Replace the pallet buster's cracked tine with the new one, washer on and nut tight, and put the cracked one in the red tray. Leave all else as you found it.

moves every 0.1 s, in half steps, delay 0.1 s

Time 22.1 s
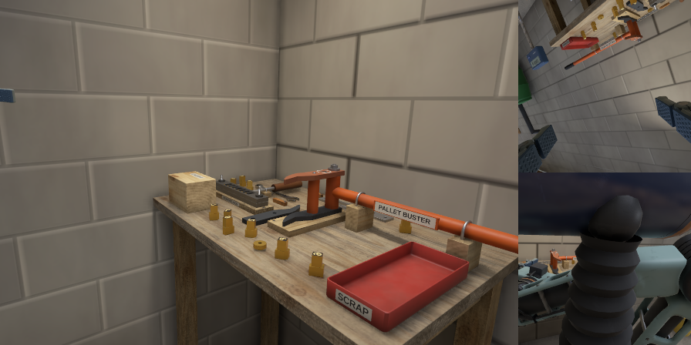C512 R379499397600506505496489599138e319462312

hold
B501499500
B503495499
B506489497
B509484496
B512479495
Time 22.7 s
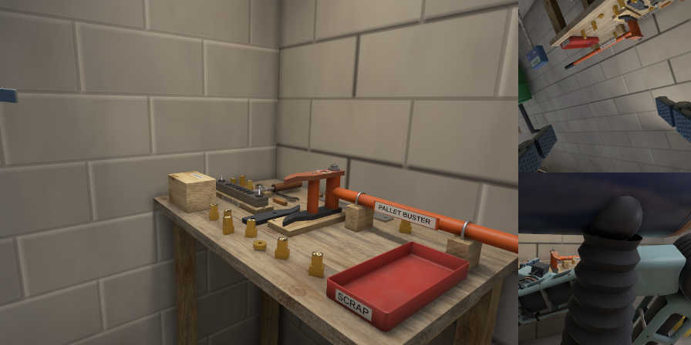C512 R381499396600506505496489599138e321462312

B514475495
B516471494
B518469493
B519467492
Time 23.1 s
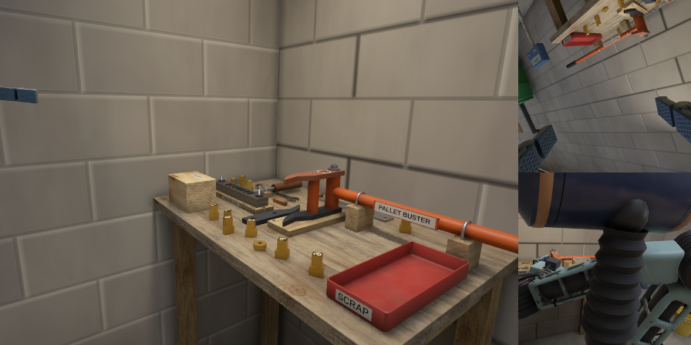C512 R394499393600506503498489599138e333462309

B520465492
B521463491
B521464491
B520465492
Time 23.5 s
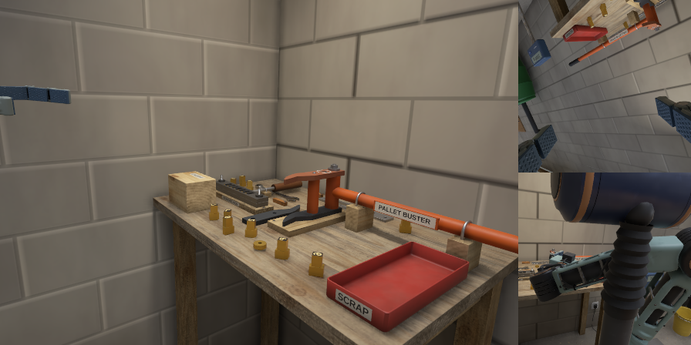C512 R413499387600506501500489599138e349462305

B518467493
B517469493
B516472493
B515475494
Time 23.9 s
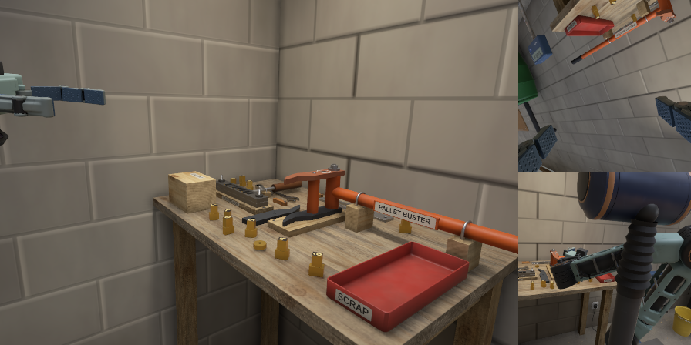C512 R431499381600506498502489599138e365462301

B512479496
B508485497
B506490497
B503495498
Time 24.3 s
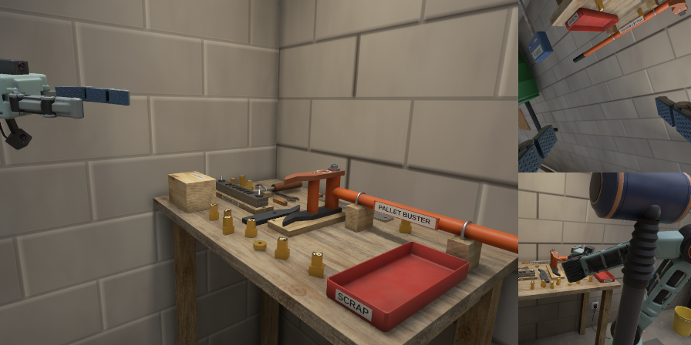C512 R442499377600506497504489599138e375462298

B504498499
B510499498
B521498496
B533497494
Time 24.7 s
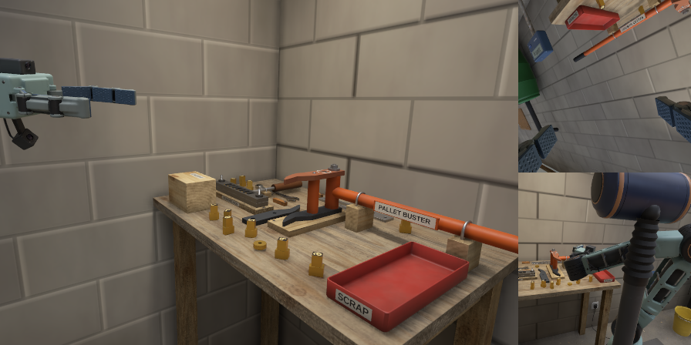C512 R445499377600506496504489599138e378462299

B542496492
B549495490
B556494488
B561493487
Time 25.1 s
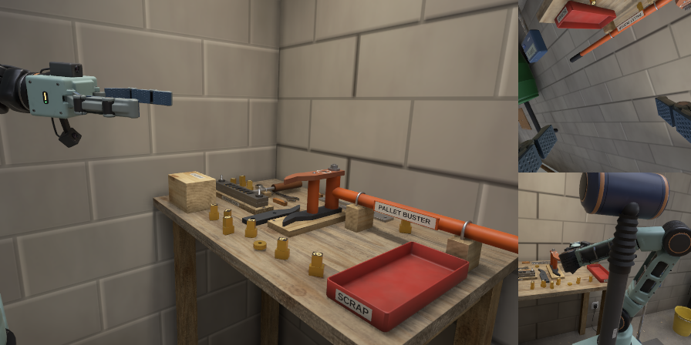C512 R460499387600506494507489599138e391462309

B564493486
B567493486
B565494487
B563494487
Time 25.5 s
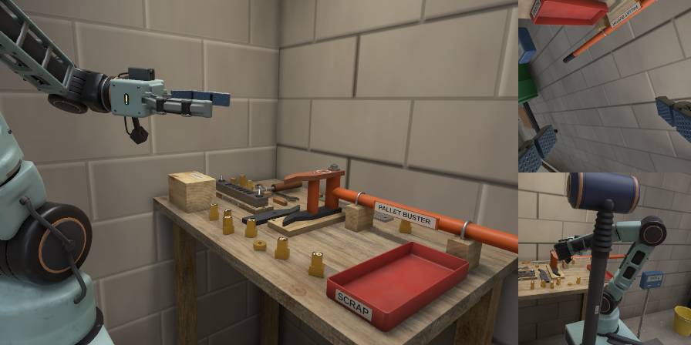C512 R485499401599506490511489599138e413462326

B560494487
B554494489
B547495490
B539496492
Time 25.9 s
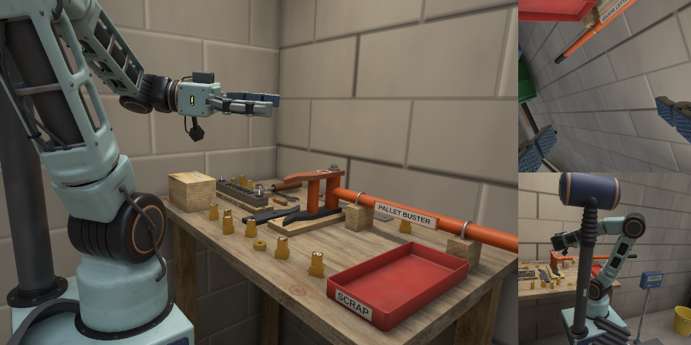C512 R509499413599506486515489598138e434462341

B530497494
B519498496
B509499498
hold
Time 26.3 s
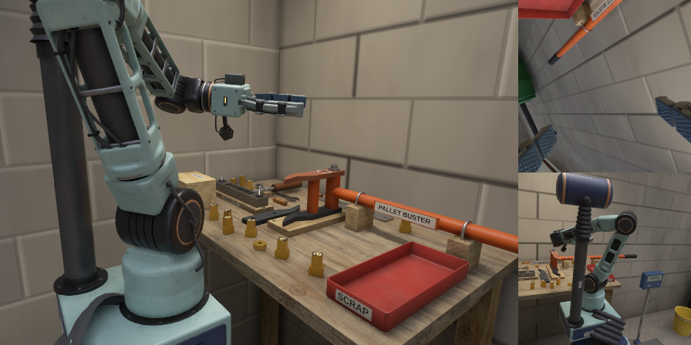C512 R522499419598506484517489598138e445462349

hold
hold
hold
R509496516520502504460
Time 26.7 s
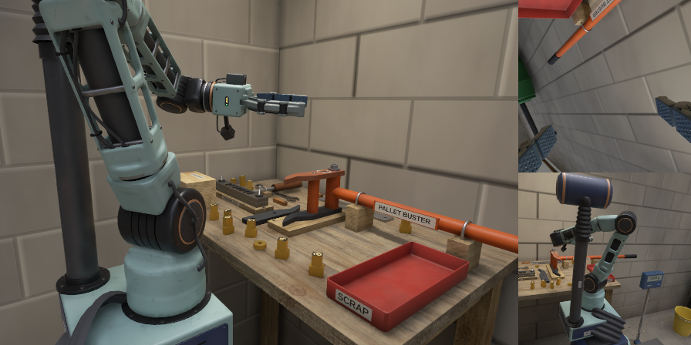C512 R522499419598506484517489598138e446462349

R517492535543504510460
R524500551567510515460
R530510562588518519460
R532516563593524522460
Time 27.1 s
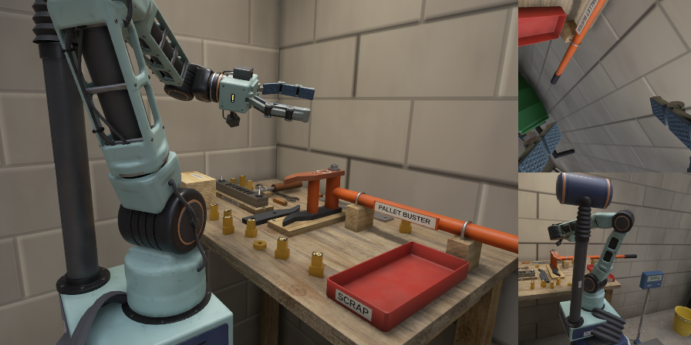C512 R526499425597518484522462590122e447460353

R528516558594530521460
R525516555594536521460e528490542
R525518553591542522460e539490538
R522520550586548521470e535492539
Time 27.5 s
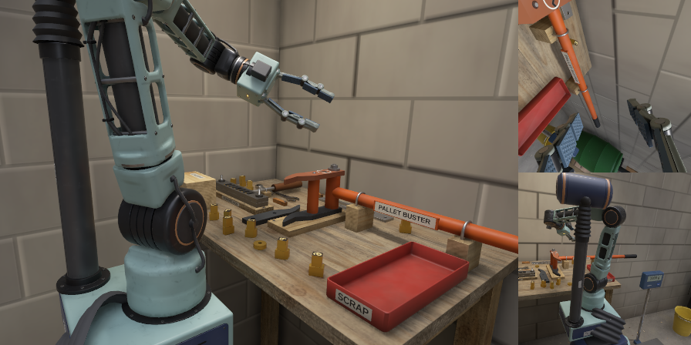C512 R532502438588545484547420536065e452457364

R522518550584556522500e526494544
R521518548579560524500
R522518545575564525500
R522520545570570524500
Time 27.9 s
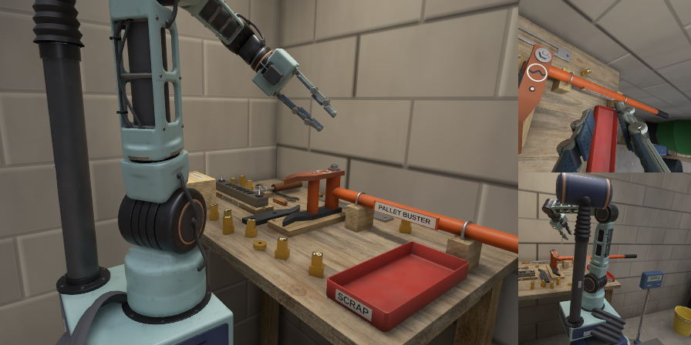C512 R537507449572568487560430462035e458456375

R523520547565576526500
R523520547559580528500
R521520546553580528500
R521522548547586529500
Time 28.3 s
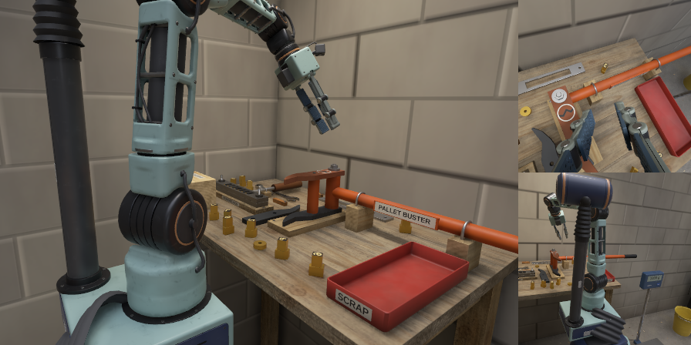C512 R542511459550586491531472409035e466457388

R524526551540588529500
R527528552534592529500
R525530553528592531500
R525532553522582529500
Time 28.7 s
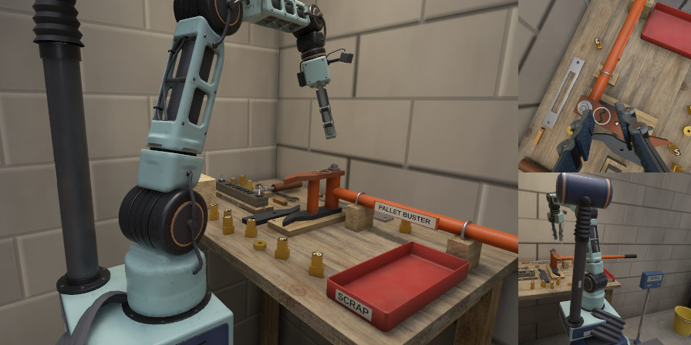C512 R547516470523597495467503405035e478462405

R524534549514570525500
R515530535508552519500
R510524518504532511500
R502512508502516506500
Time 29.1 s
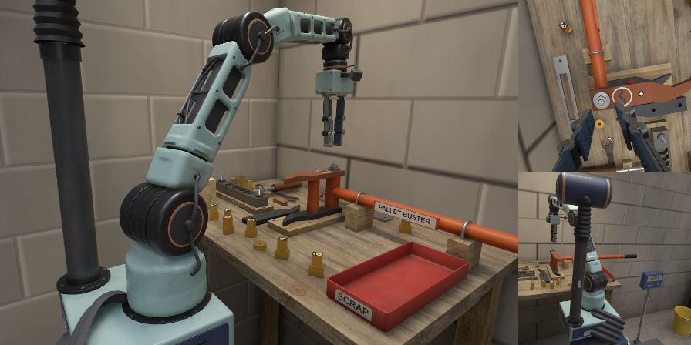C512 R552524480503600499423501436035e491471418

hold
hold
hold
hold
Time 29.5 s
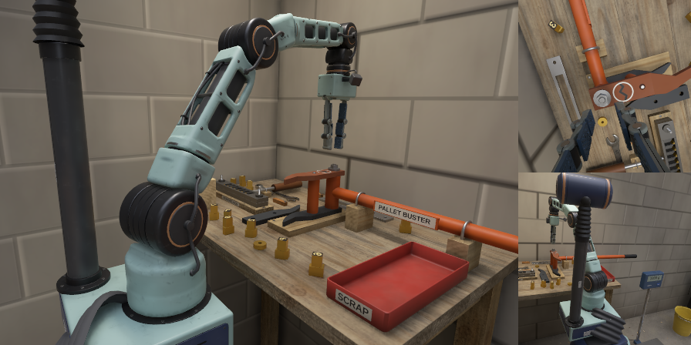C512 R552525481500600500419500442035e493473419

R505516496500498500495
R508532493
R508540493
R505540496502500499500
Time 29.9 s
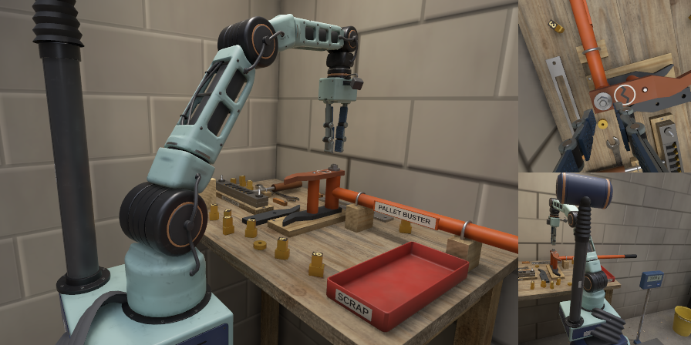C512 R553529481500600500419500441030e493472419

R504536499
R502528499
R500522500
R500518500
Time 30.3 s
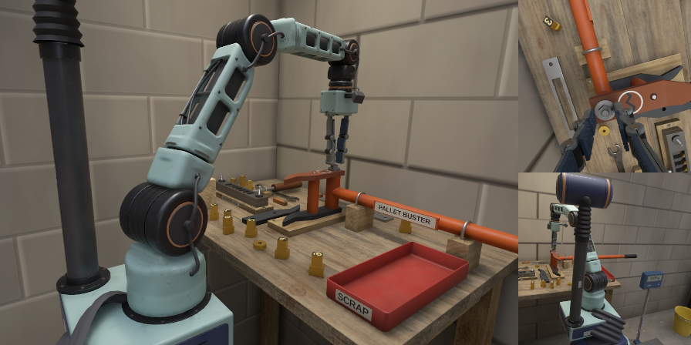C512 R554536480500600500419500441030e492471418

R500510500
hold
R500500500500500500471
hold
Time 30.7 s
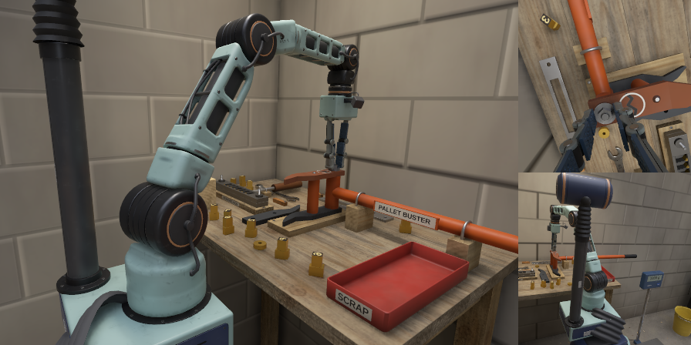C512 R554539480500600500419500441030e492471418

hold
hold
hold
hold
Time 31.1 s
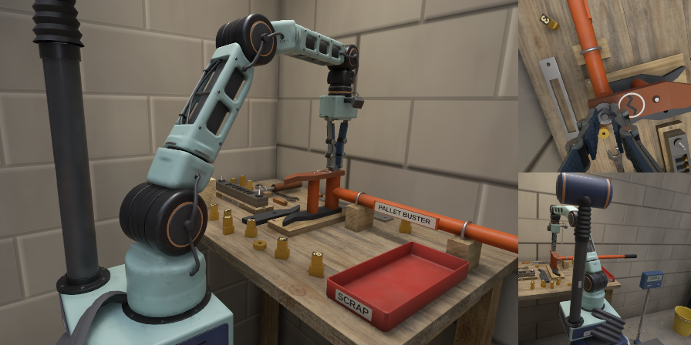C512 R554539480500600500419500441019e492471418

hold
hold
R501500502499464498500
R501500502499426498500
R500500500500406500500
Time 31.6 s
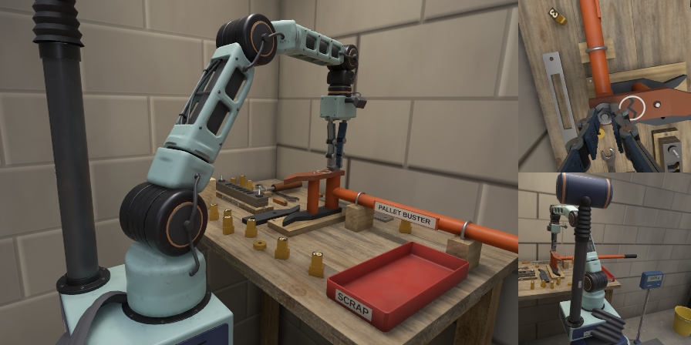C512 R554539480500600500432500427019e492471417

R500500500500396500500
R500500500500392500500
R500500500500392500500
R500500500500390500500
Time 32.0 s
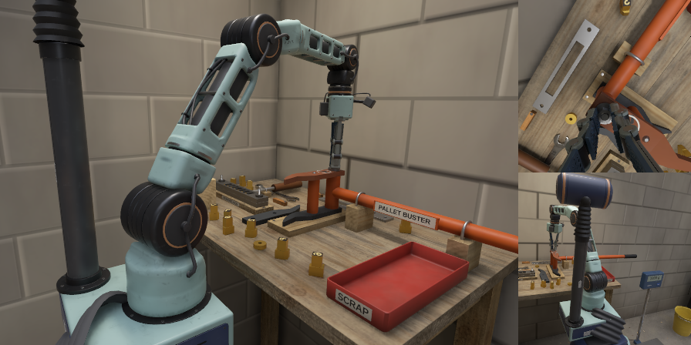C512 R554539480500600500504500400019e495471416

R499500498500390500500
R499500498500390500500
R499500498500388500500
R499500498500388500500
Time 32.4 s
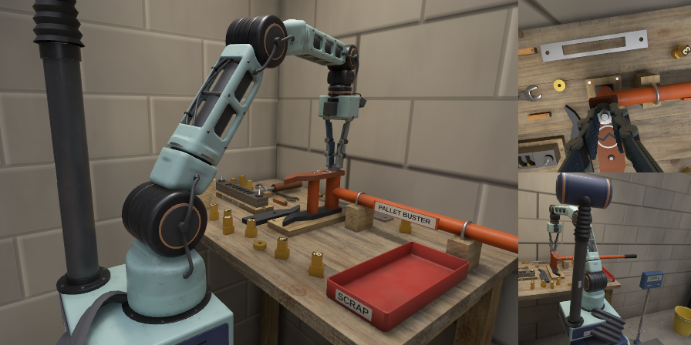C512 R554539481500600500577500436019e497472414

R499500498502390499500
R499500498502392499500
R499500498499388498500
R499500498499390498500
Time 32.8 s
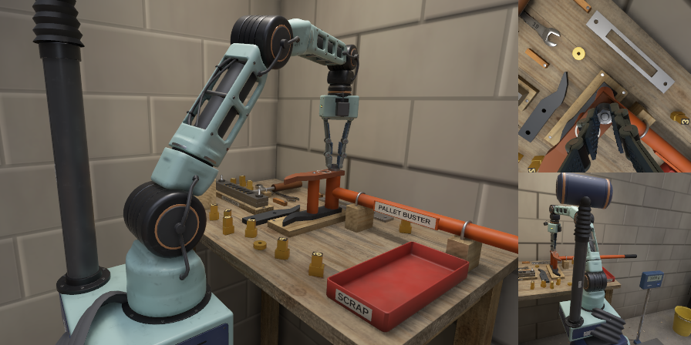C512 R554539481500600500599500514019e500472411

R501500497500392500500
R501500497500390500500
R501500497499390498500
R501500497499390498500
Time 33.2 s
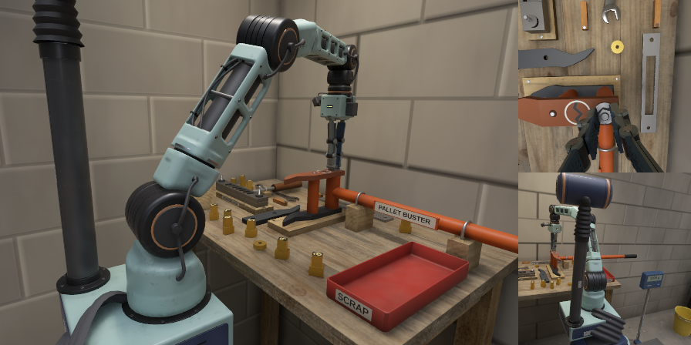C512 R554539480500600500556500583019e502472409

R502500499500392500500
R502500499500402500500
R502500499502416499500
R502500499502450499500
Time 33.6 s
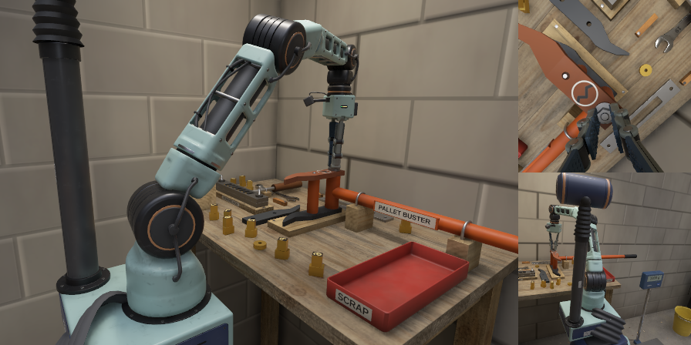C512 R554539480500600500483500598019e505473407

hold
R503500501500498500500
hold
hold
R500500500500500500500
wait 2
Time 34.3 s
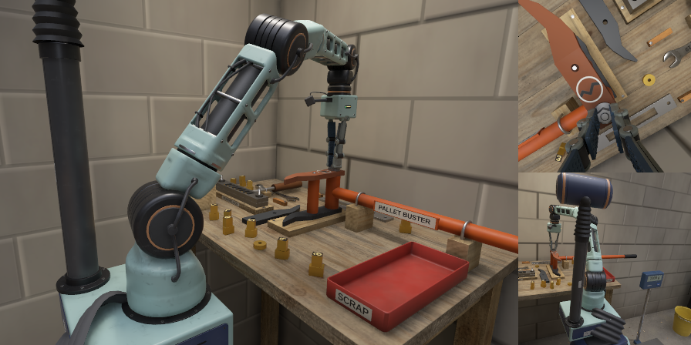C512 R554539480500600500468500595019e506474407

hold
R500500500500500500510
hold
hold
hold
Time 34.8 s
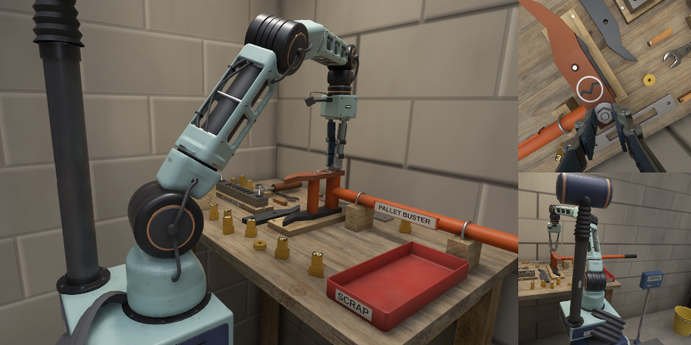C512 R554539480500600500467500595029e506474407

R500500500500504500500
R500500500500530500500
R500500500500564500500
R500500500500590500500
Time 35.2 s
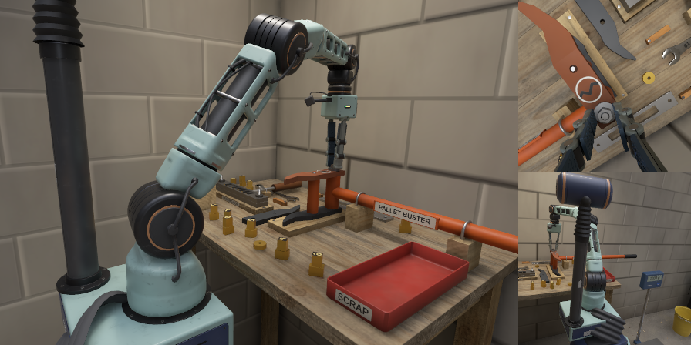C512 R554539480500600500477500597029e506473407

R500500500500604500500
R501500502500608500500
R501500502500610500500
R502500499500612500500
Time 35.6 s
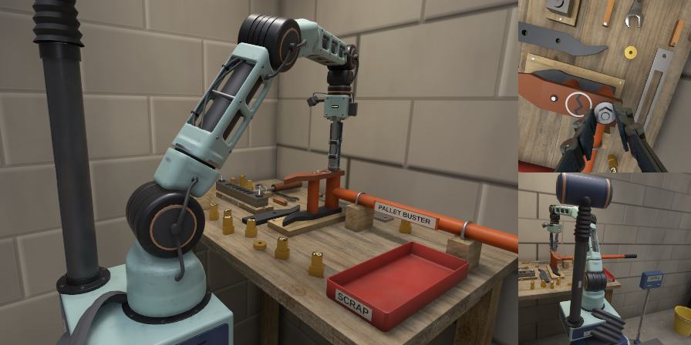C512 R554539480500600500548500588029e503472409

R499500498500608500500
R500500500500610500500
R500500500500610500500
R500500500501610502500
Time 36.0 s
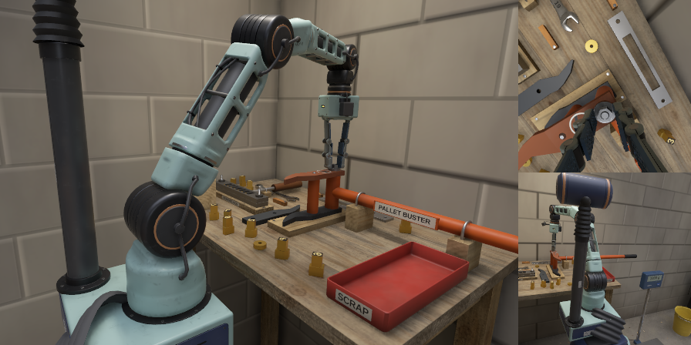C512 R554539480500600500597500523029e500472411

R500500500501608502500
R502500499500610500500
R500500500500608500500
R500498500500610500500
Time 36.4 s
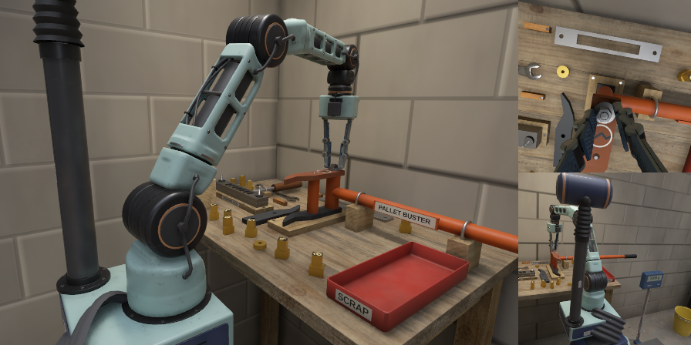C512 R554539480500600500582500443029e497471413

R500500500500612500500
R500500500501610502500
R500500500501612502500
R500500500500610500500
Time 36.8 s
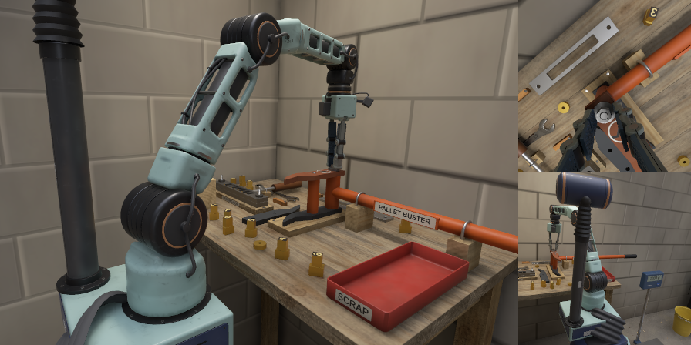C512 R554539480500600500513500401029e494471415

R500500500500608500500
R500500500500608500500
R500500500501610502500
R500500500501610502500
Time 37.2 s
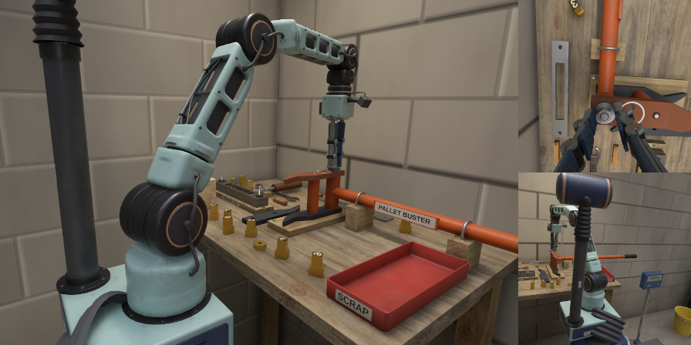C512 R554539480500600500435500424029e492471417

R502500499500608500500
R500500500498600501500
R498500501500590500500
R500500500500558500500
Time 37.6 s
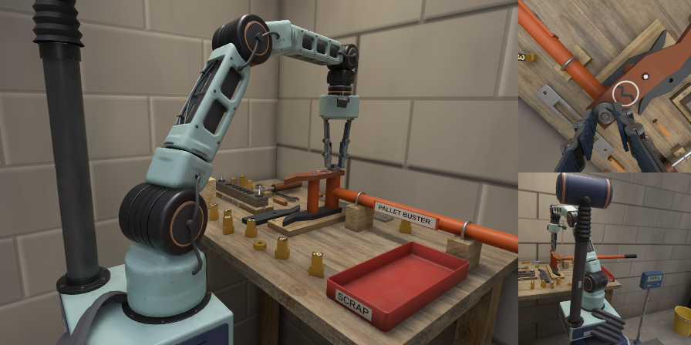C512 R554539480500600500400500494029e490472420

R500500500500522500500
hold
R500500500500500500472
hold
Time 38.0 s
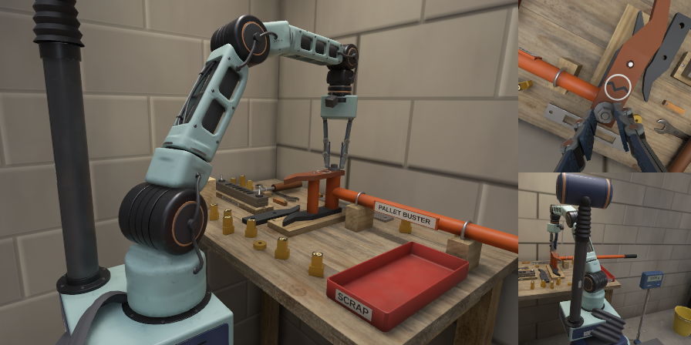C512 R554539480500600500402500520029e489472421

hold
hold
hold
hold
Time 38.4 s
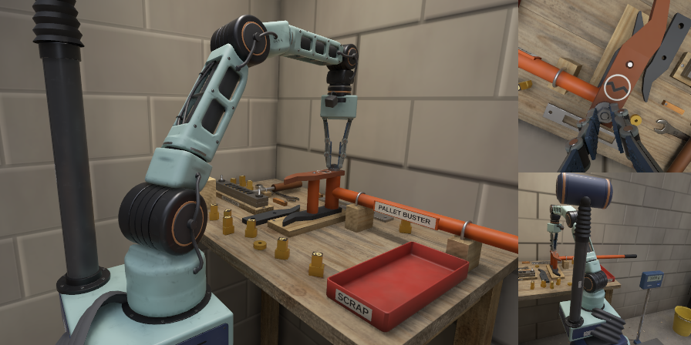C512 R554539480500600500402500520019e489472421

R502500499500496500500
R502500499500470500500
R502500499500436500500
R502500499500412500500
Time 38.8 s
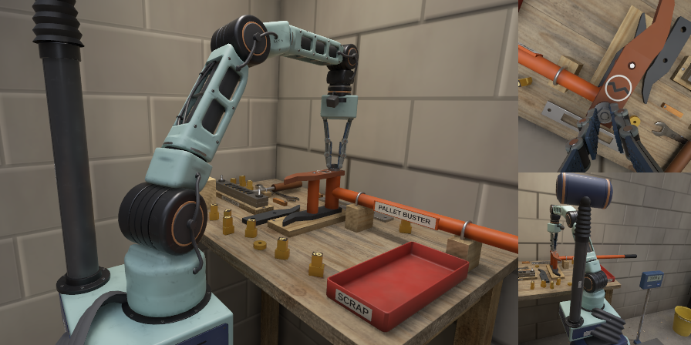C512 R554539480500600500401500511019e489472420

R500500500499398498500
R500500500499390498500
R500500500500390500500
R500500500500390500500
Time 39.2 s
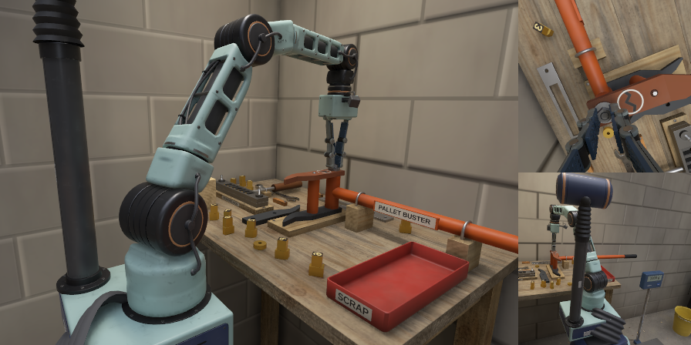C512 R554539480500600500419500441019e491471418

R500500500500392500500
R500500500500388500500
R500500500500390500500
R499500498500390500500
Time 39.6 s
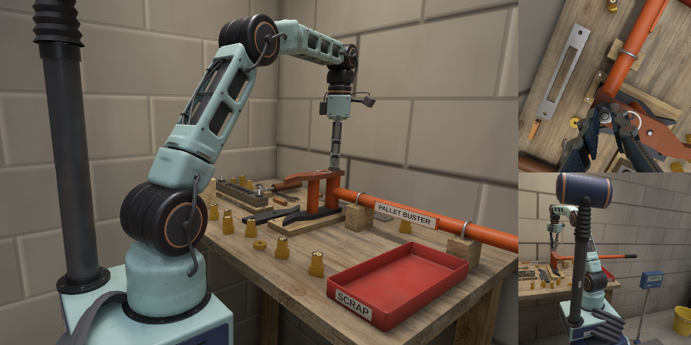C512 R554538480500600500490500401019e494471416

R499500498502390499500
R499500498500390500500
R499500498500392500500
R499500498500390500500
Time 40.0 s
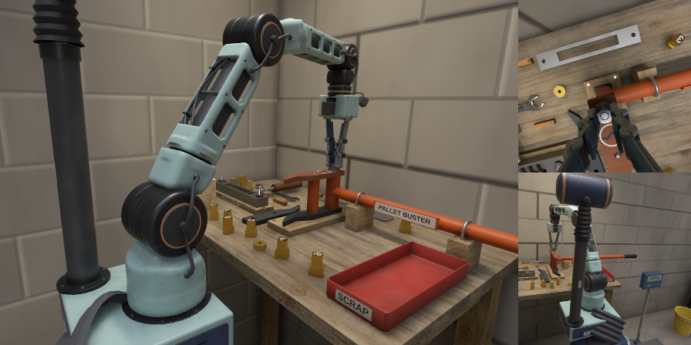C512 R554538480500600500566500425019e496471414

R499500498500388500500
R499500498500390500500
R499500498500390500500
R499500498499390498500
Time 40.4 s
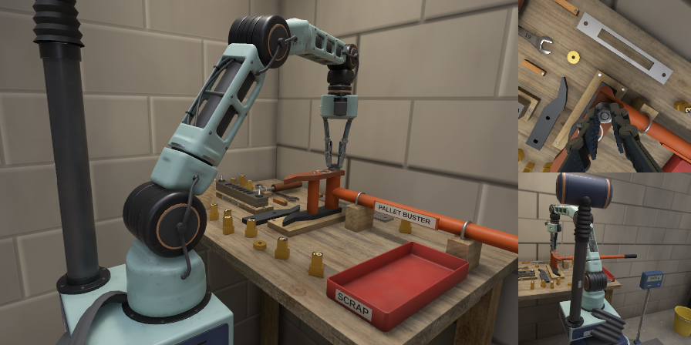C512 R554538480500600500600500499019e499472412

R499500498499390498500
R499500498500390500500
R499502498500390500500
R499502498500390500500
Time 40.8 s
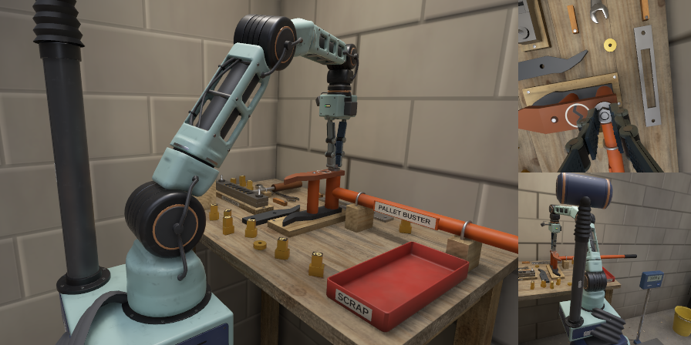C512 R554538480500600500568500574019e501472410

R500502500500390500500
R500502500500398500500
R500502500500410500500
R500502500500444500500
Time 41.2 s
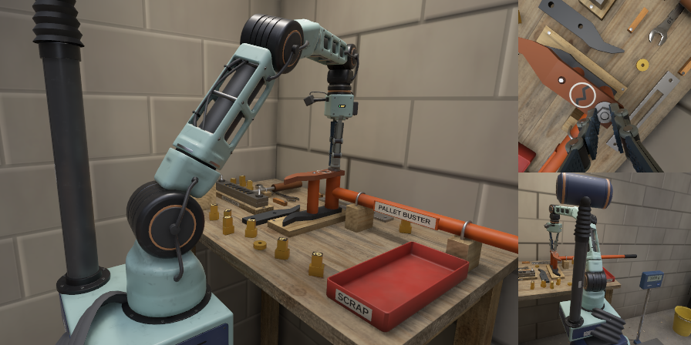C512 R554538480500600500493500600019e505473408

R500502500500478500500
hold
hold
R500502500500500500510
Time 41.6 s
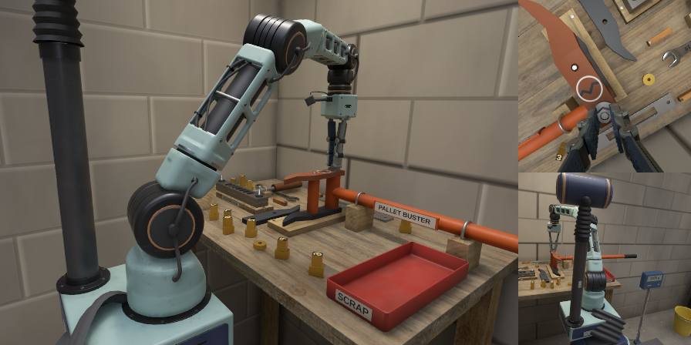C512 R554538480500600500468500595019e506473407

hold
R500500500
hold
R500500500500514500500
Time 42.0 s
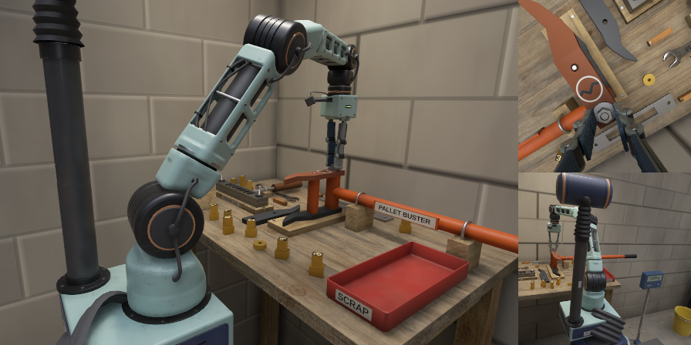C512 R554538480500600500468500595029e505473407

R500500500500548500500
R500500500500578500500
R498500501500596500500
R500500500500606500500
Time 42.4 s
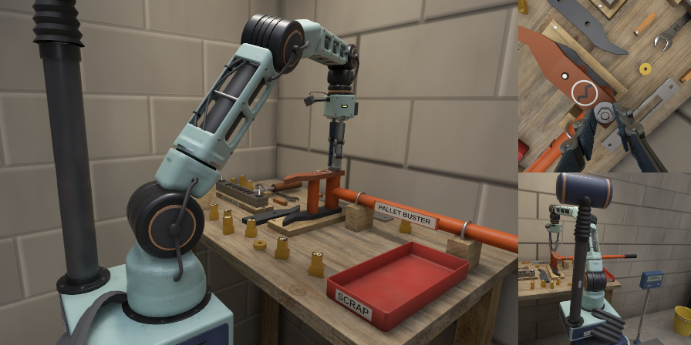C512 R554538480500600500501500600029e504473408

R500498500500610500500
R500498500500610500500
R501500502500608500500
R500502500500608500500
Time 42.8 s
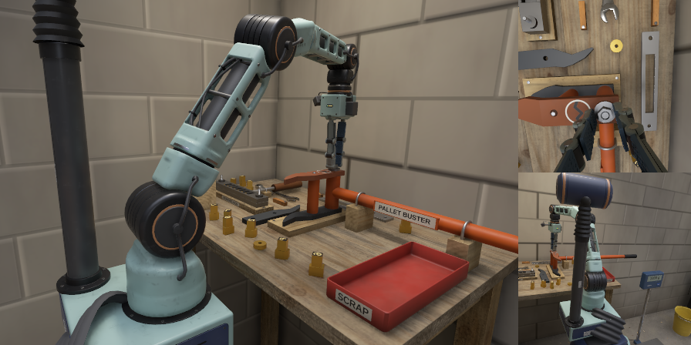C512 R554538480500600500574500568029e501472410

R500500500500610500500
R500500500500612500500
R500500500500612500500
R500500500501612502500
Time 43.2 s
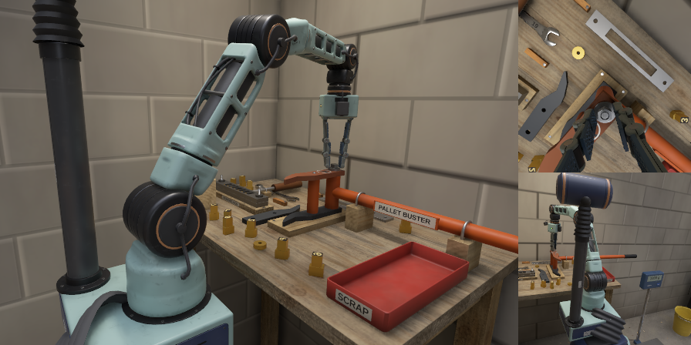C512 R554538480500600500600500492029e498471412

R500498500501608502500
R502498499500608500500
R500500500500610500500
R500500500500610500500
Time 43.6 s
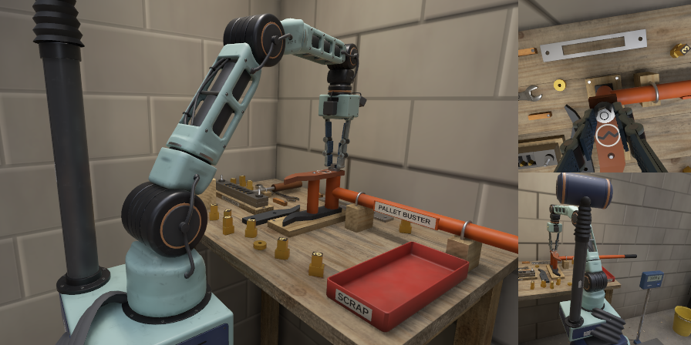C512 R554538480500600500561500421029e496471414

R500500500500612500500
R500500500501612502500
R500500500501608502500
R502502499500610500500
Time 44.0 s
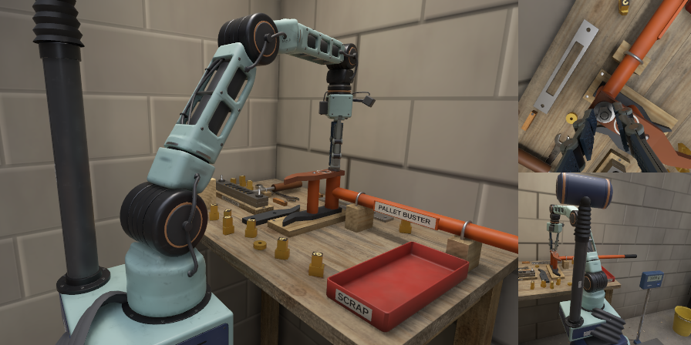C512 R554538480500600500482500402029e493471416

R500500500500610500500
R500500500500608500500
R500500500501608502500
R500500500501606502500
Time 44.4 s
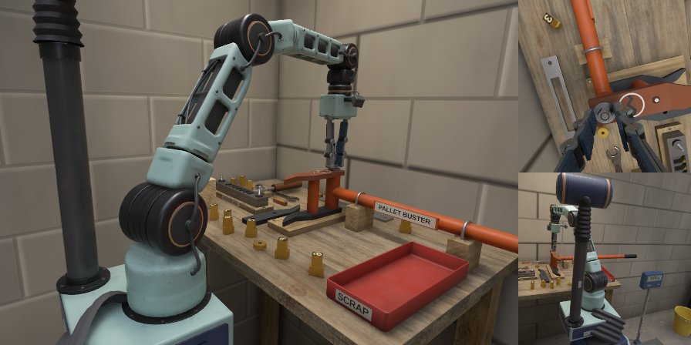C512 R554538480500600500415500447029e491471419

R500500500500598500500
R500500500498576501500
R500500500500540500500
hold
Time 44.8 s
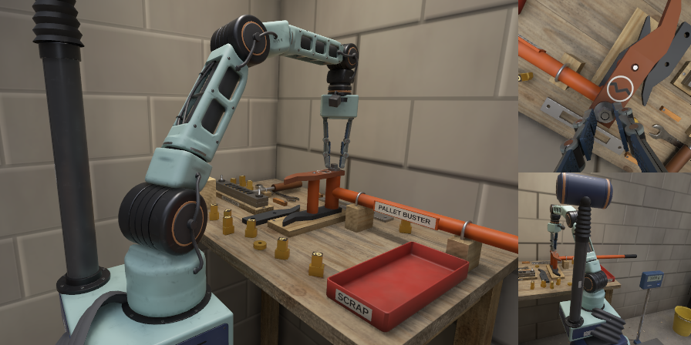C512 R554538480500600500401500515029e489472421

R500500500500500500500
R500500500500500500472
hold
hold
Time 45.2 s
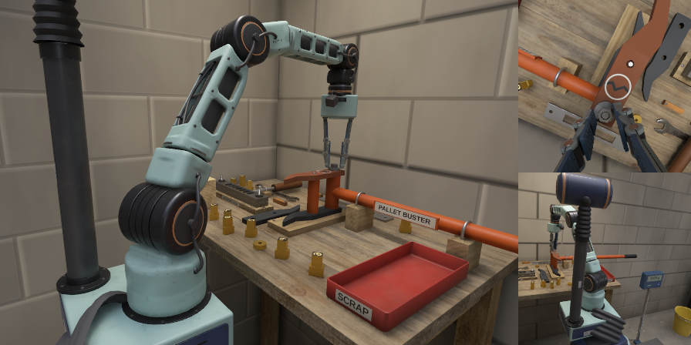C512 R554538480500600500402500520028e489472421

hold
hold
hold
R502500499500486500500
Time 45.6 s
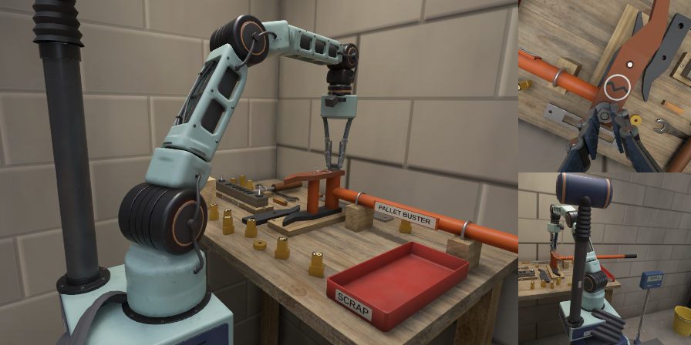C512 R554538480500600500402500520019e488472421

R502500499500454500500
R502500499499422498500
R500500500499404498500
R500500500500392500500
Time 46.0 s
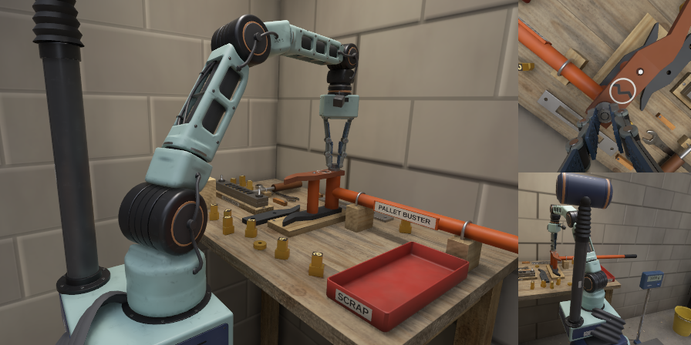C512 R554538480500600500401500488019e489472420

R500500500500390500500
R500500500499390498500
R500500500499388498500
R500500500500390500500
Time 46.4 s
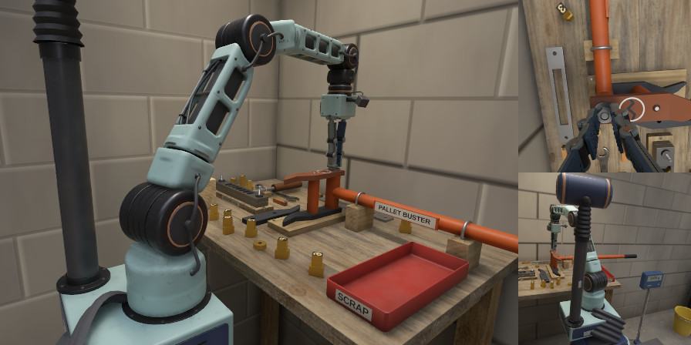C512 R554538480500600500441500419019e492471418

R500500500500390500500
R500500500500390500500
R499500498500388500500
R499500498500390500500
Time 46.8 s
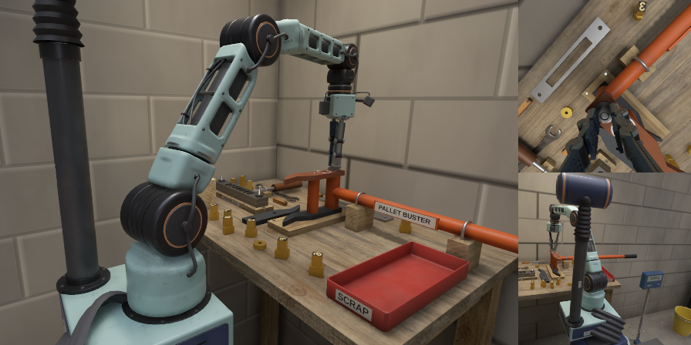C512 R554538480500600500520500402019e495471416

R499500498500392500500
R499500498500390500500
R499500498500388500500
R499500498500390500500
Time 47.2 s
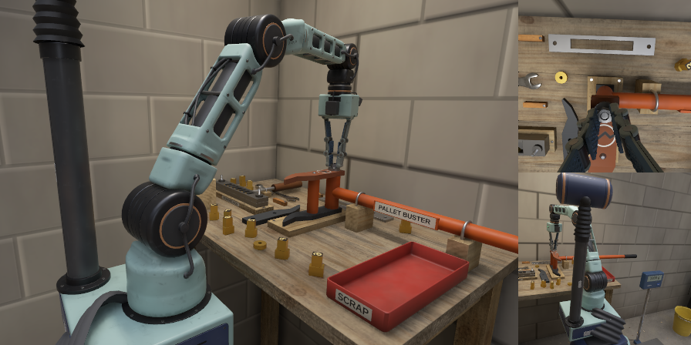C512 R554538480500600500586500450019e497471413

R499500498500392500500
R499500498500392500500e516502485
R499500498500392500500
R499500498500388500500
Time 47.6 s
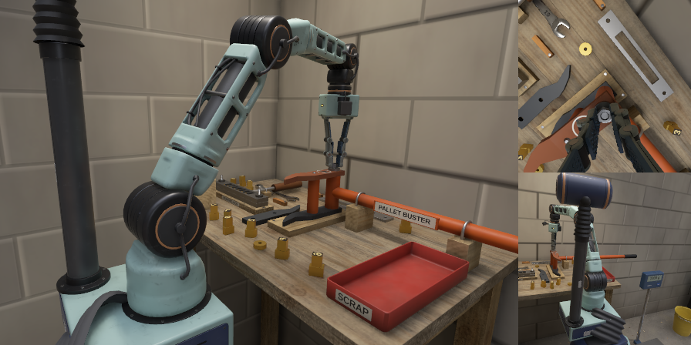C512 R554538480500600500596500529019e500472411

R499500498500390500500
R499500498500390500500
R499500498502390499500
R500500500502394499500
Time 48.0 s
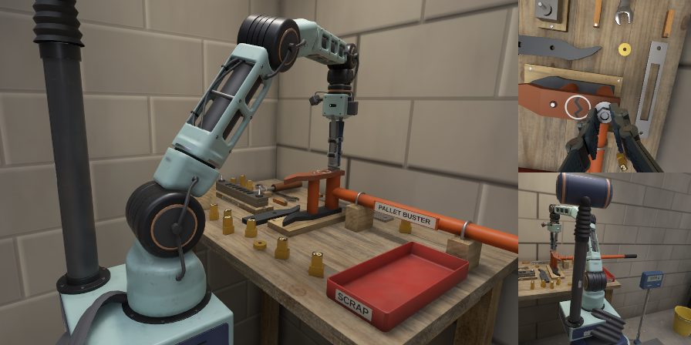C512 R554538480500600500542500591019e503473409

R500500500500404500500
R500500500500426500500
R500500500500460500500
hold
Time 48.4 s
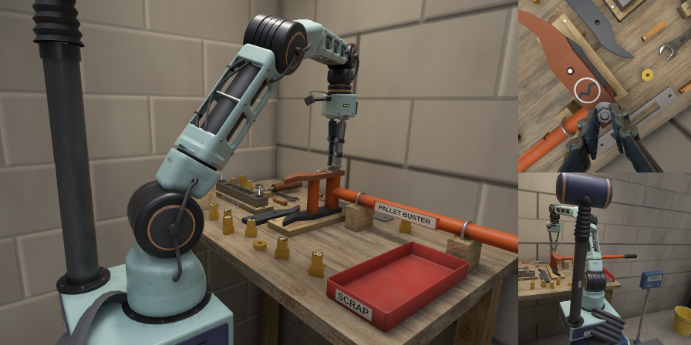C512 R554538480500600500473500596019e506473407

hold
R500502500500500500510
hold
R500500500
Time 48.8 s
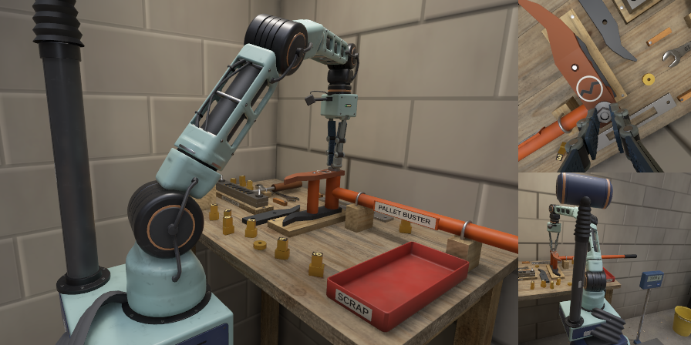C512 R554538480500600500468500595022e506474407

hold
R500500500500502500500
R500500500500530500500
R500500500500564500500
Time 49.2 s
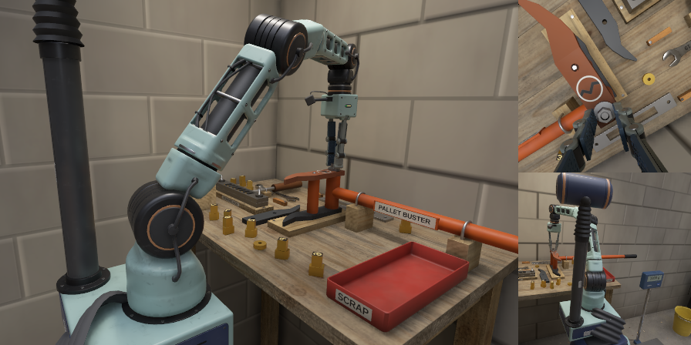C512 R554538480500600500472500596029e506474407

R500500500500588500500
R500500500500604500500
R500500500500610500500
R500500500500608500500
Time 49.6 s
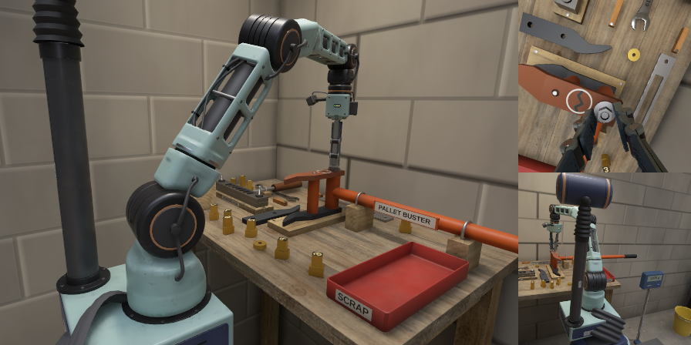C512 R554538480500600500540500592029e503473409

R500500500500608500500
R500500500500612500500
R500500500500608500500
R500500500500608500500
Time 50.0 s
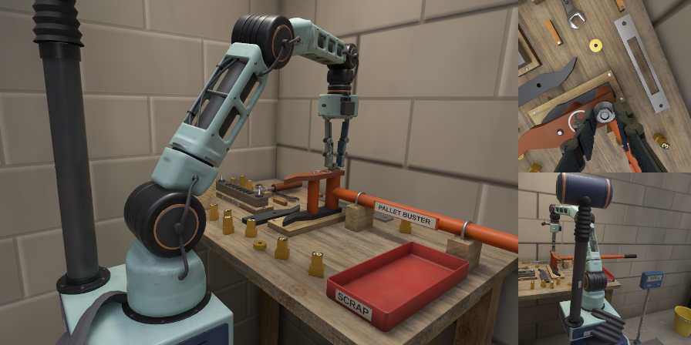C512 R554538480500600500595500532029e500472411

R500500500500610500500
R500498500501608502500
R500498500501610502500
R500500500500610500500
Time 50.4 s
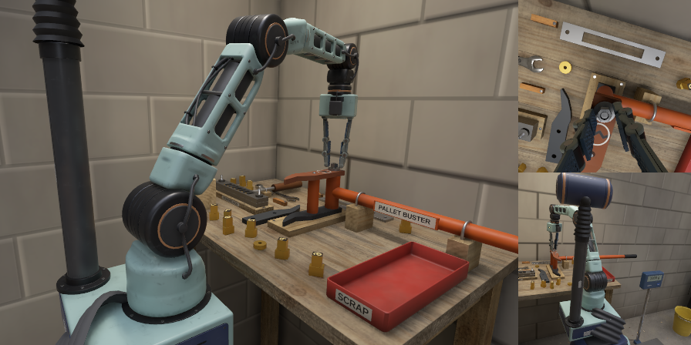C512 R554538480500600500588500452029e497471413

R500500500500610500500
R500500500500610500500
R500500500501610502500
R500500500501610502500
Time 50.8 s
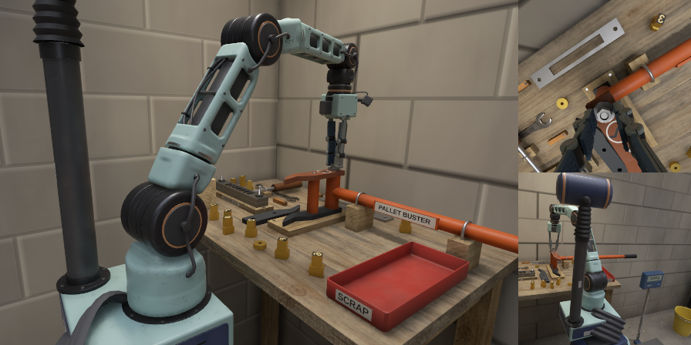C512 R554538480500600500523500403029e495471415

R500500500500610500500
R500500500500608500500
R500500500500608500500
R502500499501610502500
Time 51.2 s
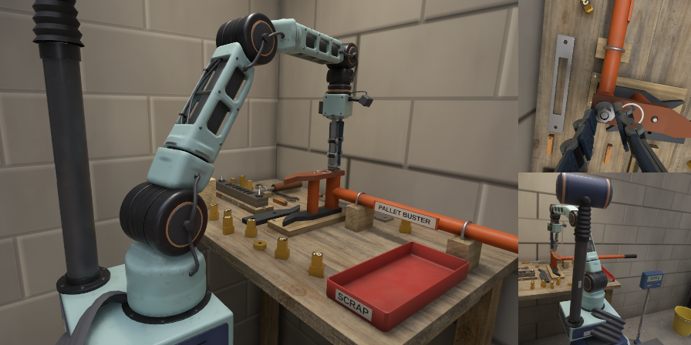C512 R554538480500600500443500418029e492471417

R500500500501610502500
R500500500500610500500
R500500500498602501500
R500500500500590500500
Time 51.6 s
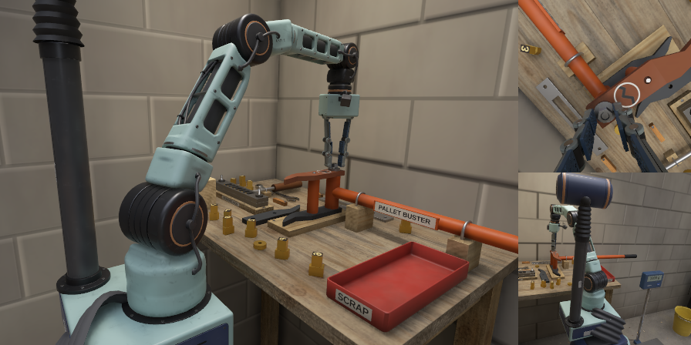C512 R554538480500600500401500486029e490471419

R500500500500556500500
R500500500500522500500
hold
R500500500500500500472
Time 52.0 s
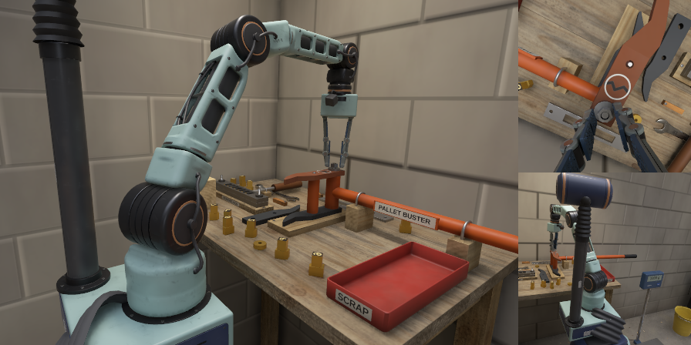C512 R554538480500600500402500520029e489472421

R499500498
hold
hold
hold
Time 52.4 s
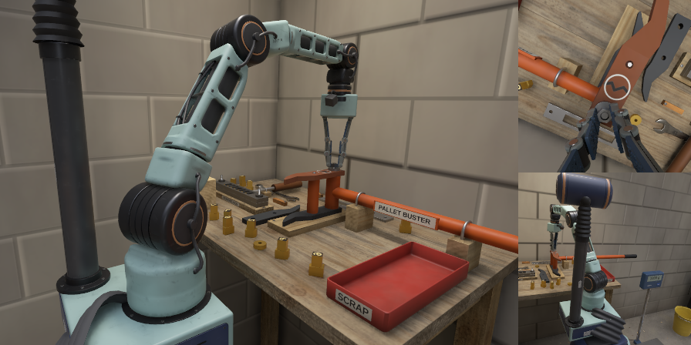C512 R554538480500600500402500520019e489472421

hold
R502500499500498500500
R502500499500470500500
R502500499500436500500
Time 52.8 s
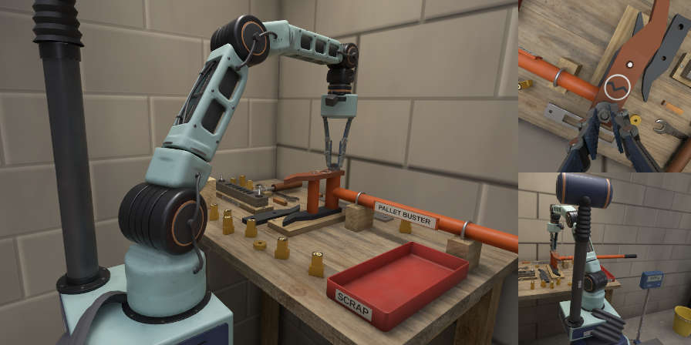C512 R554538480500600500401500517019e489472421

R502500499500412500500
R500500500499398498500
R500500500499390498500
R500500500500390500500
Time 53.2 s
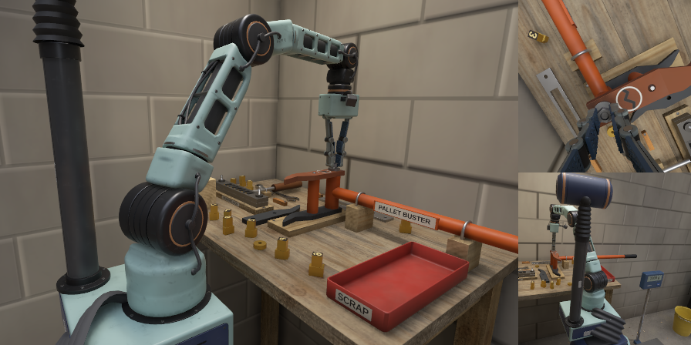C512 R554538480500600500413500450019e491471419

R500500500500388500500
R500500500500392500500
R500500500500390500500
R500500500500388500500
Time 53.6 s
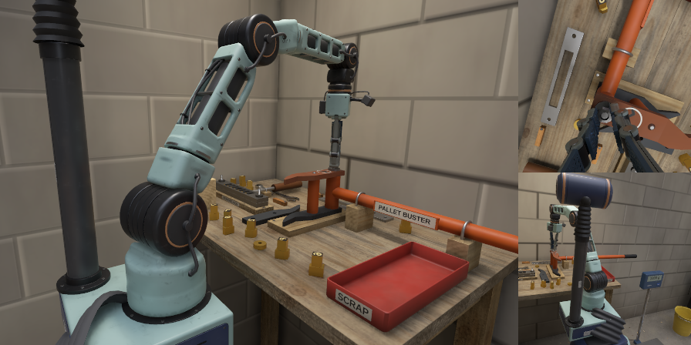C512 R554538480500600500479500402019e493471417

R499500498500390500500
R499500498502390499500
R499500498500390500500
R499500498500390500500
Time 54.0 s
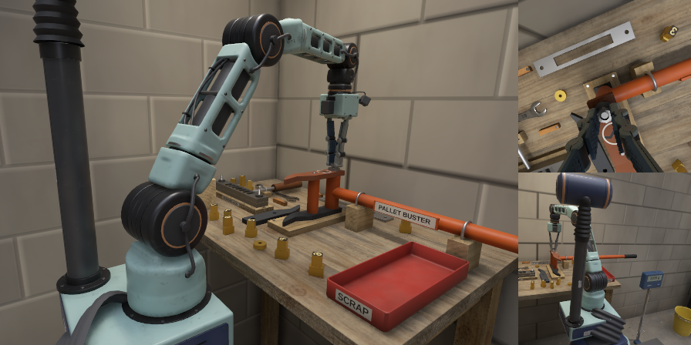C512 R554538480500600500558500419019e495471414

R499500498500390500500
R499500498500390500500
R499500498500388500500
R499500498499390498500
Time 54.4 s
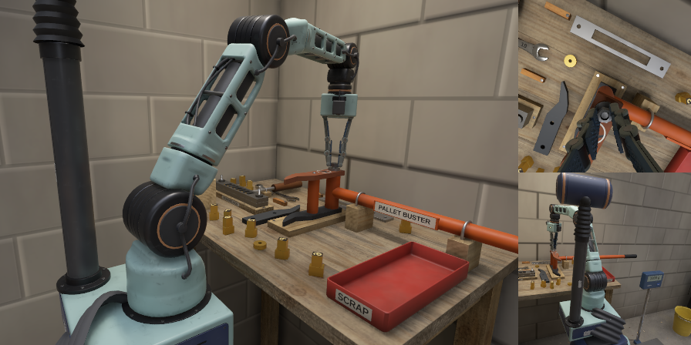C512 R554538480500600500599500489019e498471412

R499500498499392498500
R499500498500390500500
R499500498500390500500
R499502498500390500500
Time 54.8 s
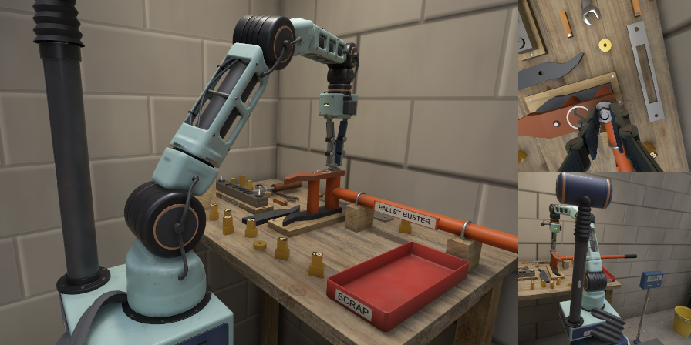C512 R554538480500600500576500565019e501472410

R499502498500388500500
R500502500500390500500
R500502500500400500500
R500502500500410500500
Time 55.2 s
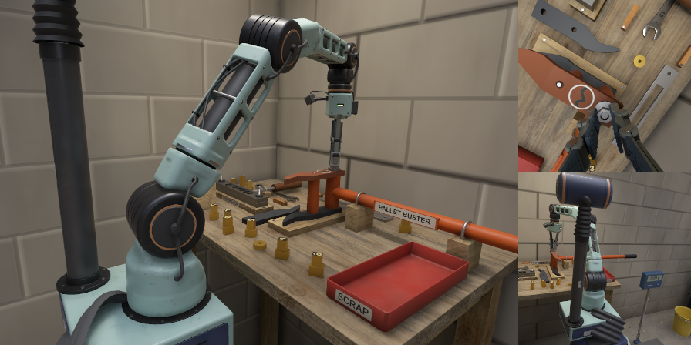C512 R554537480500600500502500600018e504473408

R500502500500444500500
R500502500502476499500
hold
R500502500500500500500
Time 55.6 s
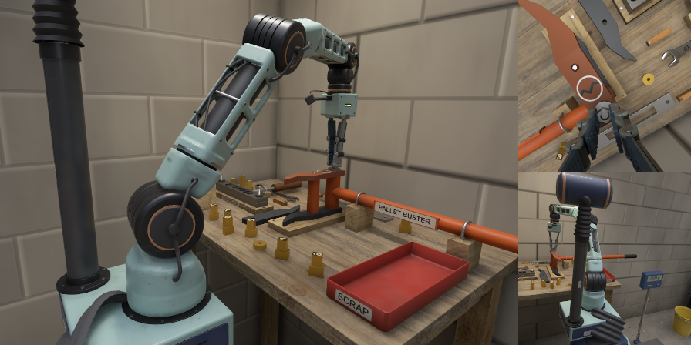C512 R554537480500600500468500595019e505473407

hold
R500502500500500500510
hold
hold
hold
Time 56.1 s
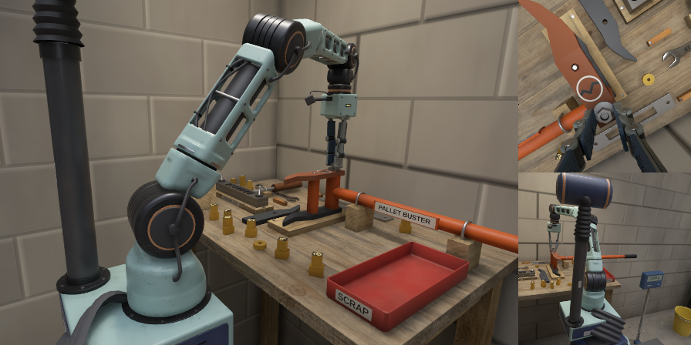C512 R554538480500600500468500595029e505473407

R500498500500504500500
R500500500500530500500
R500500500500564500500
R498500501500588500500
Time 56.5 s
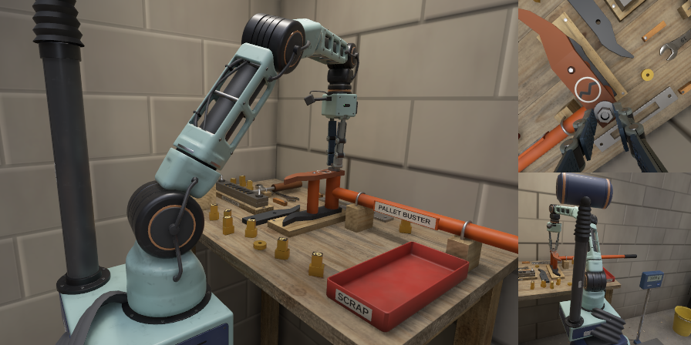C512 R554538480500600500484500599029e505473407

R500498500500602500500
R500498500500608500500
R500500500500612500500
R500500500500610500500
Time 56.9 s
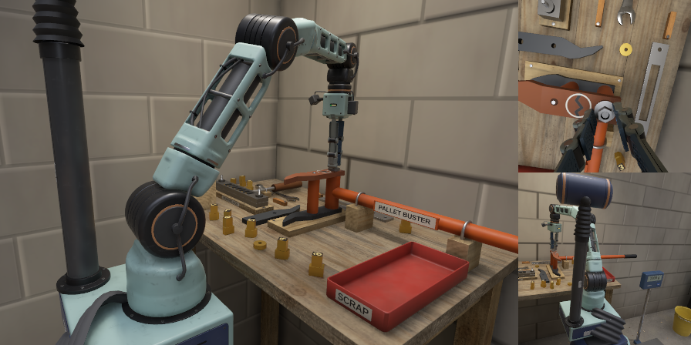C512 R554538480500600500548500588029e502472409

R500500500501612502500
R501500502501610502500
R501500502500610500500
R500500500500610500500
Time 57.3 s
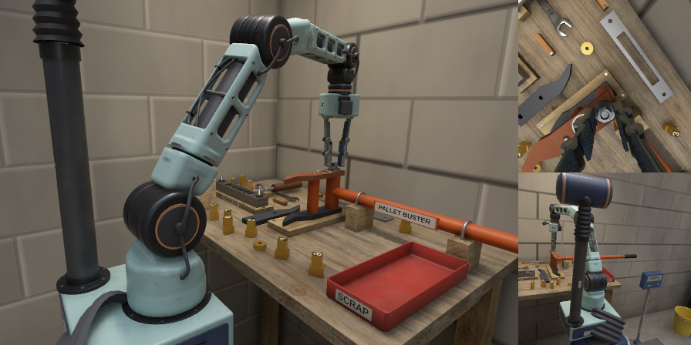C512 R554538480500600500599500512029e499472411

R499500498500610500500
R500500500500608500500
R500500500500608500500
R500500500501610502500
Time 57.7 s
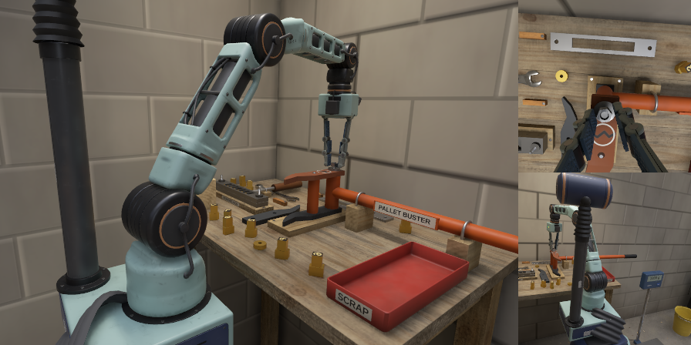C512 R554538480500600500576500435029e496471413

R502500499501610502500
R502500499500610500500
R500500500500608500500
R500500500500610500500
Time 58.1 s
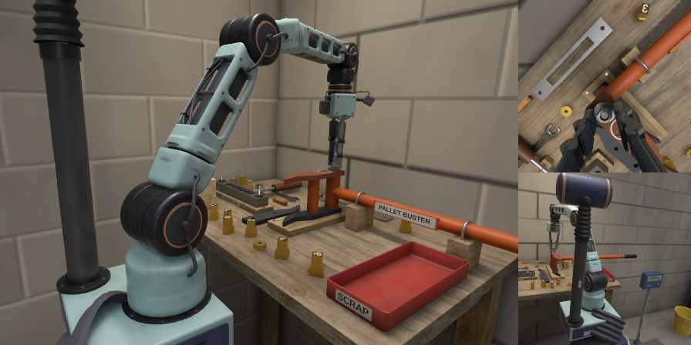C512 R554538480500600500503500400029e494471416

R500500500501610502500
R500500500501612502500
R500500500500610500500
R500500500500610500500
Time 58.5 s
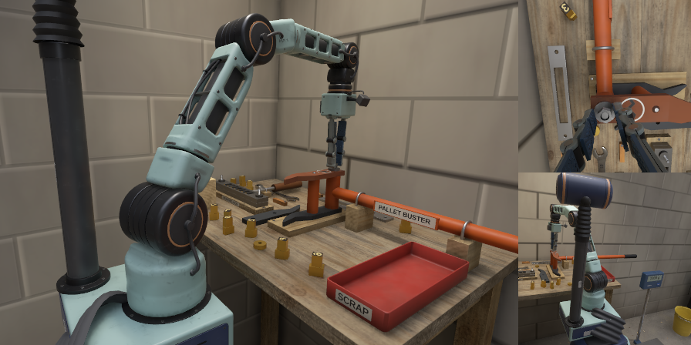C512 R554538480500600500427500431029e492471418

R500500500501608502500
R500500500501602502500
R500500500498590501500
R498500501500558500500
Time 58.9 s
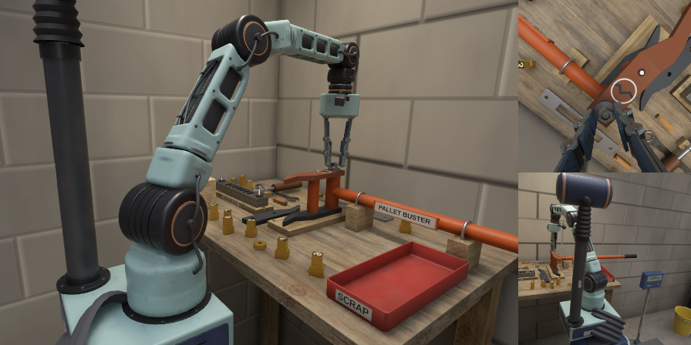C512 R554538480500600500400500503029e489472420

R500500500500520500500
hold
R500502500500500500472
R500502500
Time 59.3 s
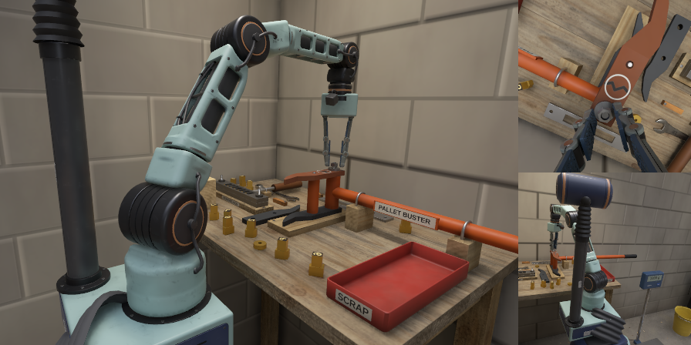C512 R554538480500600500402500520029e489472421

hold
hold
R502498499500498500500
R502498499500478500500
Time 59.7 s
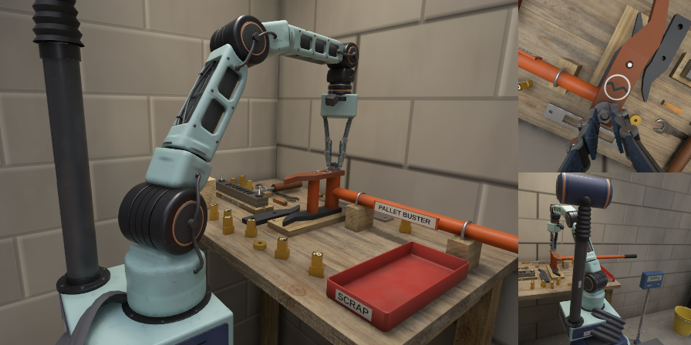C512 R554538480500600500402500520019e489472421

R502498499499452498500
R500498500499424498500
R500498500500404500500
R500498500500392500500
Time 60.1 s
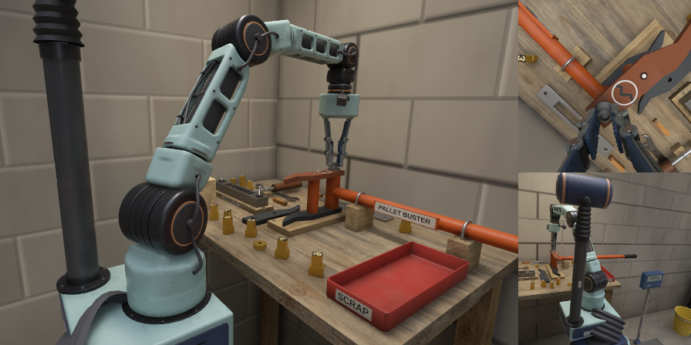C512 R554538480500600500403500477019e490472420

R500498500500390500500
R500500500502390499500
R500500500502388499500
R500500500500392500500
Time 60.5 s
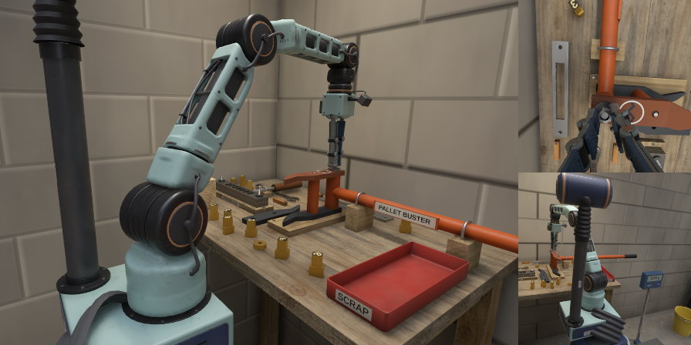C512 R554538480500600500451500413019e492471418

R500500500499388498500
R500500500499388498500
R499500498500392500500
R499500498500390500500
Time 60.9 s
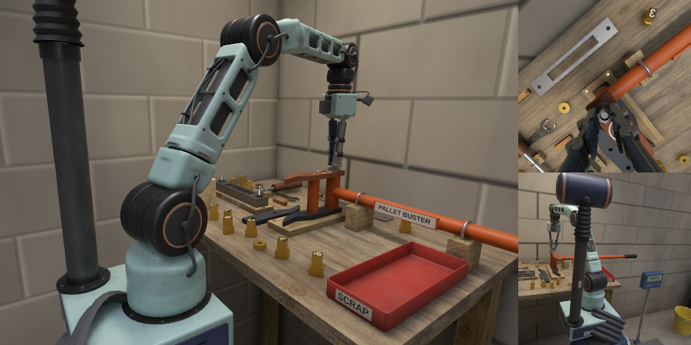C512 R554538480500600500532500405019e494471416

R499500498500390500500
R499500498500388500500
R499500498500392500500
R499500498500392500500e516502485
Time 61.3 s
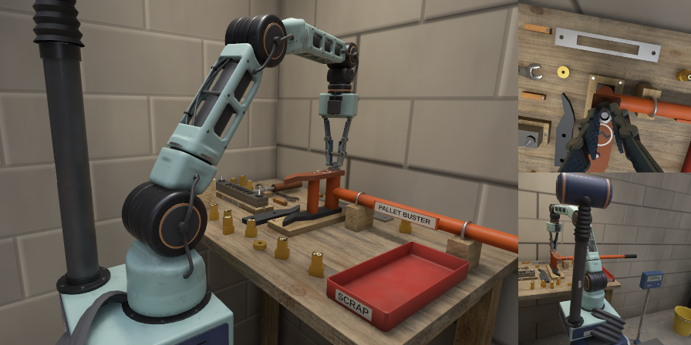C512 R554537480500600500592500460019e497471413

R499500498500388500500
R499500498500388500500
R499500498500388500500
R499500498500390500500
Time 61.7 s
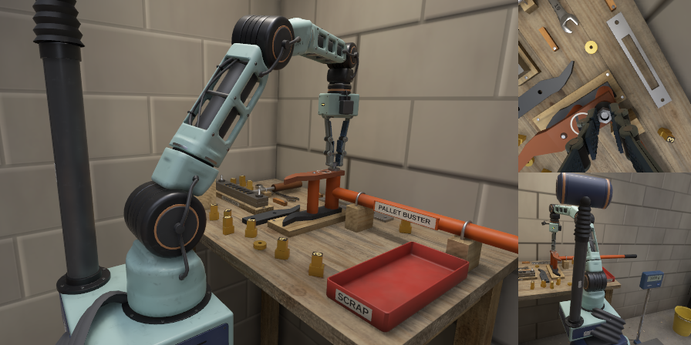C512 R554537480500600500591500541019e500472411

R499500498500390500500
R499500498500392500500
R499500498502388499500
R500500500500390500500
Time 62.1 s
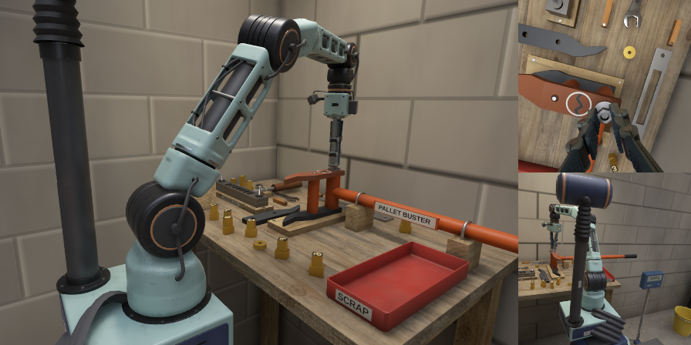C512 R554537480500600500530500595019e503473409

R500500500500392500500
R500500500502406499500
R500500500502426499500
R500496500500456500500
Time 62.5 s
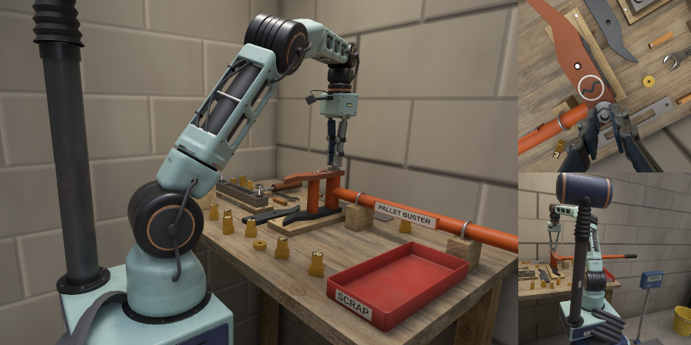C512 R554537480500600500458500591019e506474407

R500494500
R500494500
hold
hold
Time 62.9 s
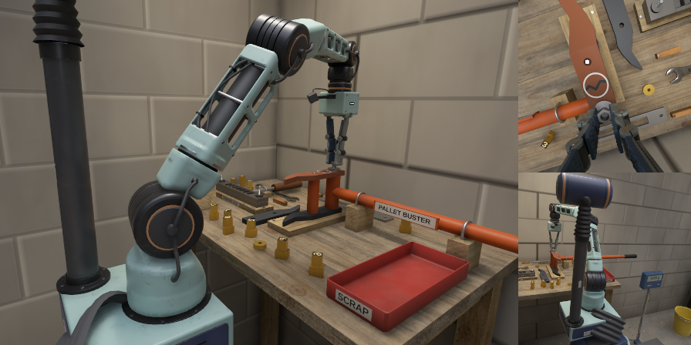C512 R554536480500600500446500584019e507474406

hold
R499484498500506500500
R498470492500514500500
R494470473500532500500
R490478453500550500500
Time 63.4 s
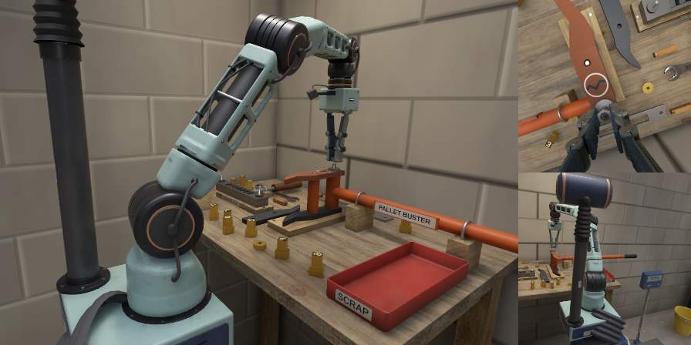C512 R554533479500600500451500587019e506473406

R484494436500568500500
R482512428500584500500
R483524432499590503500
R485530438499590503500
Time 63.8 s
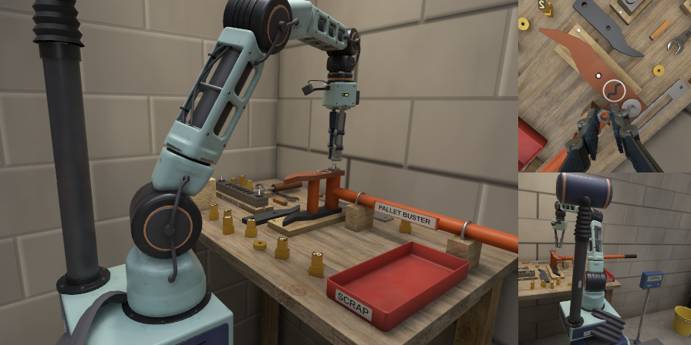C512 R551532467501600501498499600019e496465397

R487536445498590501500
R488538447500590500500
R490540453500590500500
R490544455498590501500
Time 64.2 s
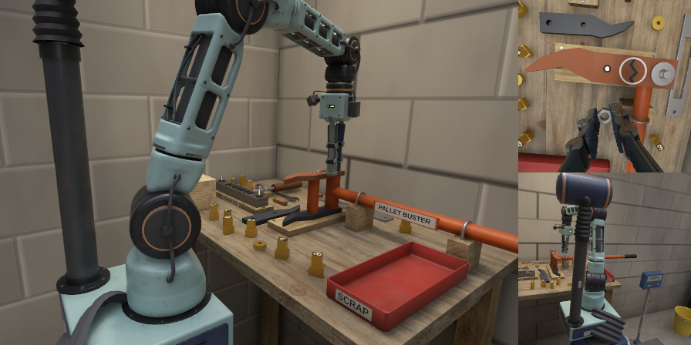C512 R548539454500600501561499579019e486461391

R490546461499588503500
R491550465501590502500
R492556467500592500500
R492560469500588500500
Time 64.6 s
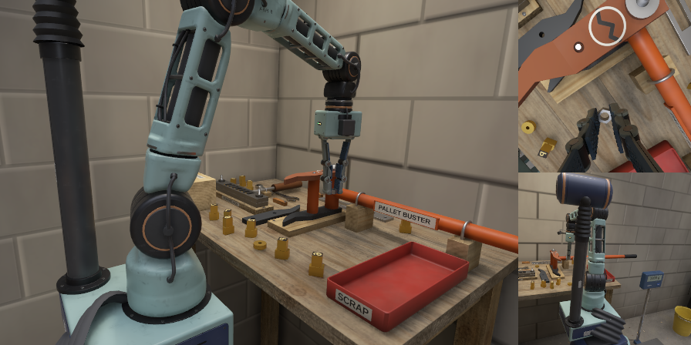C512 R546550445500600500598500522019e481459389

R494566475500586500500
R495570478498584501500
R496566487498570501500
R497560490500554500500
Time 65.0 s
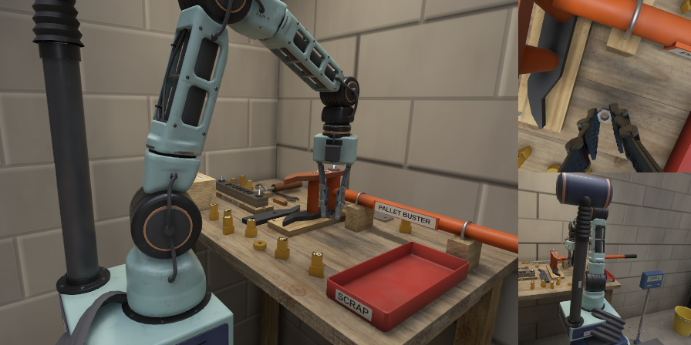C512 R544564440500600500591500458019e481459389

R499542496502532499500
R500528500500516500500
R500520500
R500516500500502500500
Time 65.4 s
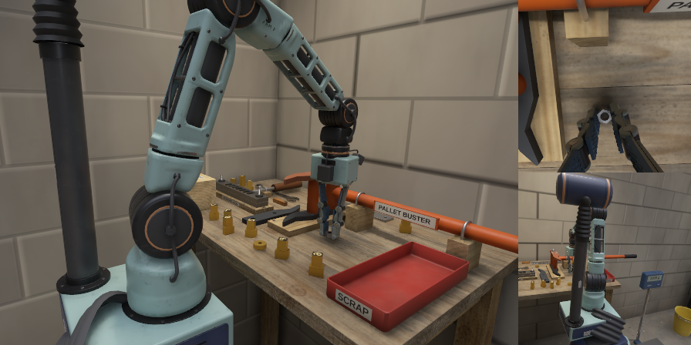C512 R544574438500600500575500434019e484460391

R500508500
hold
hold
R500502500500500500511
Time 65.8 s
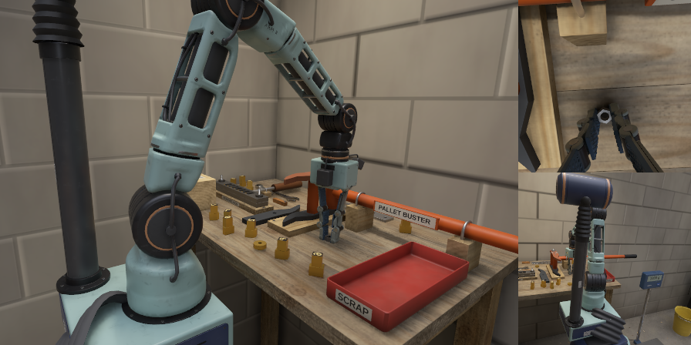C512 R544576438500600500575500433018e485460391

hold
hold
hold
hold
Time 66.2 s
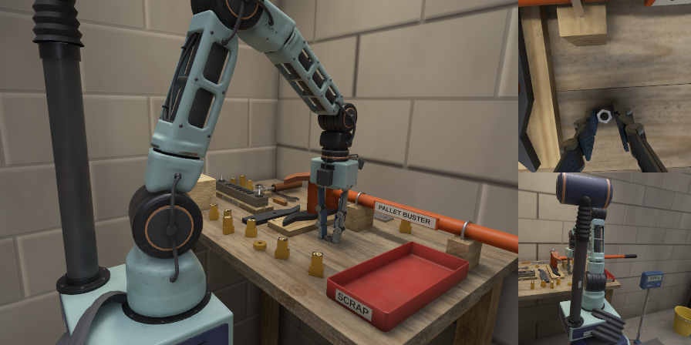C512 R544576438500600500575500433029e485460391

hold
R500488500500500500518
R500468500
R501444504
R502428506500504500500
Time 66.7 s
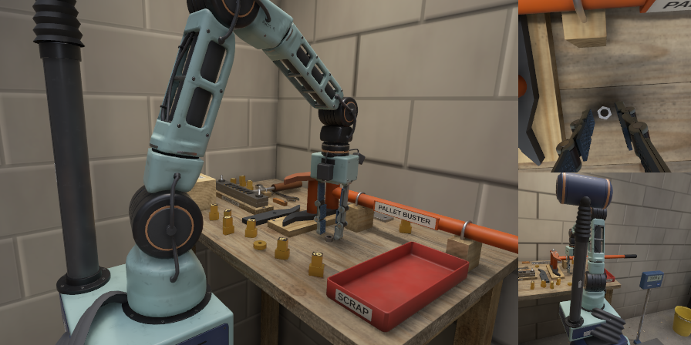C512 R544571439500600500574500433041e484460391

R504418513500506500500
R505410522500508500500
R508408531500508500500
R511412541501508502500
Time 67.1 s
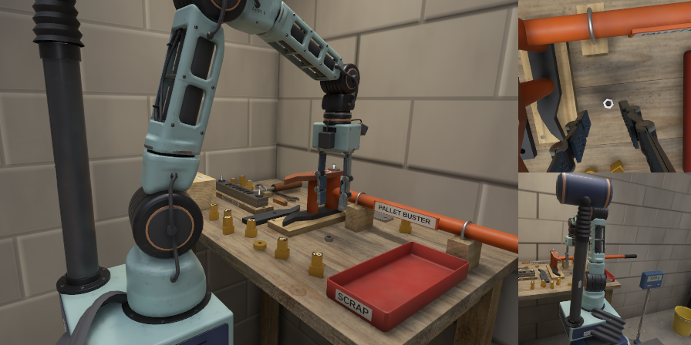C512 R545553442501600500571500430048e479458389

R512420553501510502500
R516428564498510501500
R517438574498510501500
R521450581500510500500
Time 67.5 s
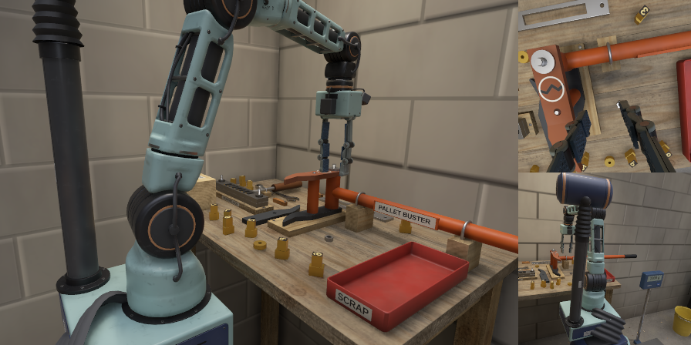C512 R548535454500600500566500425048e482460393

R521464588500508500500
R522478592500508500500
R519498582502506499500
R516512566502504499500
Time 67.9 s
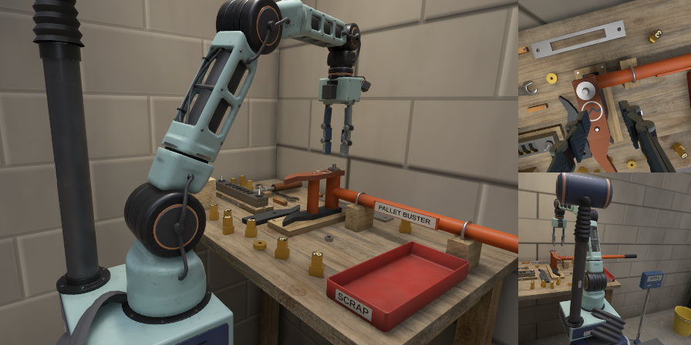C512 R552528473500600499561499420048e494467405

R511518541
R504522520
R502512506502502499500
hold
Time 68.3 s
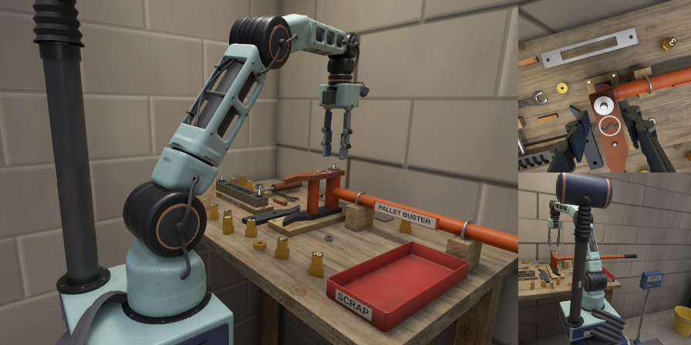C512 R554532480500600500560500420048e499472412

hold
hold
R500514500500500500492
R500528500
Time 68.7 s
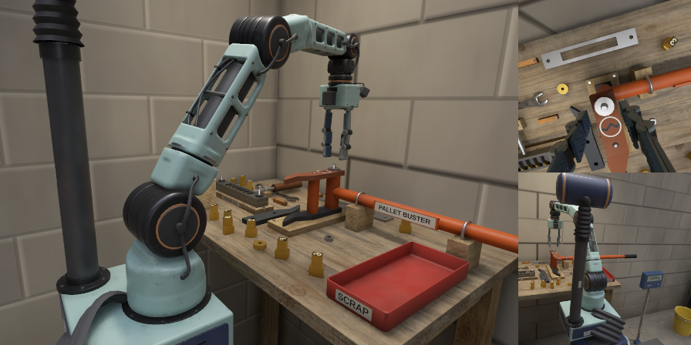C512 R554532480500600500559500419047e499472412

R500530500e506500494
R500526500
R500524500
R500518500
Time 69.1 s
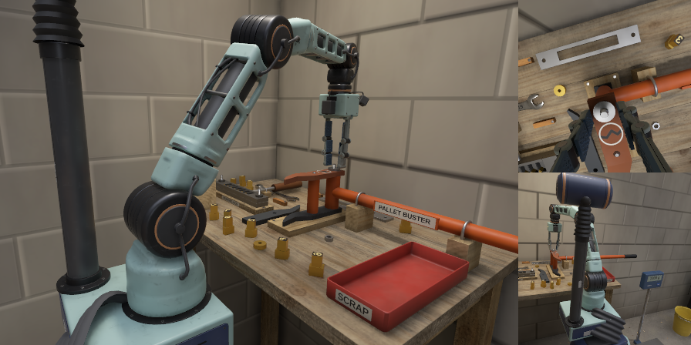C512 R554538480500600500559500419040e500472411

R500510500
hold
hold
R500500500500500500461
hold
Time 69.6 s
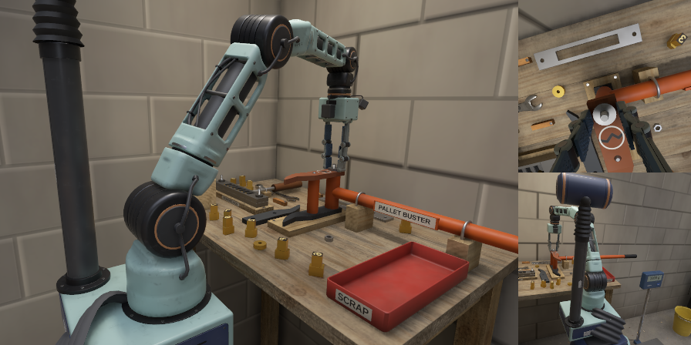C512 R554540480500600500559500419040e500472411

hold
hold
hold
hold
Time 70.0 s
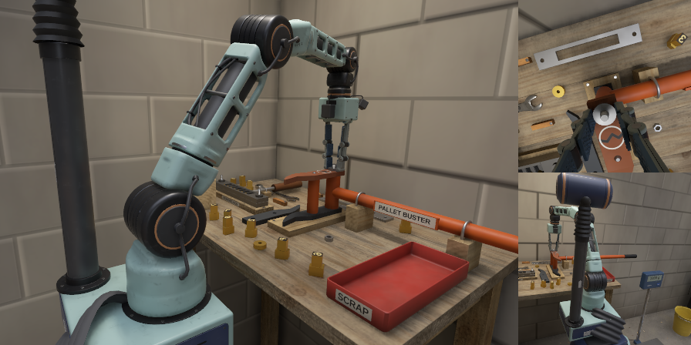C512 R554540480500600500559500419033e500472411

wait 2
R500488500
R500474500
R501464496500498500500
R500464485
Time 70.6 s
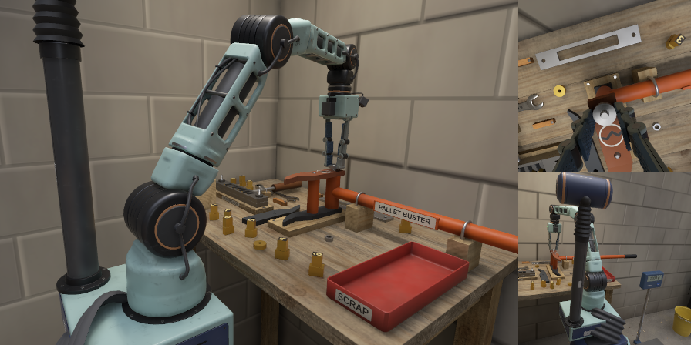C512 R554537480500600500559500419033e499472411

R500472458500496500500
R500484431500494500500
R501508414500492500500
R499532410498492501500
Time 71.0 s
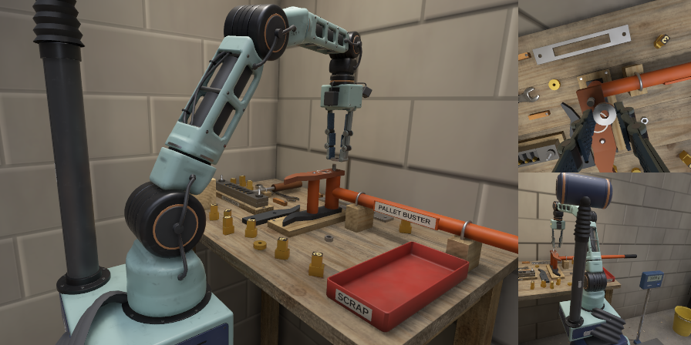C512 R554532472501600500562500421033e496468405

R500556418498490501500
R500572431500488500500
R500584446500488500500
R501592456498490501500
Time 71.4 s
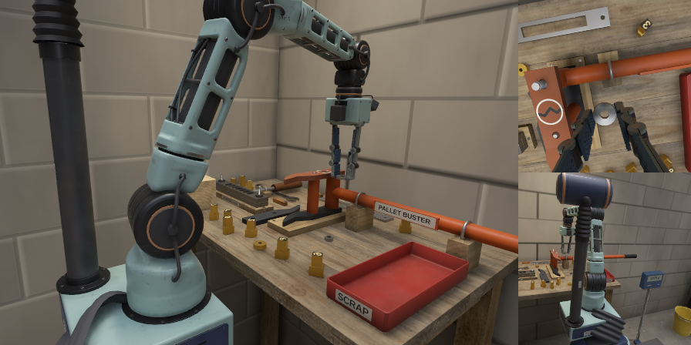C512 R554543454500600501568500426033e489462395

R501592470498490501500
R500592481500490500500
R500580487
R500560494500496500500
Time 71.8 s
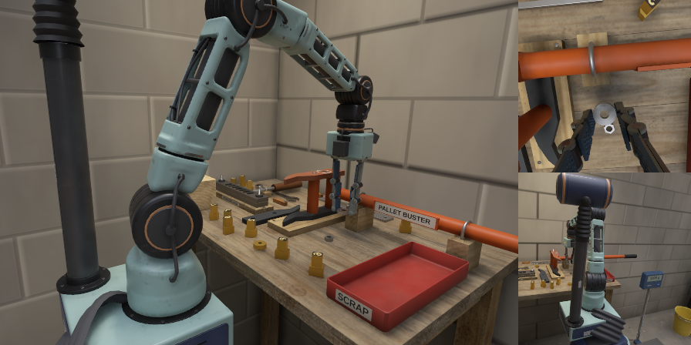C512 R554564447500600500573500432033e491463394

R499544498
R498530501
R498522501
R500516500
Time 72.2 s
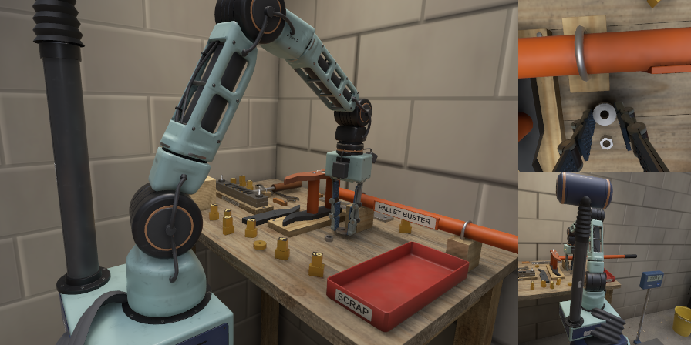C512 R554574446500600500575500433033e494464395

hold
R500502500
hold
hold
R500502500500498500512
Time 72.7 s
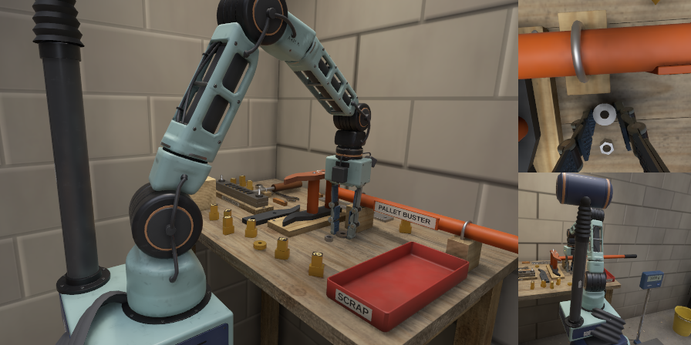C512 R554576446500600500575500433033e495465396

hold
R500502500500500500500
hold
hold
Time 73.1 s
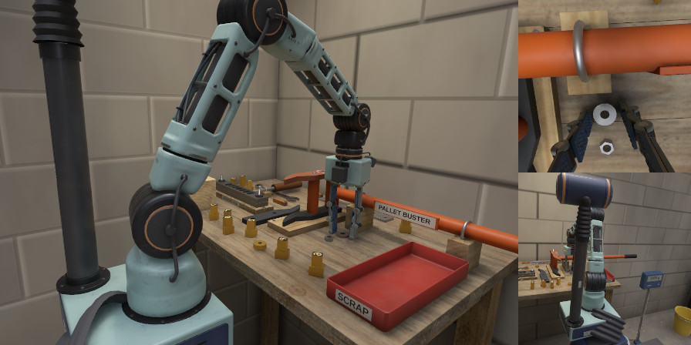C512 R554576446500600500575500434045e495465396

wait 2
Re491500511
Re483498520
Re482498522
Re484498522
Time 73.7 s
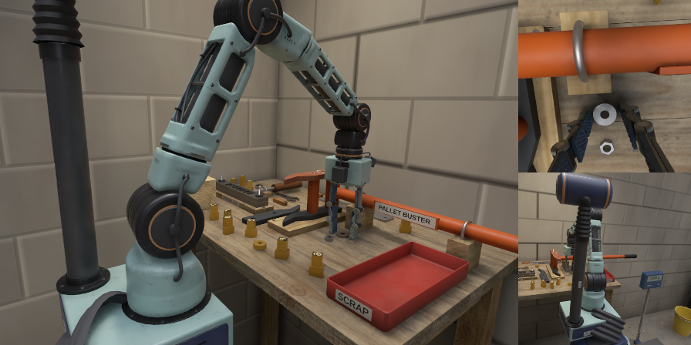C512 R554576446500600500575500434045e493464398

Re484500522
Re484500522
R502500499500500500515e484502524
R502490499e484498515
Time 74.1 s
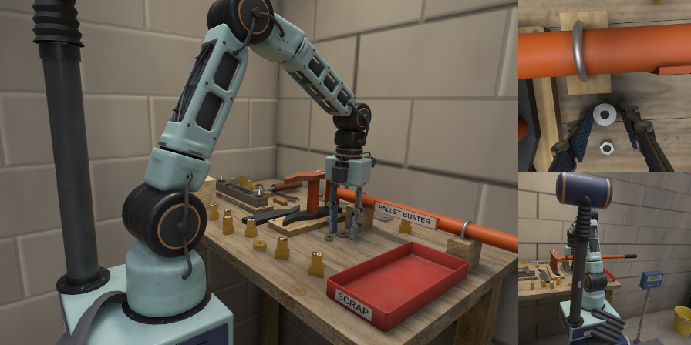C512 R554576446500600500575500434045e490464403

R500476500
R501454502503502495500
R501434502508504491500
R497418505510508486500
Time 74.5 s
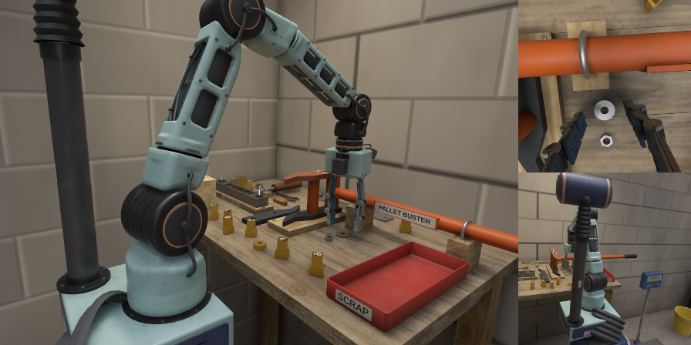C512 R554569446502600502574499433060e486463403

R495408506514510483500
R491402511515510481500
R488402516519510480500
R482410524519510480500
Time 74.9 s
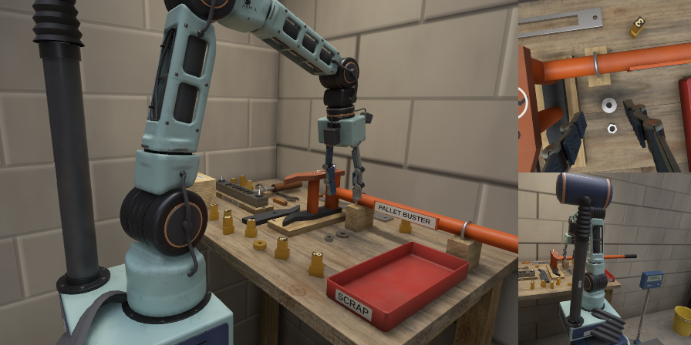C512 R553548448516598512569497428060e474458391

R475414533519510480500
R464430545517510482500
R452452555518510484500
R451478557515508487500
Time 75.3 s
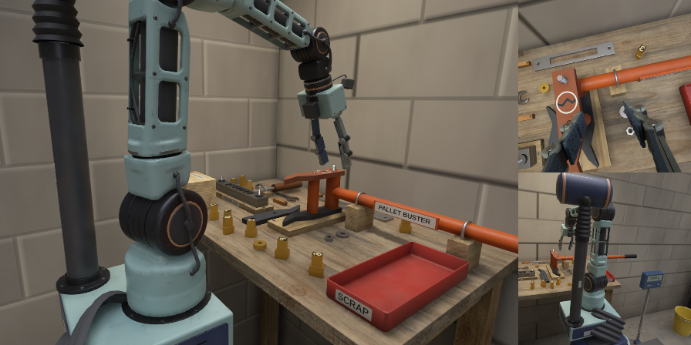C512 R546531456532592524563498422060e463456379

R453500552512506490500
R466514540508504493500
R480516523505500496500
R491512511
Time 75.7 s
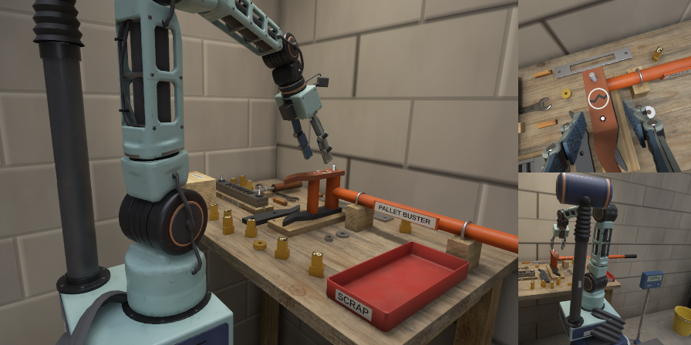C512 R537532466540587529559500419060e459456375

R497506503
R498502501500500500500
hold
hold
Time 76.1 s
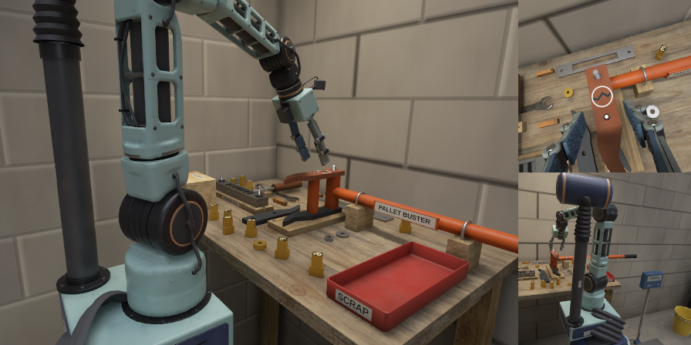C512 R536533467540587530560500420060e459456375

R506510505
R511526509
R512536511
R508534506
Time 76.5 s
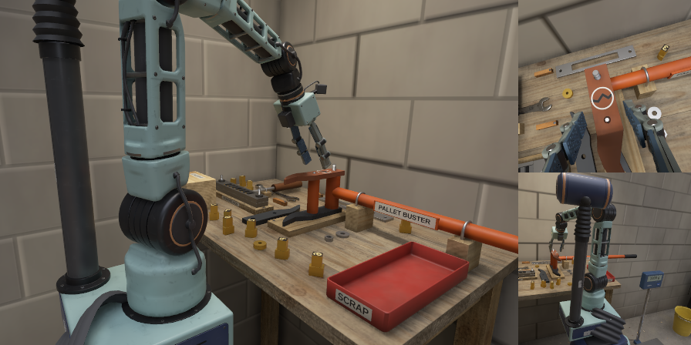C512 R538536469540587530560500420060e460456377

R503528501
R500524500
R500516500
hold
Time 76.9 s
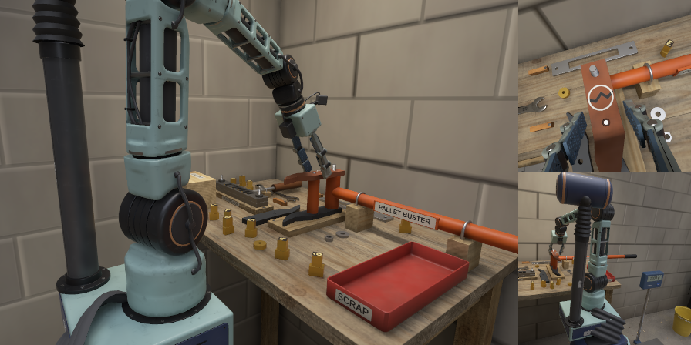C512 R539542469540587530560500420060e462456380

hold
R500500500500500500460
R500500500500500500460
R500500500500500500460
R500500500500500500460
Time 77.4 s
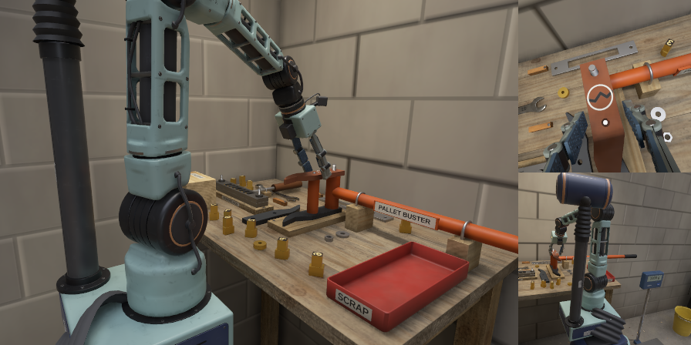C512 R539543469540587530560500420053e462456380

R500500500500500500460
R500500500500500500490
R500500500500500500490
R500500500500500500490
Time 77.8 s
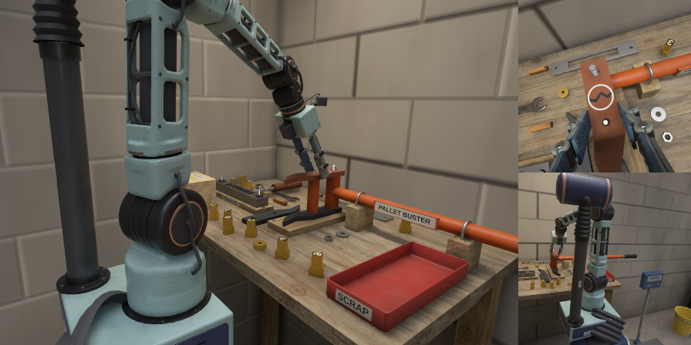C512 R539543469540587530560500420044e462456380

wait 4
R500486500
R500470500
R500456500
R499448498
R503446489
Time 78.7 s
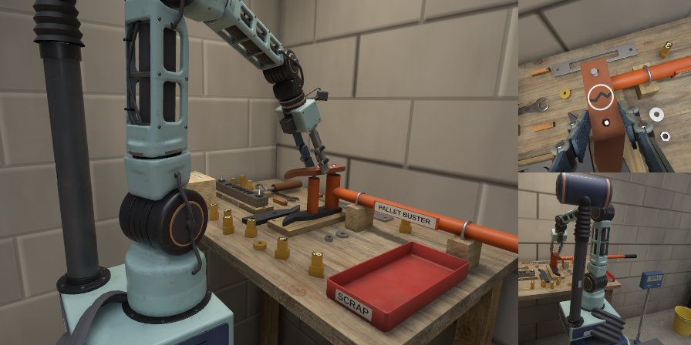C512 R539538469540587529560500420044e461456379

R509448474
R521464445
R530484420
R536502405
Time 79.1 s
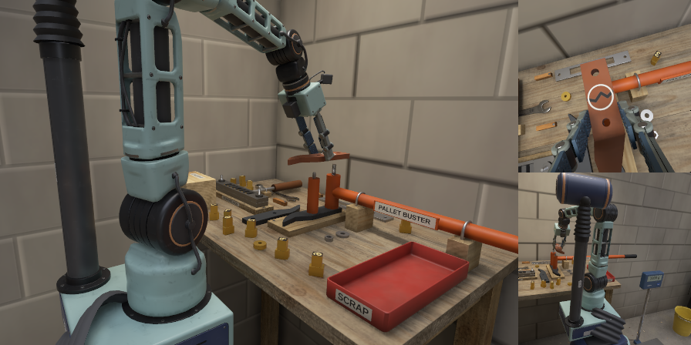C512 R541529463540587529560500420044e458456374

R536512405
R536522405499502498500
R536524405
R534528406
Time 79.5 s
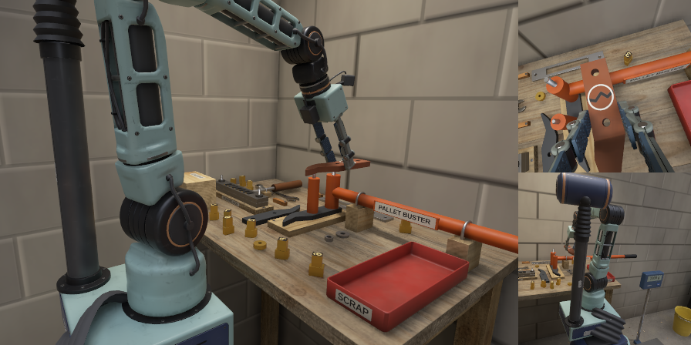C512 R549532442540586530560500420044e453457366

R534532406
R533534410e503504482
R533536410e508504485
R533538410
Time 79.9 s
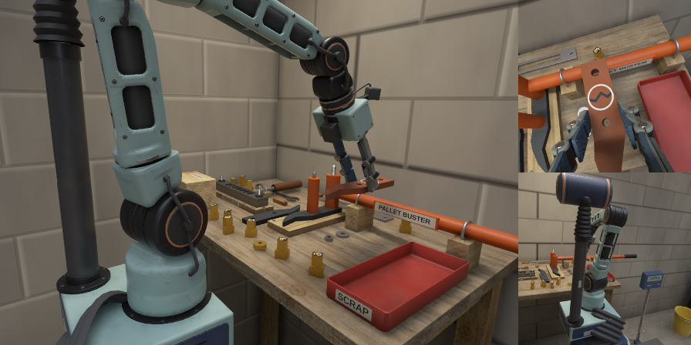C512 R556540422540586530560500420044e452458362

R533540410
R533542410
R530544415
R527542425
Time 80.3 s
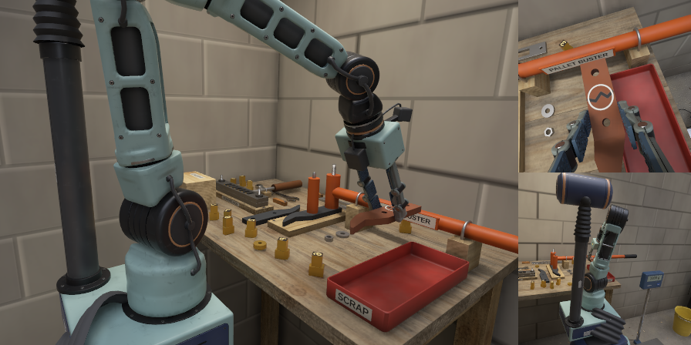C512 R564550403540586530560501420044e456458361

R522538441
R515532460
R507522477
R501508491
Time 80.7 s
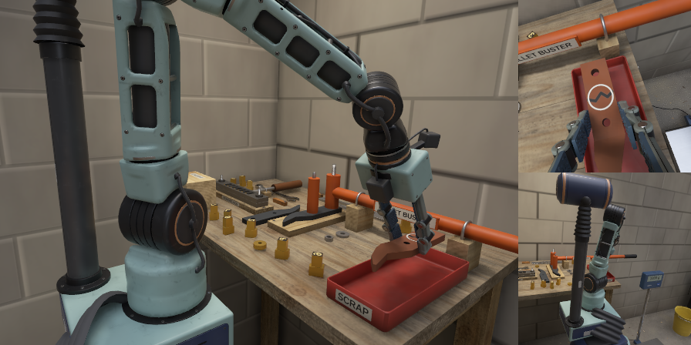C512 R569559390540586530560500420044e463457366

hold
R500496500500502500500
hold
hold
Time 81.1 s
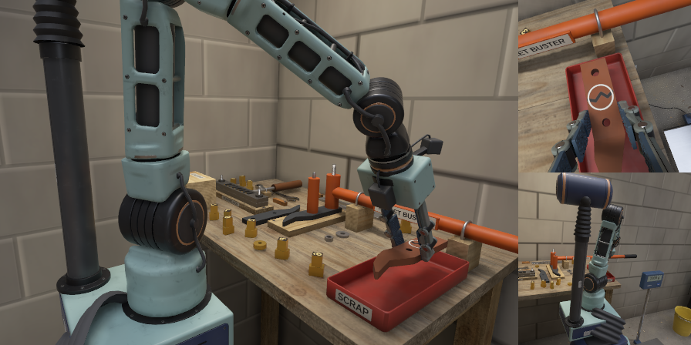C512 R569560389540587529559500419044e464457367

R498514501
R498530501
R499540498
R499540496e545504605
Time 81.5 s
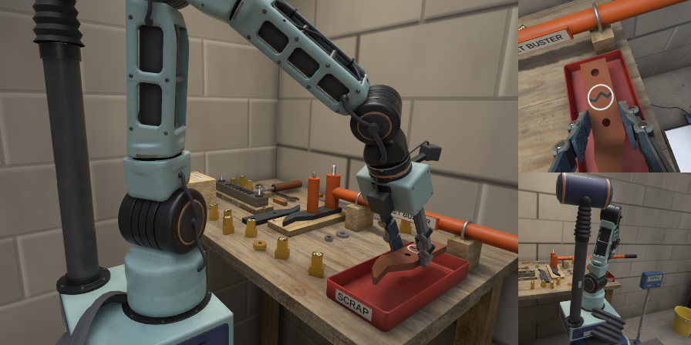C512 R569564389540586530559500419044e466456370

R501536497e544508593
R503528497e536510554
R501520496e523508528
R499512498e515504514
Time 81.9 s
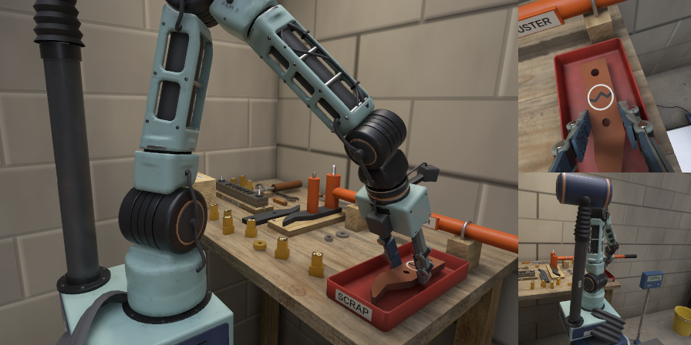C512 R569572389540586530559500419044e475457388

R500504500e508502504
R498500501e499500498
Re499502498
hold
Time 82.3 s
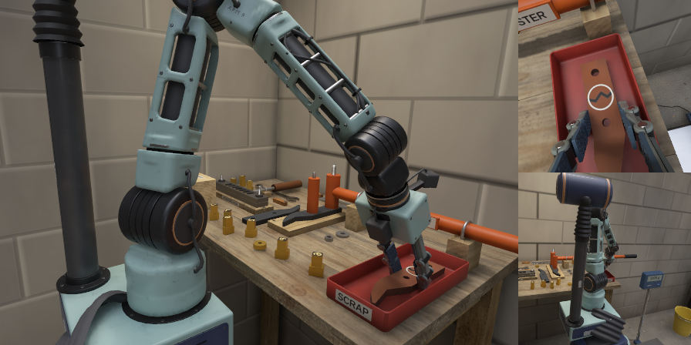C512 R569574388540586530559500420044e477458390

R500496500
hold
hold
hold
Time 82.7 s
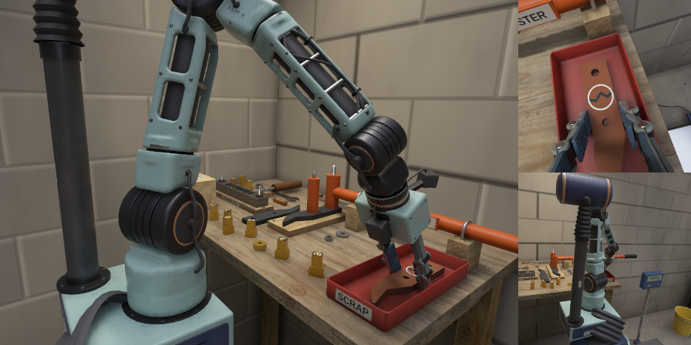C512 R569574389540586530559500420044e476458390

R500500500500500500511
hold
hold
hold
hold
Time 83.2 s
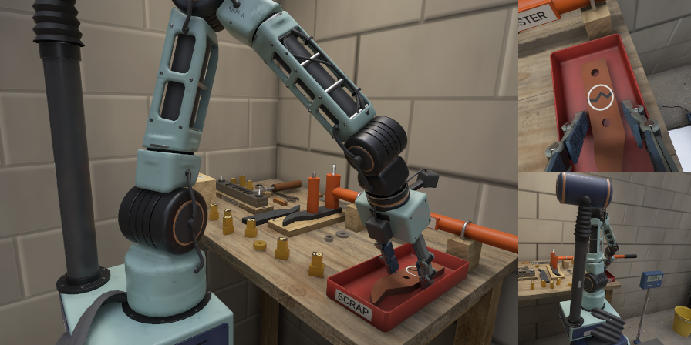C512 R569574389540586530559500420055e477458390

hold
R498484501
R497468503
R491462511
R488464521501498502500e449494376
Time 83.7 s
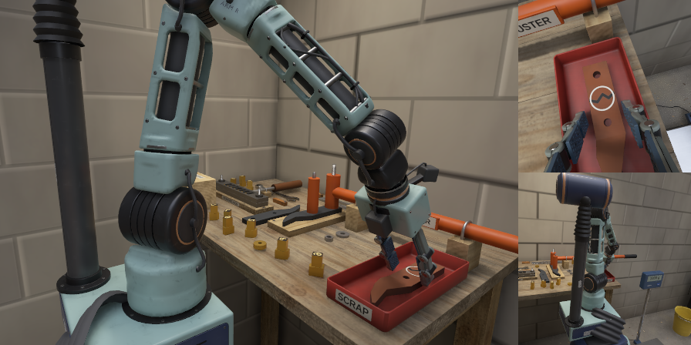C512 R569571389540586530559500419055e473457386

R488460521
R486454523
R473444542500500500500
R461434558
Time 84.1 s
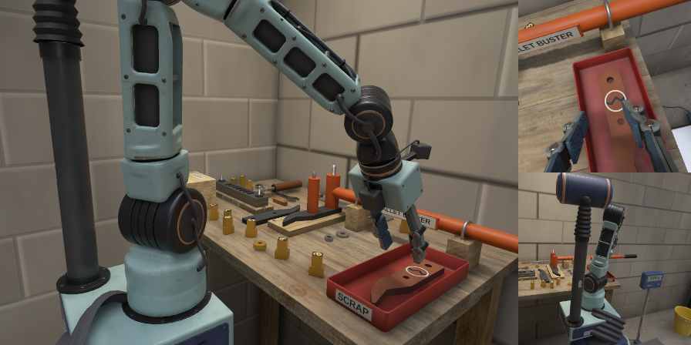C512 R566563392540587530560500420055e462457365

R454432567
R450436574500498500500
R449440579496490499500
R446444582491478497500
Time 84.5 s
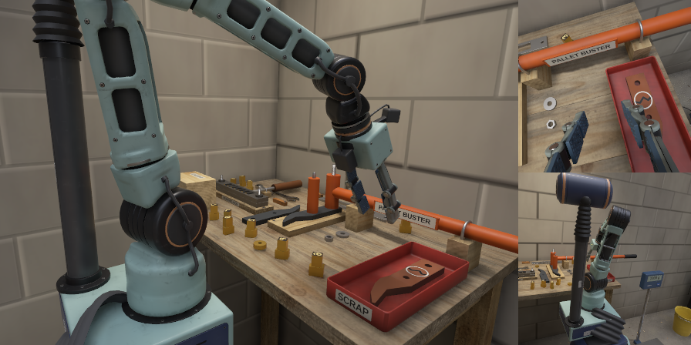C512 R557547407540587529560499420055e450459358

R446452582479458494500
R444454584468438491500
R444460584464424490500
R446466582462414491500
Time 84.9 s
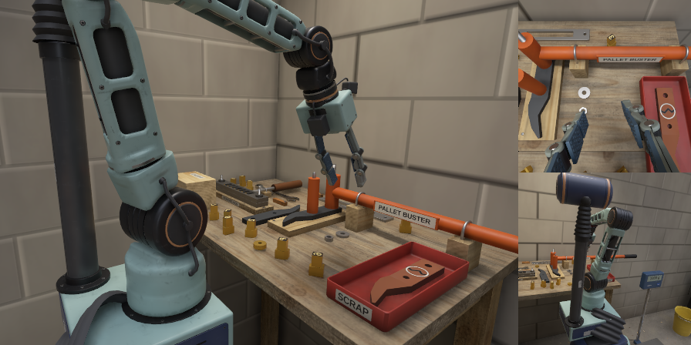C512 R545535425537589526580484442055e448459357

R447474579462410491500
R448480577464412492500
R448486577467410494500
R452494574469408495500
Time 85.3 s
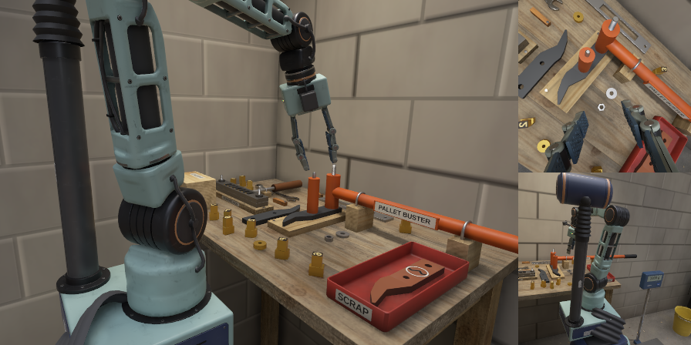C512 R533529442528594520595470509055e455457362

R451502572470406497500
R452510569472408498500
R454522569477408499500
R456536566477406501500
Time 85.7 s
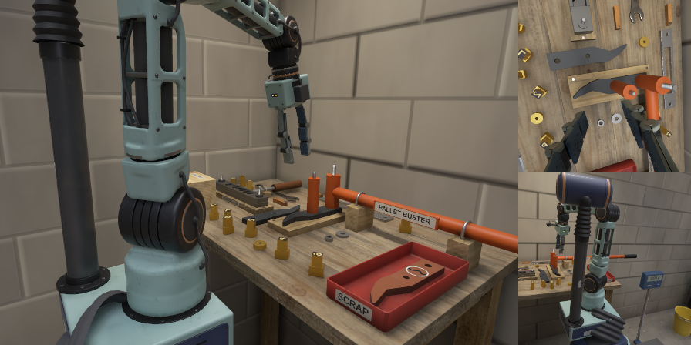C512 R523529456520597514570476567055e462456375

R460552559480404502500
R464568553483404505500
R471582542485408507500
R478592532487412506500
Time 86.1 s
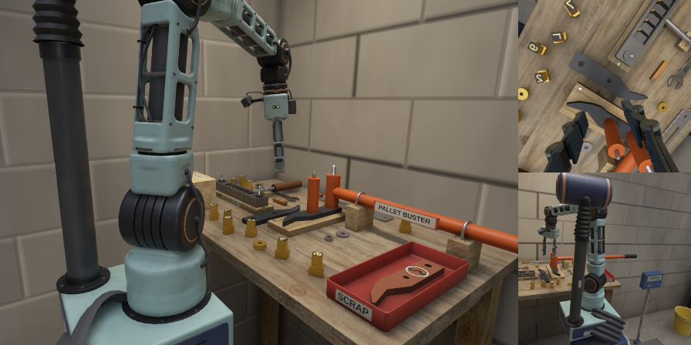C512 R513540471509599506498494600055e466457390

R487588519492426507500
R492578509495444506500
R499560503497464503500
R499538503499480503500
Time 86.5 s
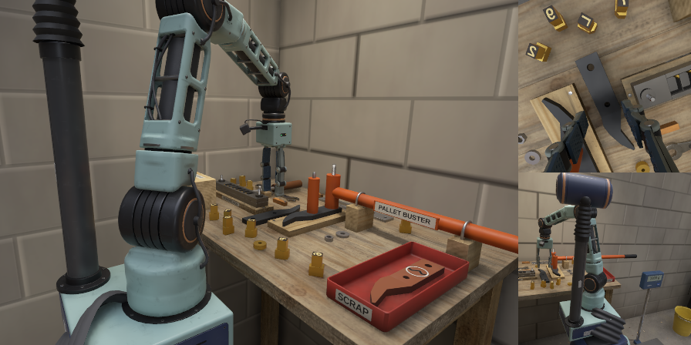C512 R510559476501600501445500584055e469460403

R500518500501490502500
hold
hold
hold
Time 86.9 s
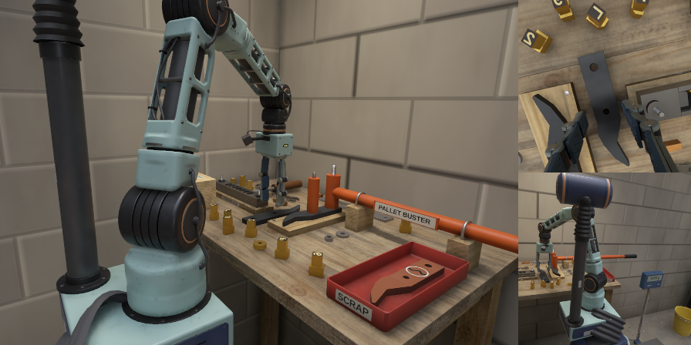C512 R510565476500600500437500578055e471460405

R503514501500500500496
R505530503
R503534503
R501526502
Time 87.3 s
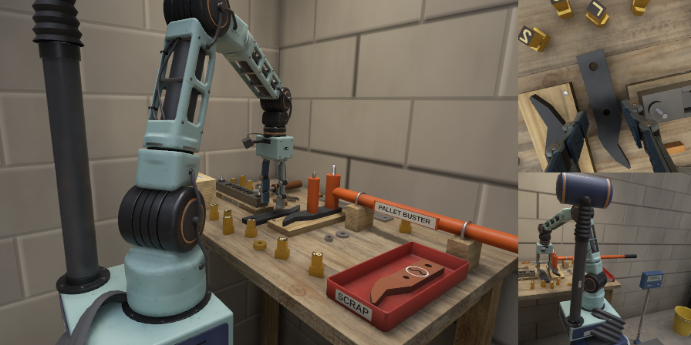C512 R510568477500600500437500578051e471461407

R500522500
R500522500
R500520500e495504512
R500518500
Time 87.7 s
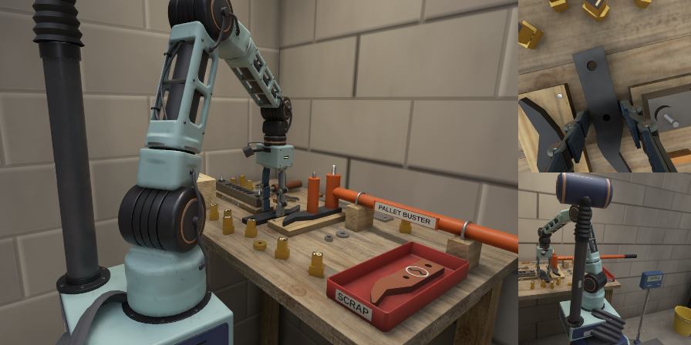C512 R510573477500600500437500578051e472462409

R500510500
hold
hold
R500500500499500498460
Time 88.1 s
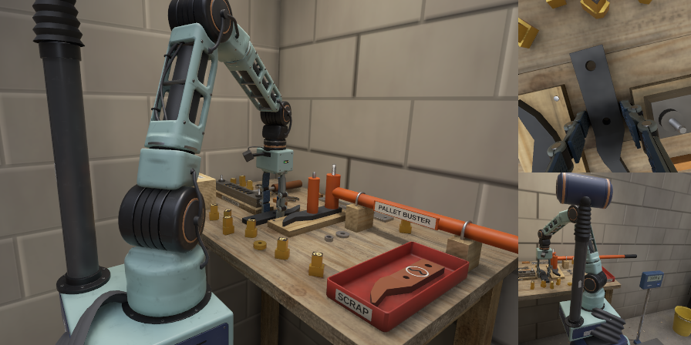C512 R510576477500600500437500578051e472462411

R500500500499500498460
R500500500500500500460
R502500499500500500460
R502500499500500500490
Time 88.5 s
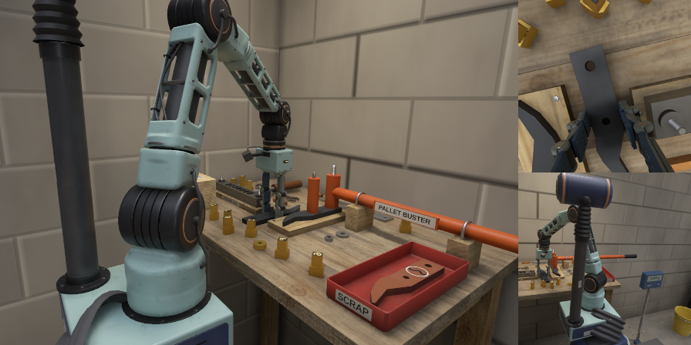C512 R510576477501600500437500578044e471462411

R502500499500500500490
R500500500500500500490
hold
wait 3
R500486500
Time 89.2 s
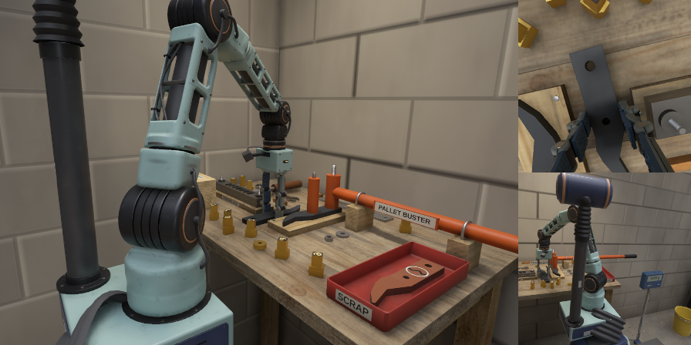C512 R510576477501600500437500578044e471462411

R500468500
R502446499
R502428499
R503410501
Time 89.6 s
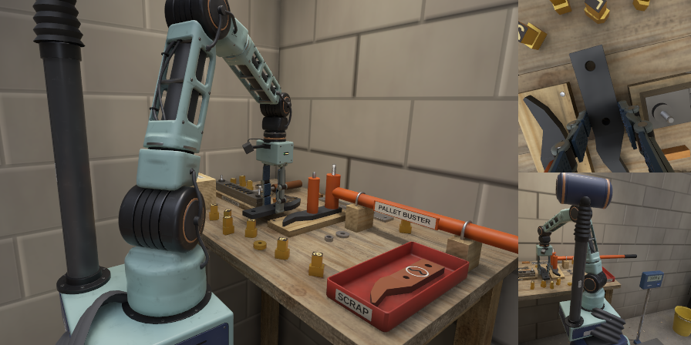C512 R511568477500600500437500578044e471461408

R503402501500502500500
R504416501500512500500
R506434500500526500500
R506452500500540500500
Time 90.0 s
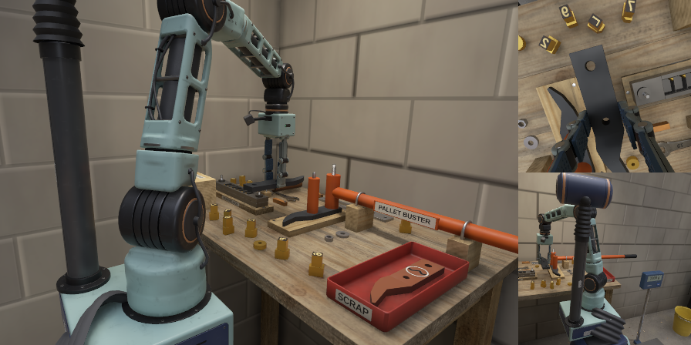C512 R511550477500600500443500582044e469459402

R504460501502550499500
R504464501502552499500
R506466500501552502500
R506470500501552502500
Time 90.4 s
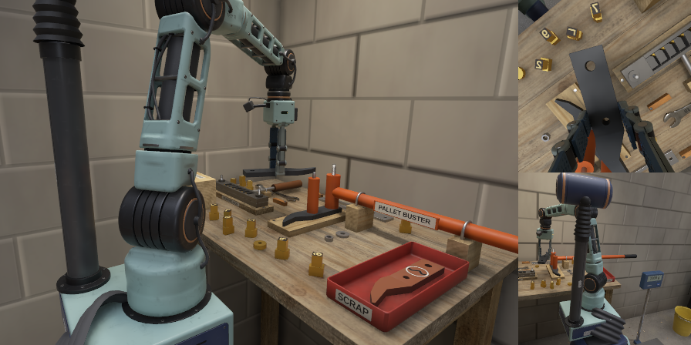C512 R513542477501600500477500597044e469459401

R506472500500554500500
R506470500500554500500
R506472500500552500500
R506474500500552500500
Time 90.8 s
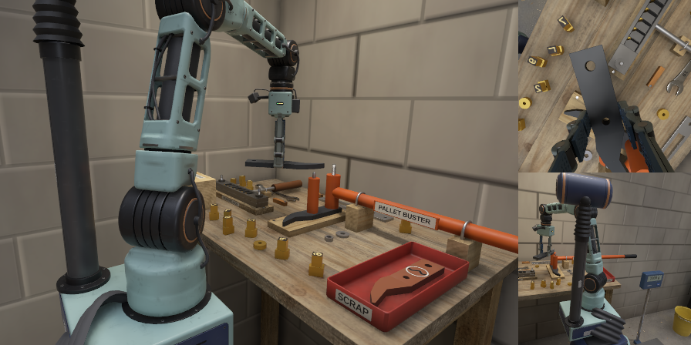C512 R514536477500600500518500598044e469459401

R506474500500552500500
R508474500500554500500
R508476500500552500500
R509476501500552500500
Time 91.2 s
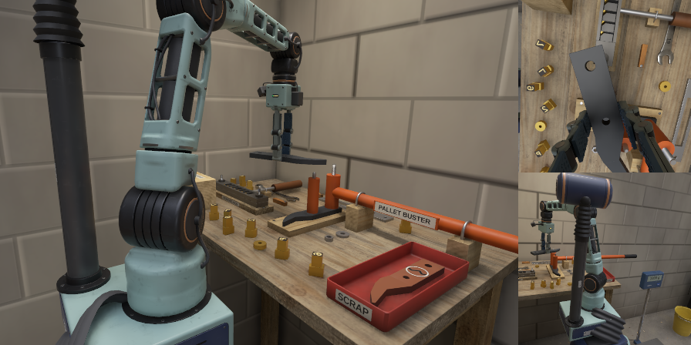C512 R516532477500600500556500583044e469459402

R510476499501552502500e495502512
R513476500500554500500
R513478500500552500500
R515478500500552500500
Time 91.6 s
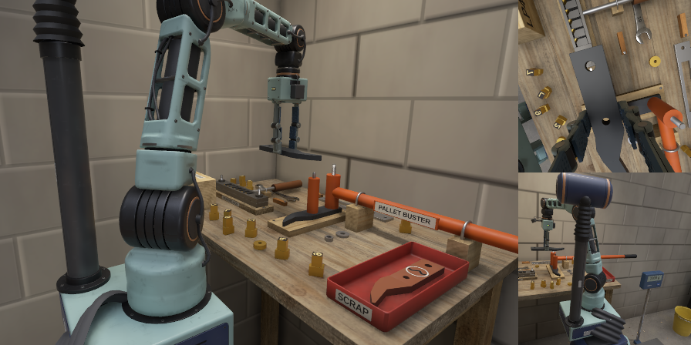C512 R518528477500600500584500554044e469460404

R515478500500552500500
R516482499500552500500
R519484500500552500500
R521486500500552500500
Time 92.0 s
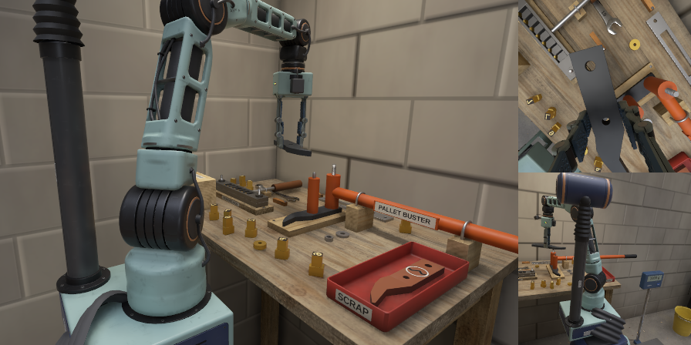C512 R522524478500600500599500517044e469461406

R521488502500552500500
R523494501500552500500
R525500499500552500500
R523504499500554500500
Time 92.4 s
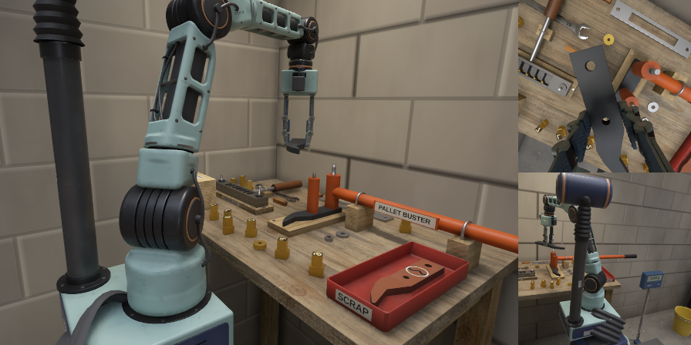C512 R527523478500600500597500476044e471462410

R521508502500554500500
R519514500502552499500
R516520499502550499500
R512522498500546500500
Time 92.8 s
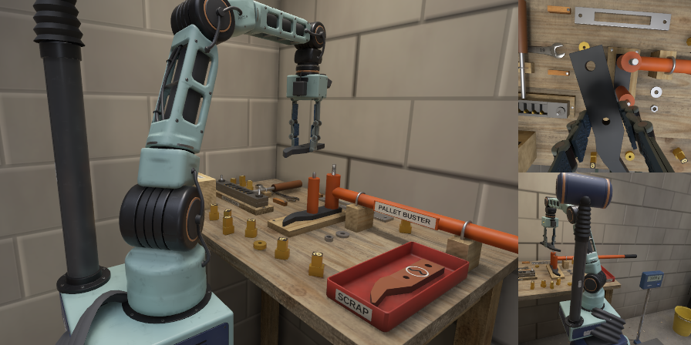C512 R532527478500600500580500440044e472463413

R508520500498540501500
R504516501500528500500
R502508499502516499500
R499502498500508500500e493502504
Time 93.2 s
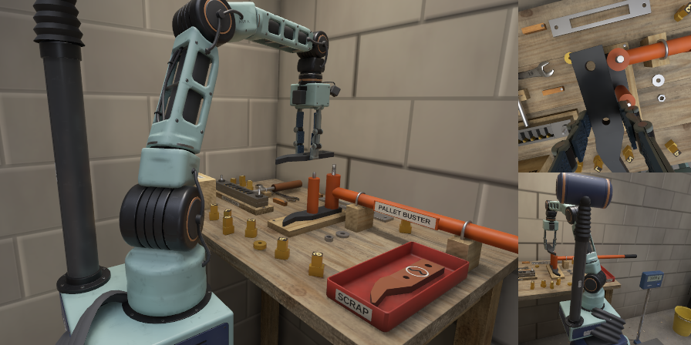C512 R533532478500600500561500421044e472464414

hold
hold
hold
hold
hold
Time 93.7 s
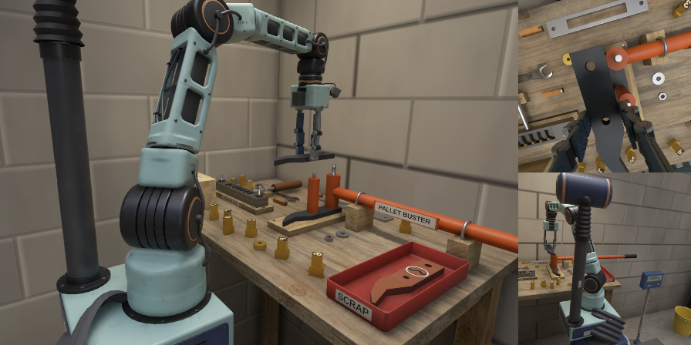C512 R533532478500600500560500420044e471464415

R507496487
R516498476
R522500468
R522500470
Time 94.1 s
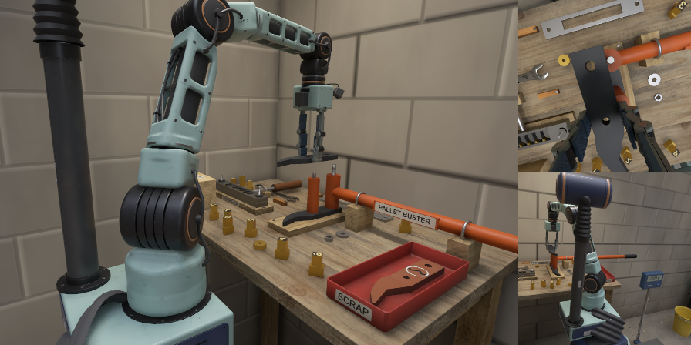C512 R536533475500600500560500420044e472464414

R517502474
R513502481
R505498490
hold
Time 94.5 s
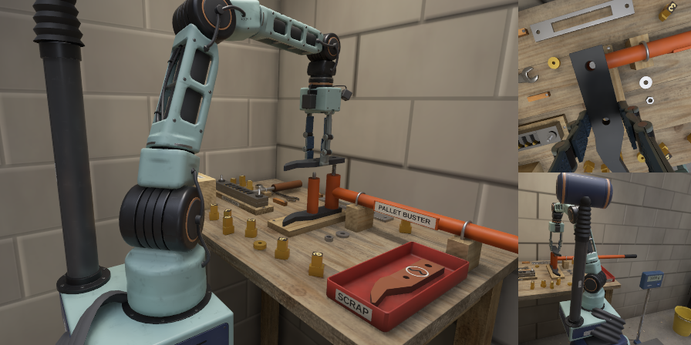C512 R539534470500600500560500420044e473463412

hold
R500496500
hold
R500500500
R500504500
R499506498
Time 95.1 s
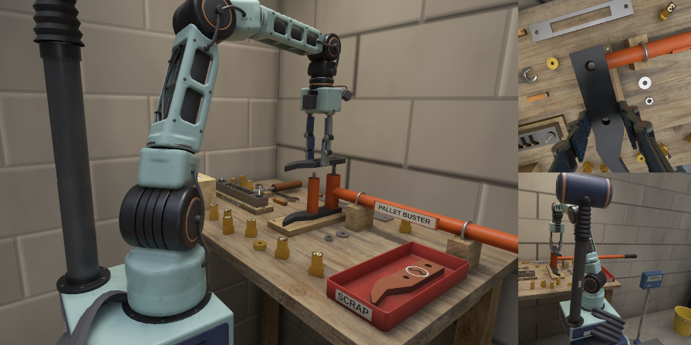C512 R539535470500600500560500420044e473463412

R499504498
R497504499
R498506501
R500506500
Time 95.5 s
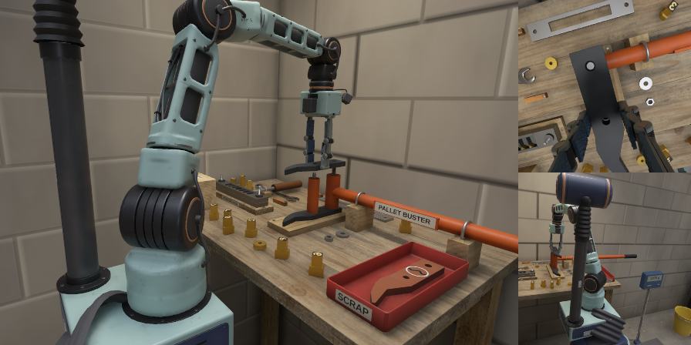C512 R539537470500600500560500420044e473463412

R500504500
R499504498
R499504498
R499504498
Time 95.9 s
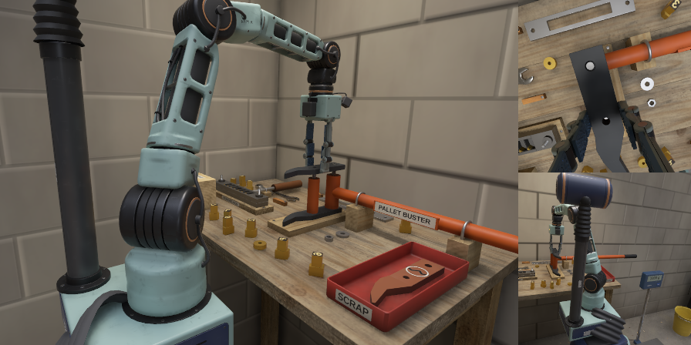C512 R539539470500600500560500420044e473463412

R500506500
R500506500
R500504500
R499504498
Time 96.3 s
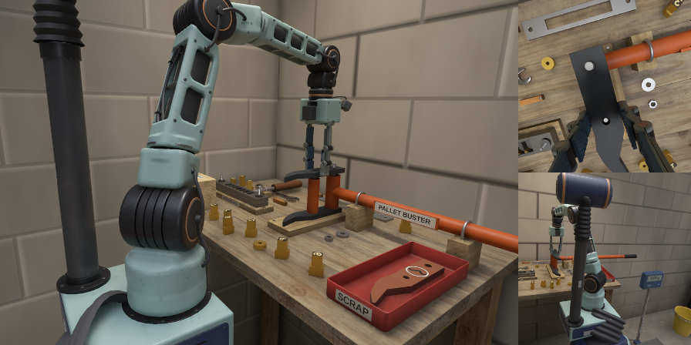C512 R539542470500600500560500420044e473463412

R499504498
hold
hold
R500502500500500500512
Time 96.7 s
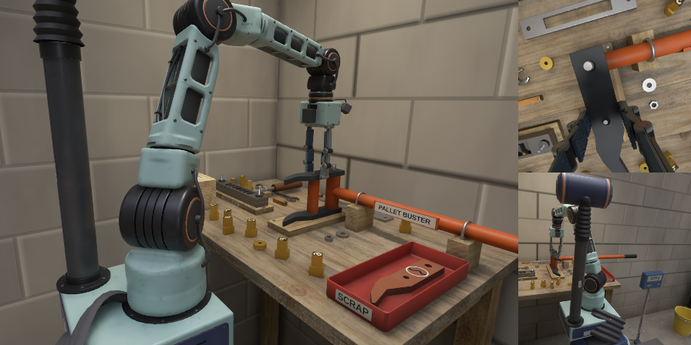C512 R539543470500600500560500420044e473463412

hold
hold
hold
hold
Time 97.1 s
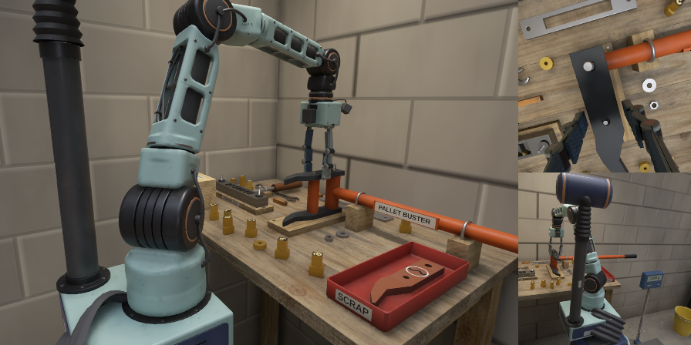C512 R539543470500600500560500420056e473463413

hold
R499482498500500500491
R502464493
R517452474500496500500
R531456453500492500500
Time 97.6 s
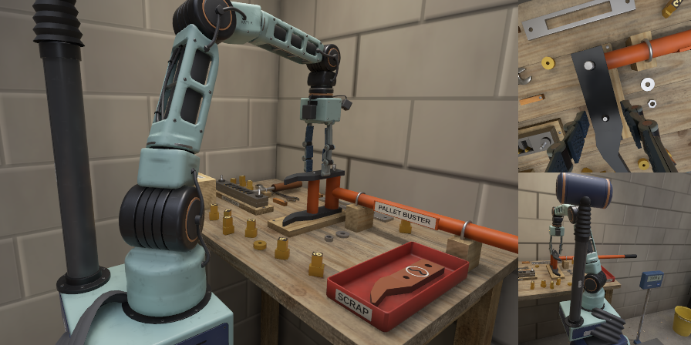C512 R539539469500600500560500420048e473463412

R541478435500490500500
R545508428500490500500
R543546434500488500500
R535574445500488500500
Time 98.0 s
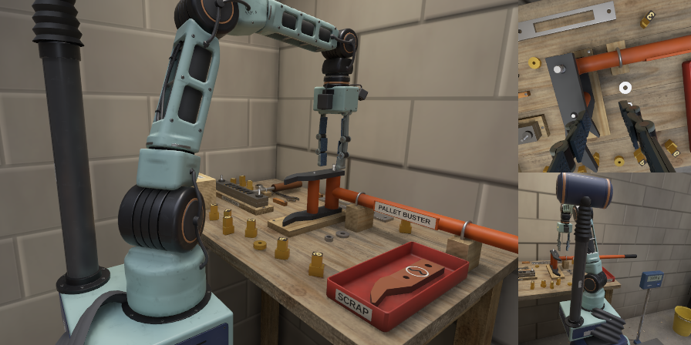C512 R548535456500600500565500424047e475461406

R522592464499488498500
R514598477499488498500
R509592487499490498500
R506576492499494498500e510512524
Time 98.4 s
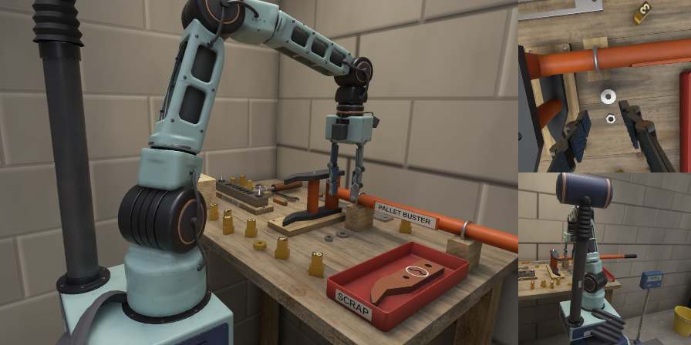C512 R553554447500600501572500431047e478462407

R501556497500496500500
R500534500500498500500
R500516500
R498506501
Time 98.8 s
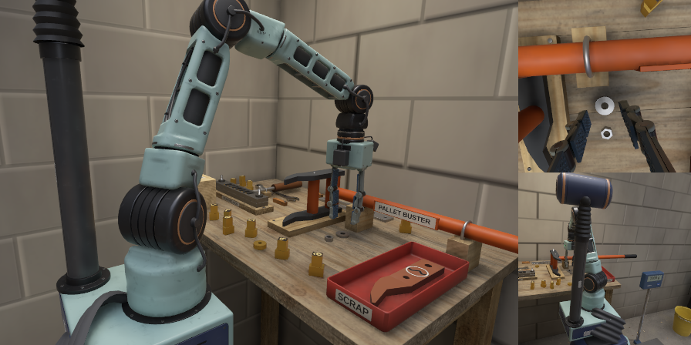C512 R554567446500600500575500433047e480464411

hold
hold
R500514500
R500528500
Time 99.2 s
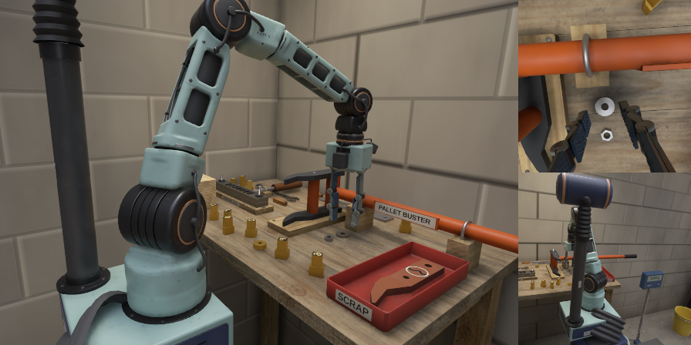C512 R554568446500600500574500433047e480464411

R500532500
R499526498
R498522501
R500518500
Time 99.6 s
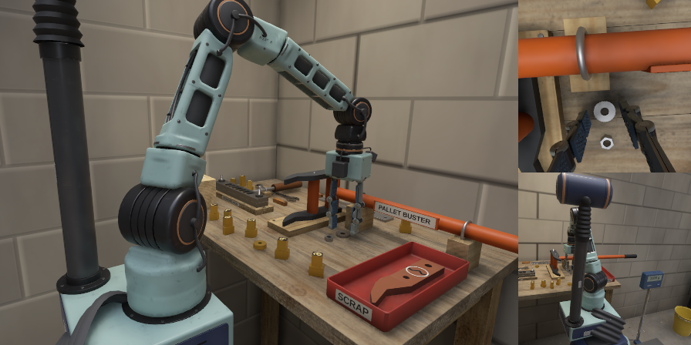C512 R554574446500600500574500433047e482465413

R500510500
hold
hold
R500500500500500500460
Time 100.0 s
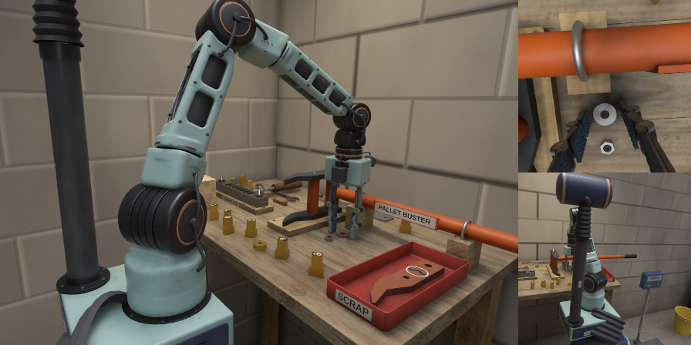C512 R554576446500600500575500433047e482466414

R500500500500500500460
R500500500500500500460
R500500500500500500464
hold
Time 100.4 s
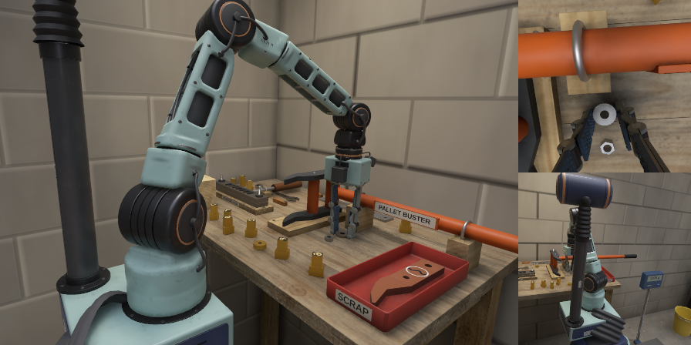C512 R554576446500600500575500433033e482466414

hold
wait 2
R500484500
R500464500
R499440503500502500500
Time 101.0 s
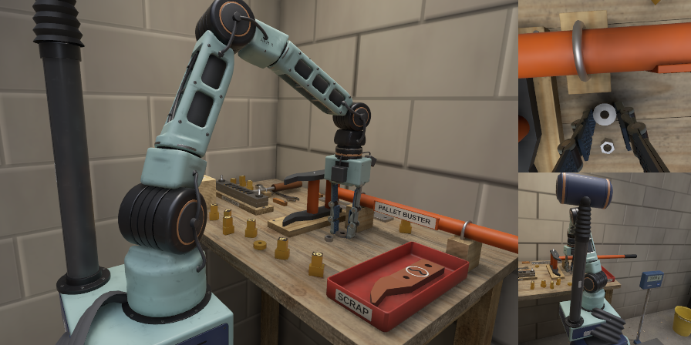C512 R554575446500600500575500433033e482466413

R500422506500504500500
R500410513498508501500
R500404521498510501500
R499404532500510500500
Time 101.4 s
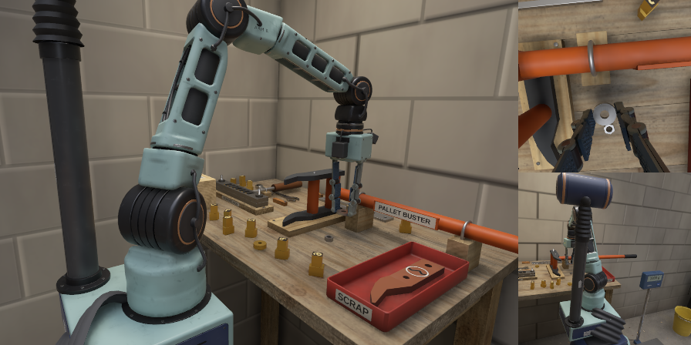C512 R554559448501600500572500431033e479463408

R500406542500510500500
R501416556501510502500e506512532
R500428569501512502500
R501444584500512500500
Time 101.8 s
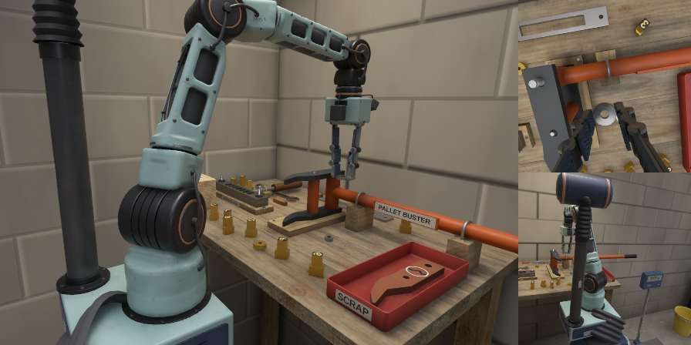C512 R554538456501600500566500425033e478464410

R501464590500510500500
R501488585500506500500
R501510571500504500500
R501522544502504499500
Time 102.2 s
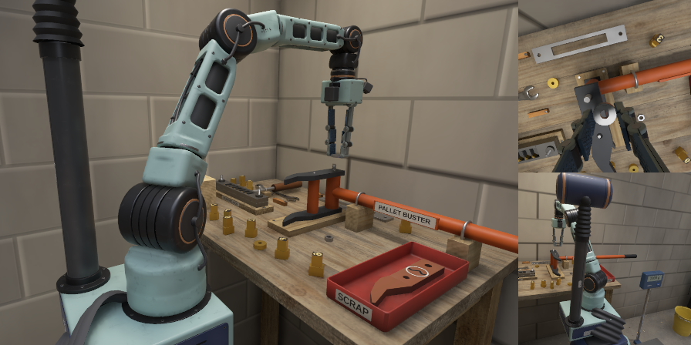C512 R554529474501600499561499421033e483471423

R500522521
R500514506
hold
hold
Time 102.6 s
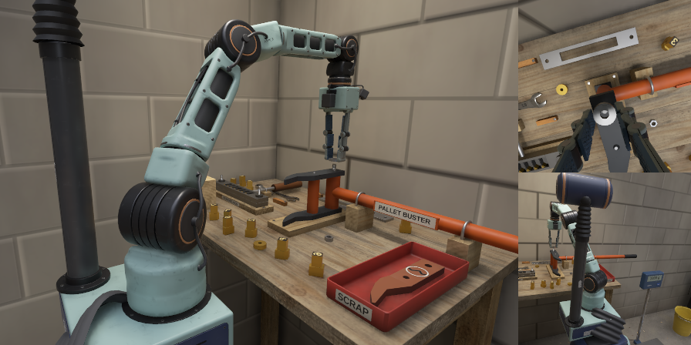C512 R554534480501600500559499419033e485473426

hold
R500502500
R500504500
R500506500
R499506498501500502500
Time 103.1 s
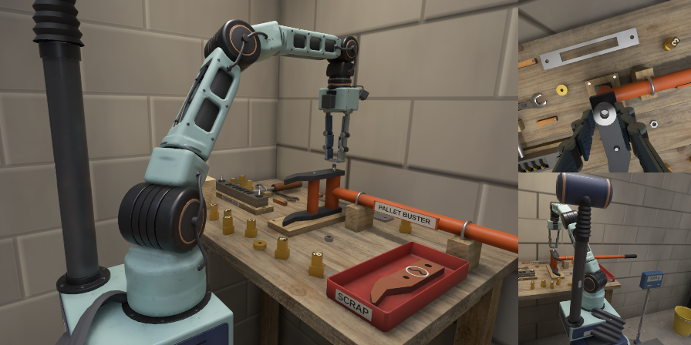C512 R554534480501600500559499419033e484473426

R497506499
R500508500
R500510500
R500510500
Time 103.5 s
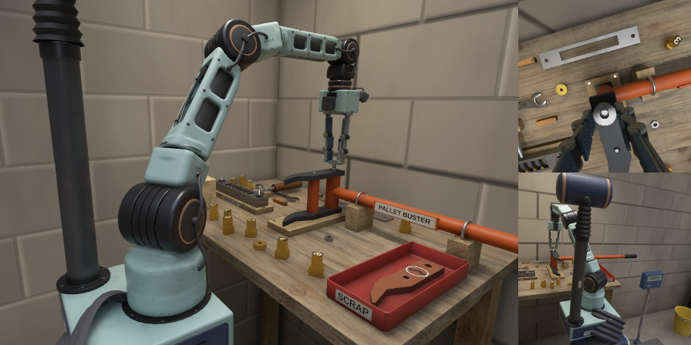C512 R554535480500600500559500419033e485473426

R500508500
R500508500
R500510500
R500510500
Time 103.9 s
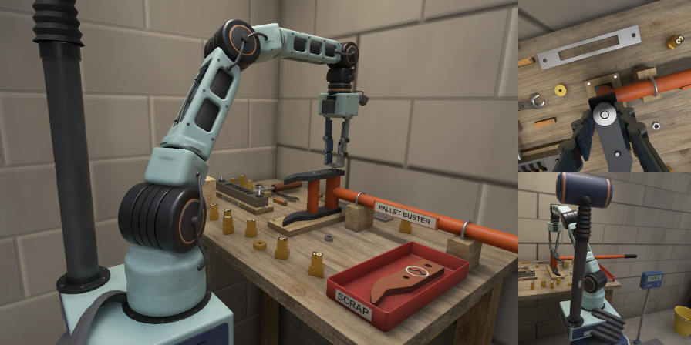C512 R554538480500600500559500420033e484473426

R500510500
R500510500
R500506500
hold
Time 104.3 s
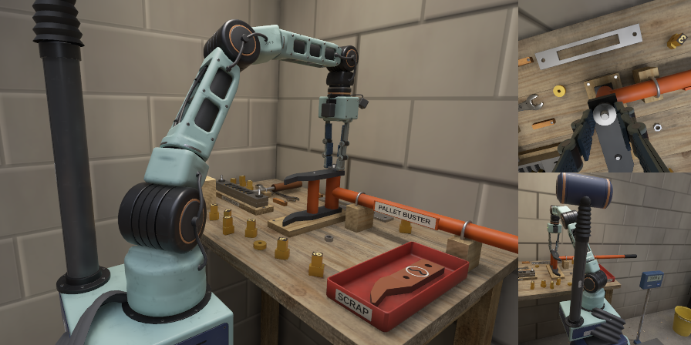C512 R554540480500600500559500420033e484473426

hold
R500500500500500500512
hold
hold
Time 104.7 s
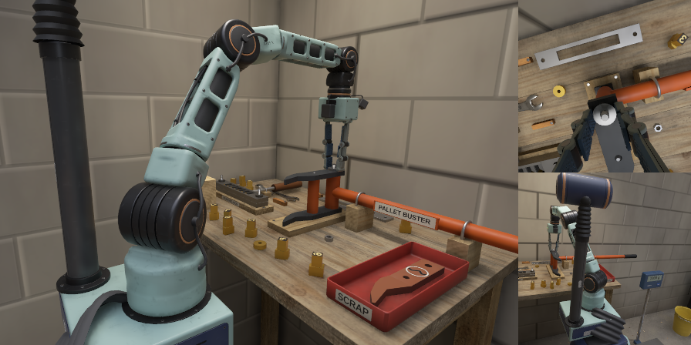C512 R554540480500600500559500420036e484473426

hold
hold
hold
R499486498500500500487
R499470496
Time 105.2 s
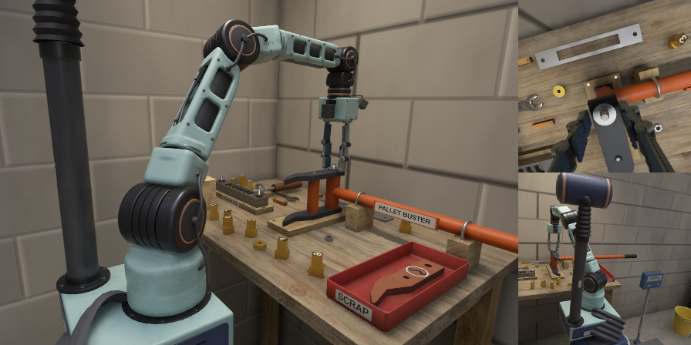C512 R554540480500600500559500420045e484473426

R496456480500498500500
R491452459500496500500
R484462434500494500500
R478478417500492500500
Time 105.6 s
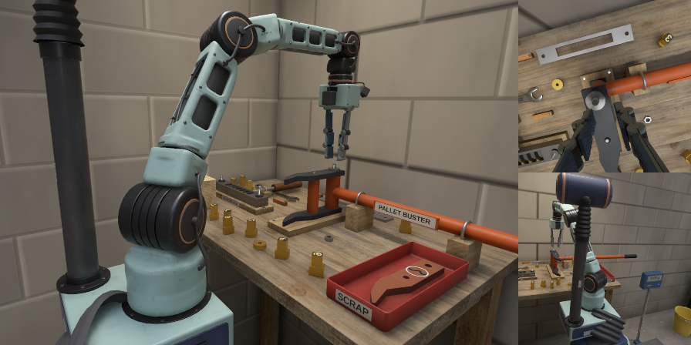C512 R552531474500600501561500421032e483470422

R477500407500492500500
R478520408498492501500
R478542417498490501500
R481556426498490501500
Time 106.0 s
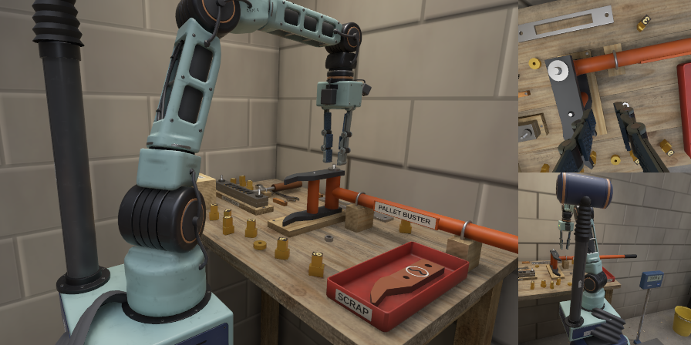C512 R547532454500600501566500425032e475461406

R485570438498490501500
R488582449498490501500
R491588463500492500500
R494588475500492500500
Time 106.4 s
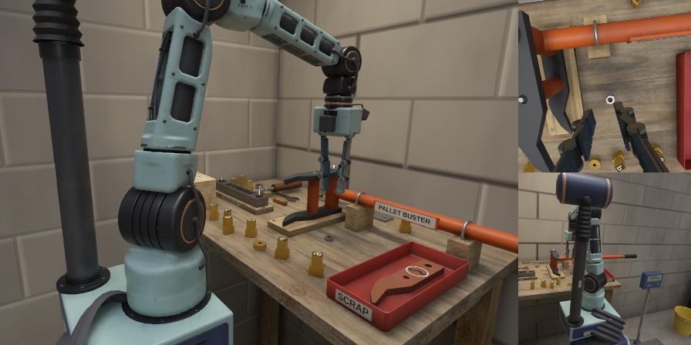C512 R544549442500600500572500430032e472458396

R497578484e505506522
R498564492500496500500
R499548496
R501530497
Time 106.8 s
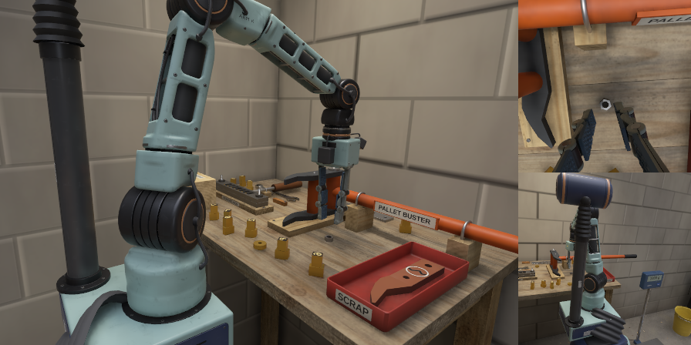C512 R543565438500600500574500433032e473459399

R500516500
hold
hold
hold
R500514500
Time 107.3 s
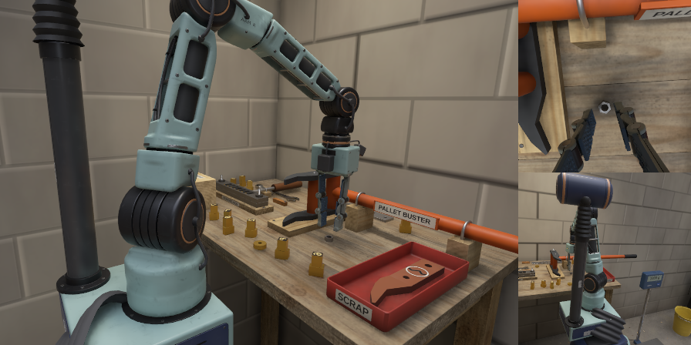C512 R544568438500600501574500433032e474460401

R498528501497498499500
R498532501
R500528500500500500500
R499522498
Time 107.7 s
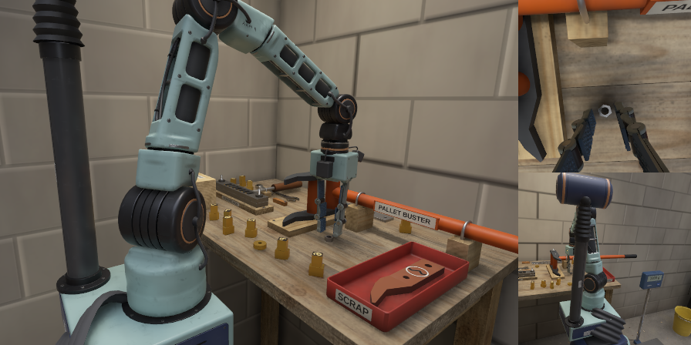C512 R543573439500600499575499434032e475460403

R500516500
R500510500
hold
hold
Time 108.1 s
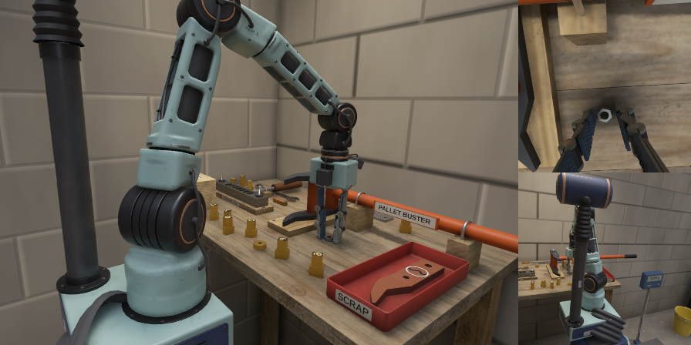C512 R543576438500600500575500434032e476461405

R500502500500500500468
hold
hold
hold
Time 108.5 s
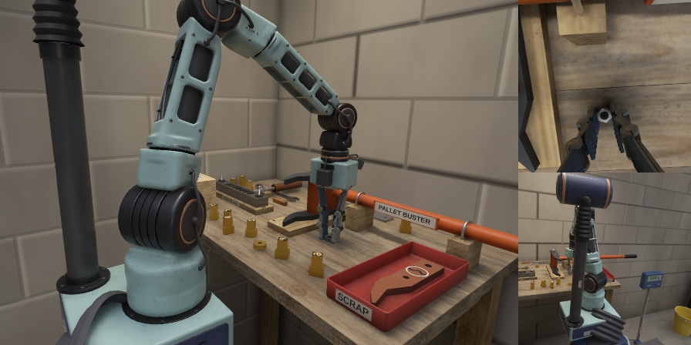C512 R543576438500600500575500434019e476461405

hold
hold
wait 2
R501484502500498500500
R501464502500490500500
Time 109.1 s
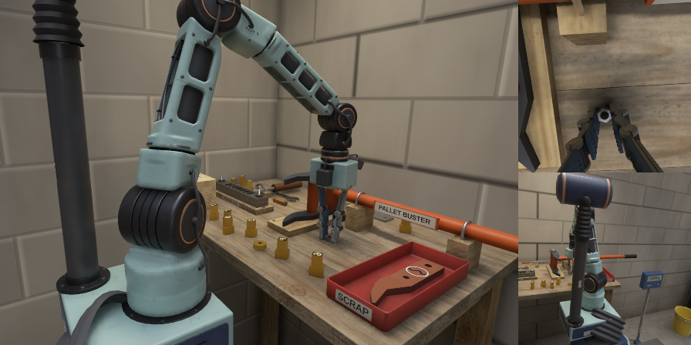C512 R543576438500600500575500434019e476461405

R500442506500468500500
R503428516500444500500
R507424523500424500500
R508426531500414500500
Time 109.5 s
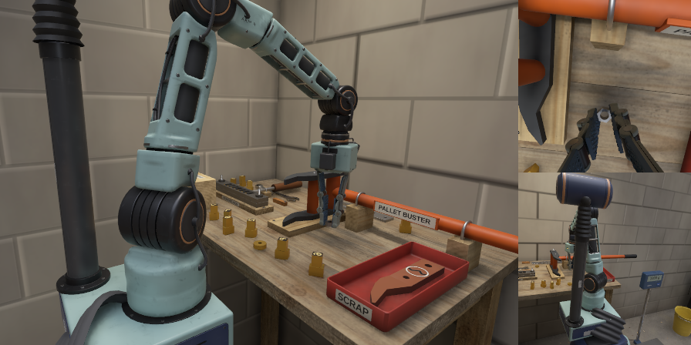C512 R544565440501600500588500453019e474459399

R509432537500412500500
R510440539500412500500
R511446541500410500500
R511448543499410498500
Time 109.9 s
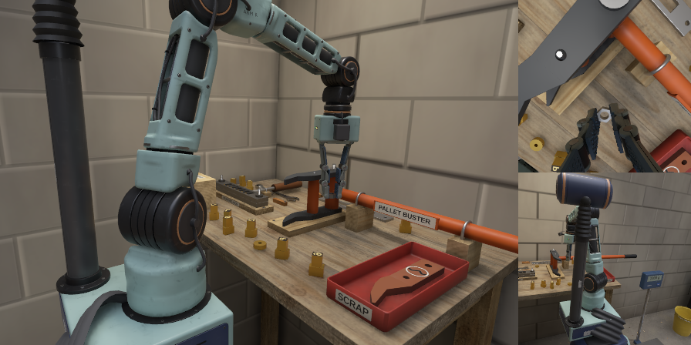C512 R546550448500600500598500518019e475459399

R512450546499410498500e513510527
R512454546500412500500e514512531
R512454551500408500500
R512456553500410500500
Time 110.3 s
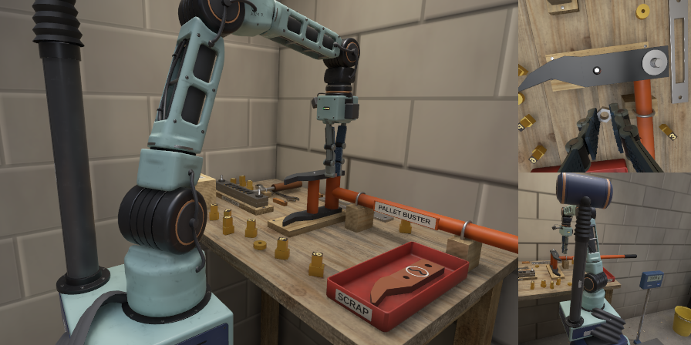C512 R548538457500600500565500576019e478461405

R515454560502410499500
R518458566502414499500
R518466564500424500500
R515474560500438500500
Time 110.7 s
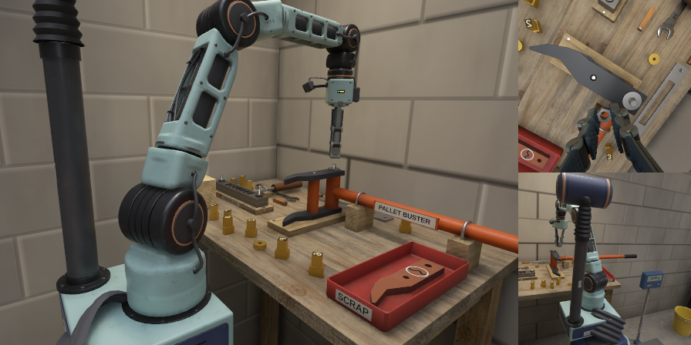C512 R551528470500600500504500600019e485466413

R510490545502458499500
R506504527502474499500
R504506511
hold
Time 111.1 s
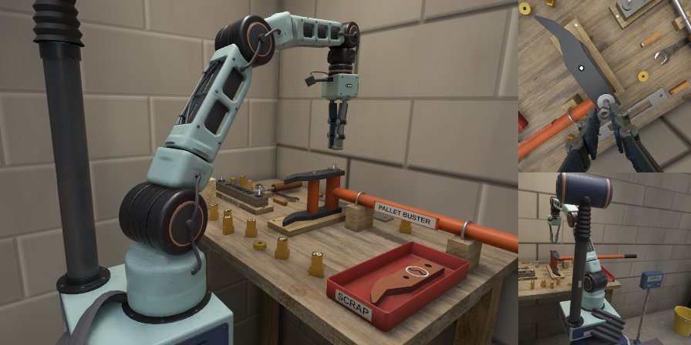C512 R554526480500600500469500595019e491472420

R500500500
hold
R500504500
R500516500
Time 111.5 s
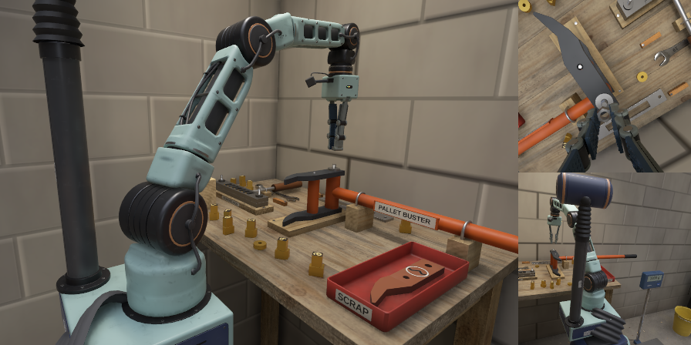C512 R554526480500600500469500595019e492472420

R502532499
R502540499
R500538500
R498528501
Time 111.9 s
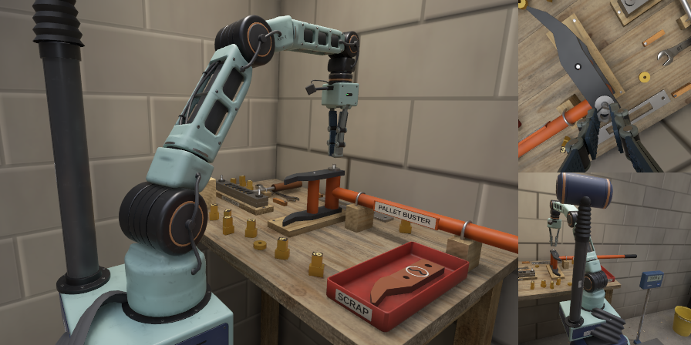C512 R554532480500600500469500595019e491472419

R500518500
R500512500
R500510500
hold
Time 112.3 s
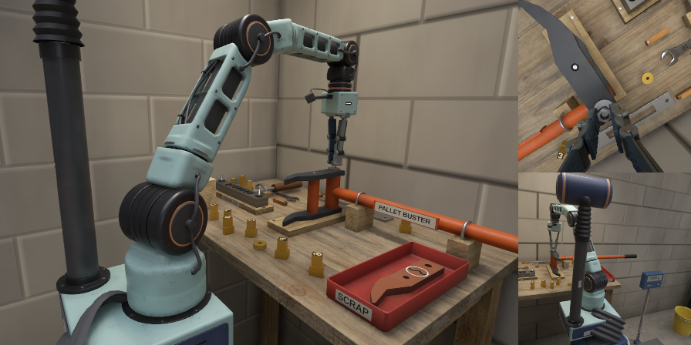C512 R554537480500600500469500595019e491471419

R500502500
hold
hold
R500502500500536500500e490500509
R500502500500572500500
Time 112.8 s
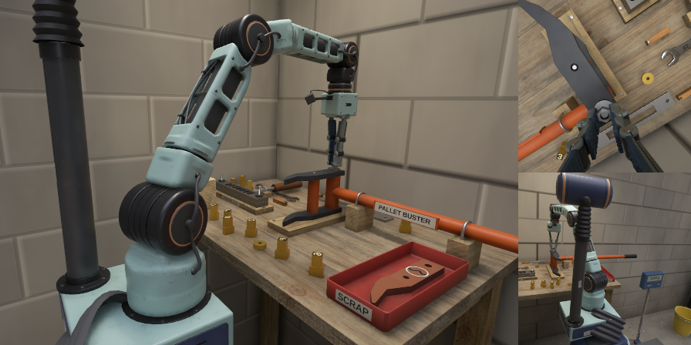C512 R554537480500600500472500596019e491471419

R500502500500594500500
R500502500500604500500
R500502500500610500500
R500502500501610502500
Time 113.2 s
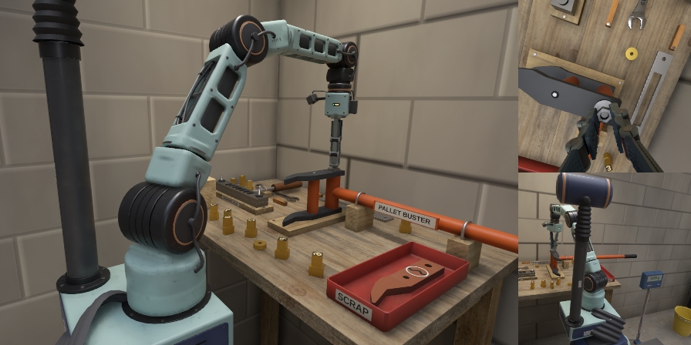C512 R554537480500600500543500590019e488472422

R500502500501612502500e486506517
R500502500500610500500
R500502500500608500500
R500502500501608502500
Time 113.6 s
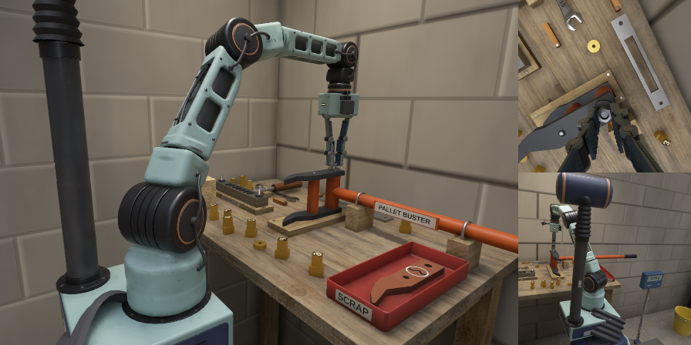C512 R554537480500600500596500528019e485473425

R500502500500608500500
R500502500500610500500e487508519
R500502500501612502500
R500502500501612502500
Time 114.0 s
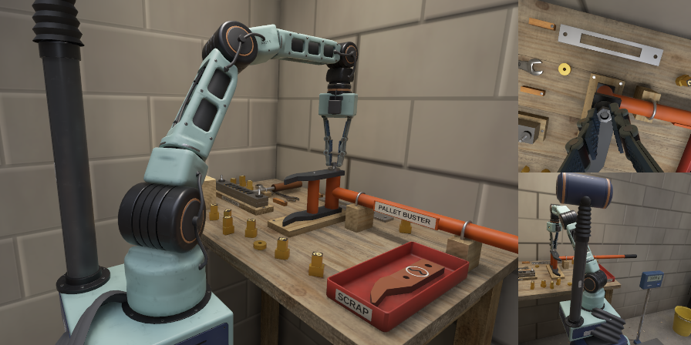C512 R554537480501600500586499448019e483474428

R500500500501610502500
R500500500501608502500e488512521
R500500500500608500500
R500500500500610500500
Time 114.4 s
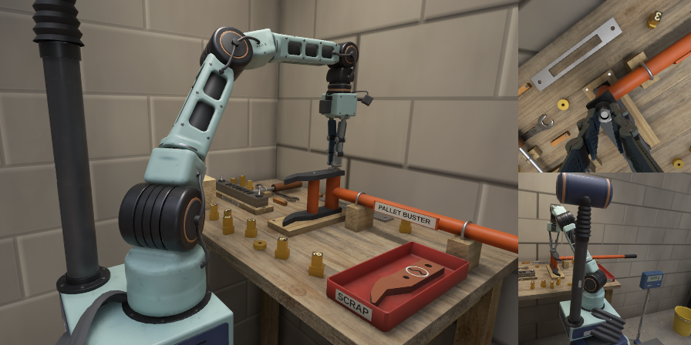C512 R554538480500600500519500402019e481476431

R500500500500610500500
R500500500500610500500
R500500500502610499500e490514522
R502500499500608500500
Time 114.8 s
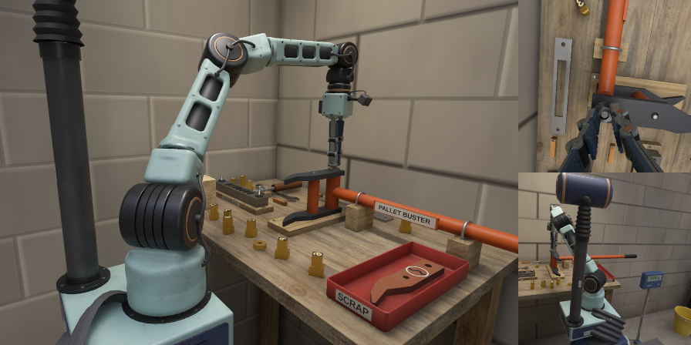C512 R553538480500600500440500420019e479478435

R502500499500610500500
R502500499502608499500
R502500499502600499500e494518521
R503500501500584500500
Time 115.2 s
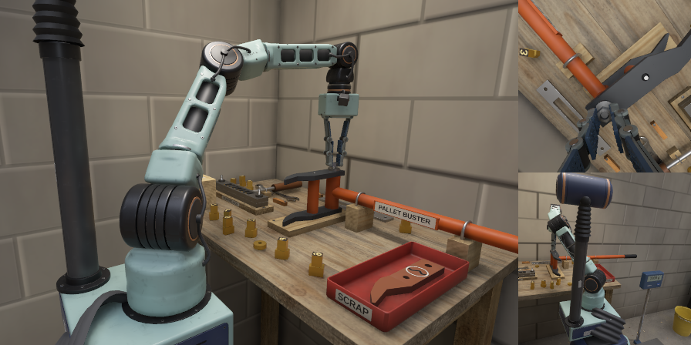C512 R553538481500600500401500489019e477482439

R503500501500550500500
hold
R502500499500502500500
hold
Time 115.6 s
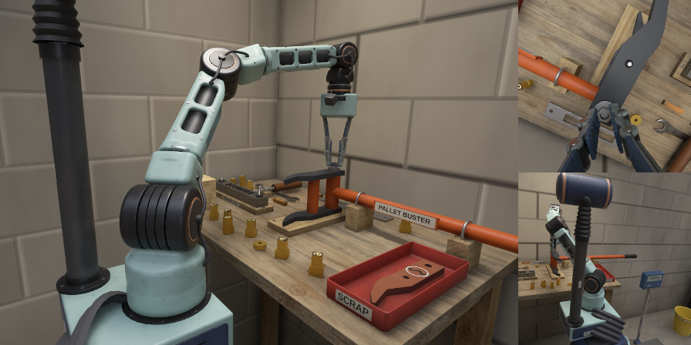C512 R553538481500600500402500520019e476484442

R502500499500500500510
hold
hold
hold
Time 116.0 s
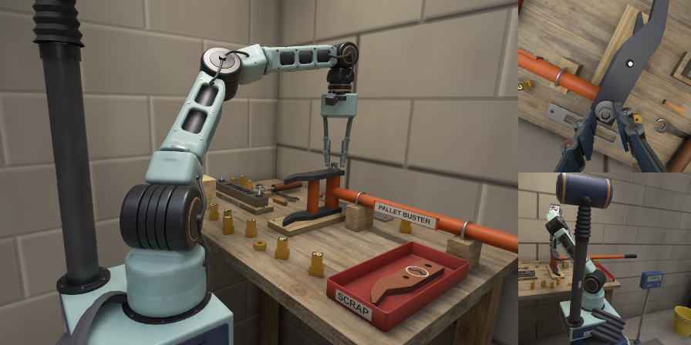C512 R554538480500600499402500520029e476484442

R501500502500494500500
R500498500500464500500
R499498498500430500500
R499498498500406500500
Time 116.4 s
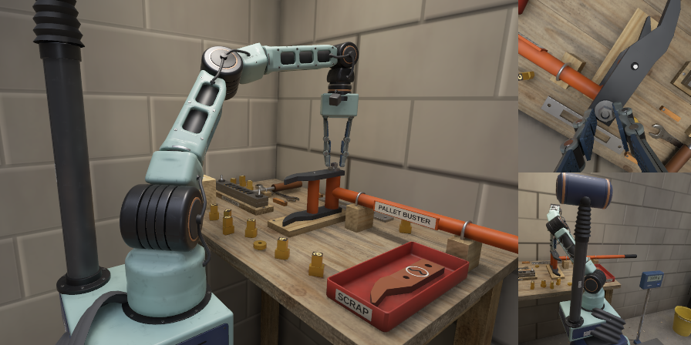C512 R554538480500600500400500502029e477484441

R500500500500396500500e503484484
R500500500500392500500
R500500500500388500500
R500500500499390498500
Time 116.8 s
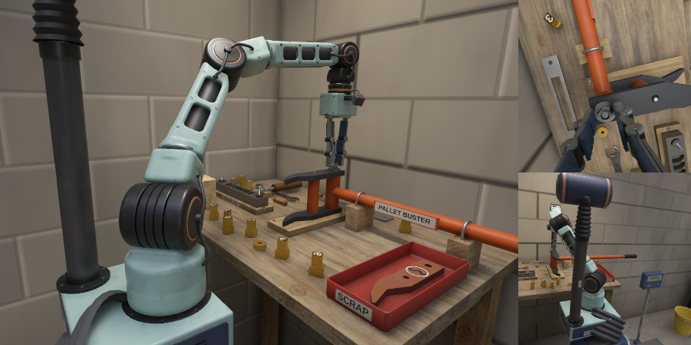C512 R554538480500600500428500430029e478480438

R500500500499390498500
R498500501500390500500e507490483
R500500500500390500500
R500500500500390500500
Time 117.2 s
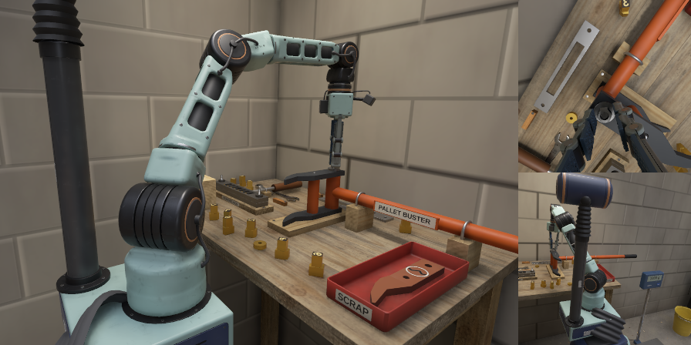C512 R554538480500600500503500400029e480477433

R500500500500390500500
R500500500500390500500e508492485
R500500500500390500500
R500500500500388500500
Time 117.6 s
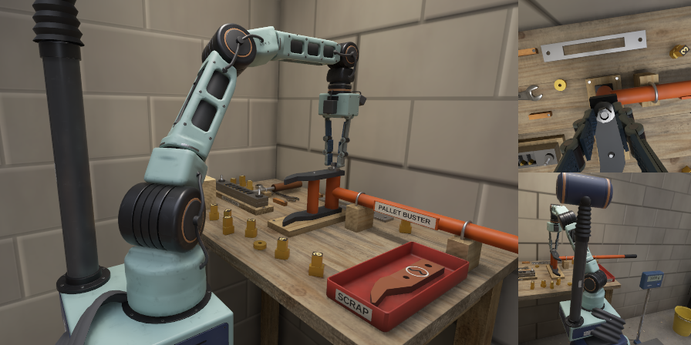C512 R554538480500600500577500436029e482475429

R500500500499392498500
R500500500499392498500
R500500500500388500500e507496489
R500500500500390500500
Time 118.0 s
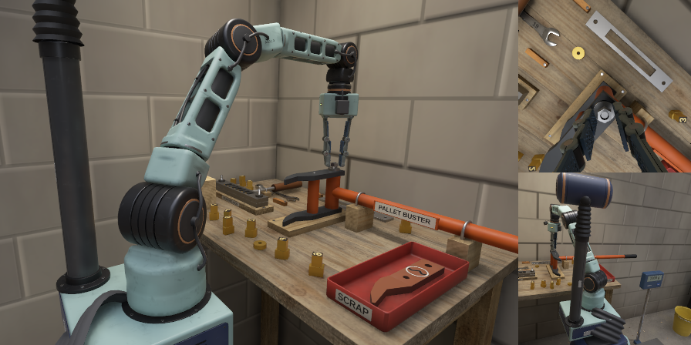C512 R554538480500600500600500503029e485473425

R498500501500390500500
R499500498500390500500
R500500500500390500500
R500500500499392498500
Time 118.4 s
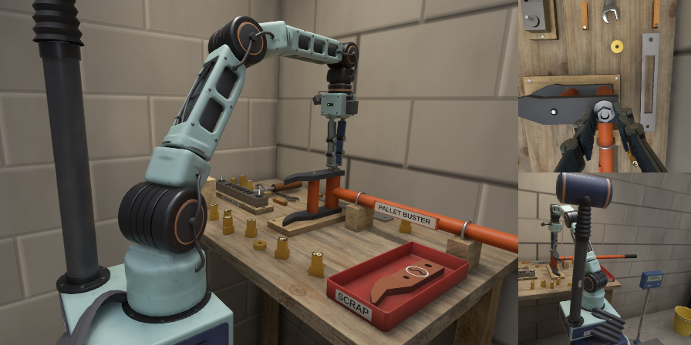C512 R554538480500600500564500577029e487472423

R500500500499390498500e505498490
R500500500500400500500
R501500502500414500472
R500500500500452500500
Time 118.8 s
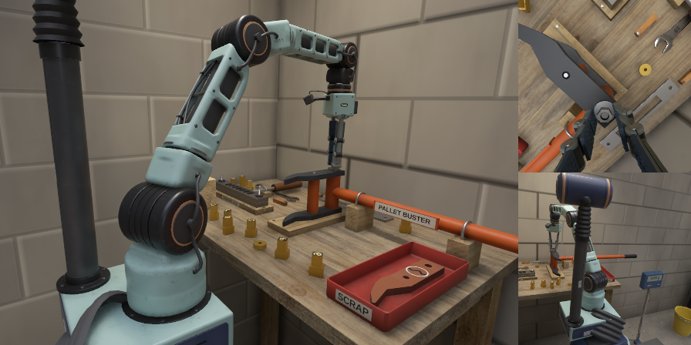C512 R554538480500600500482501598029e489472420

R500500500500484500500
hold
hold
hold
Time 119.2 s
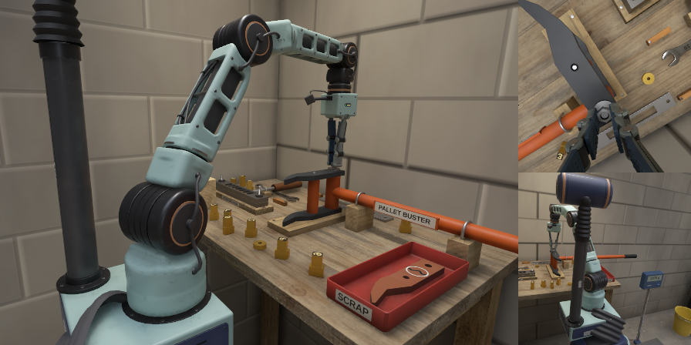C512 R554537480500600500468501595019e490471420

R500500500500506500500
R500500500500536500500
R500500500500570500500
R500500500500592500500
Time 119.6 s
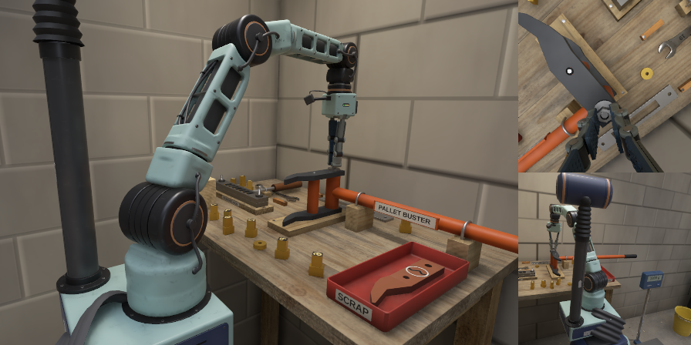C512 R554538480500600500487501599019e490472420

R500500500500604500500e485502513
R500500500502608499500
R500500500502610499500
R500500500501610502500
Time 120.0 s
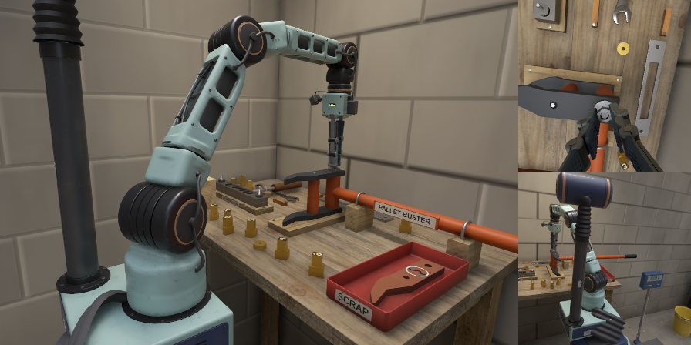C512 R554538480501600500561500579019e487472422

R500500500501610502500e488508516
R500500500500608500500
R500500500500612500500
R500500500500610500500
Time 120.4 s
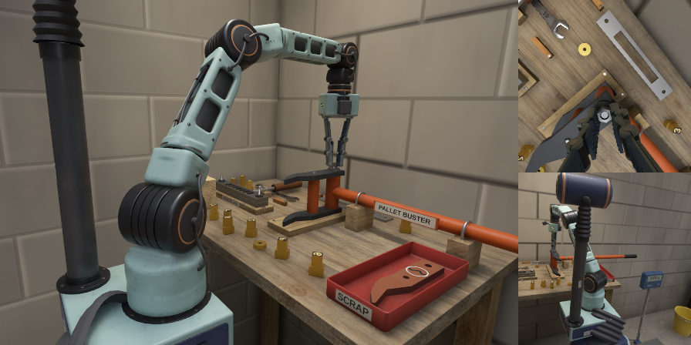C512 R554538480500600500600500508019e485473425

R500500500500608500500
R502500499500608500500e487508519
R502500499501608502500
R502500499500610500500
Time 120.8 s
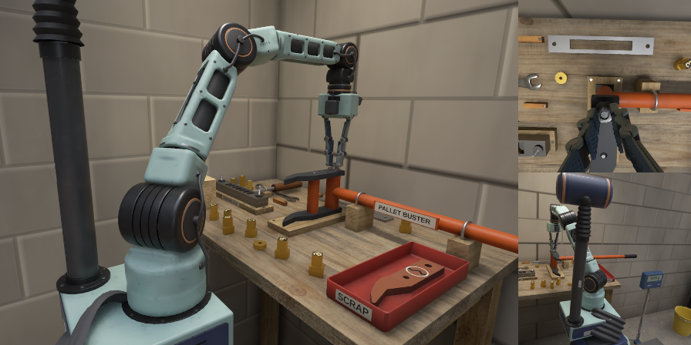C512 R554538480500600500573499432019e483474429

R502500499500612500500
R502500499502612499500e487512519
R502500499500610500500
R502500499500610500500
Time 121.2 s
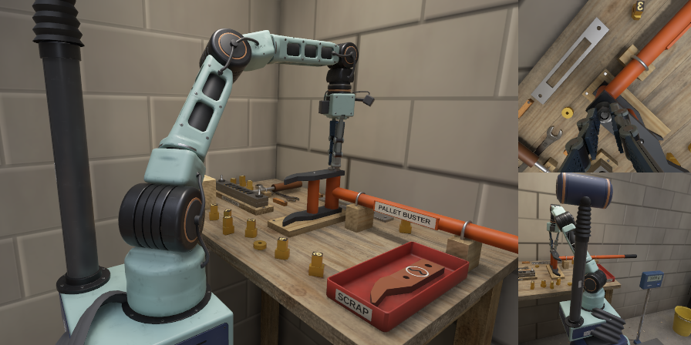C512 R554538480500600500498500400019e480477432

R502498499500610500500
R502498499500610500500
R502498499502608499500e488514523
R502498499502612499500
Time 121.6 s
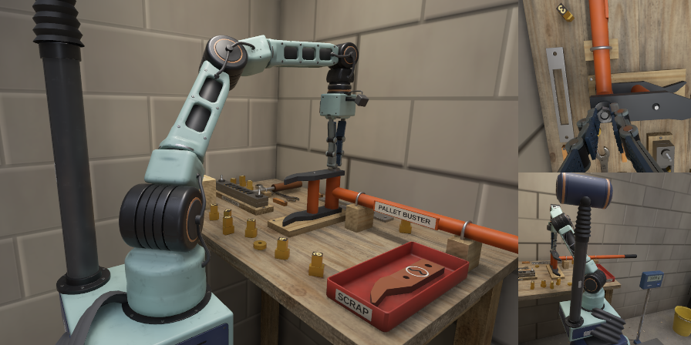C512 R554538480500600500425500433019e478479436

R502498499500610500500
R502498499500600500500
R502498499500584500500
R502498499500550500500
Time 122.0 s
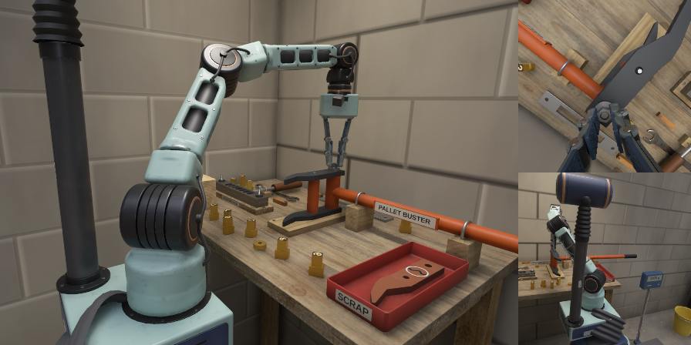C512 R554538480500600500400500505019e476483440

R502498499500518500500
hold
hold
R502498499500500500510
hold
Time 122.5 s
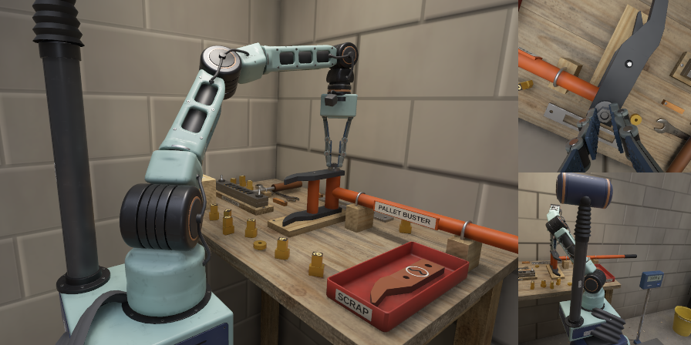C512 R553538480500600500402500521019e476483442

hold
hold
R500500500500492500500
R500500500500462500500e499498498
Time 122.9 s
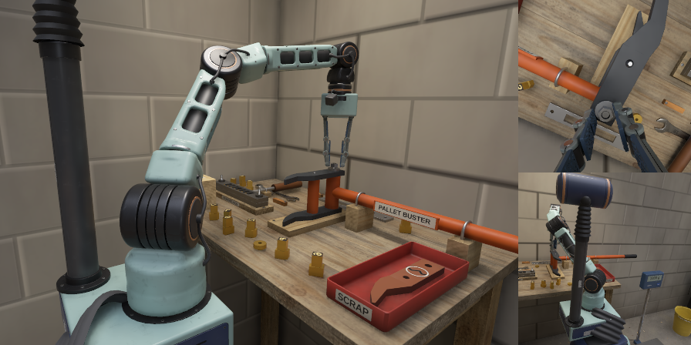C512 R554538480500600500402500521029e476483441

R500500500500430500500
R498502501500408500500
R500500500500394500500
R500500500499390498500
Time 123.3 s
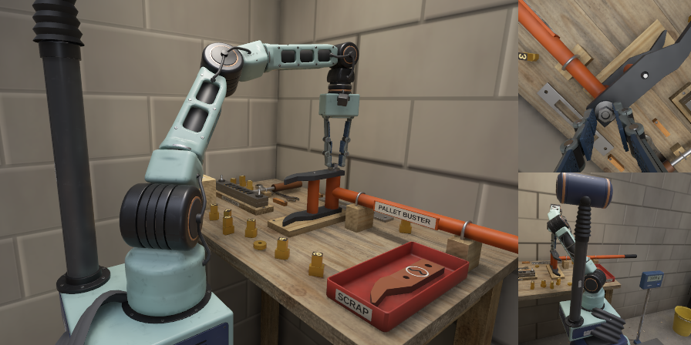C512 R554538480500600500403500475029e477482440

R500500500499388498500e505488484
R498500501500390500500
R500500500500392500500
R499500498500390500500
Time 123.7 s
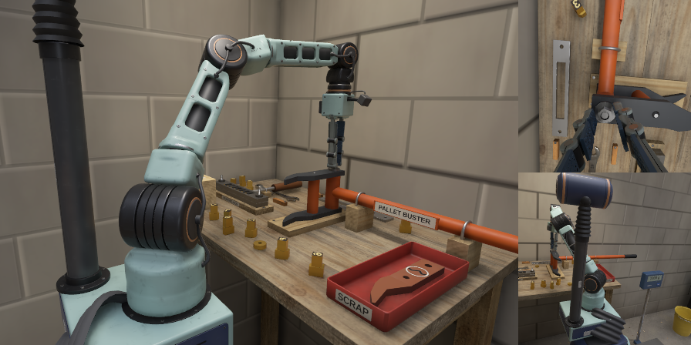C512 R554538481500600500454500411029e479479435

R500500500500388500500
R500500500499390498500e509490487
R500500500499392498500
R498500501500390500500
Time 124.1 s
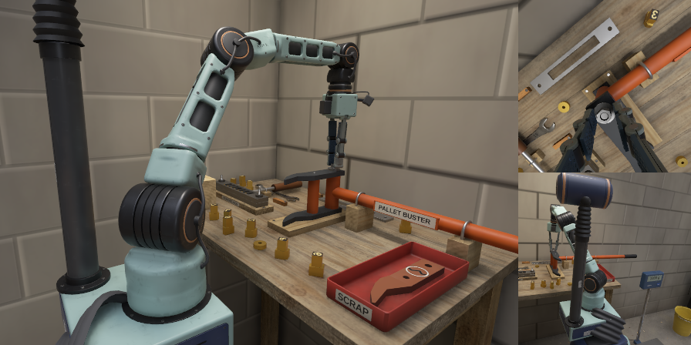C512 R554538480500600500535500406029e481476431

R502500499500390500500
R500500500500390500500
R498500501500390500500e507496489
R500500500499388498500
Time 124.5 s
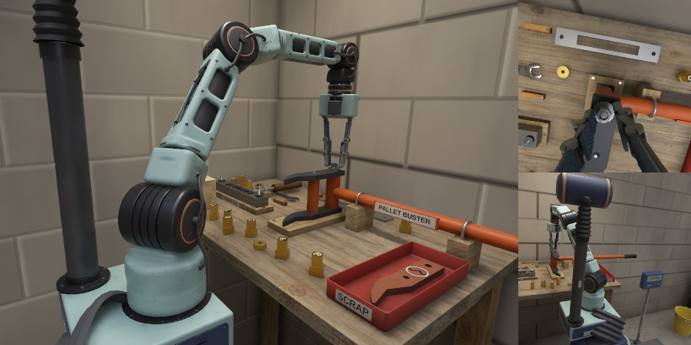C512 R554538480500600500592500462029e484474427

R500500500499390498500
R500500500500390500500
R500500500500390500500
R500500500500390500500
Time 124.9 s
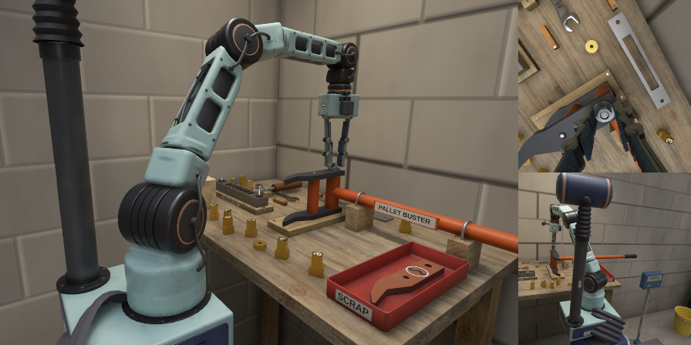C512 R554538480500600500590500543029e486473424

R500500500500390500500
R500500500499390498500e506496492
R500500500499394498500
R498500501500400500500
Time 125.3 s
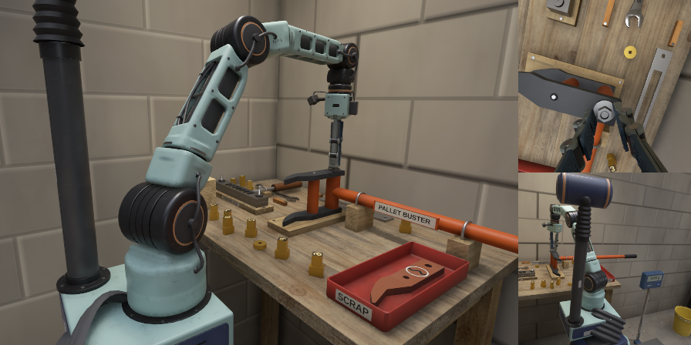C512 R554538480500600500529500596029e488472421

R502500499500416500500
R500500500500450500500
R498500501500484500500
hold
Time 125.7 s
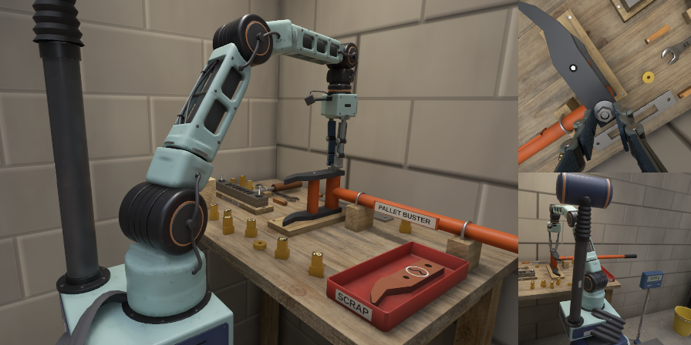C512 R554538480500600500469500595029e490471419

R500500500500500500472
hold
hold
hold
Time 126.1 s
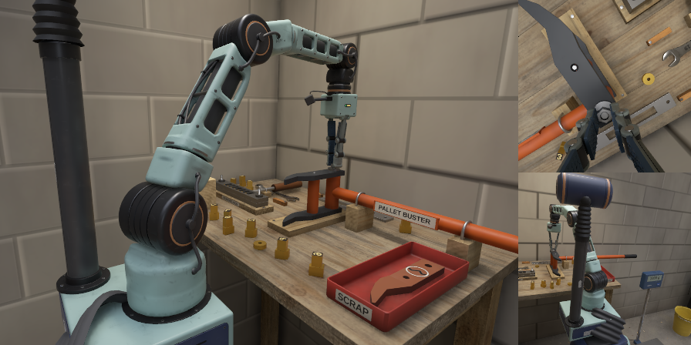C512 R554538480500600500468501595019e490471419

hold
hold
R500500500500506500500
R500500500500536500500
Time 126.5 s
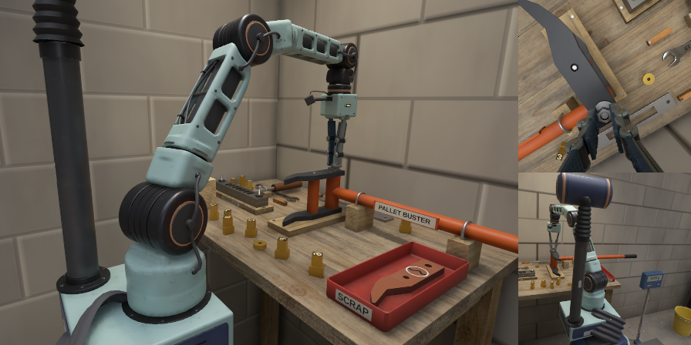C512 R554538480500600500468500595019e490471419

R500500500500570500500
R500500500500592500500e487502512
R500500500500604500500
R500500500500610500500
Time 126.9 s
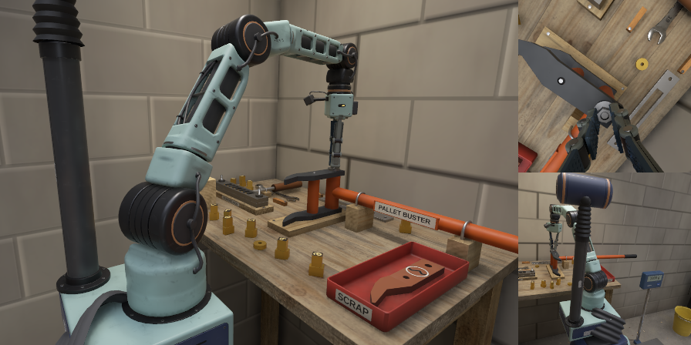C512 R554538480500600500513500599019e489472421

R500500500500610500500
R500500500500610500500e488504514
R500500500502610499500
R500500500502610499500
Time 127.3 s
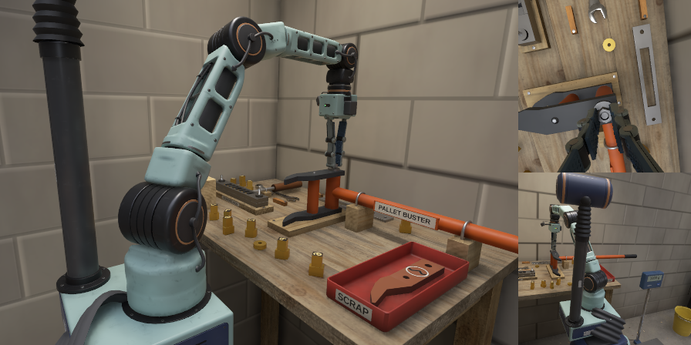C512 R554538480500600499583500556019e486472424

R502500499501610502500e488508516
R502500499501610502500
R500500500500610500500
R500498500500612500500
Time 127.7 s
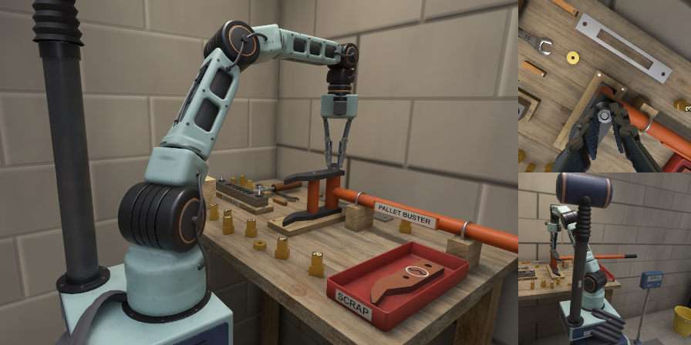C512 R554538480500600500597500478019e484474427

R500498500500612500500
R502498499500610500500e488512521
R502498499501610502500
R502498499500612500500
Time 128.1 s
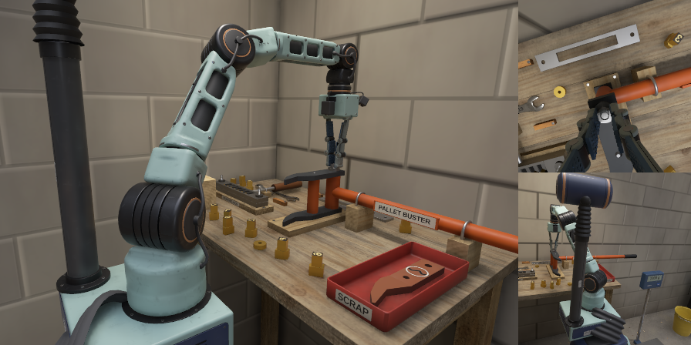C512 R554538480500600500549500413019e481475430

R500498500500612500500
R500498500502608499500e487512519
R502498499502610499500
R502498499500610500500
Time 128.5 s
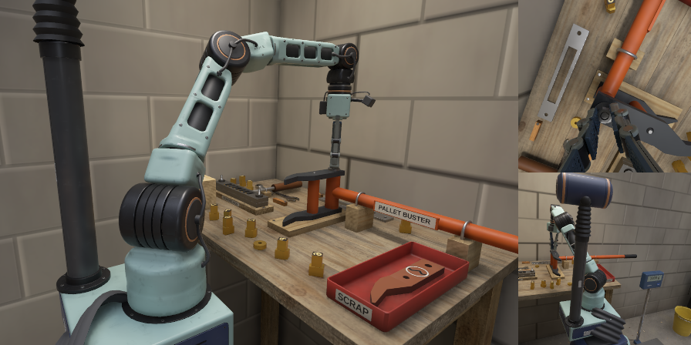C512 R554538480500600500467500405019e479478434

R502498499500610500500
R502498499500608500500e490516522
R502498499500608500500
R502498499500600500500
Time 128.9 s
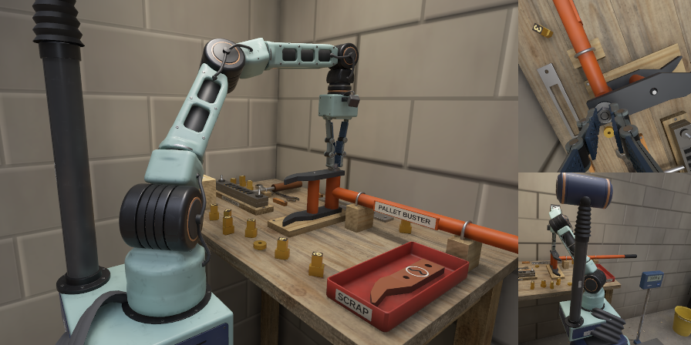C512 R554538480500600500408500461019e477481439

R502498499502584499500
R502498499502550499500
R502498499500518500500
hold
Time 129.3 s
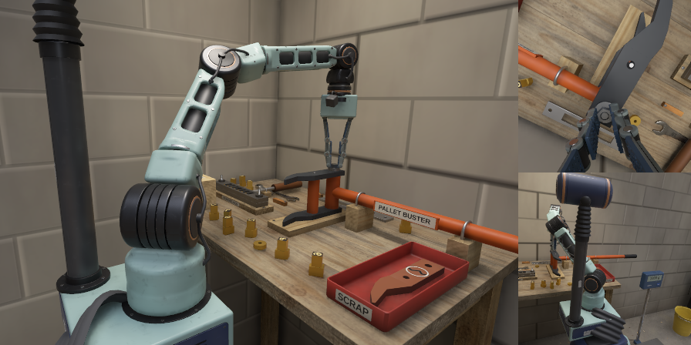C512 R553539480500600500402500519019e476483442

hold
R502498499500498500510
hold
R502498499
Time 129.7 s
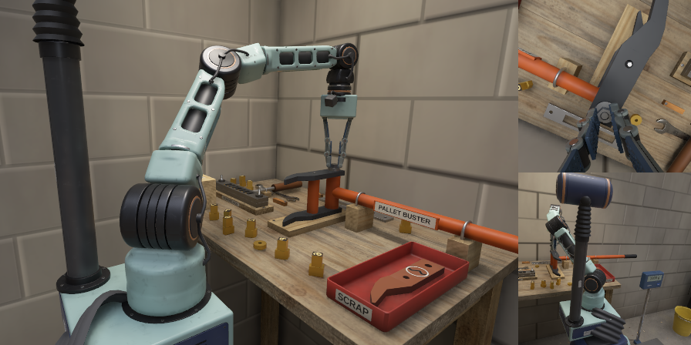C512 R554538480500600500402500520019e476483442

hold
R500500500500494500500
R500500500500464500500e501498496
R500500500500430500500
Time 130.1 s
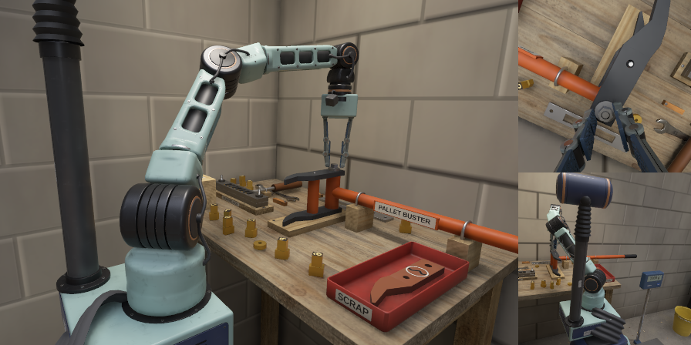C512 R554538480500600500402500518029e476483441

R500502500500408500500
R500500500499396498500
R500500500499392498500e505486484
R498500501500390500500
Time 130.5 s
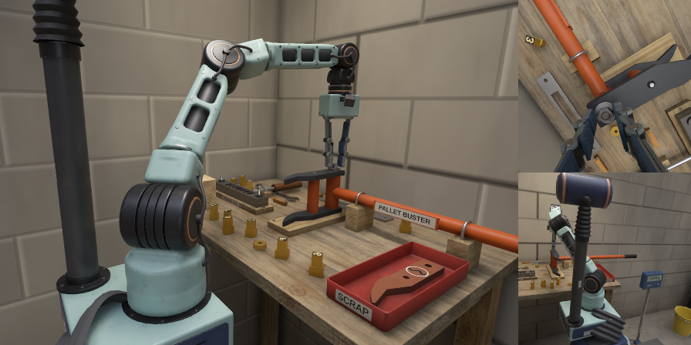C512 R554538480500600500410500456029e478481438

R498500501500390500500
R499498498500390500500
R500500500500390500500e508490485
R501500502499390498500
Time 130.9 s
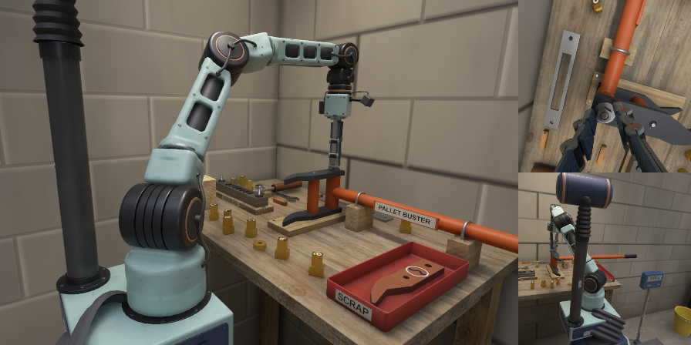C512 R554538480500600500472500404029e480477434

R500502500499390498500
R499500498500390500500
R500500500500390500500
R501500502500390500500e509496487
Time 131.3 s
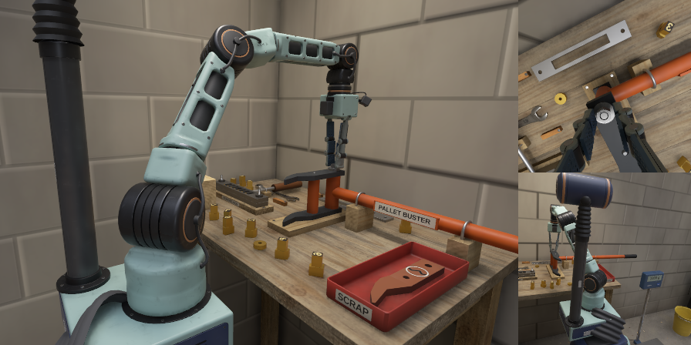C512 R554538480500600500553500415029e482475430

R500500500500390500500
R500500500499390498500
R500498500499390498500
R498500501500390500500
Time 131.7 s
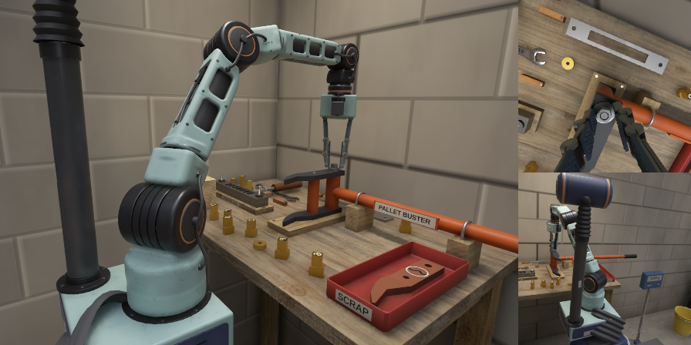C512 R554538480500600500598500482029e484473427

R500500500500392500500
R500500500500390500500e508496491
R500500500500390500500
R498502501500392500500
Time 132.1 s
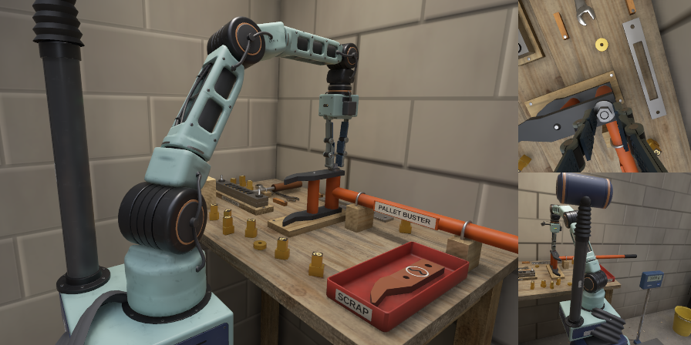C512 R554538480500600500579500561029e487472423

R502500499499390498500
R500498500499390498500
R498500501500400500500
R500500500500416500500
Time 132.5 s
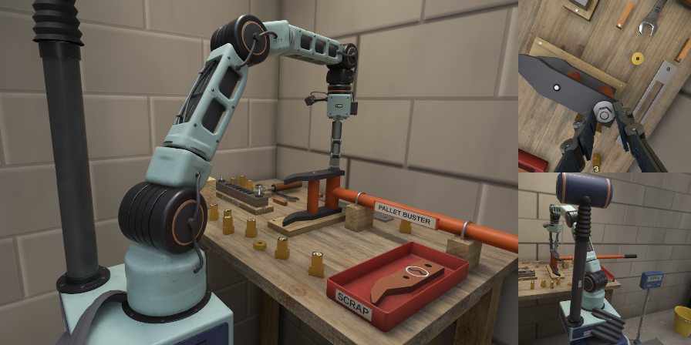C512 R554538480501600500508500600029e489471421

R500500500500448500500
hold
hold
R500500500500500500472
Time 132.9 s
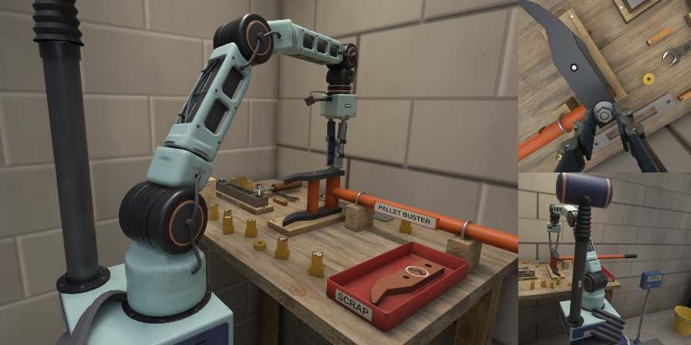C512 R554538480500600500468500595029e491471419

hold
hold
hold
hold
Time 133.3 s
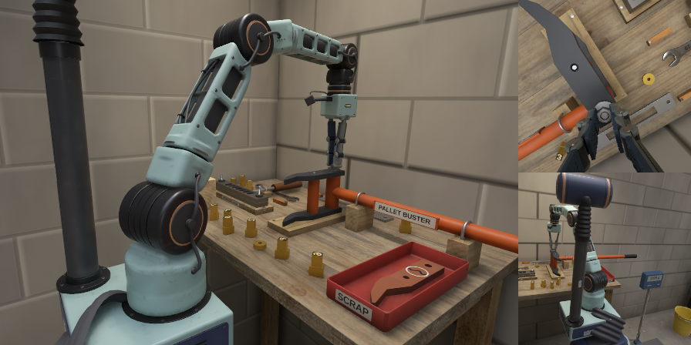C512 R554538480500600500468500595019e490471419

hold
R500500500500506500500
R500500500500536500500e492502509
R500500500500570500500
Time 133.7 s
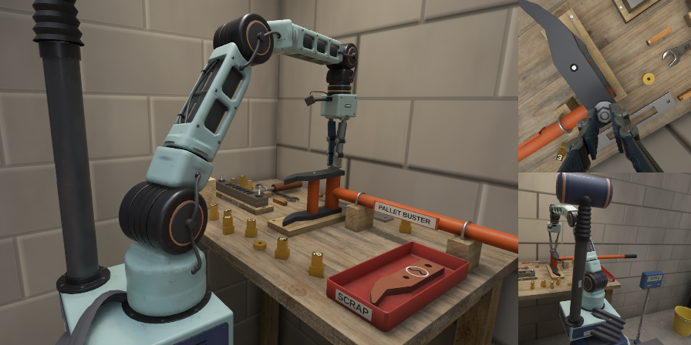C512 R554538480500600500470500595019e490471419

R500500500500594500500
R500500500500606500500
R500500500500610500500
R500500500500612500500e486506515
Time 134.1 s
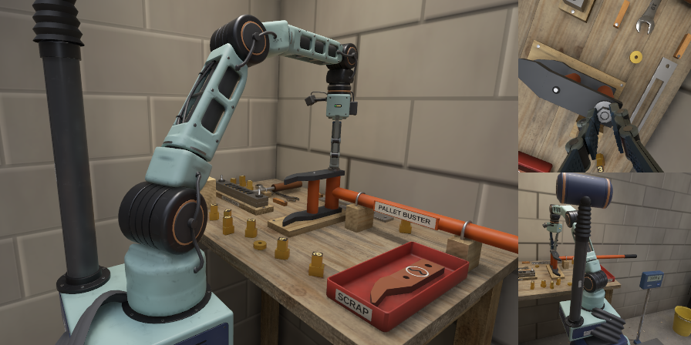C512 R554538480500600500533500594019e488472422

R500500500500610500500
R500500500500610500500
R500500500503608501500
R500500500502610499500e486504515
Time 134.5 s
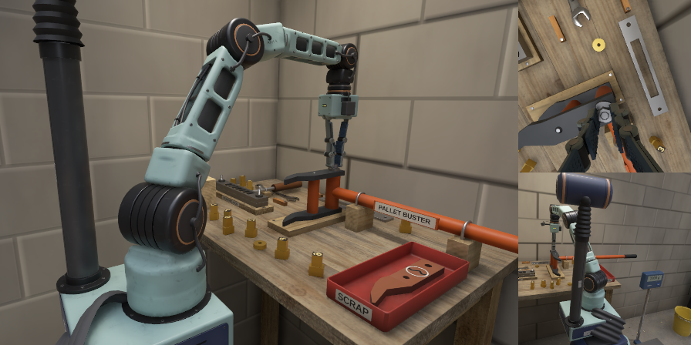C512 R554538480500600499592500538019e486473425

R500500500500610500500
R500500500500608500500
R502500499500610500500
R502500499501608502500e489510520
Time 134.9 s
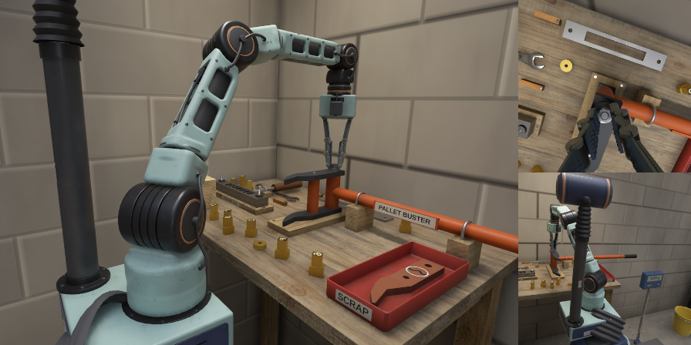C512 R554538480501600500590499457019e483474427

R502500499501612502500
R500500500500610500500
R500500500500610500500
R502500499500608500500
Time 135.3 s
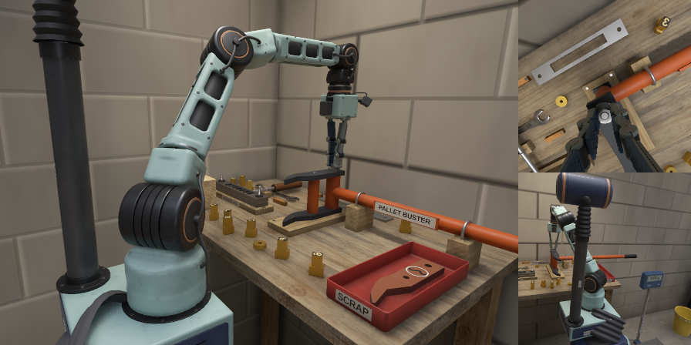C512 R554538480500600500528500404019e481476431

R502500499500610500500e488514523
R502500499500610500500
R502500499500610500500
R502500499500610500500
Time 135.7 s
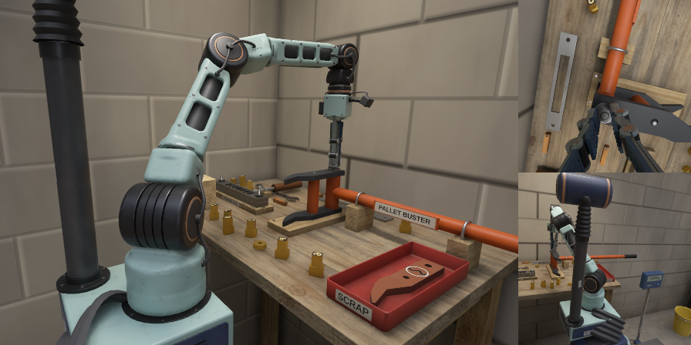C512 R554539480500600500449500414019e478478436

R502498499500610500500e492518521
R502498499502610499500
R502498499502598499500
R502498499500586500500e495518518
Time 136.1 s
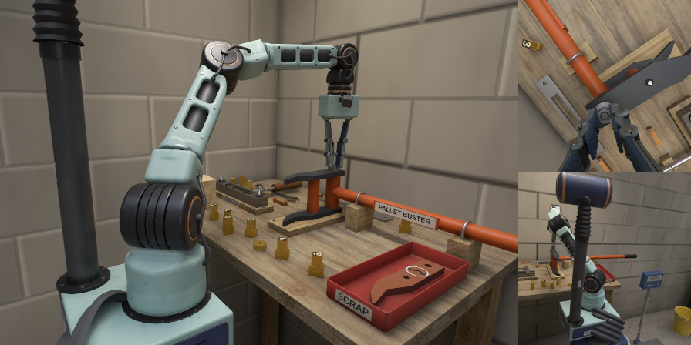C512 R554539480500600500402500479019e476482440

R502498499500550500500
R502498499500518500500
hold
hold
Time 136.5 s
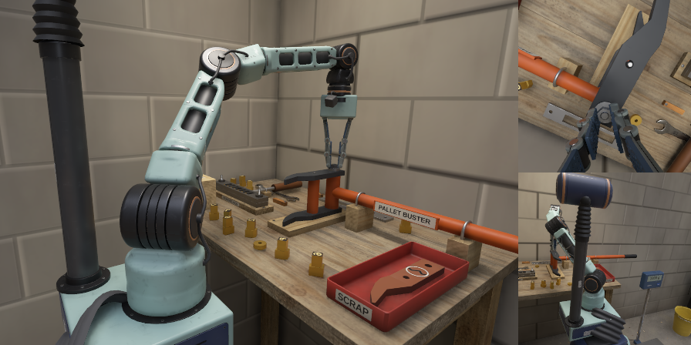C512 R553539480500600500402500520019e476484442

R502498499500498500510
hold
hold
hold
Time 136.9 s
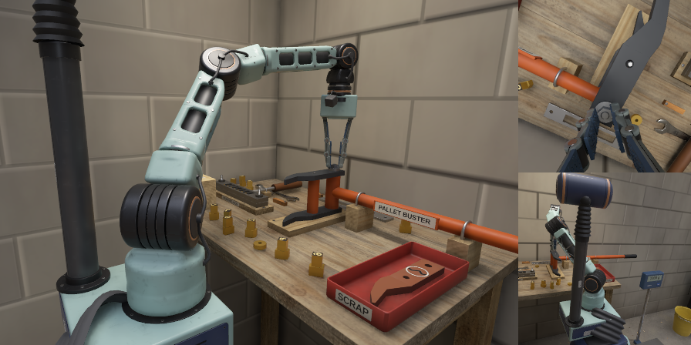C512 R554538480500600500402500520025e476484442

R500500500500494500500
R500500500500464500500
R500502500500430500500
R500500500500406500500
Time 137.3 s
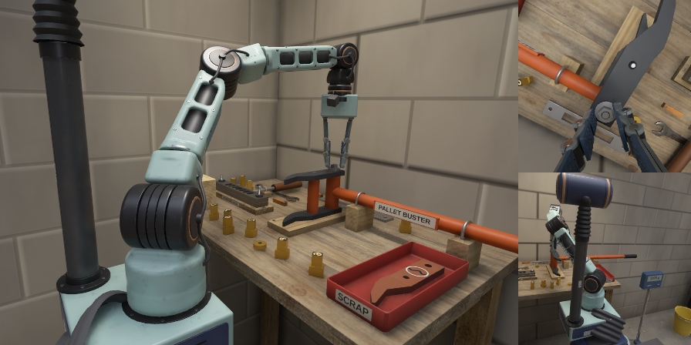C512 R554538480500600500400500509029e476483441

R500500500499396498500
R500500500499392498500e505486484
R498500501500390500500
R500500500500390500500
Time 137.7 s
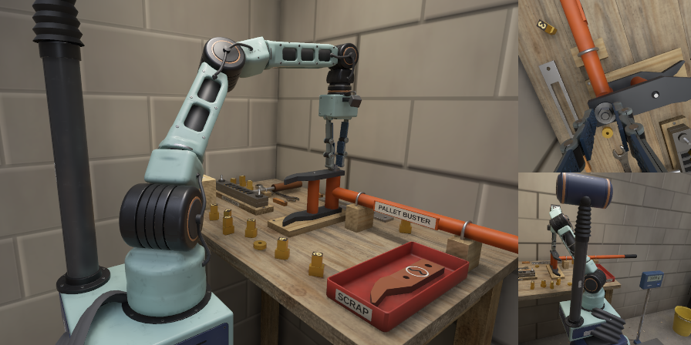C512 R554538480500600500421500438029e478480437

R499500498500390500500
R498500501500390500500e508490485
R501500502499388498500
R500500500499390498500
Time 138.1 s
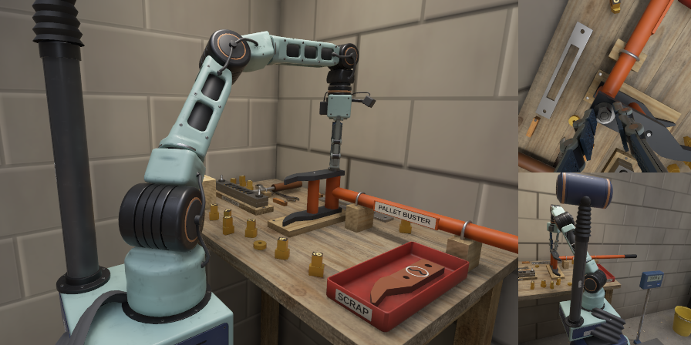C512 R554538480500600500493500400029e480477433

R499500498500390500500
R500500500500392500500
R501500502500392500500e509496489
R500500500499390498500
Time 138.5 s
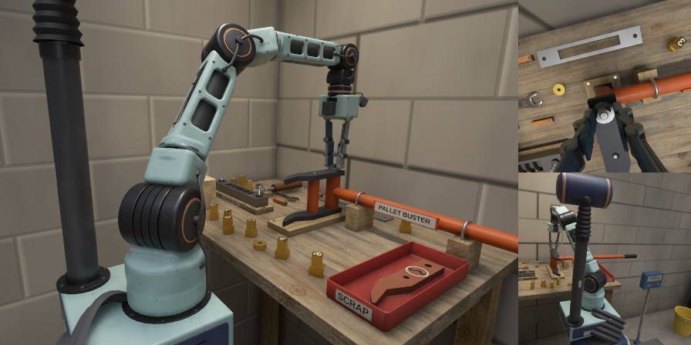C512 R554539480500600500569500428029e482474429

R500500500499388498500
R500500500500392500500
R500500500500392500500
R500500500500390500500
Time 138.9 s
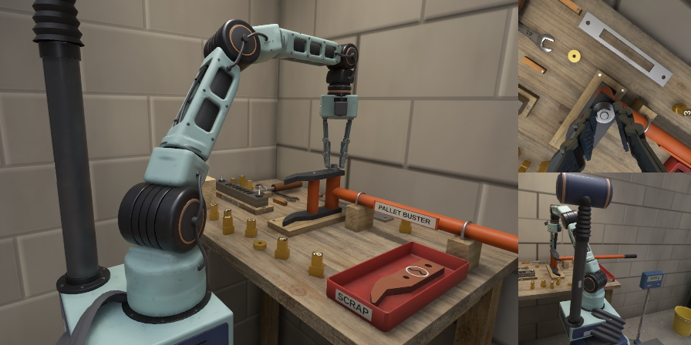C512 R554538480500600500600500503029e485473426

R500500500500390500500e508498491
R500500500499388498500
R498500501499388498500
R499500498500392500500
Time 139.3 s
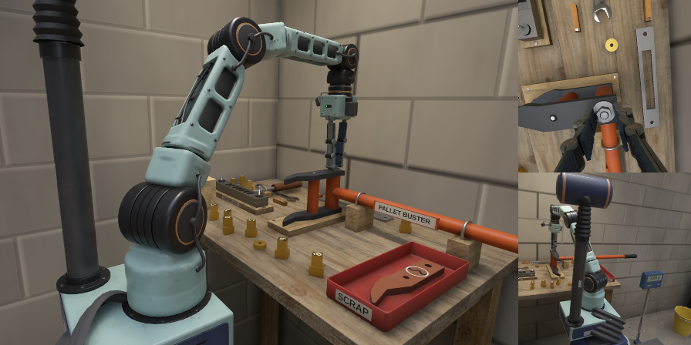C512 R554539481500600500564500576029e487472423

R500500500500392500500
R500500500500400500500
R500500500500416500500
R500500500500450500500
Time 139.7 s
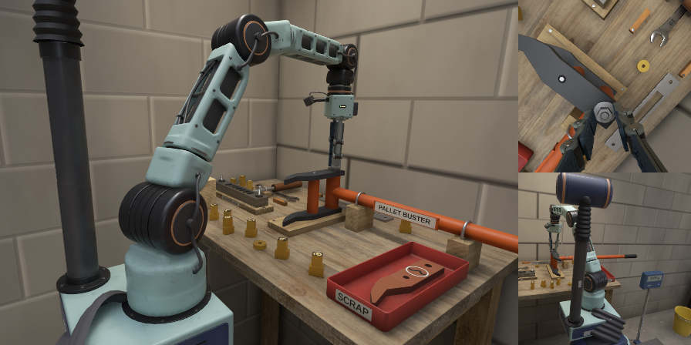C512 R554538480500600500490500600029e490471420

hold
R498500501500498500500
R500500500500500500472
hold
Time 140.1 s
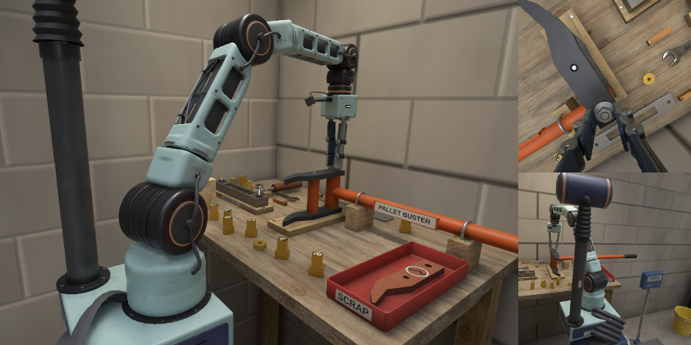C512 R554538480500600500469500595029e491471419

R500500500
hold
hold
hold
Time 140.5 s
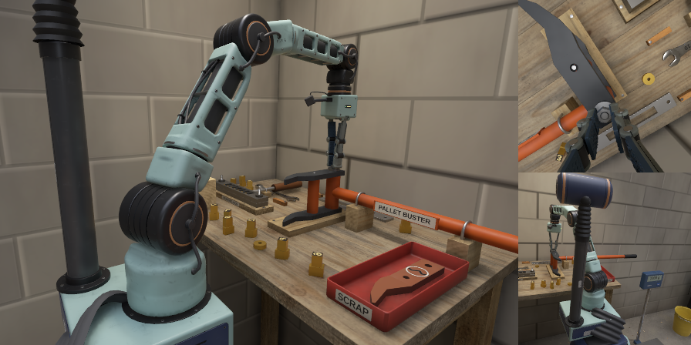C512 R554538480500600500468500595019e491471419

R500500500500504500500
R500500500500524500500
R500500500500548500500e490502509
R500500500500576500500
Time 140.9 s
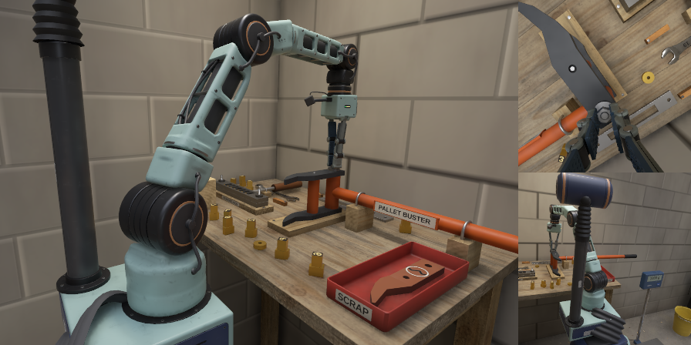C512 R554538480500600500476500597019e490471419

R500500500500598500500
R500500500500608500500
R500500500500610500500
R500500500500612500500e486504517
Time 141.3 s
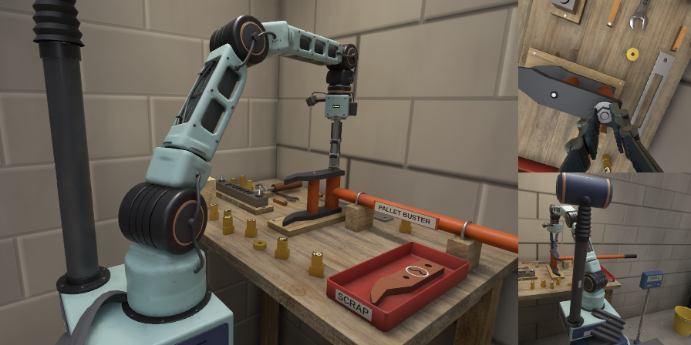C512 R554539480500600500542500591019e488472422

R500500500501610502500
R500500500501610502500
R500500500500610500500
R500500500500610500500e486508517
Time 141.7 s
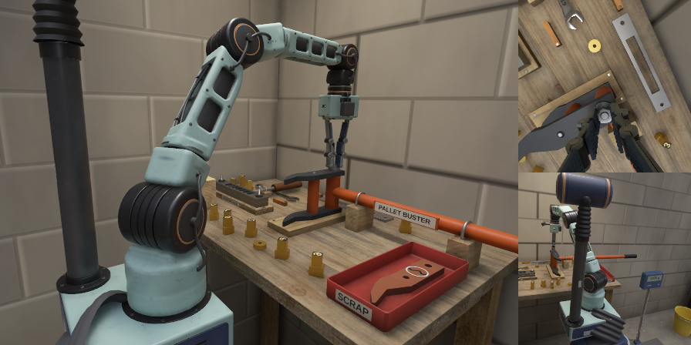C512 R554539480500600500596500529019e486473425

R500500500500610500500
R500500500500610500500
R500500500500608500500
R502500499501610502500e489510518
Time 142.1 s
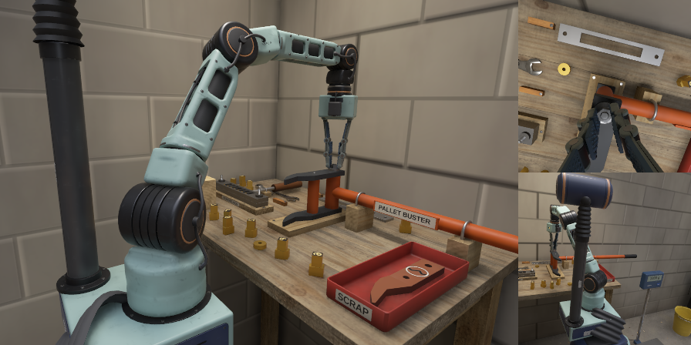C512 R554539480500600500586500449019e483474428

R502500499501612502500
R502500499500610500500
R500500500500606500500
R500500500500588500500
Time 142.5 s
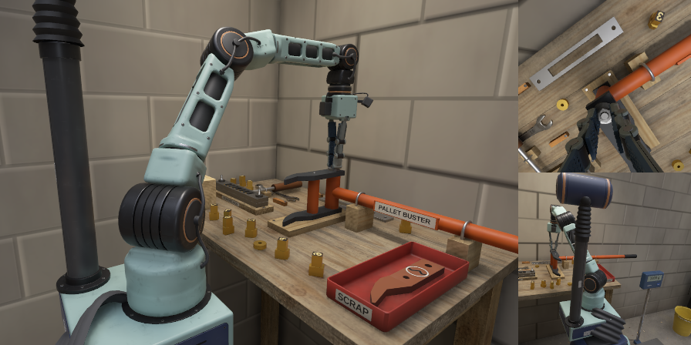C512 R554539480500600500521500402019e481476432

R502500499500568500500e490510516
R502500499500558500500
R502498499500558500500
R502498499500550500500
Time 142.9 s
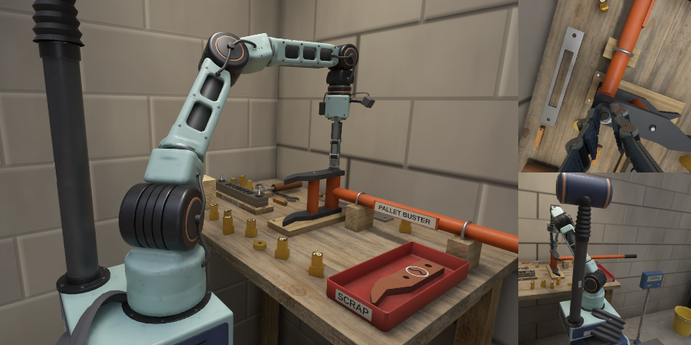C512 R554539480500600500464500407019e479478435

R502498499500542500500
R502498499500536500500
R502498499500530500500
R502498499500524500500
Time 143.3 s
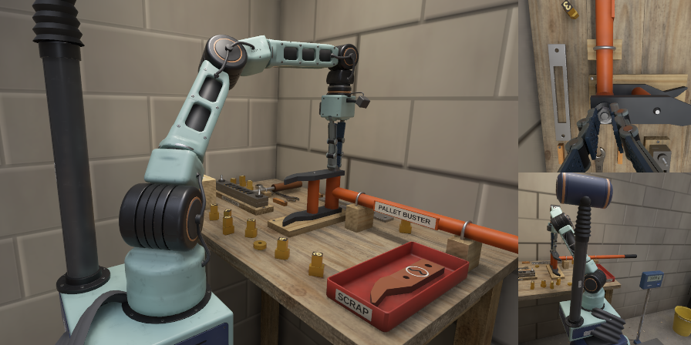C512 R554539480500600500435500424019e478479436

R502498499500520500500
hold
hold
R502498499502512499500
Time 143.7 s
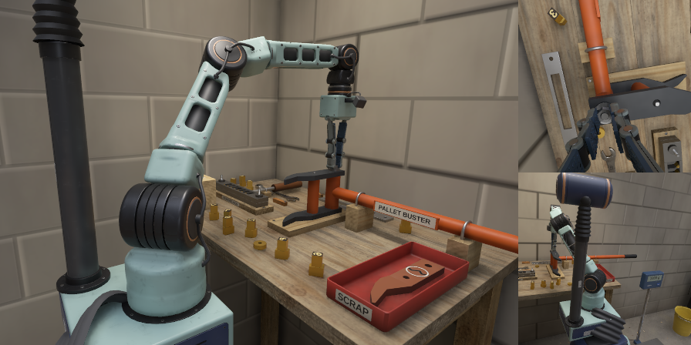C512 R554539480500600499426499433019e478480437

R502498499502522499500
R502498499500524500500
R500498500499522498500
hold
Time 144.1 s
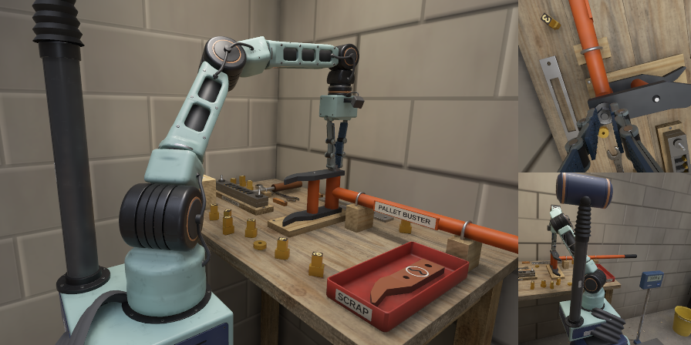C512 R554539480500600500419500441019e478480437

R501498502500506500500
hold
hold
R500500500500500500500
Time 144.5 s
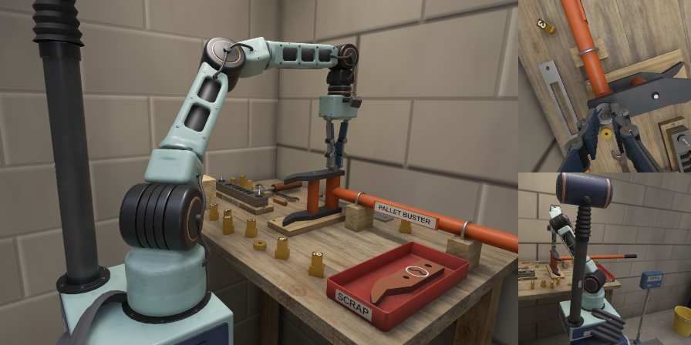C512 R554539480500600499416500446020e478480437

hold
hold
hold
R500500500500500500513
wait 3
R500500500500500500538
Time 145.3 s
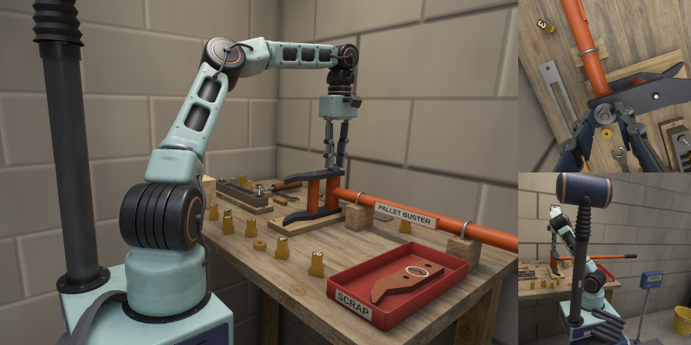C512 R554539480500600499416500446033e478480437

R500488500500502500500
R500474500
R494460494505492496500
R487450485510478491500
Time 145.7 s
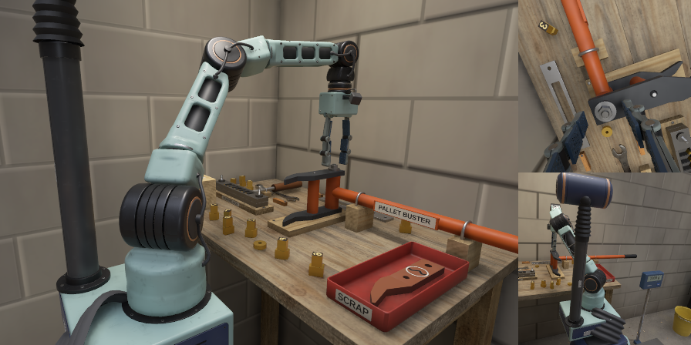C512 R554536480500600499416500446064e478480437

R472438471515460481500
R463436461519444473500
R464446459517448474500
R475464468510462478500
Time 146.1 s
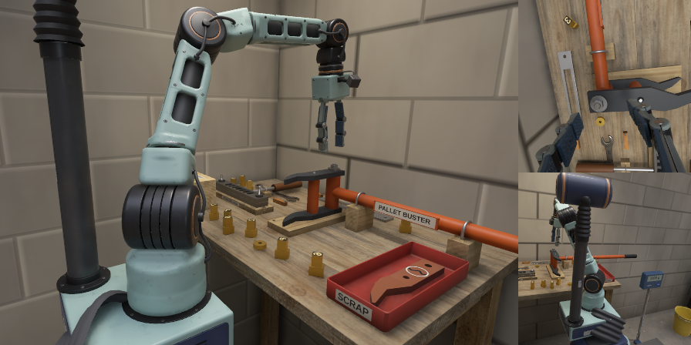C512 R548524475512599512435517426071e466466420

R478476477505470482500
R476476476505470484500
R477478474506474486500
R481486479505478488500
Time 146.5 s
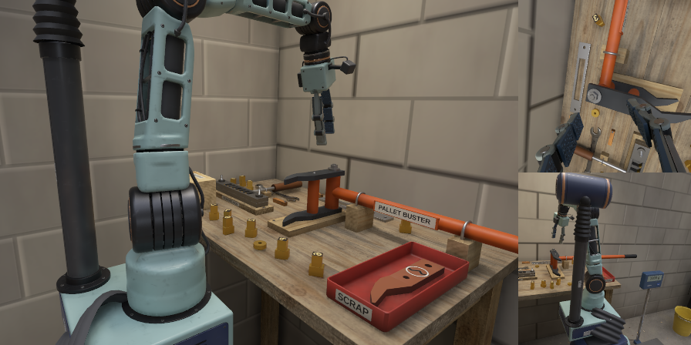C512 R543516468522595524461531413071e463457393

R480486481502480487500
R480482477502482487500
R481486479503486489500
R486494483502490493500
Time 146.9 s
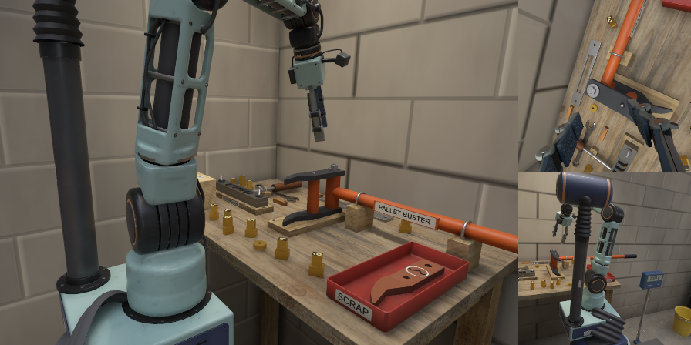C512 R539513464528591531479537410071e476458366

R493500492
hold
hold
hold
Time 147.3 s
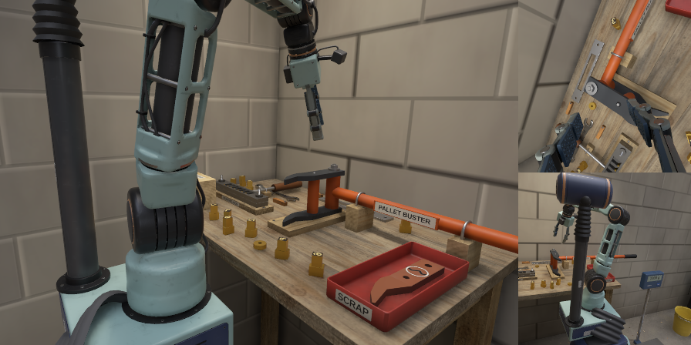C512 R537512462529590533484539409071e478459360

hold
hold
hold
hold
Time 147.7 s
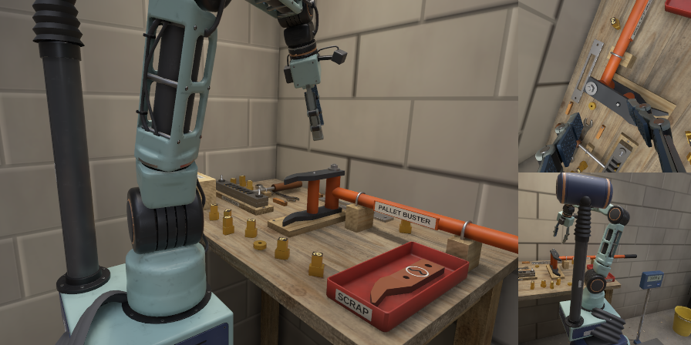C512 R537512462529590533484538409071e478459360

hold
hold
hold
hold
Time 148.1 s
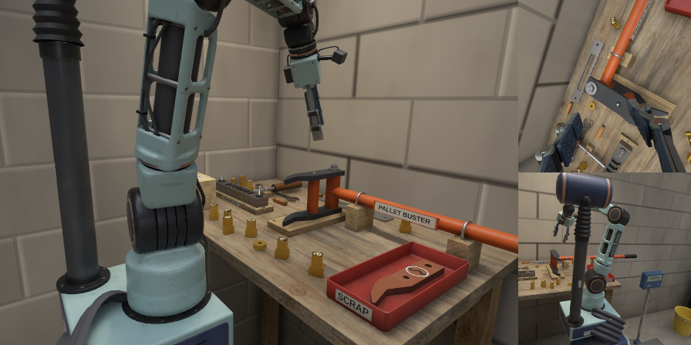C512 R537512462529590533484538409071e478459360

done
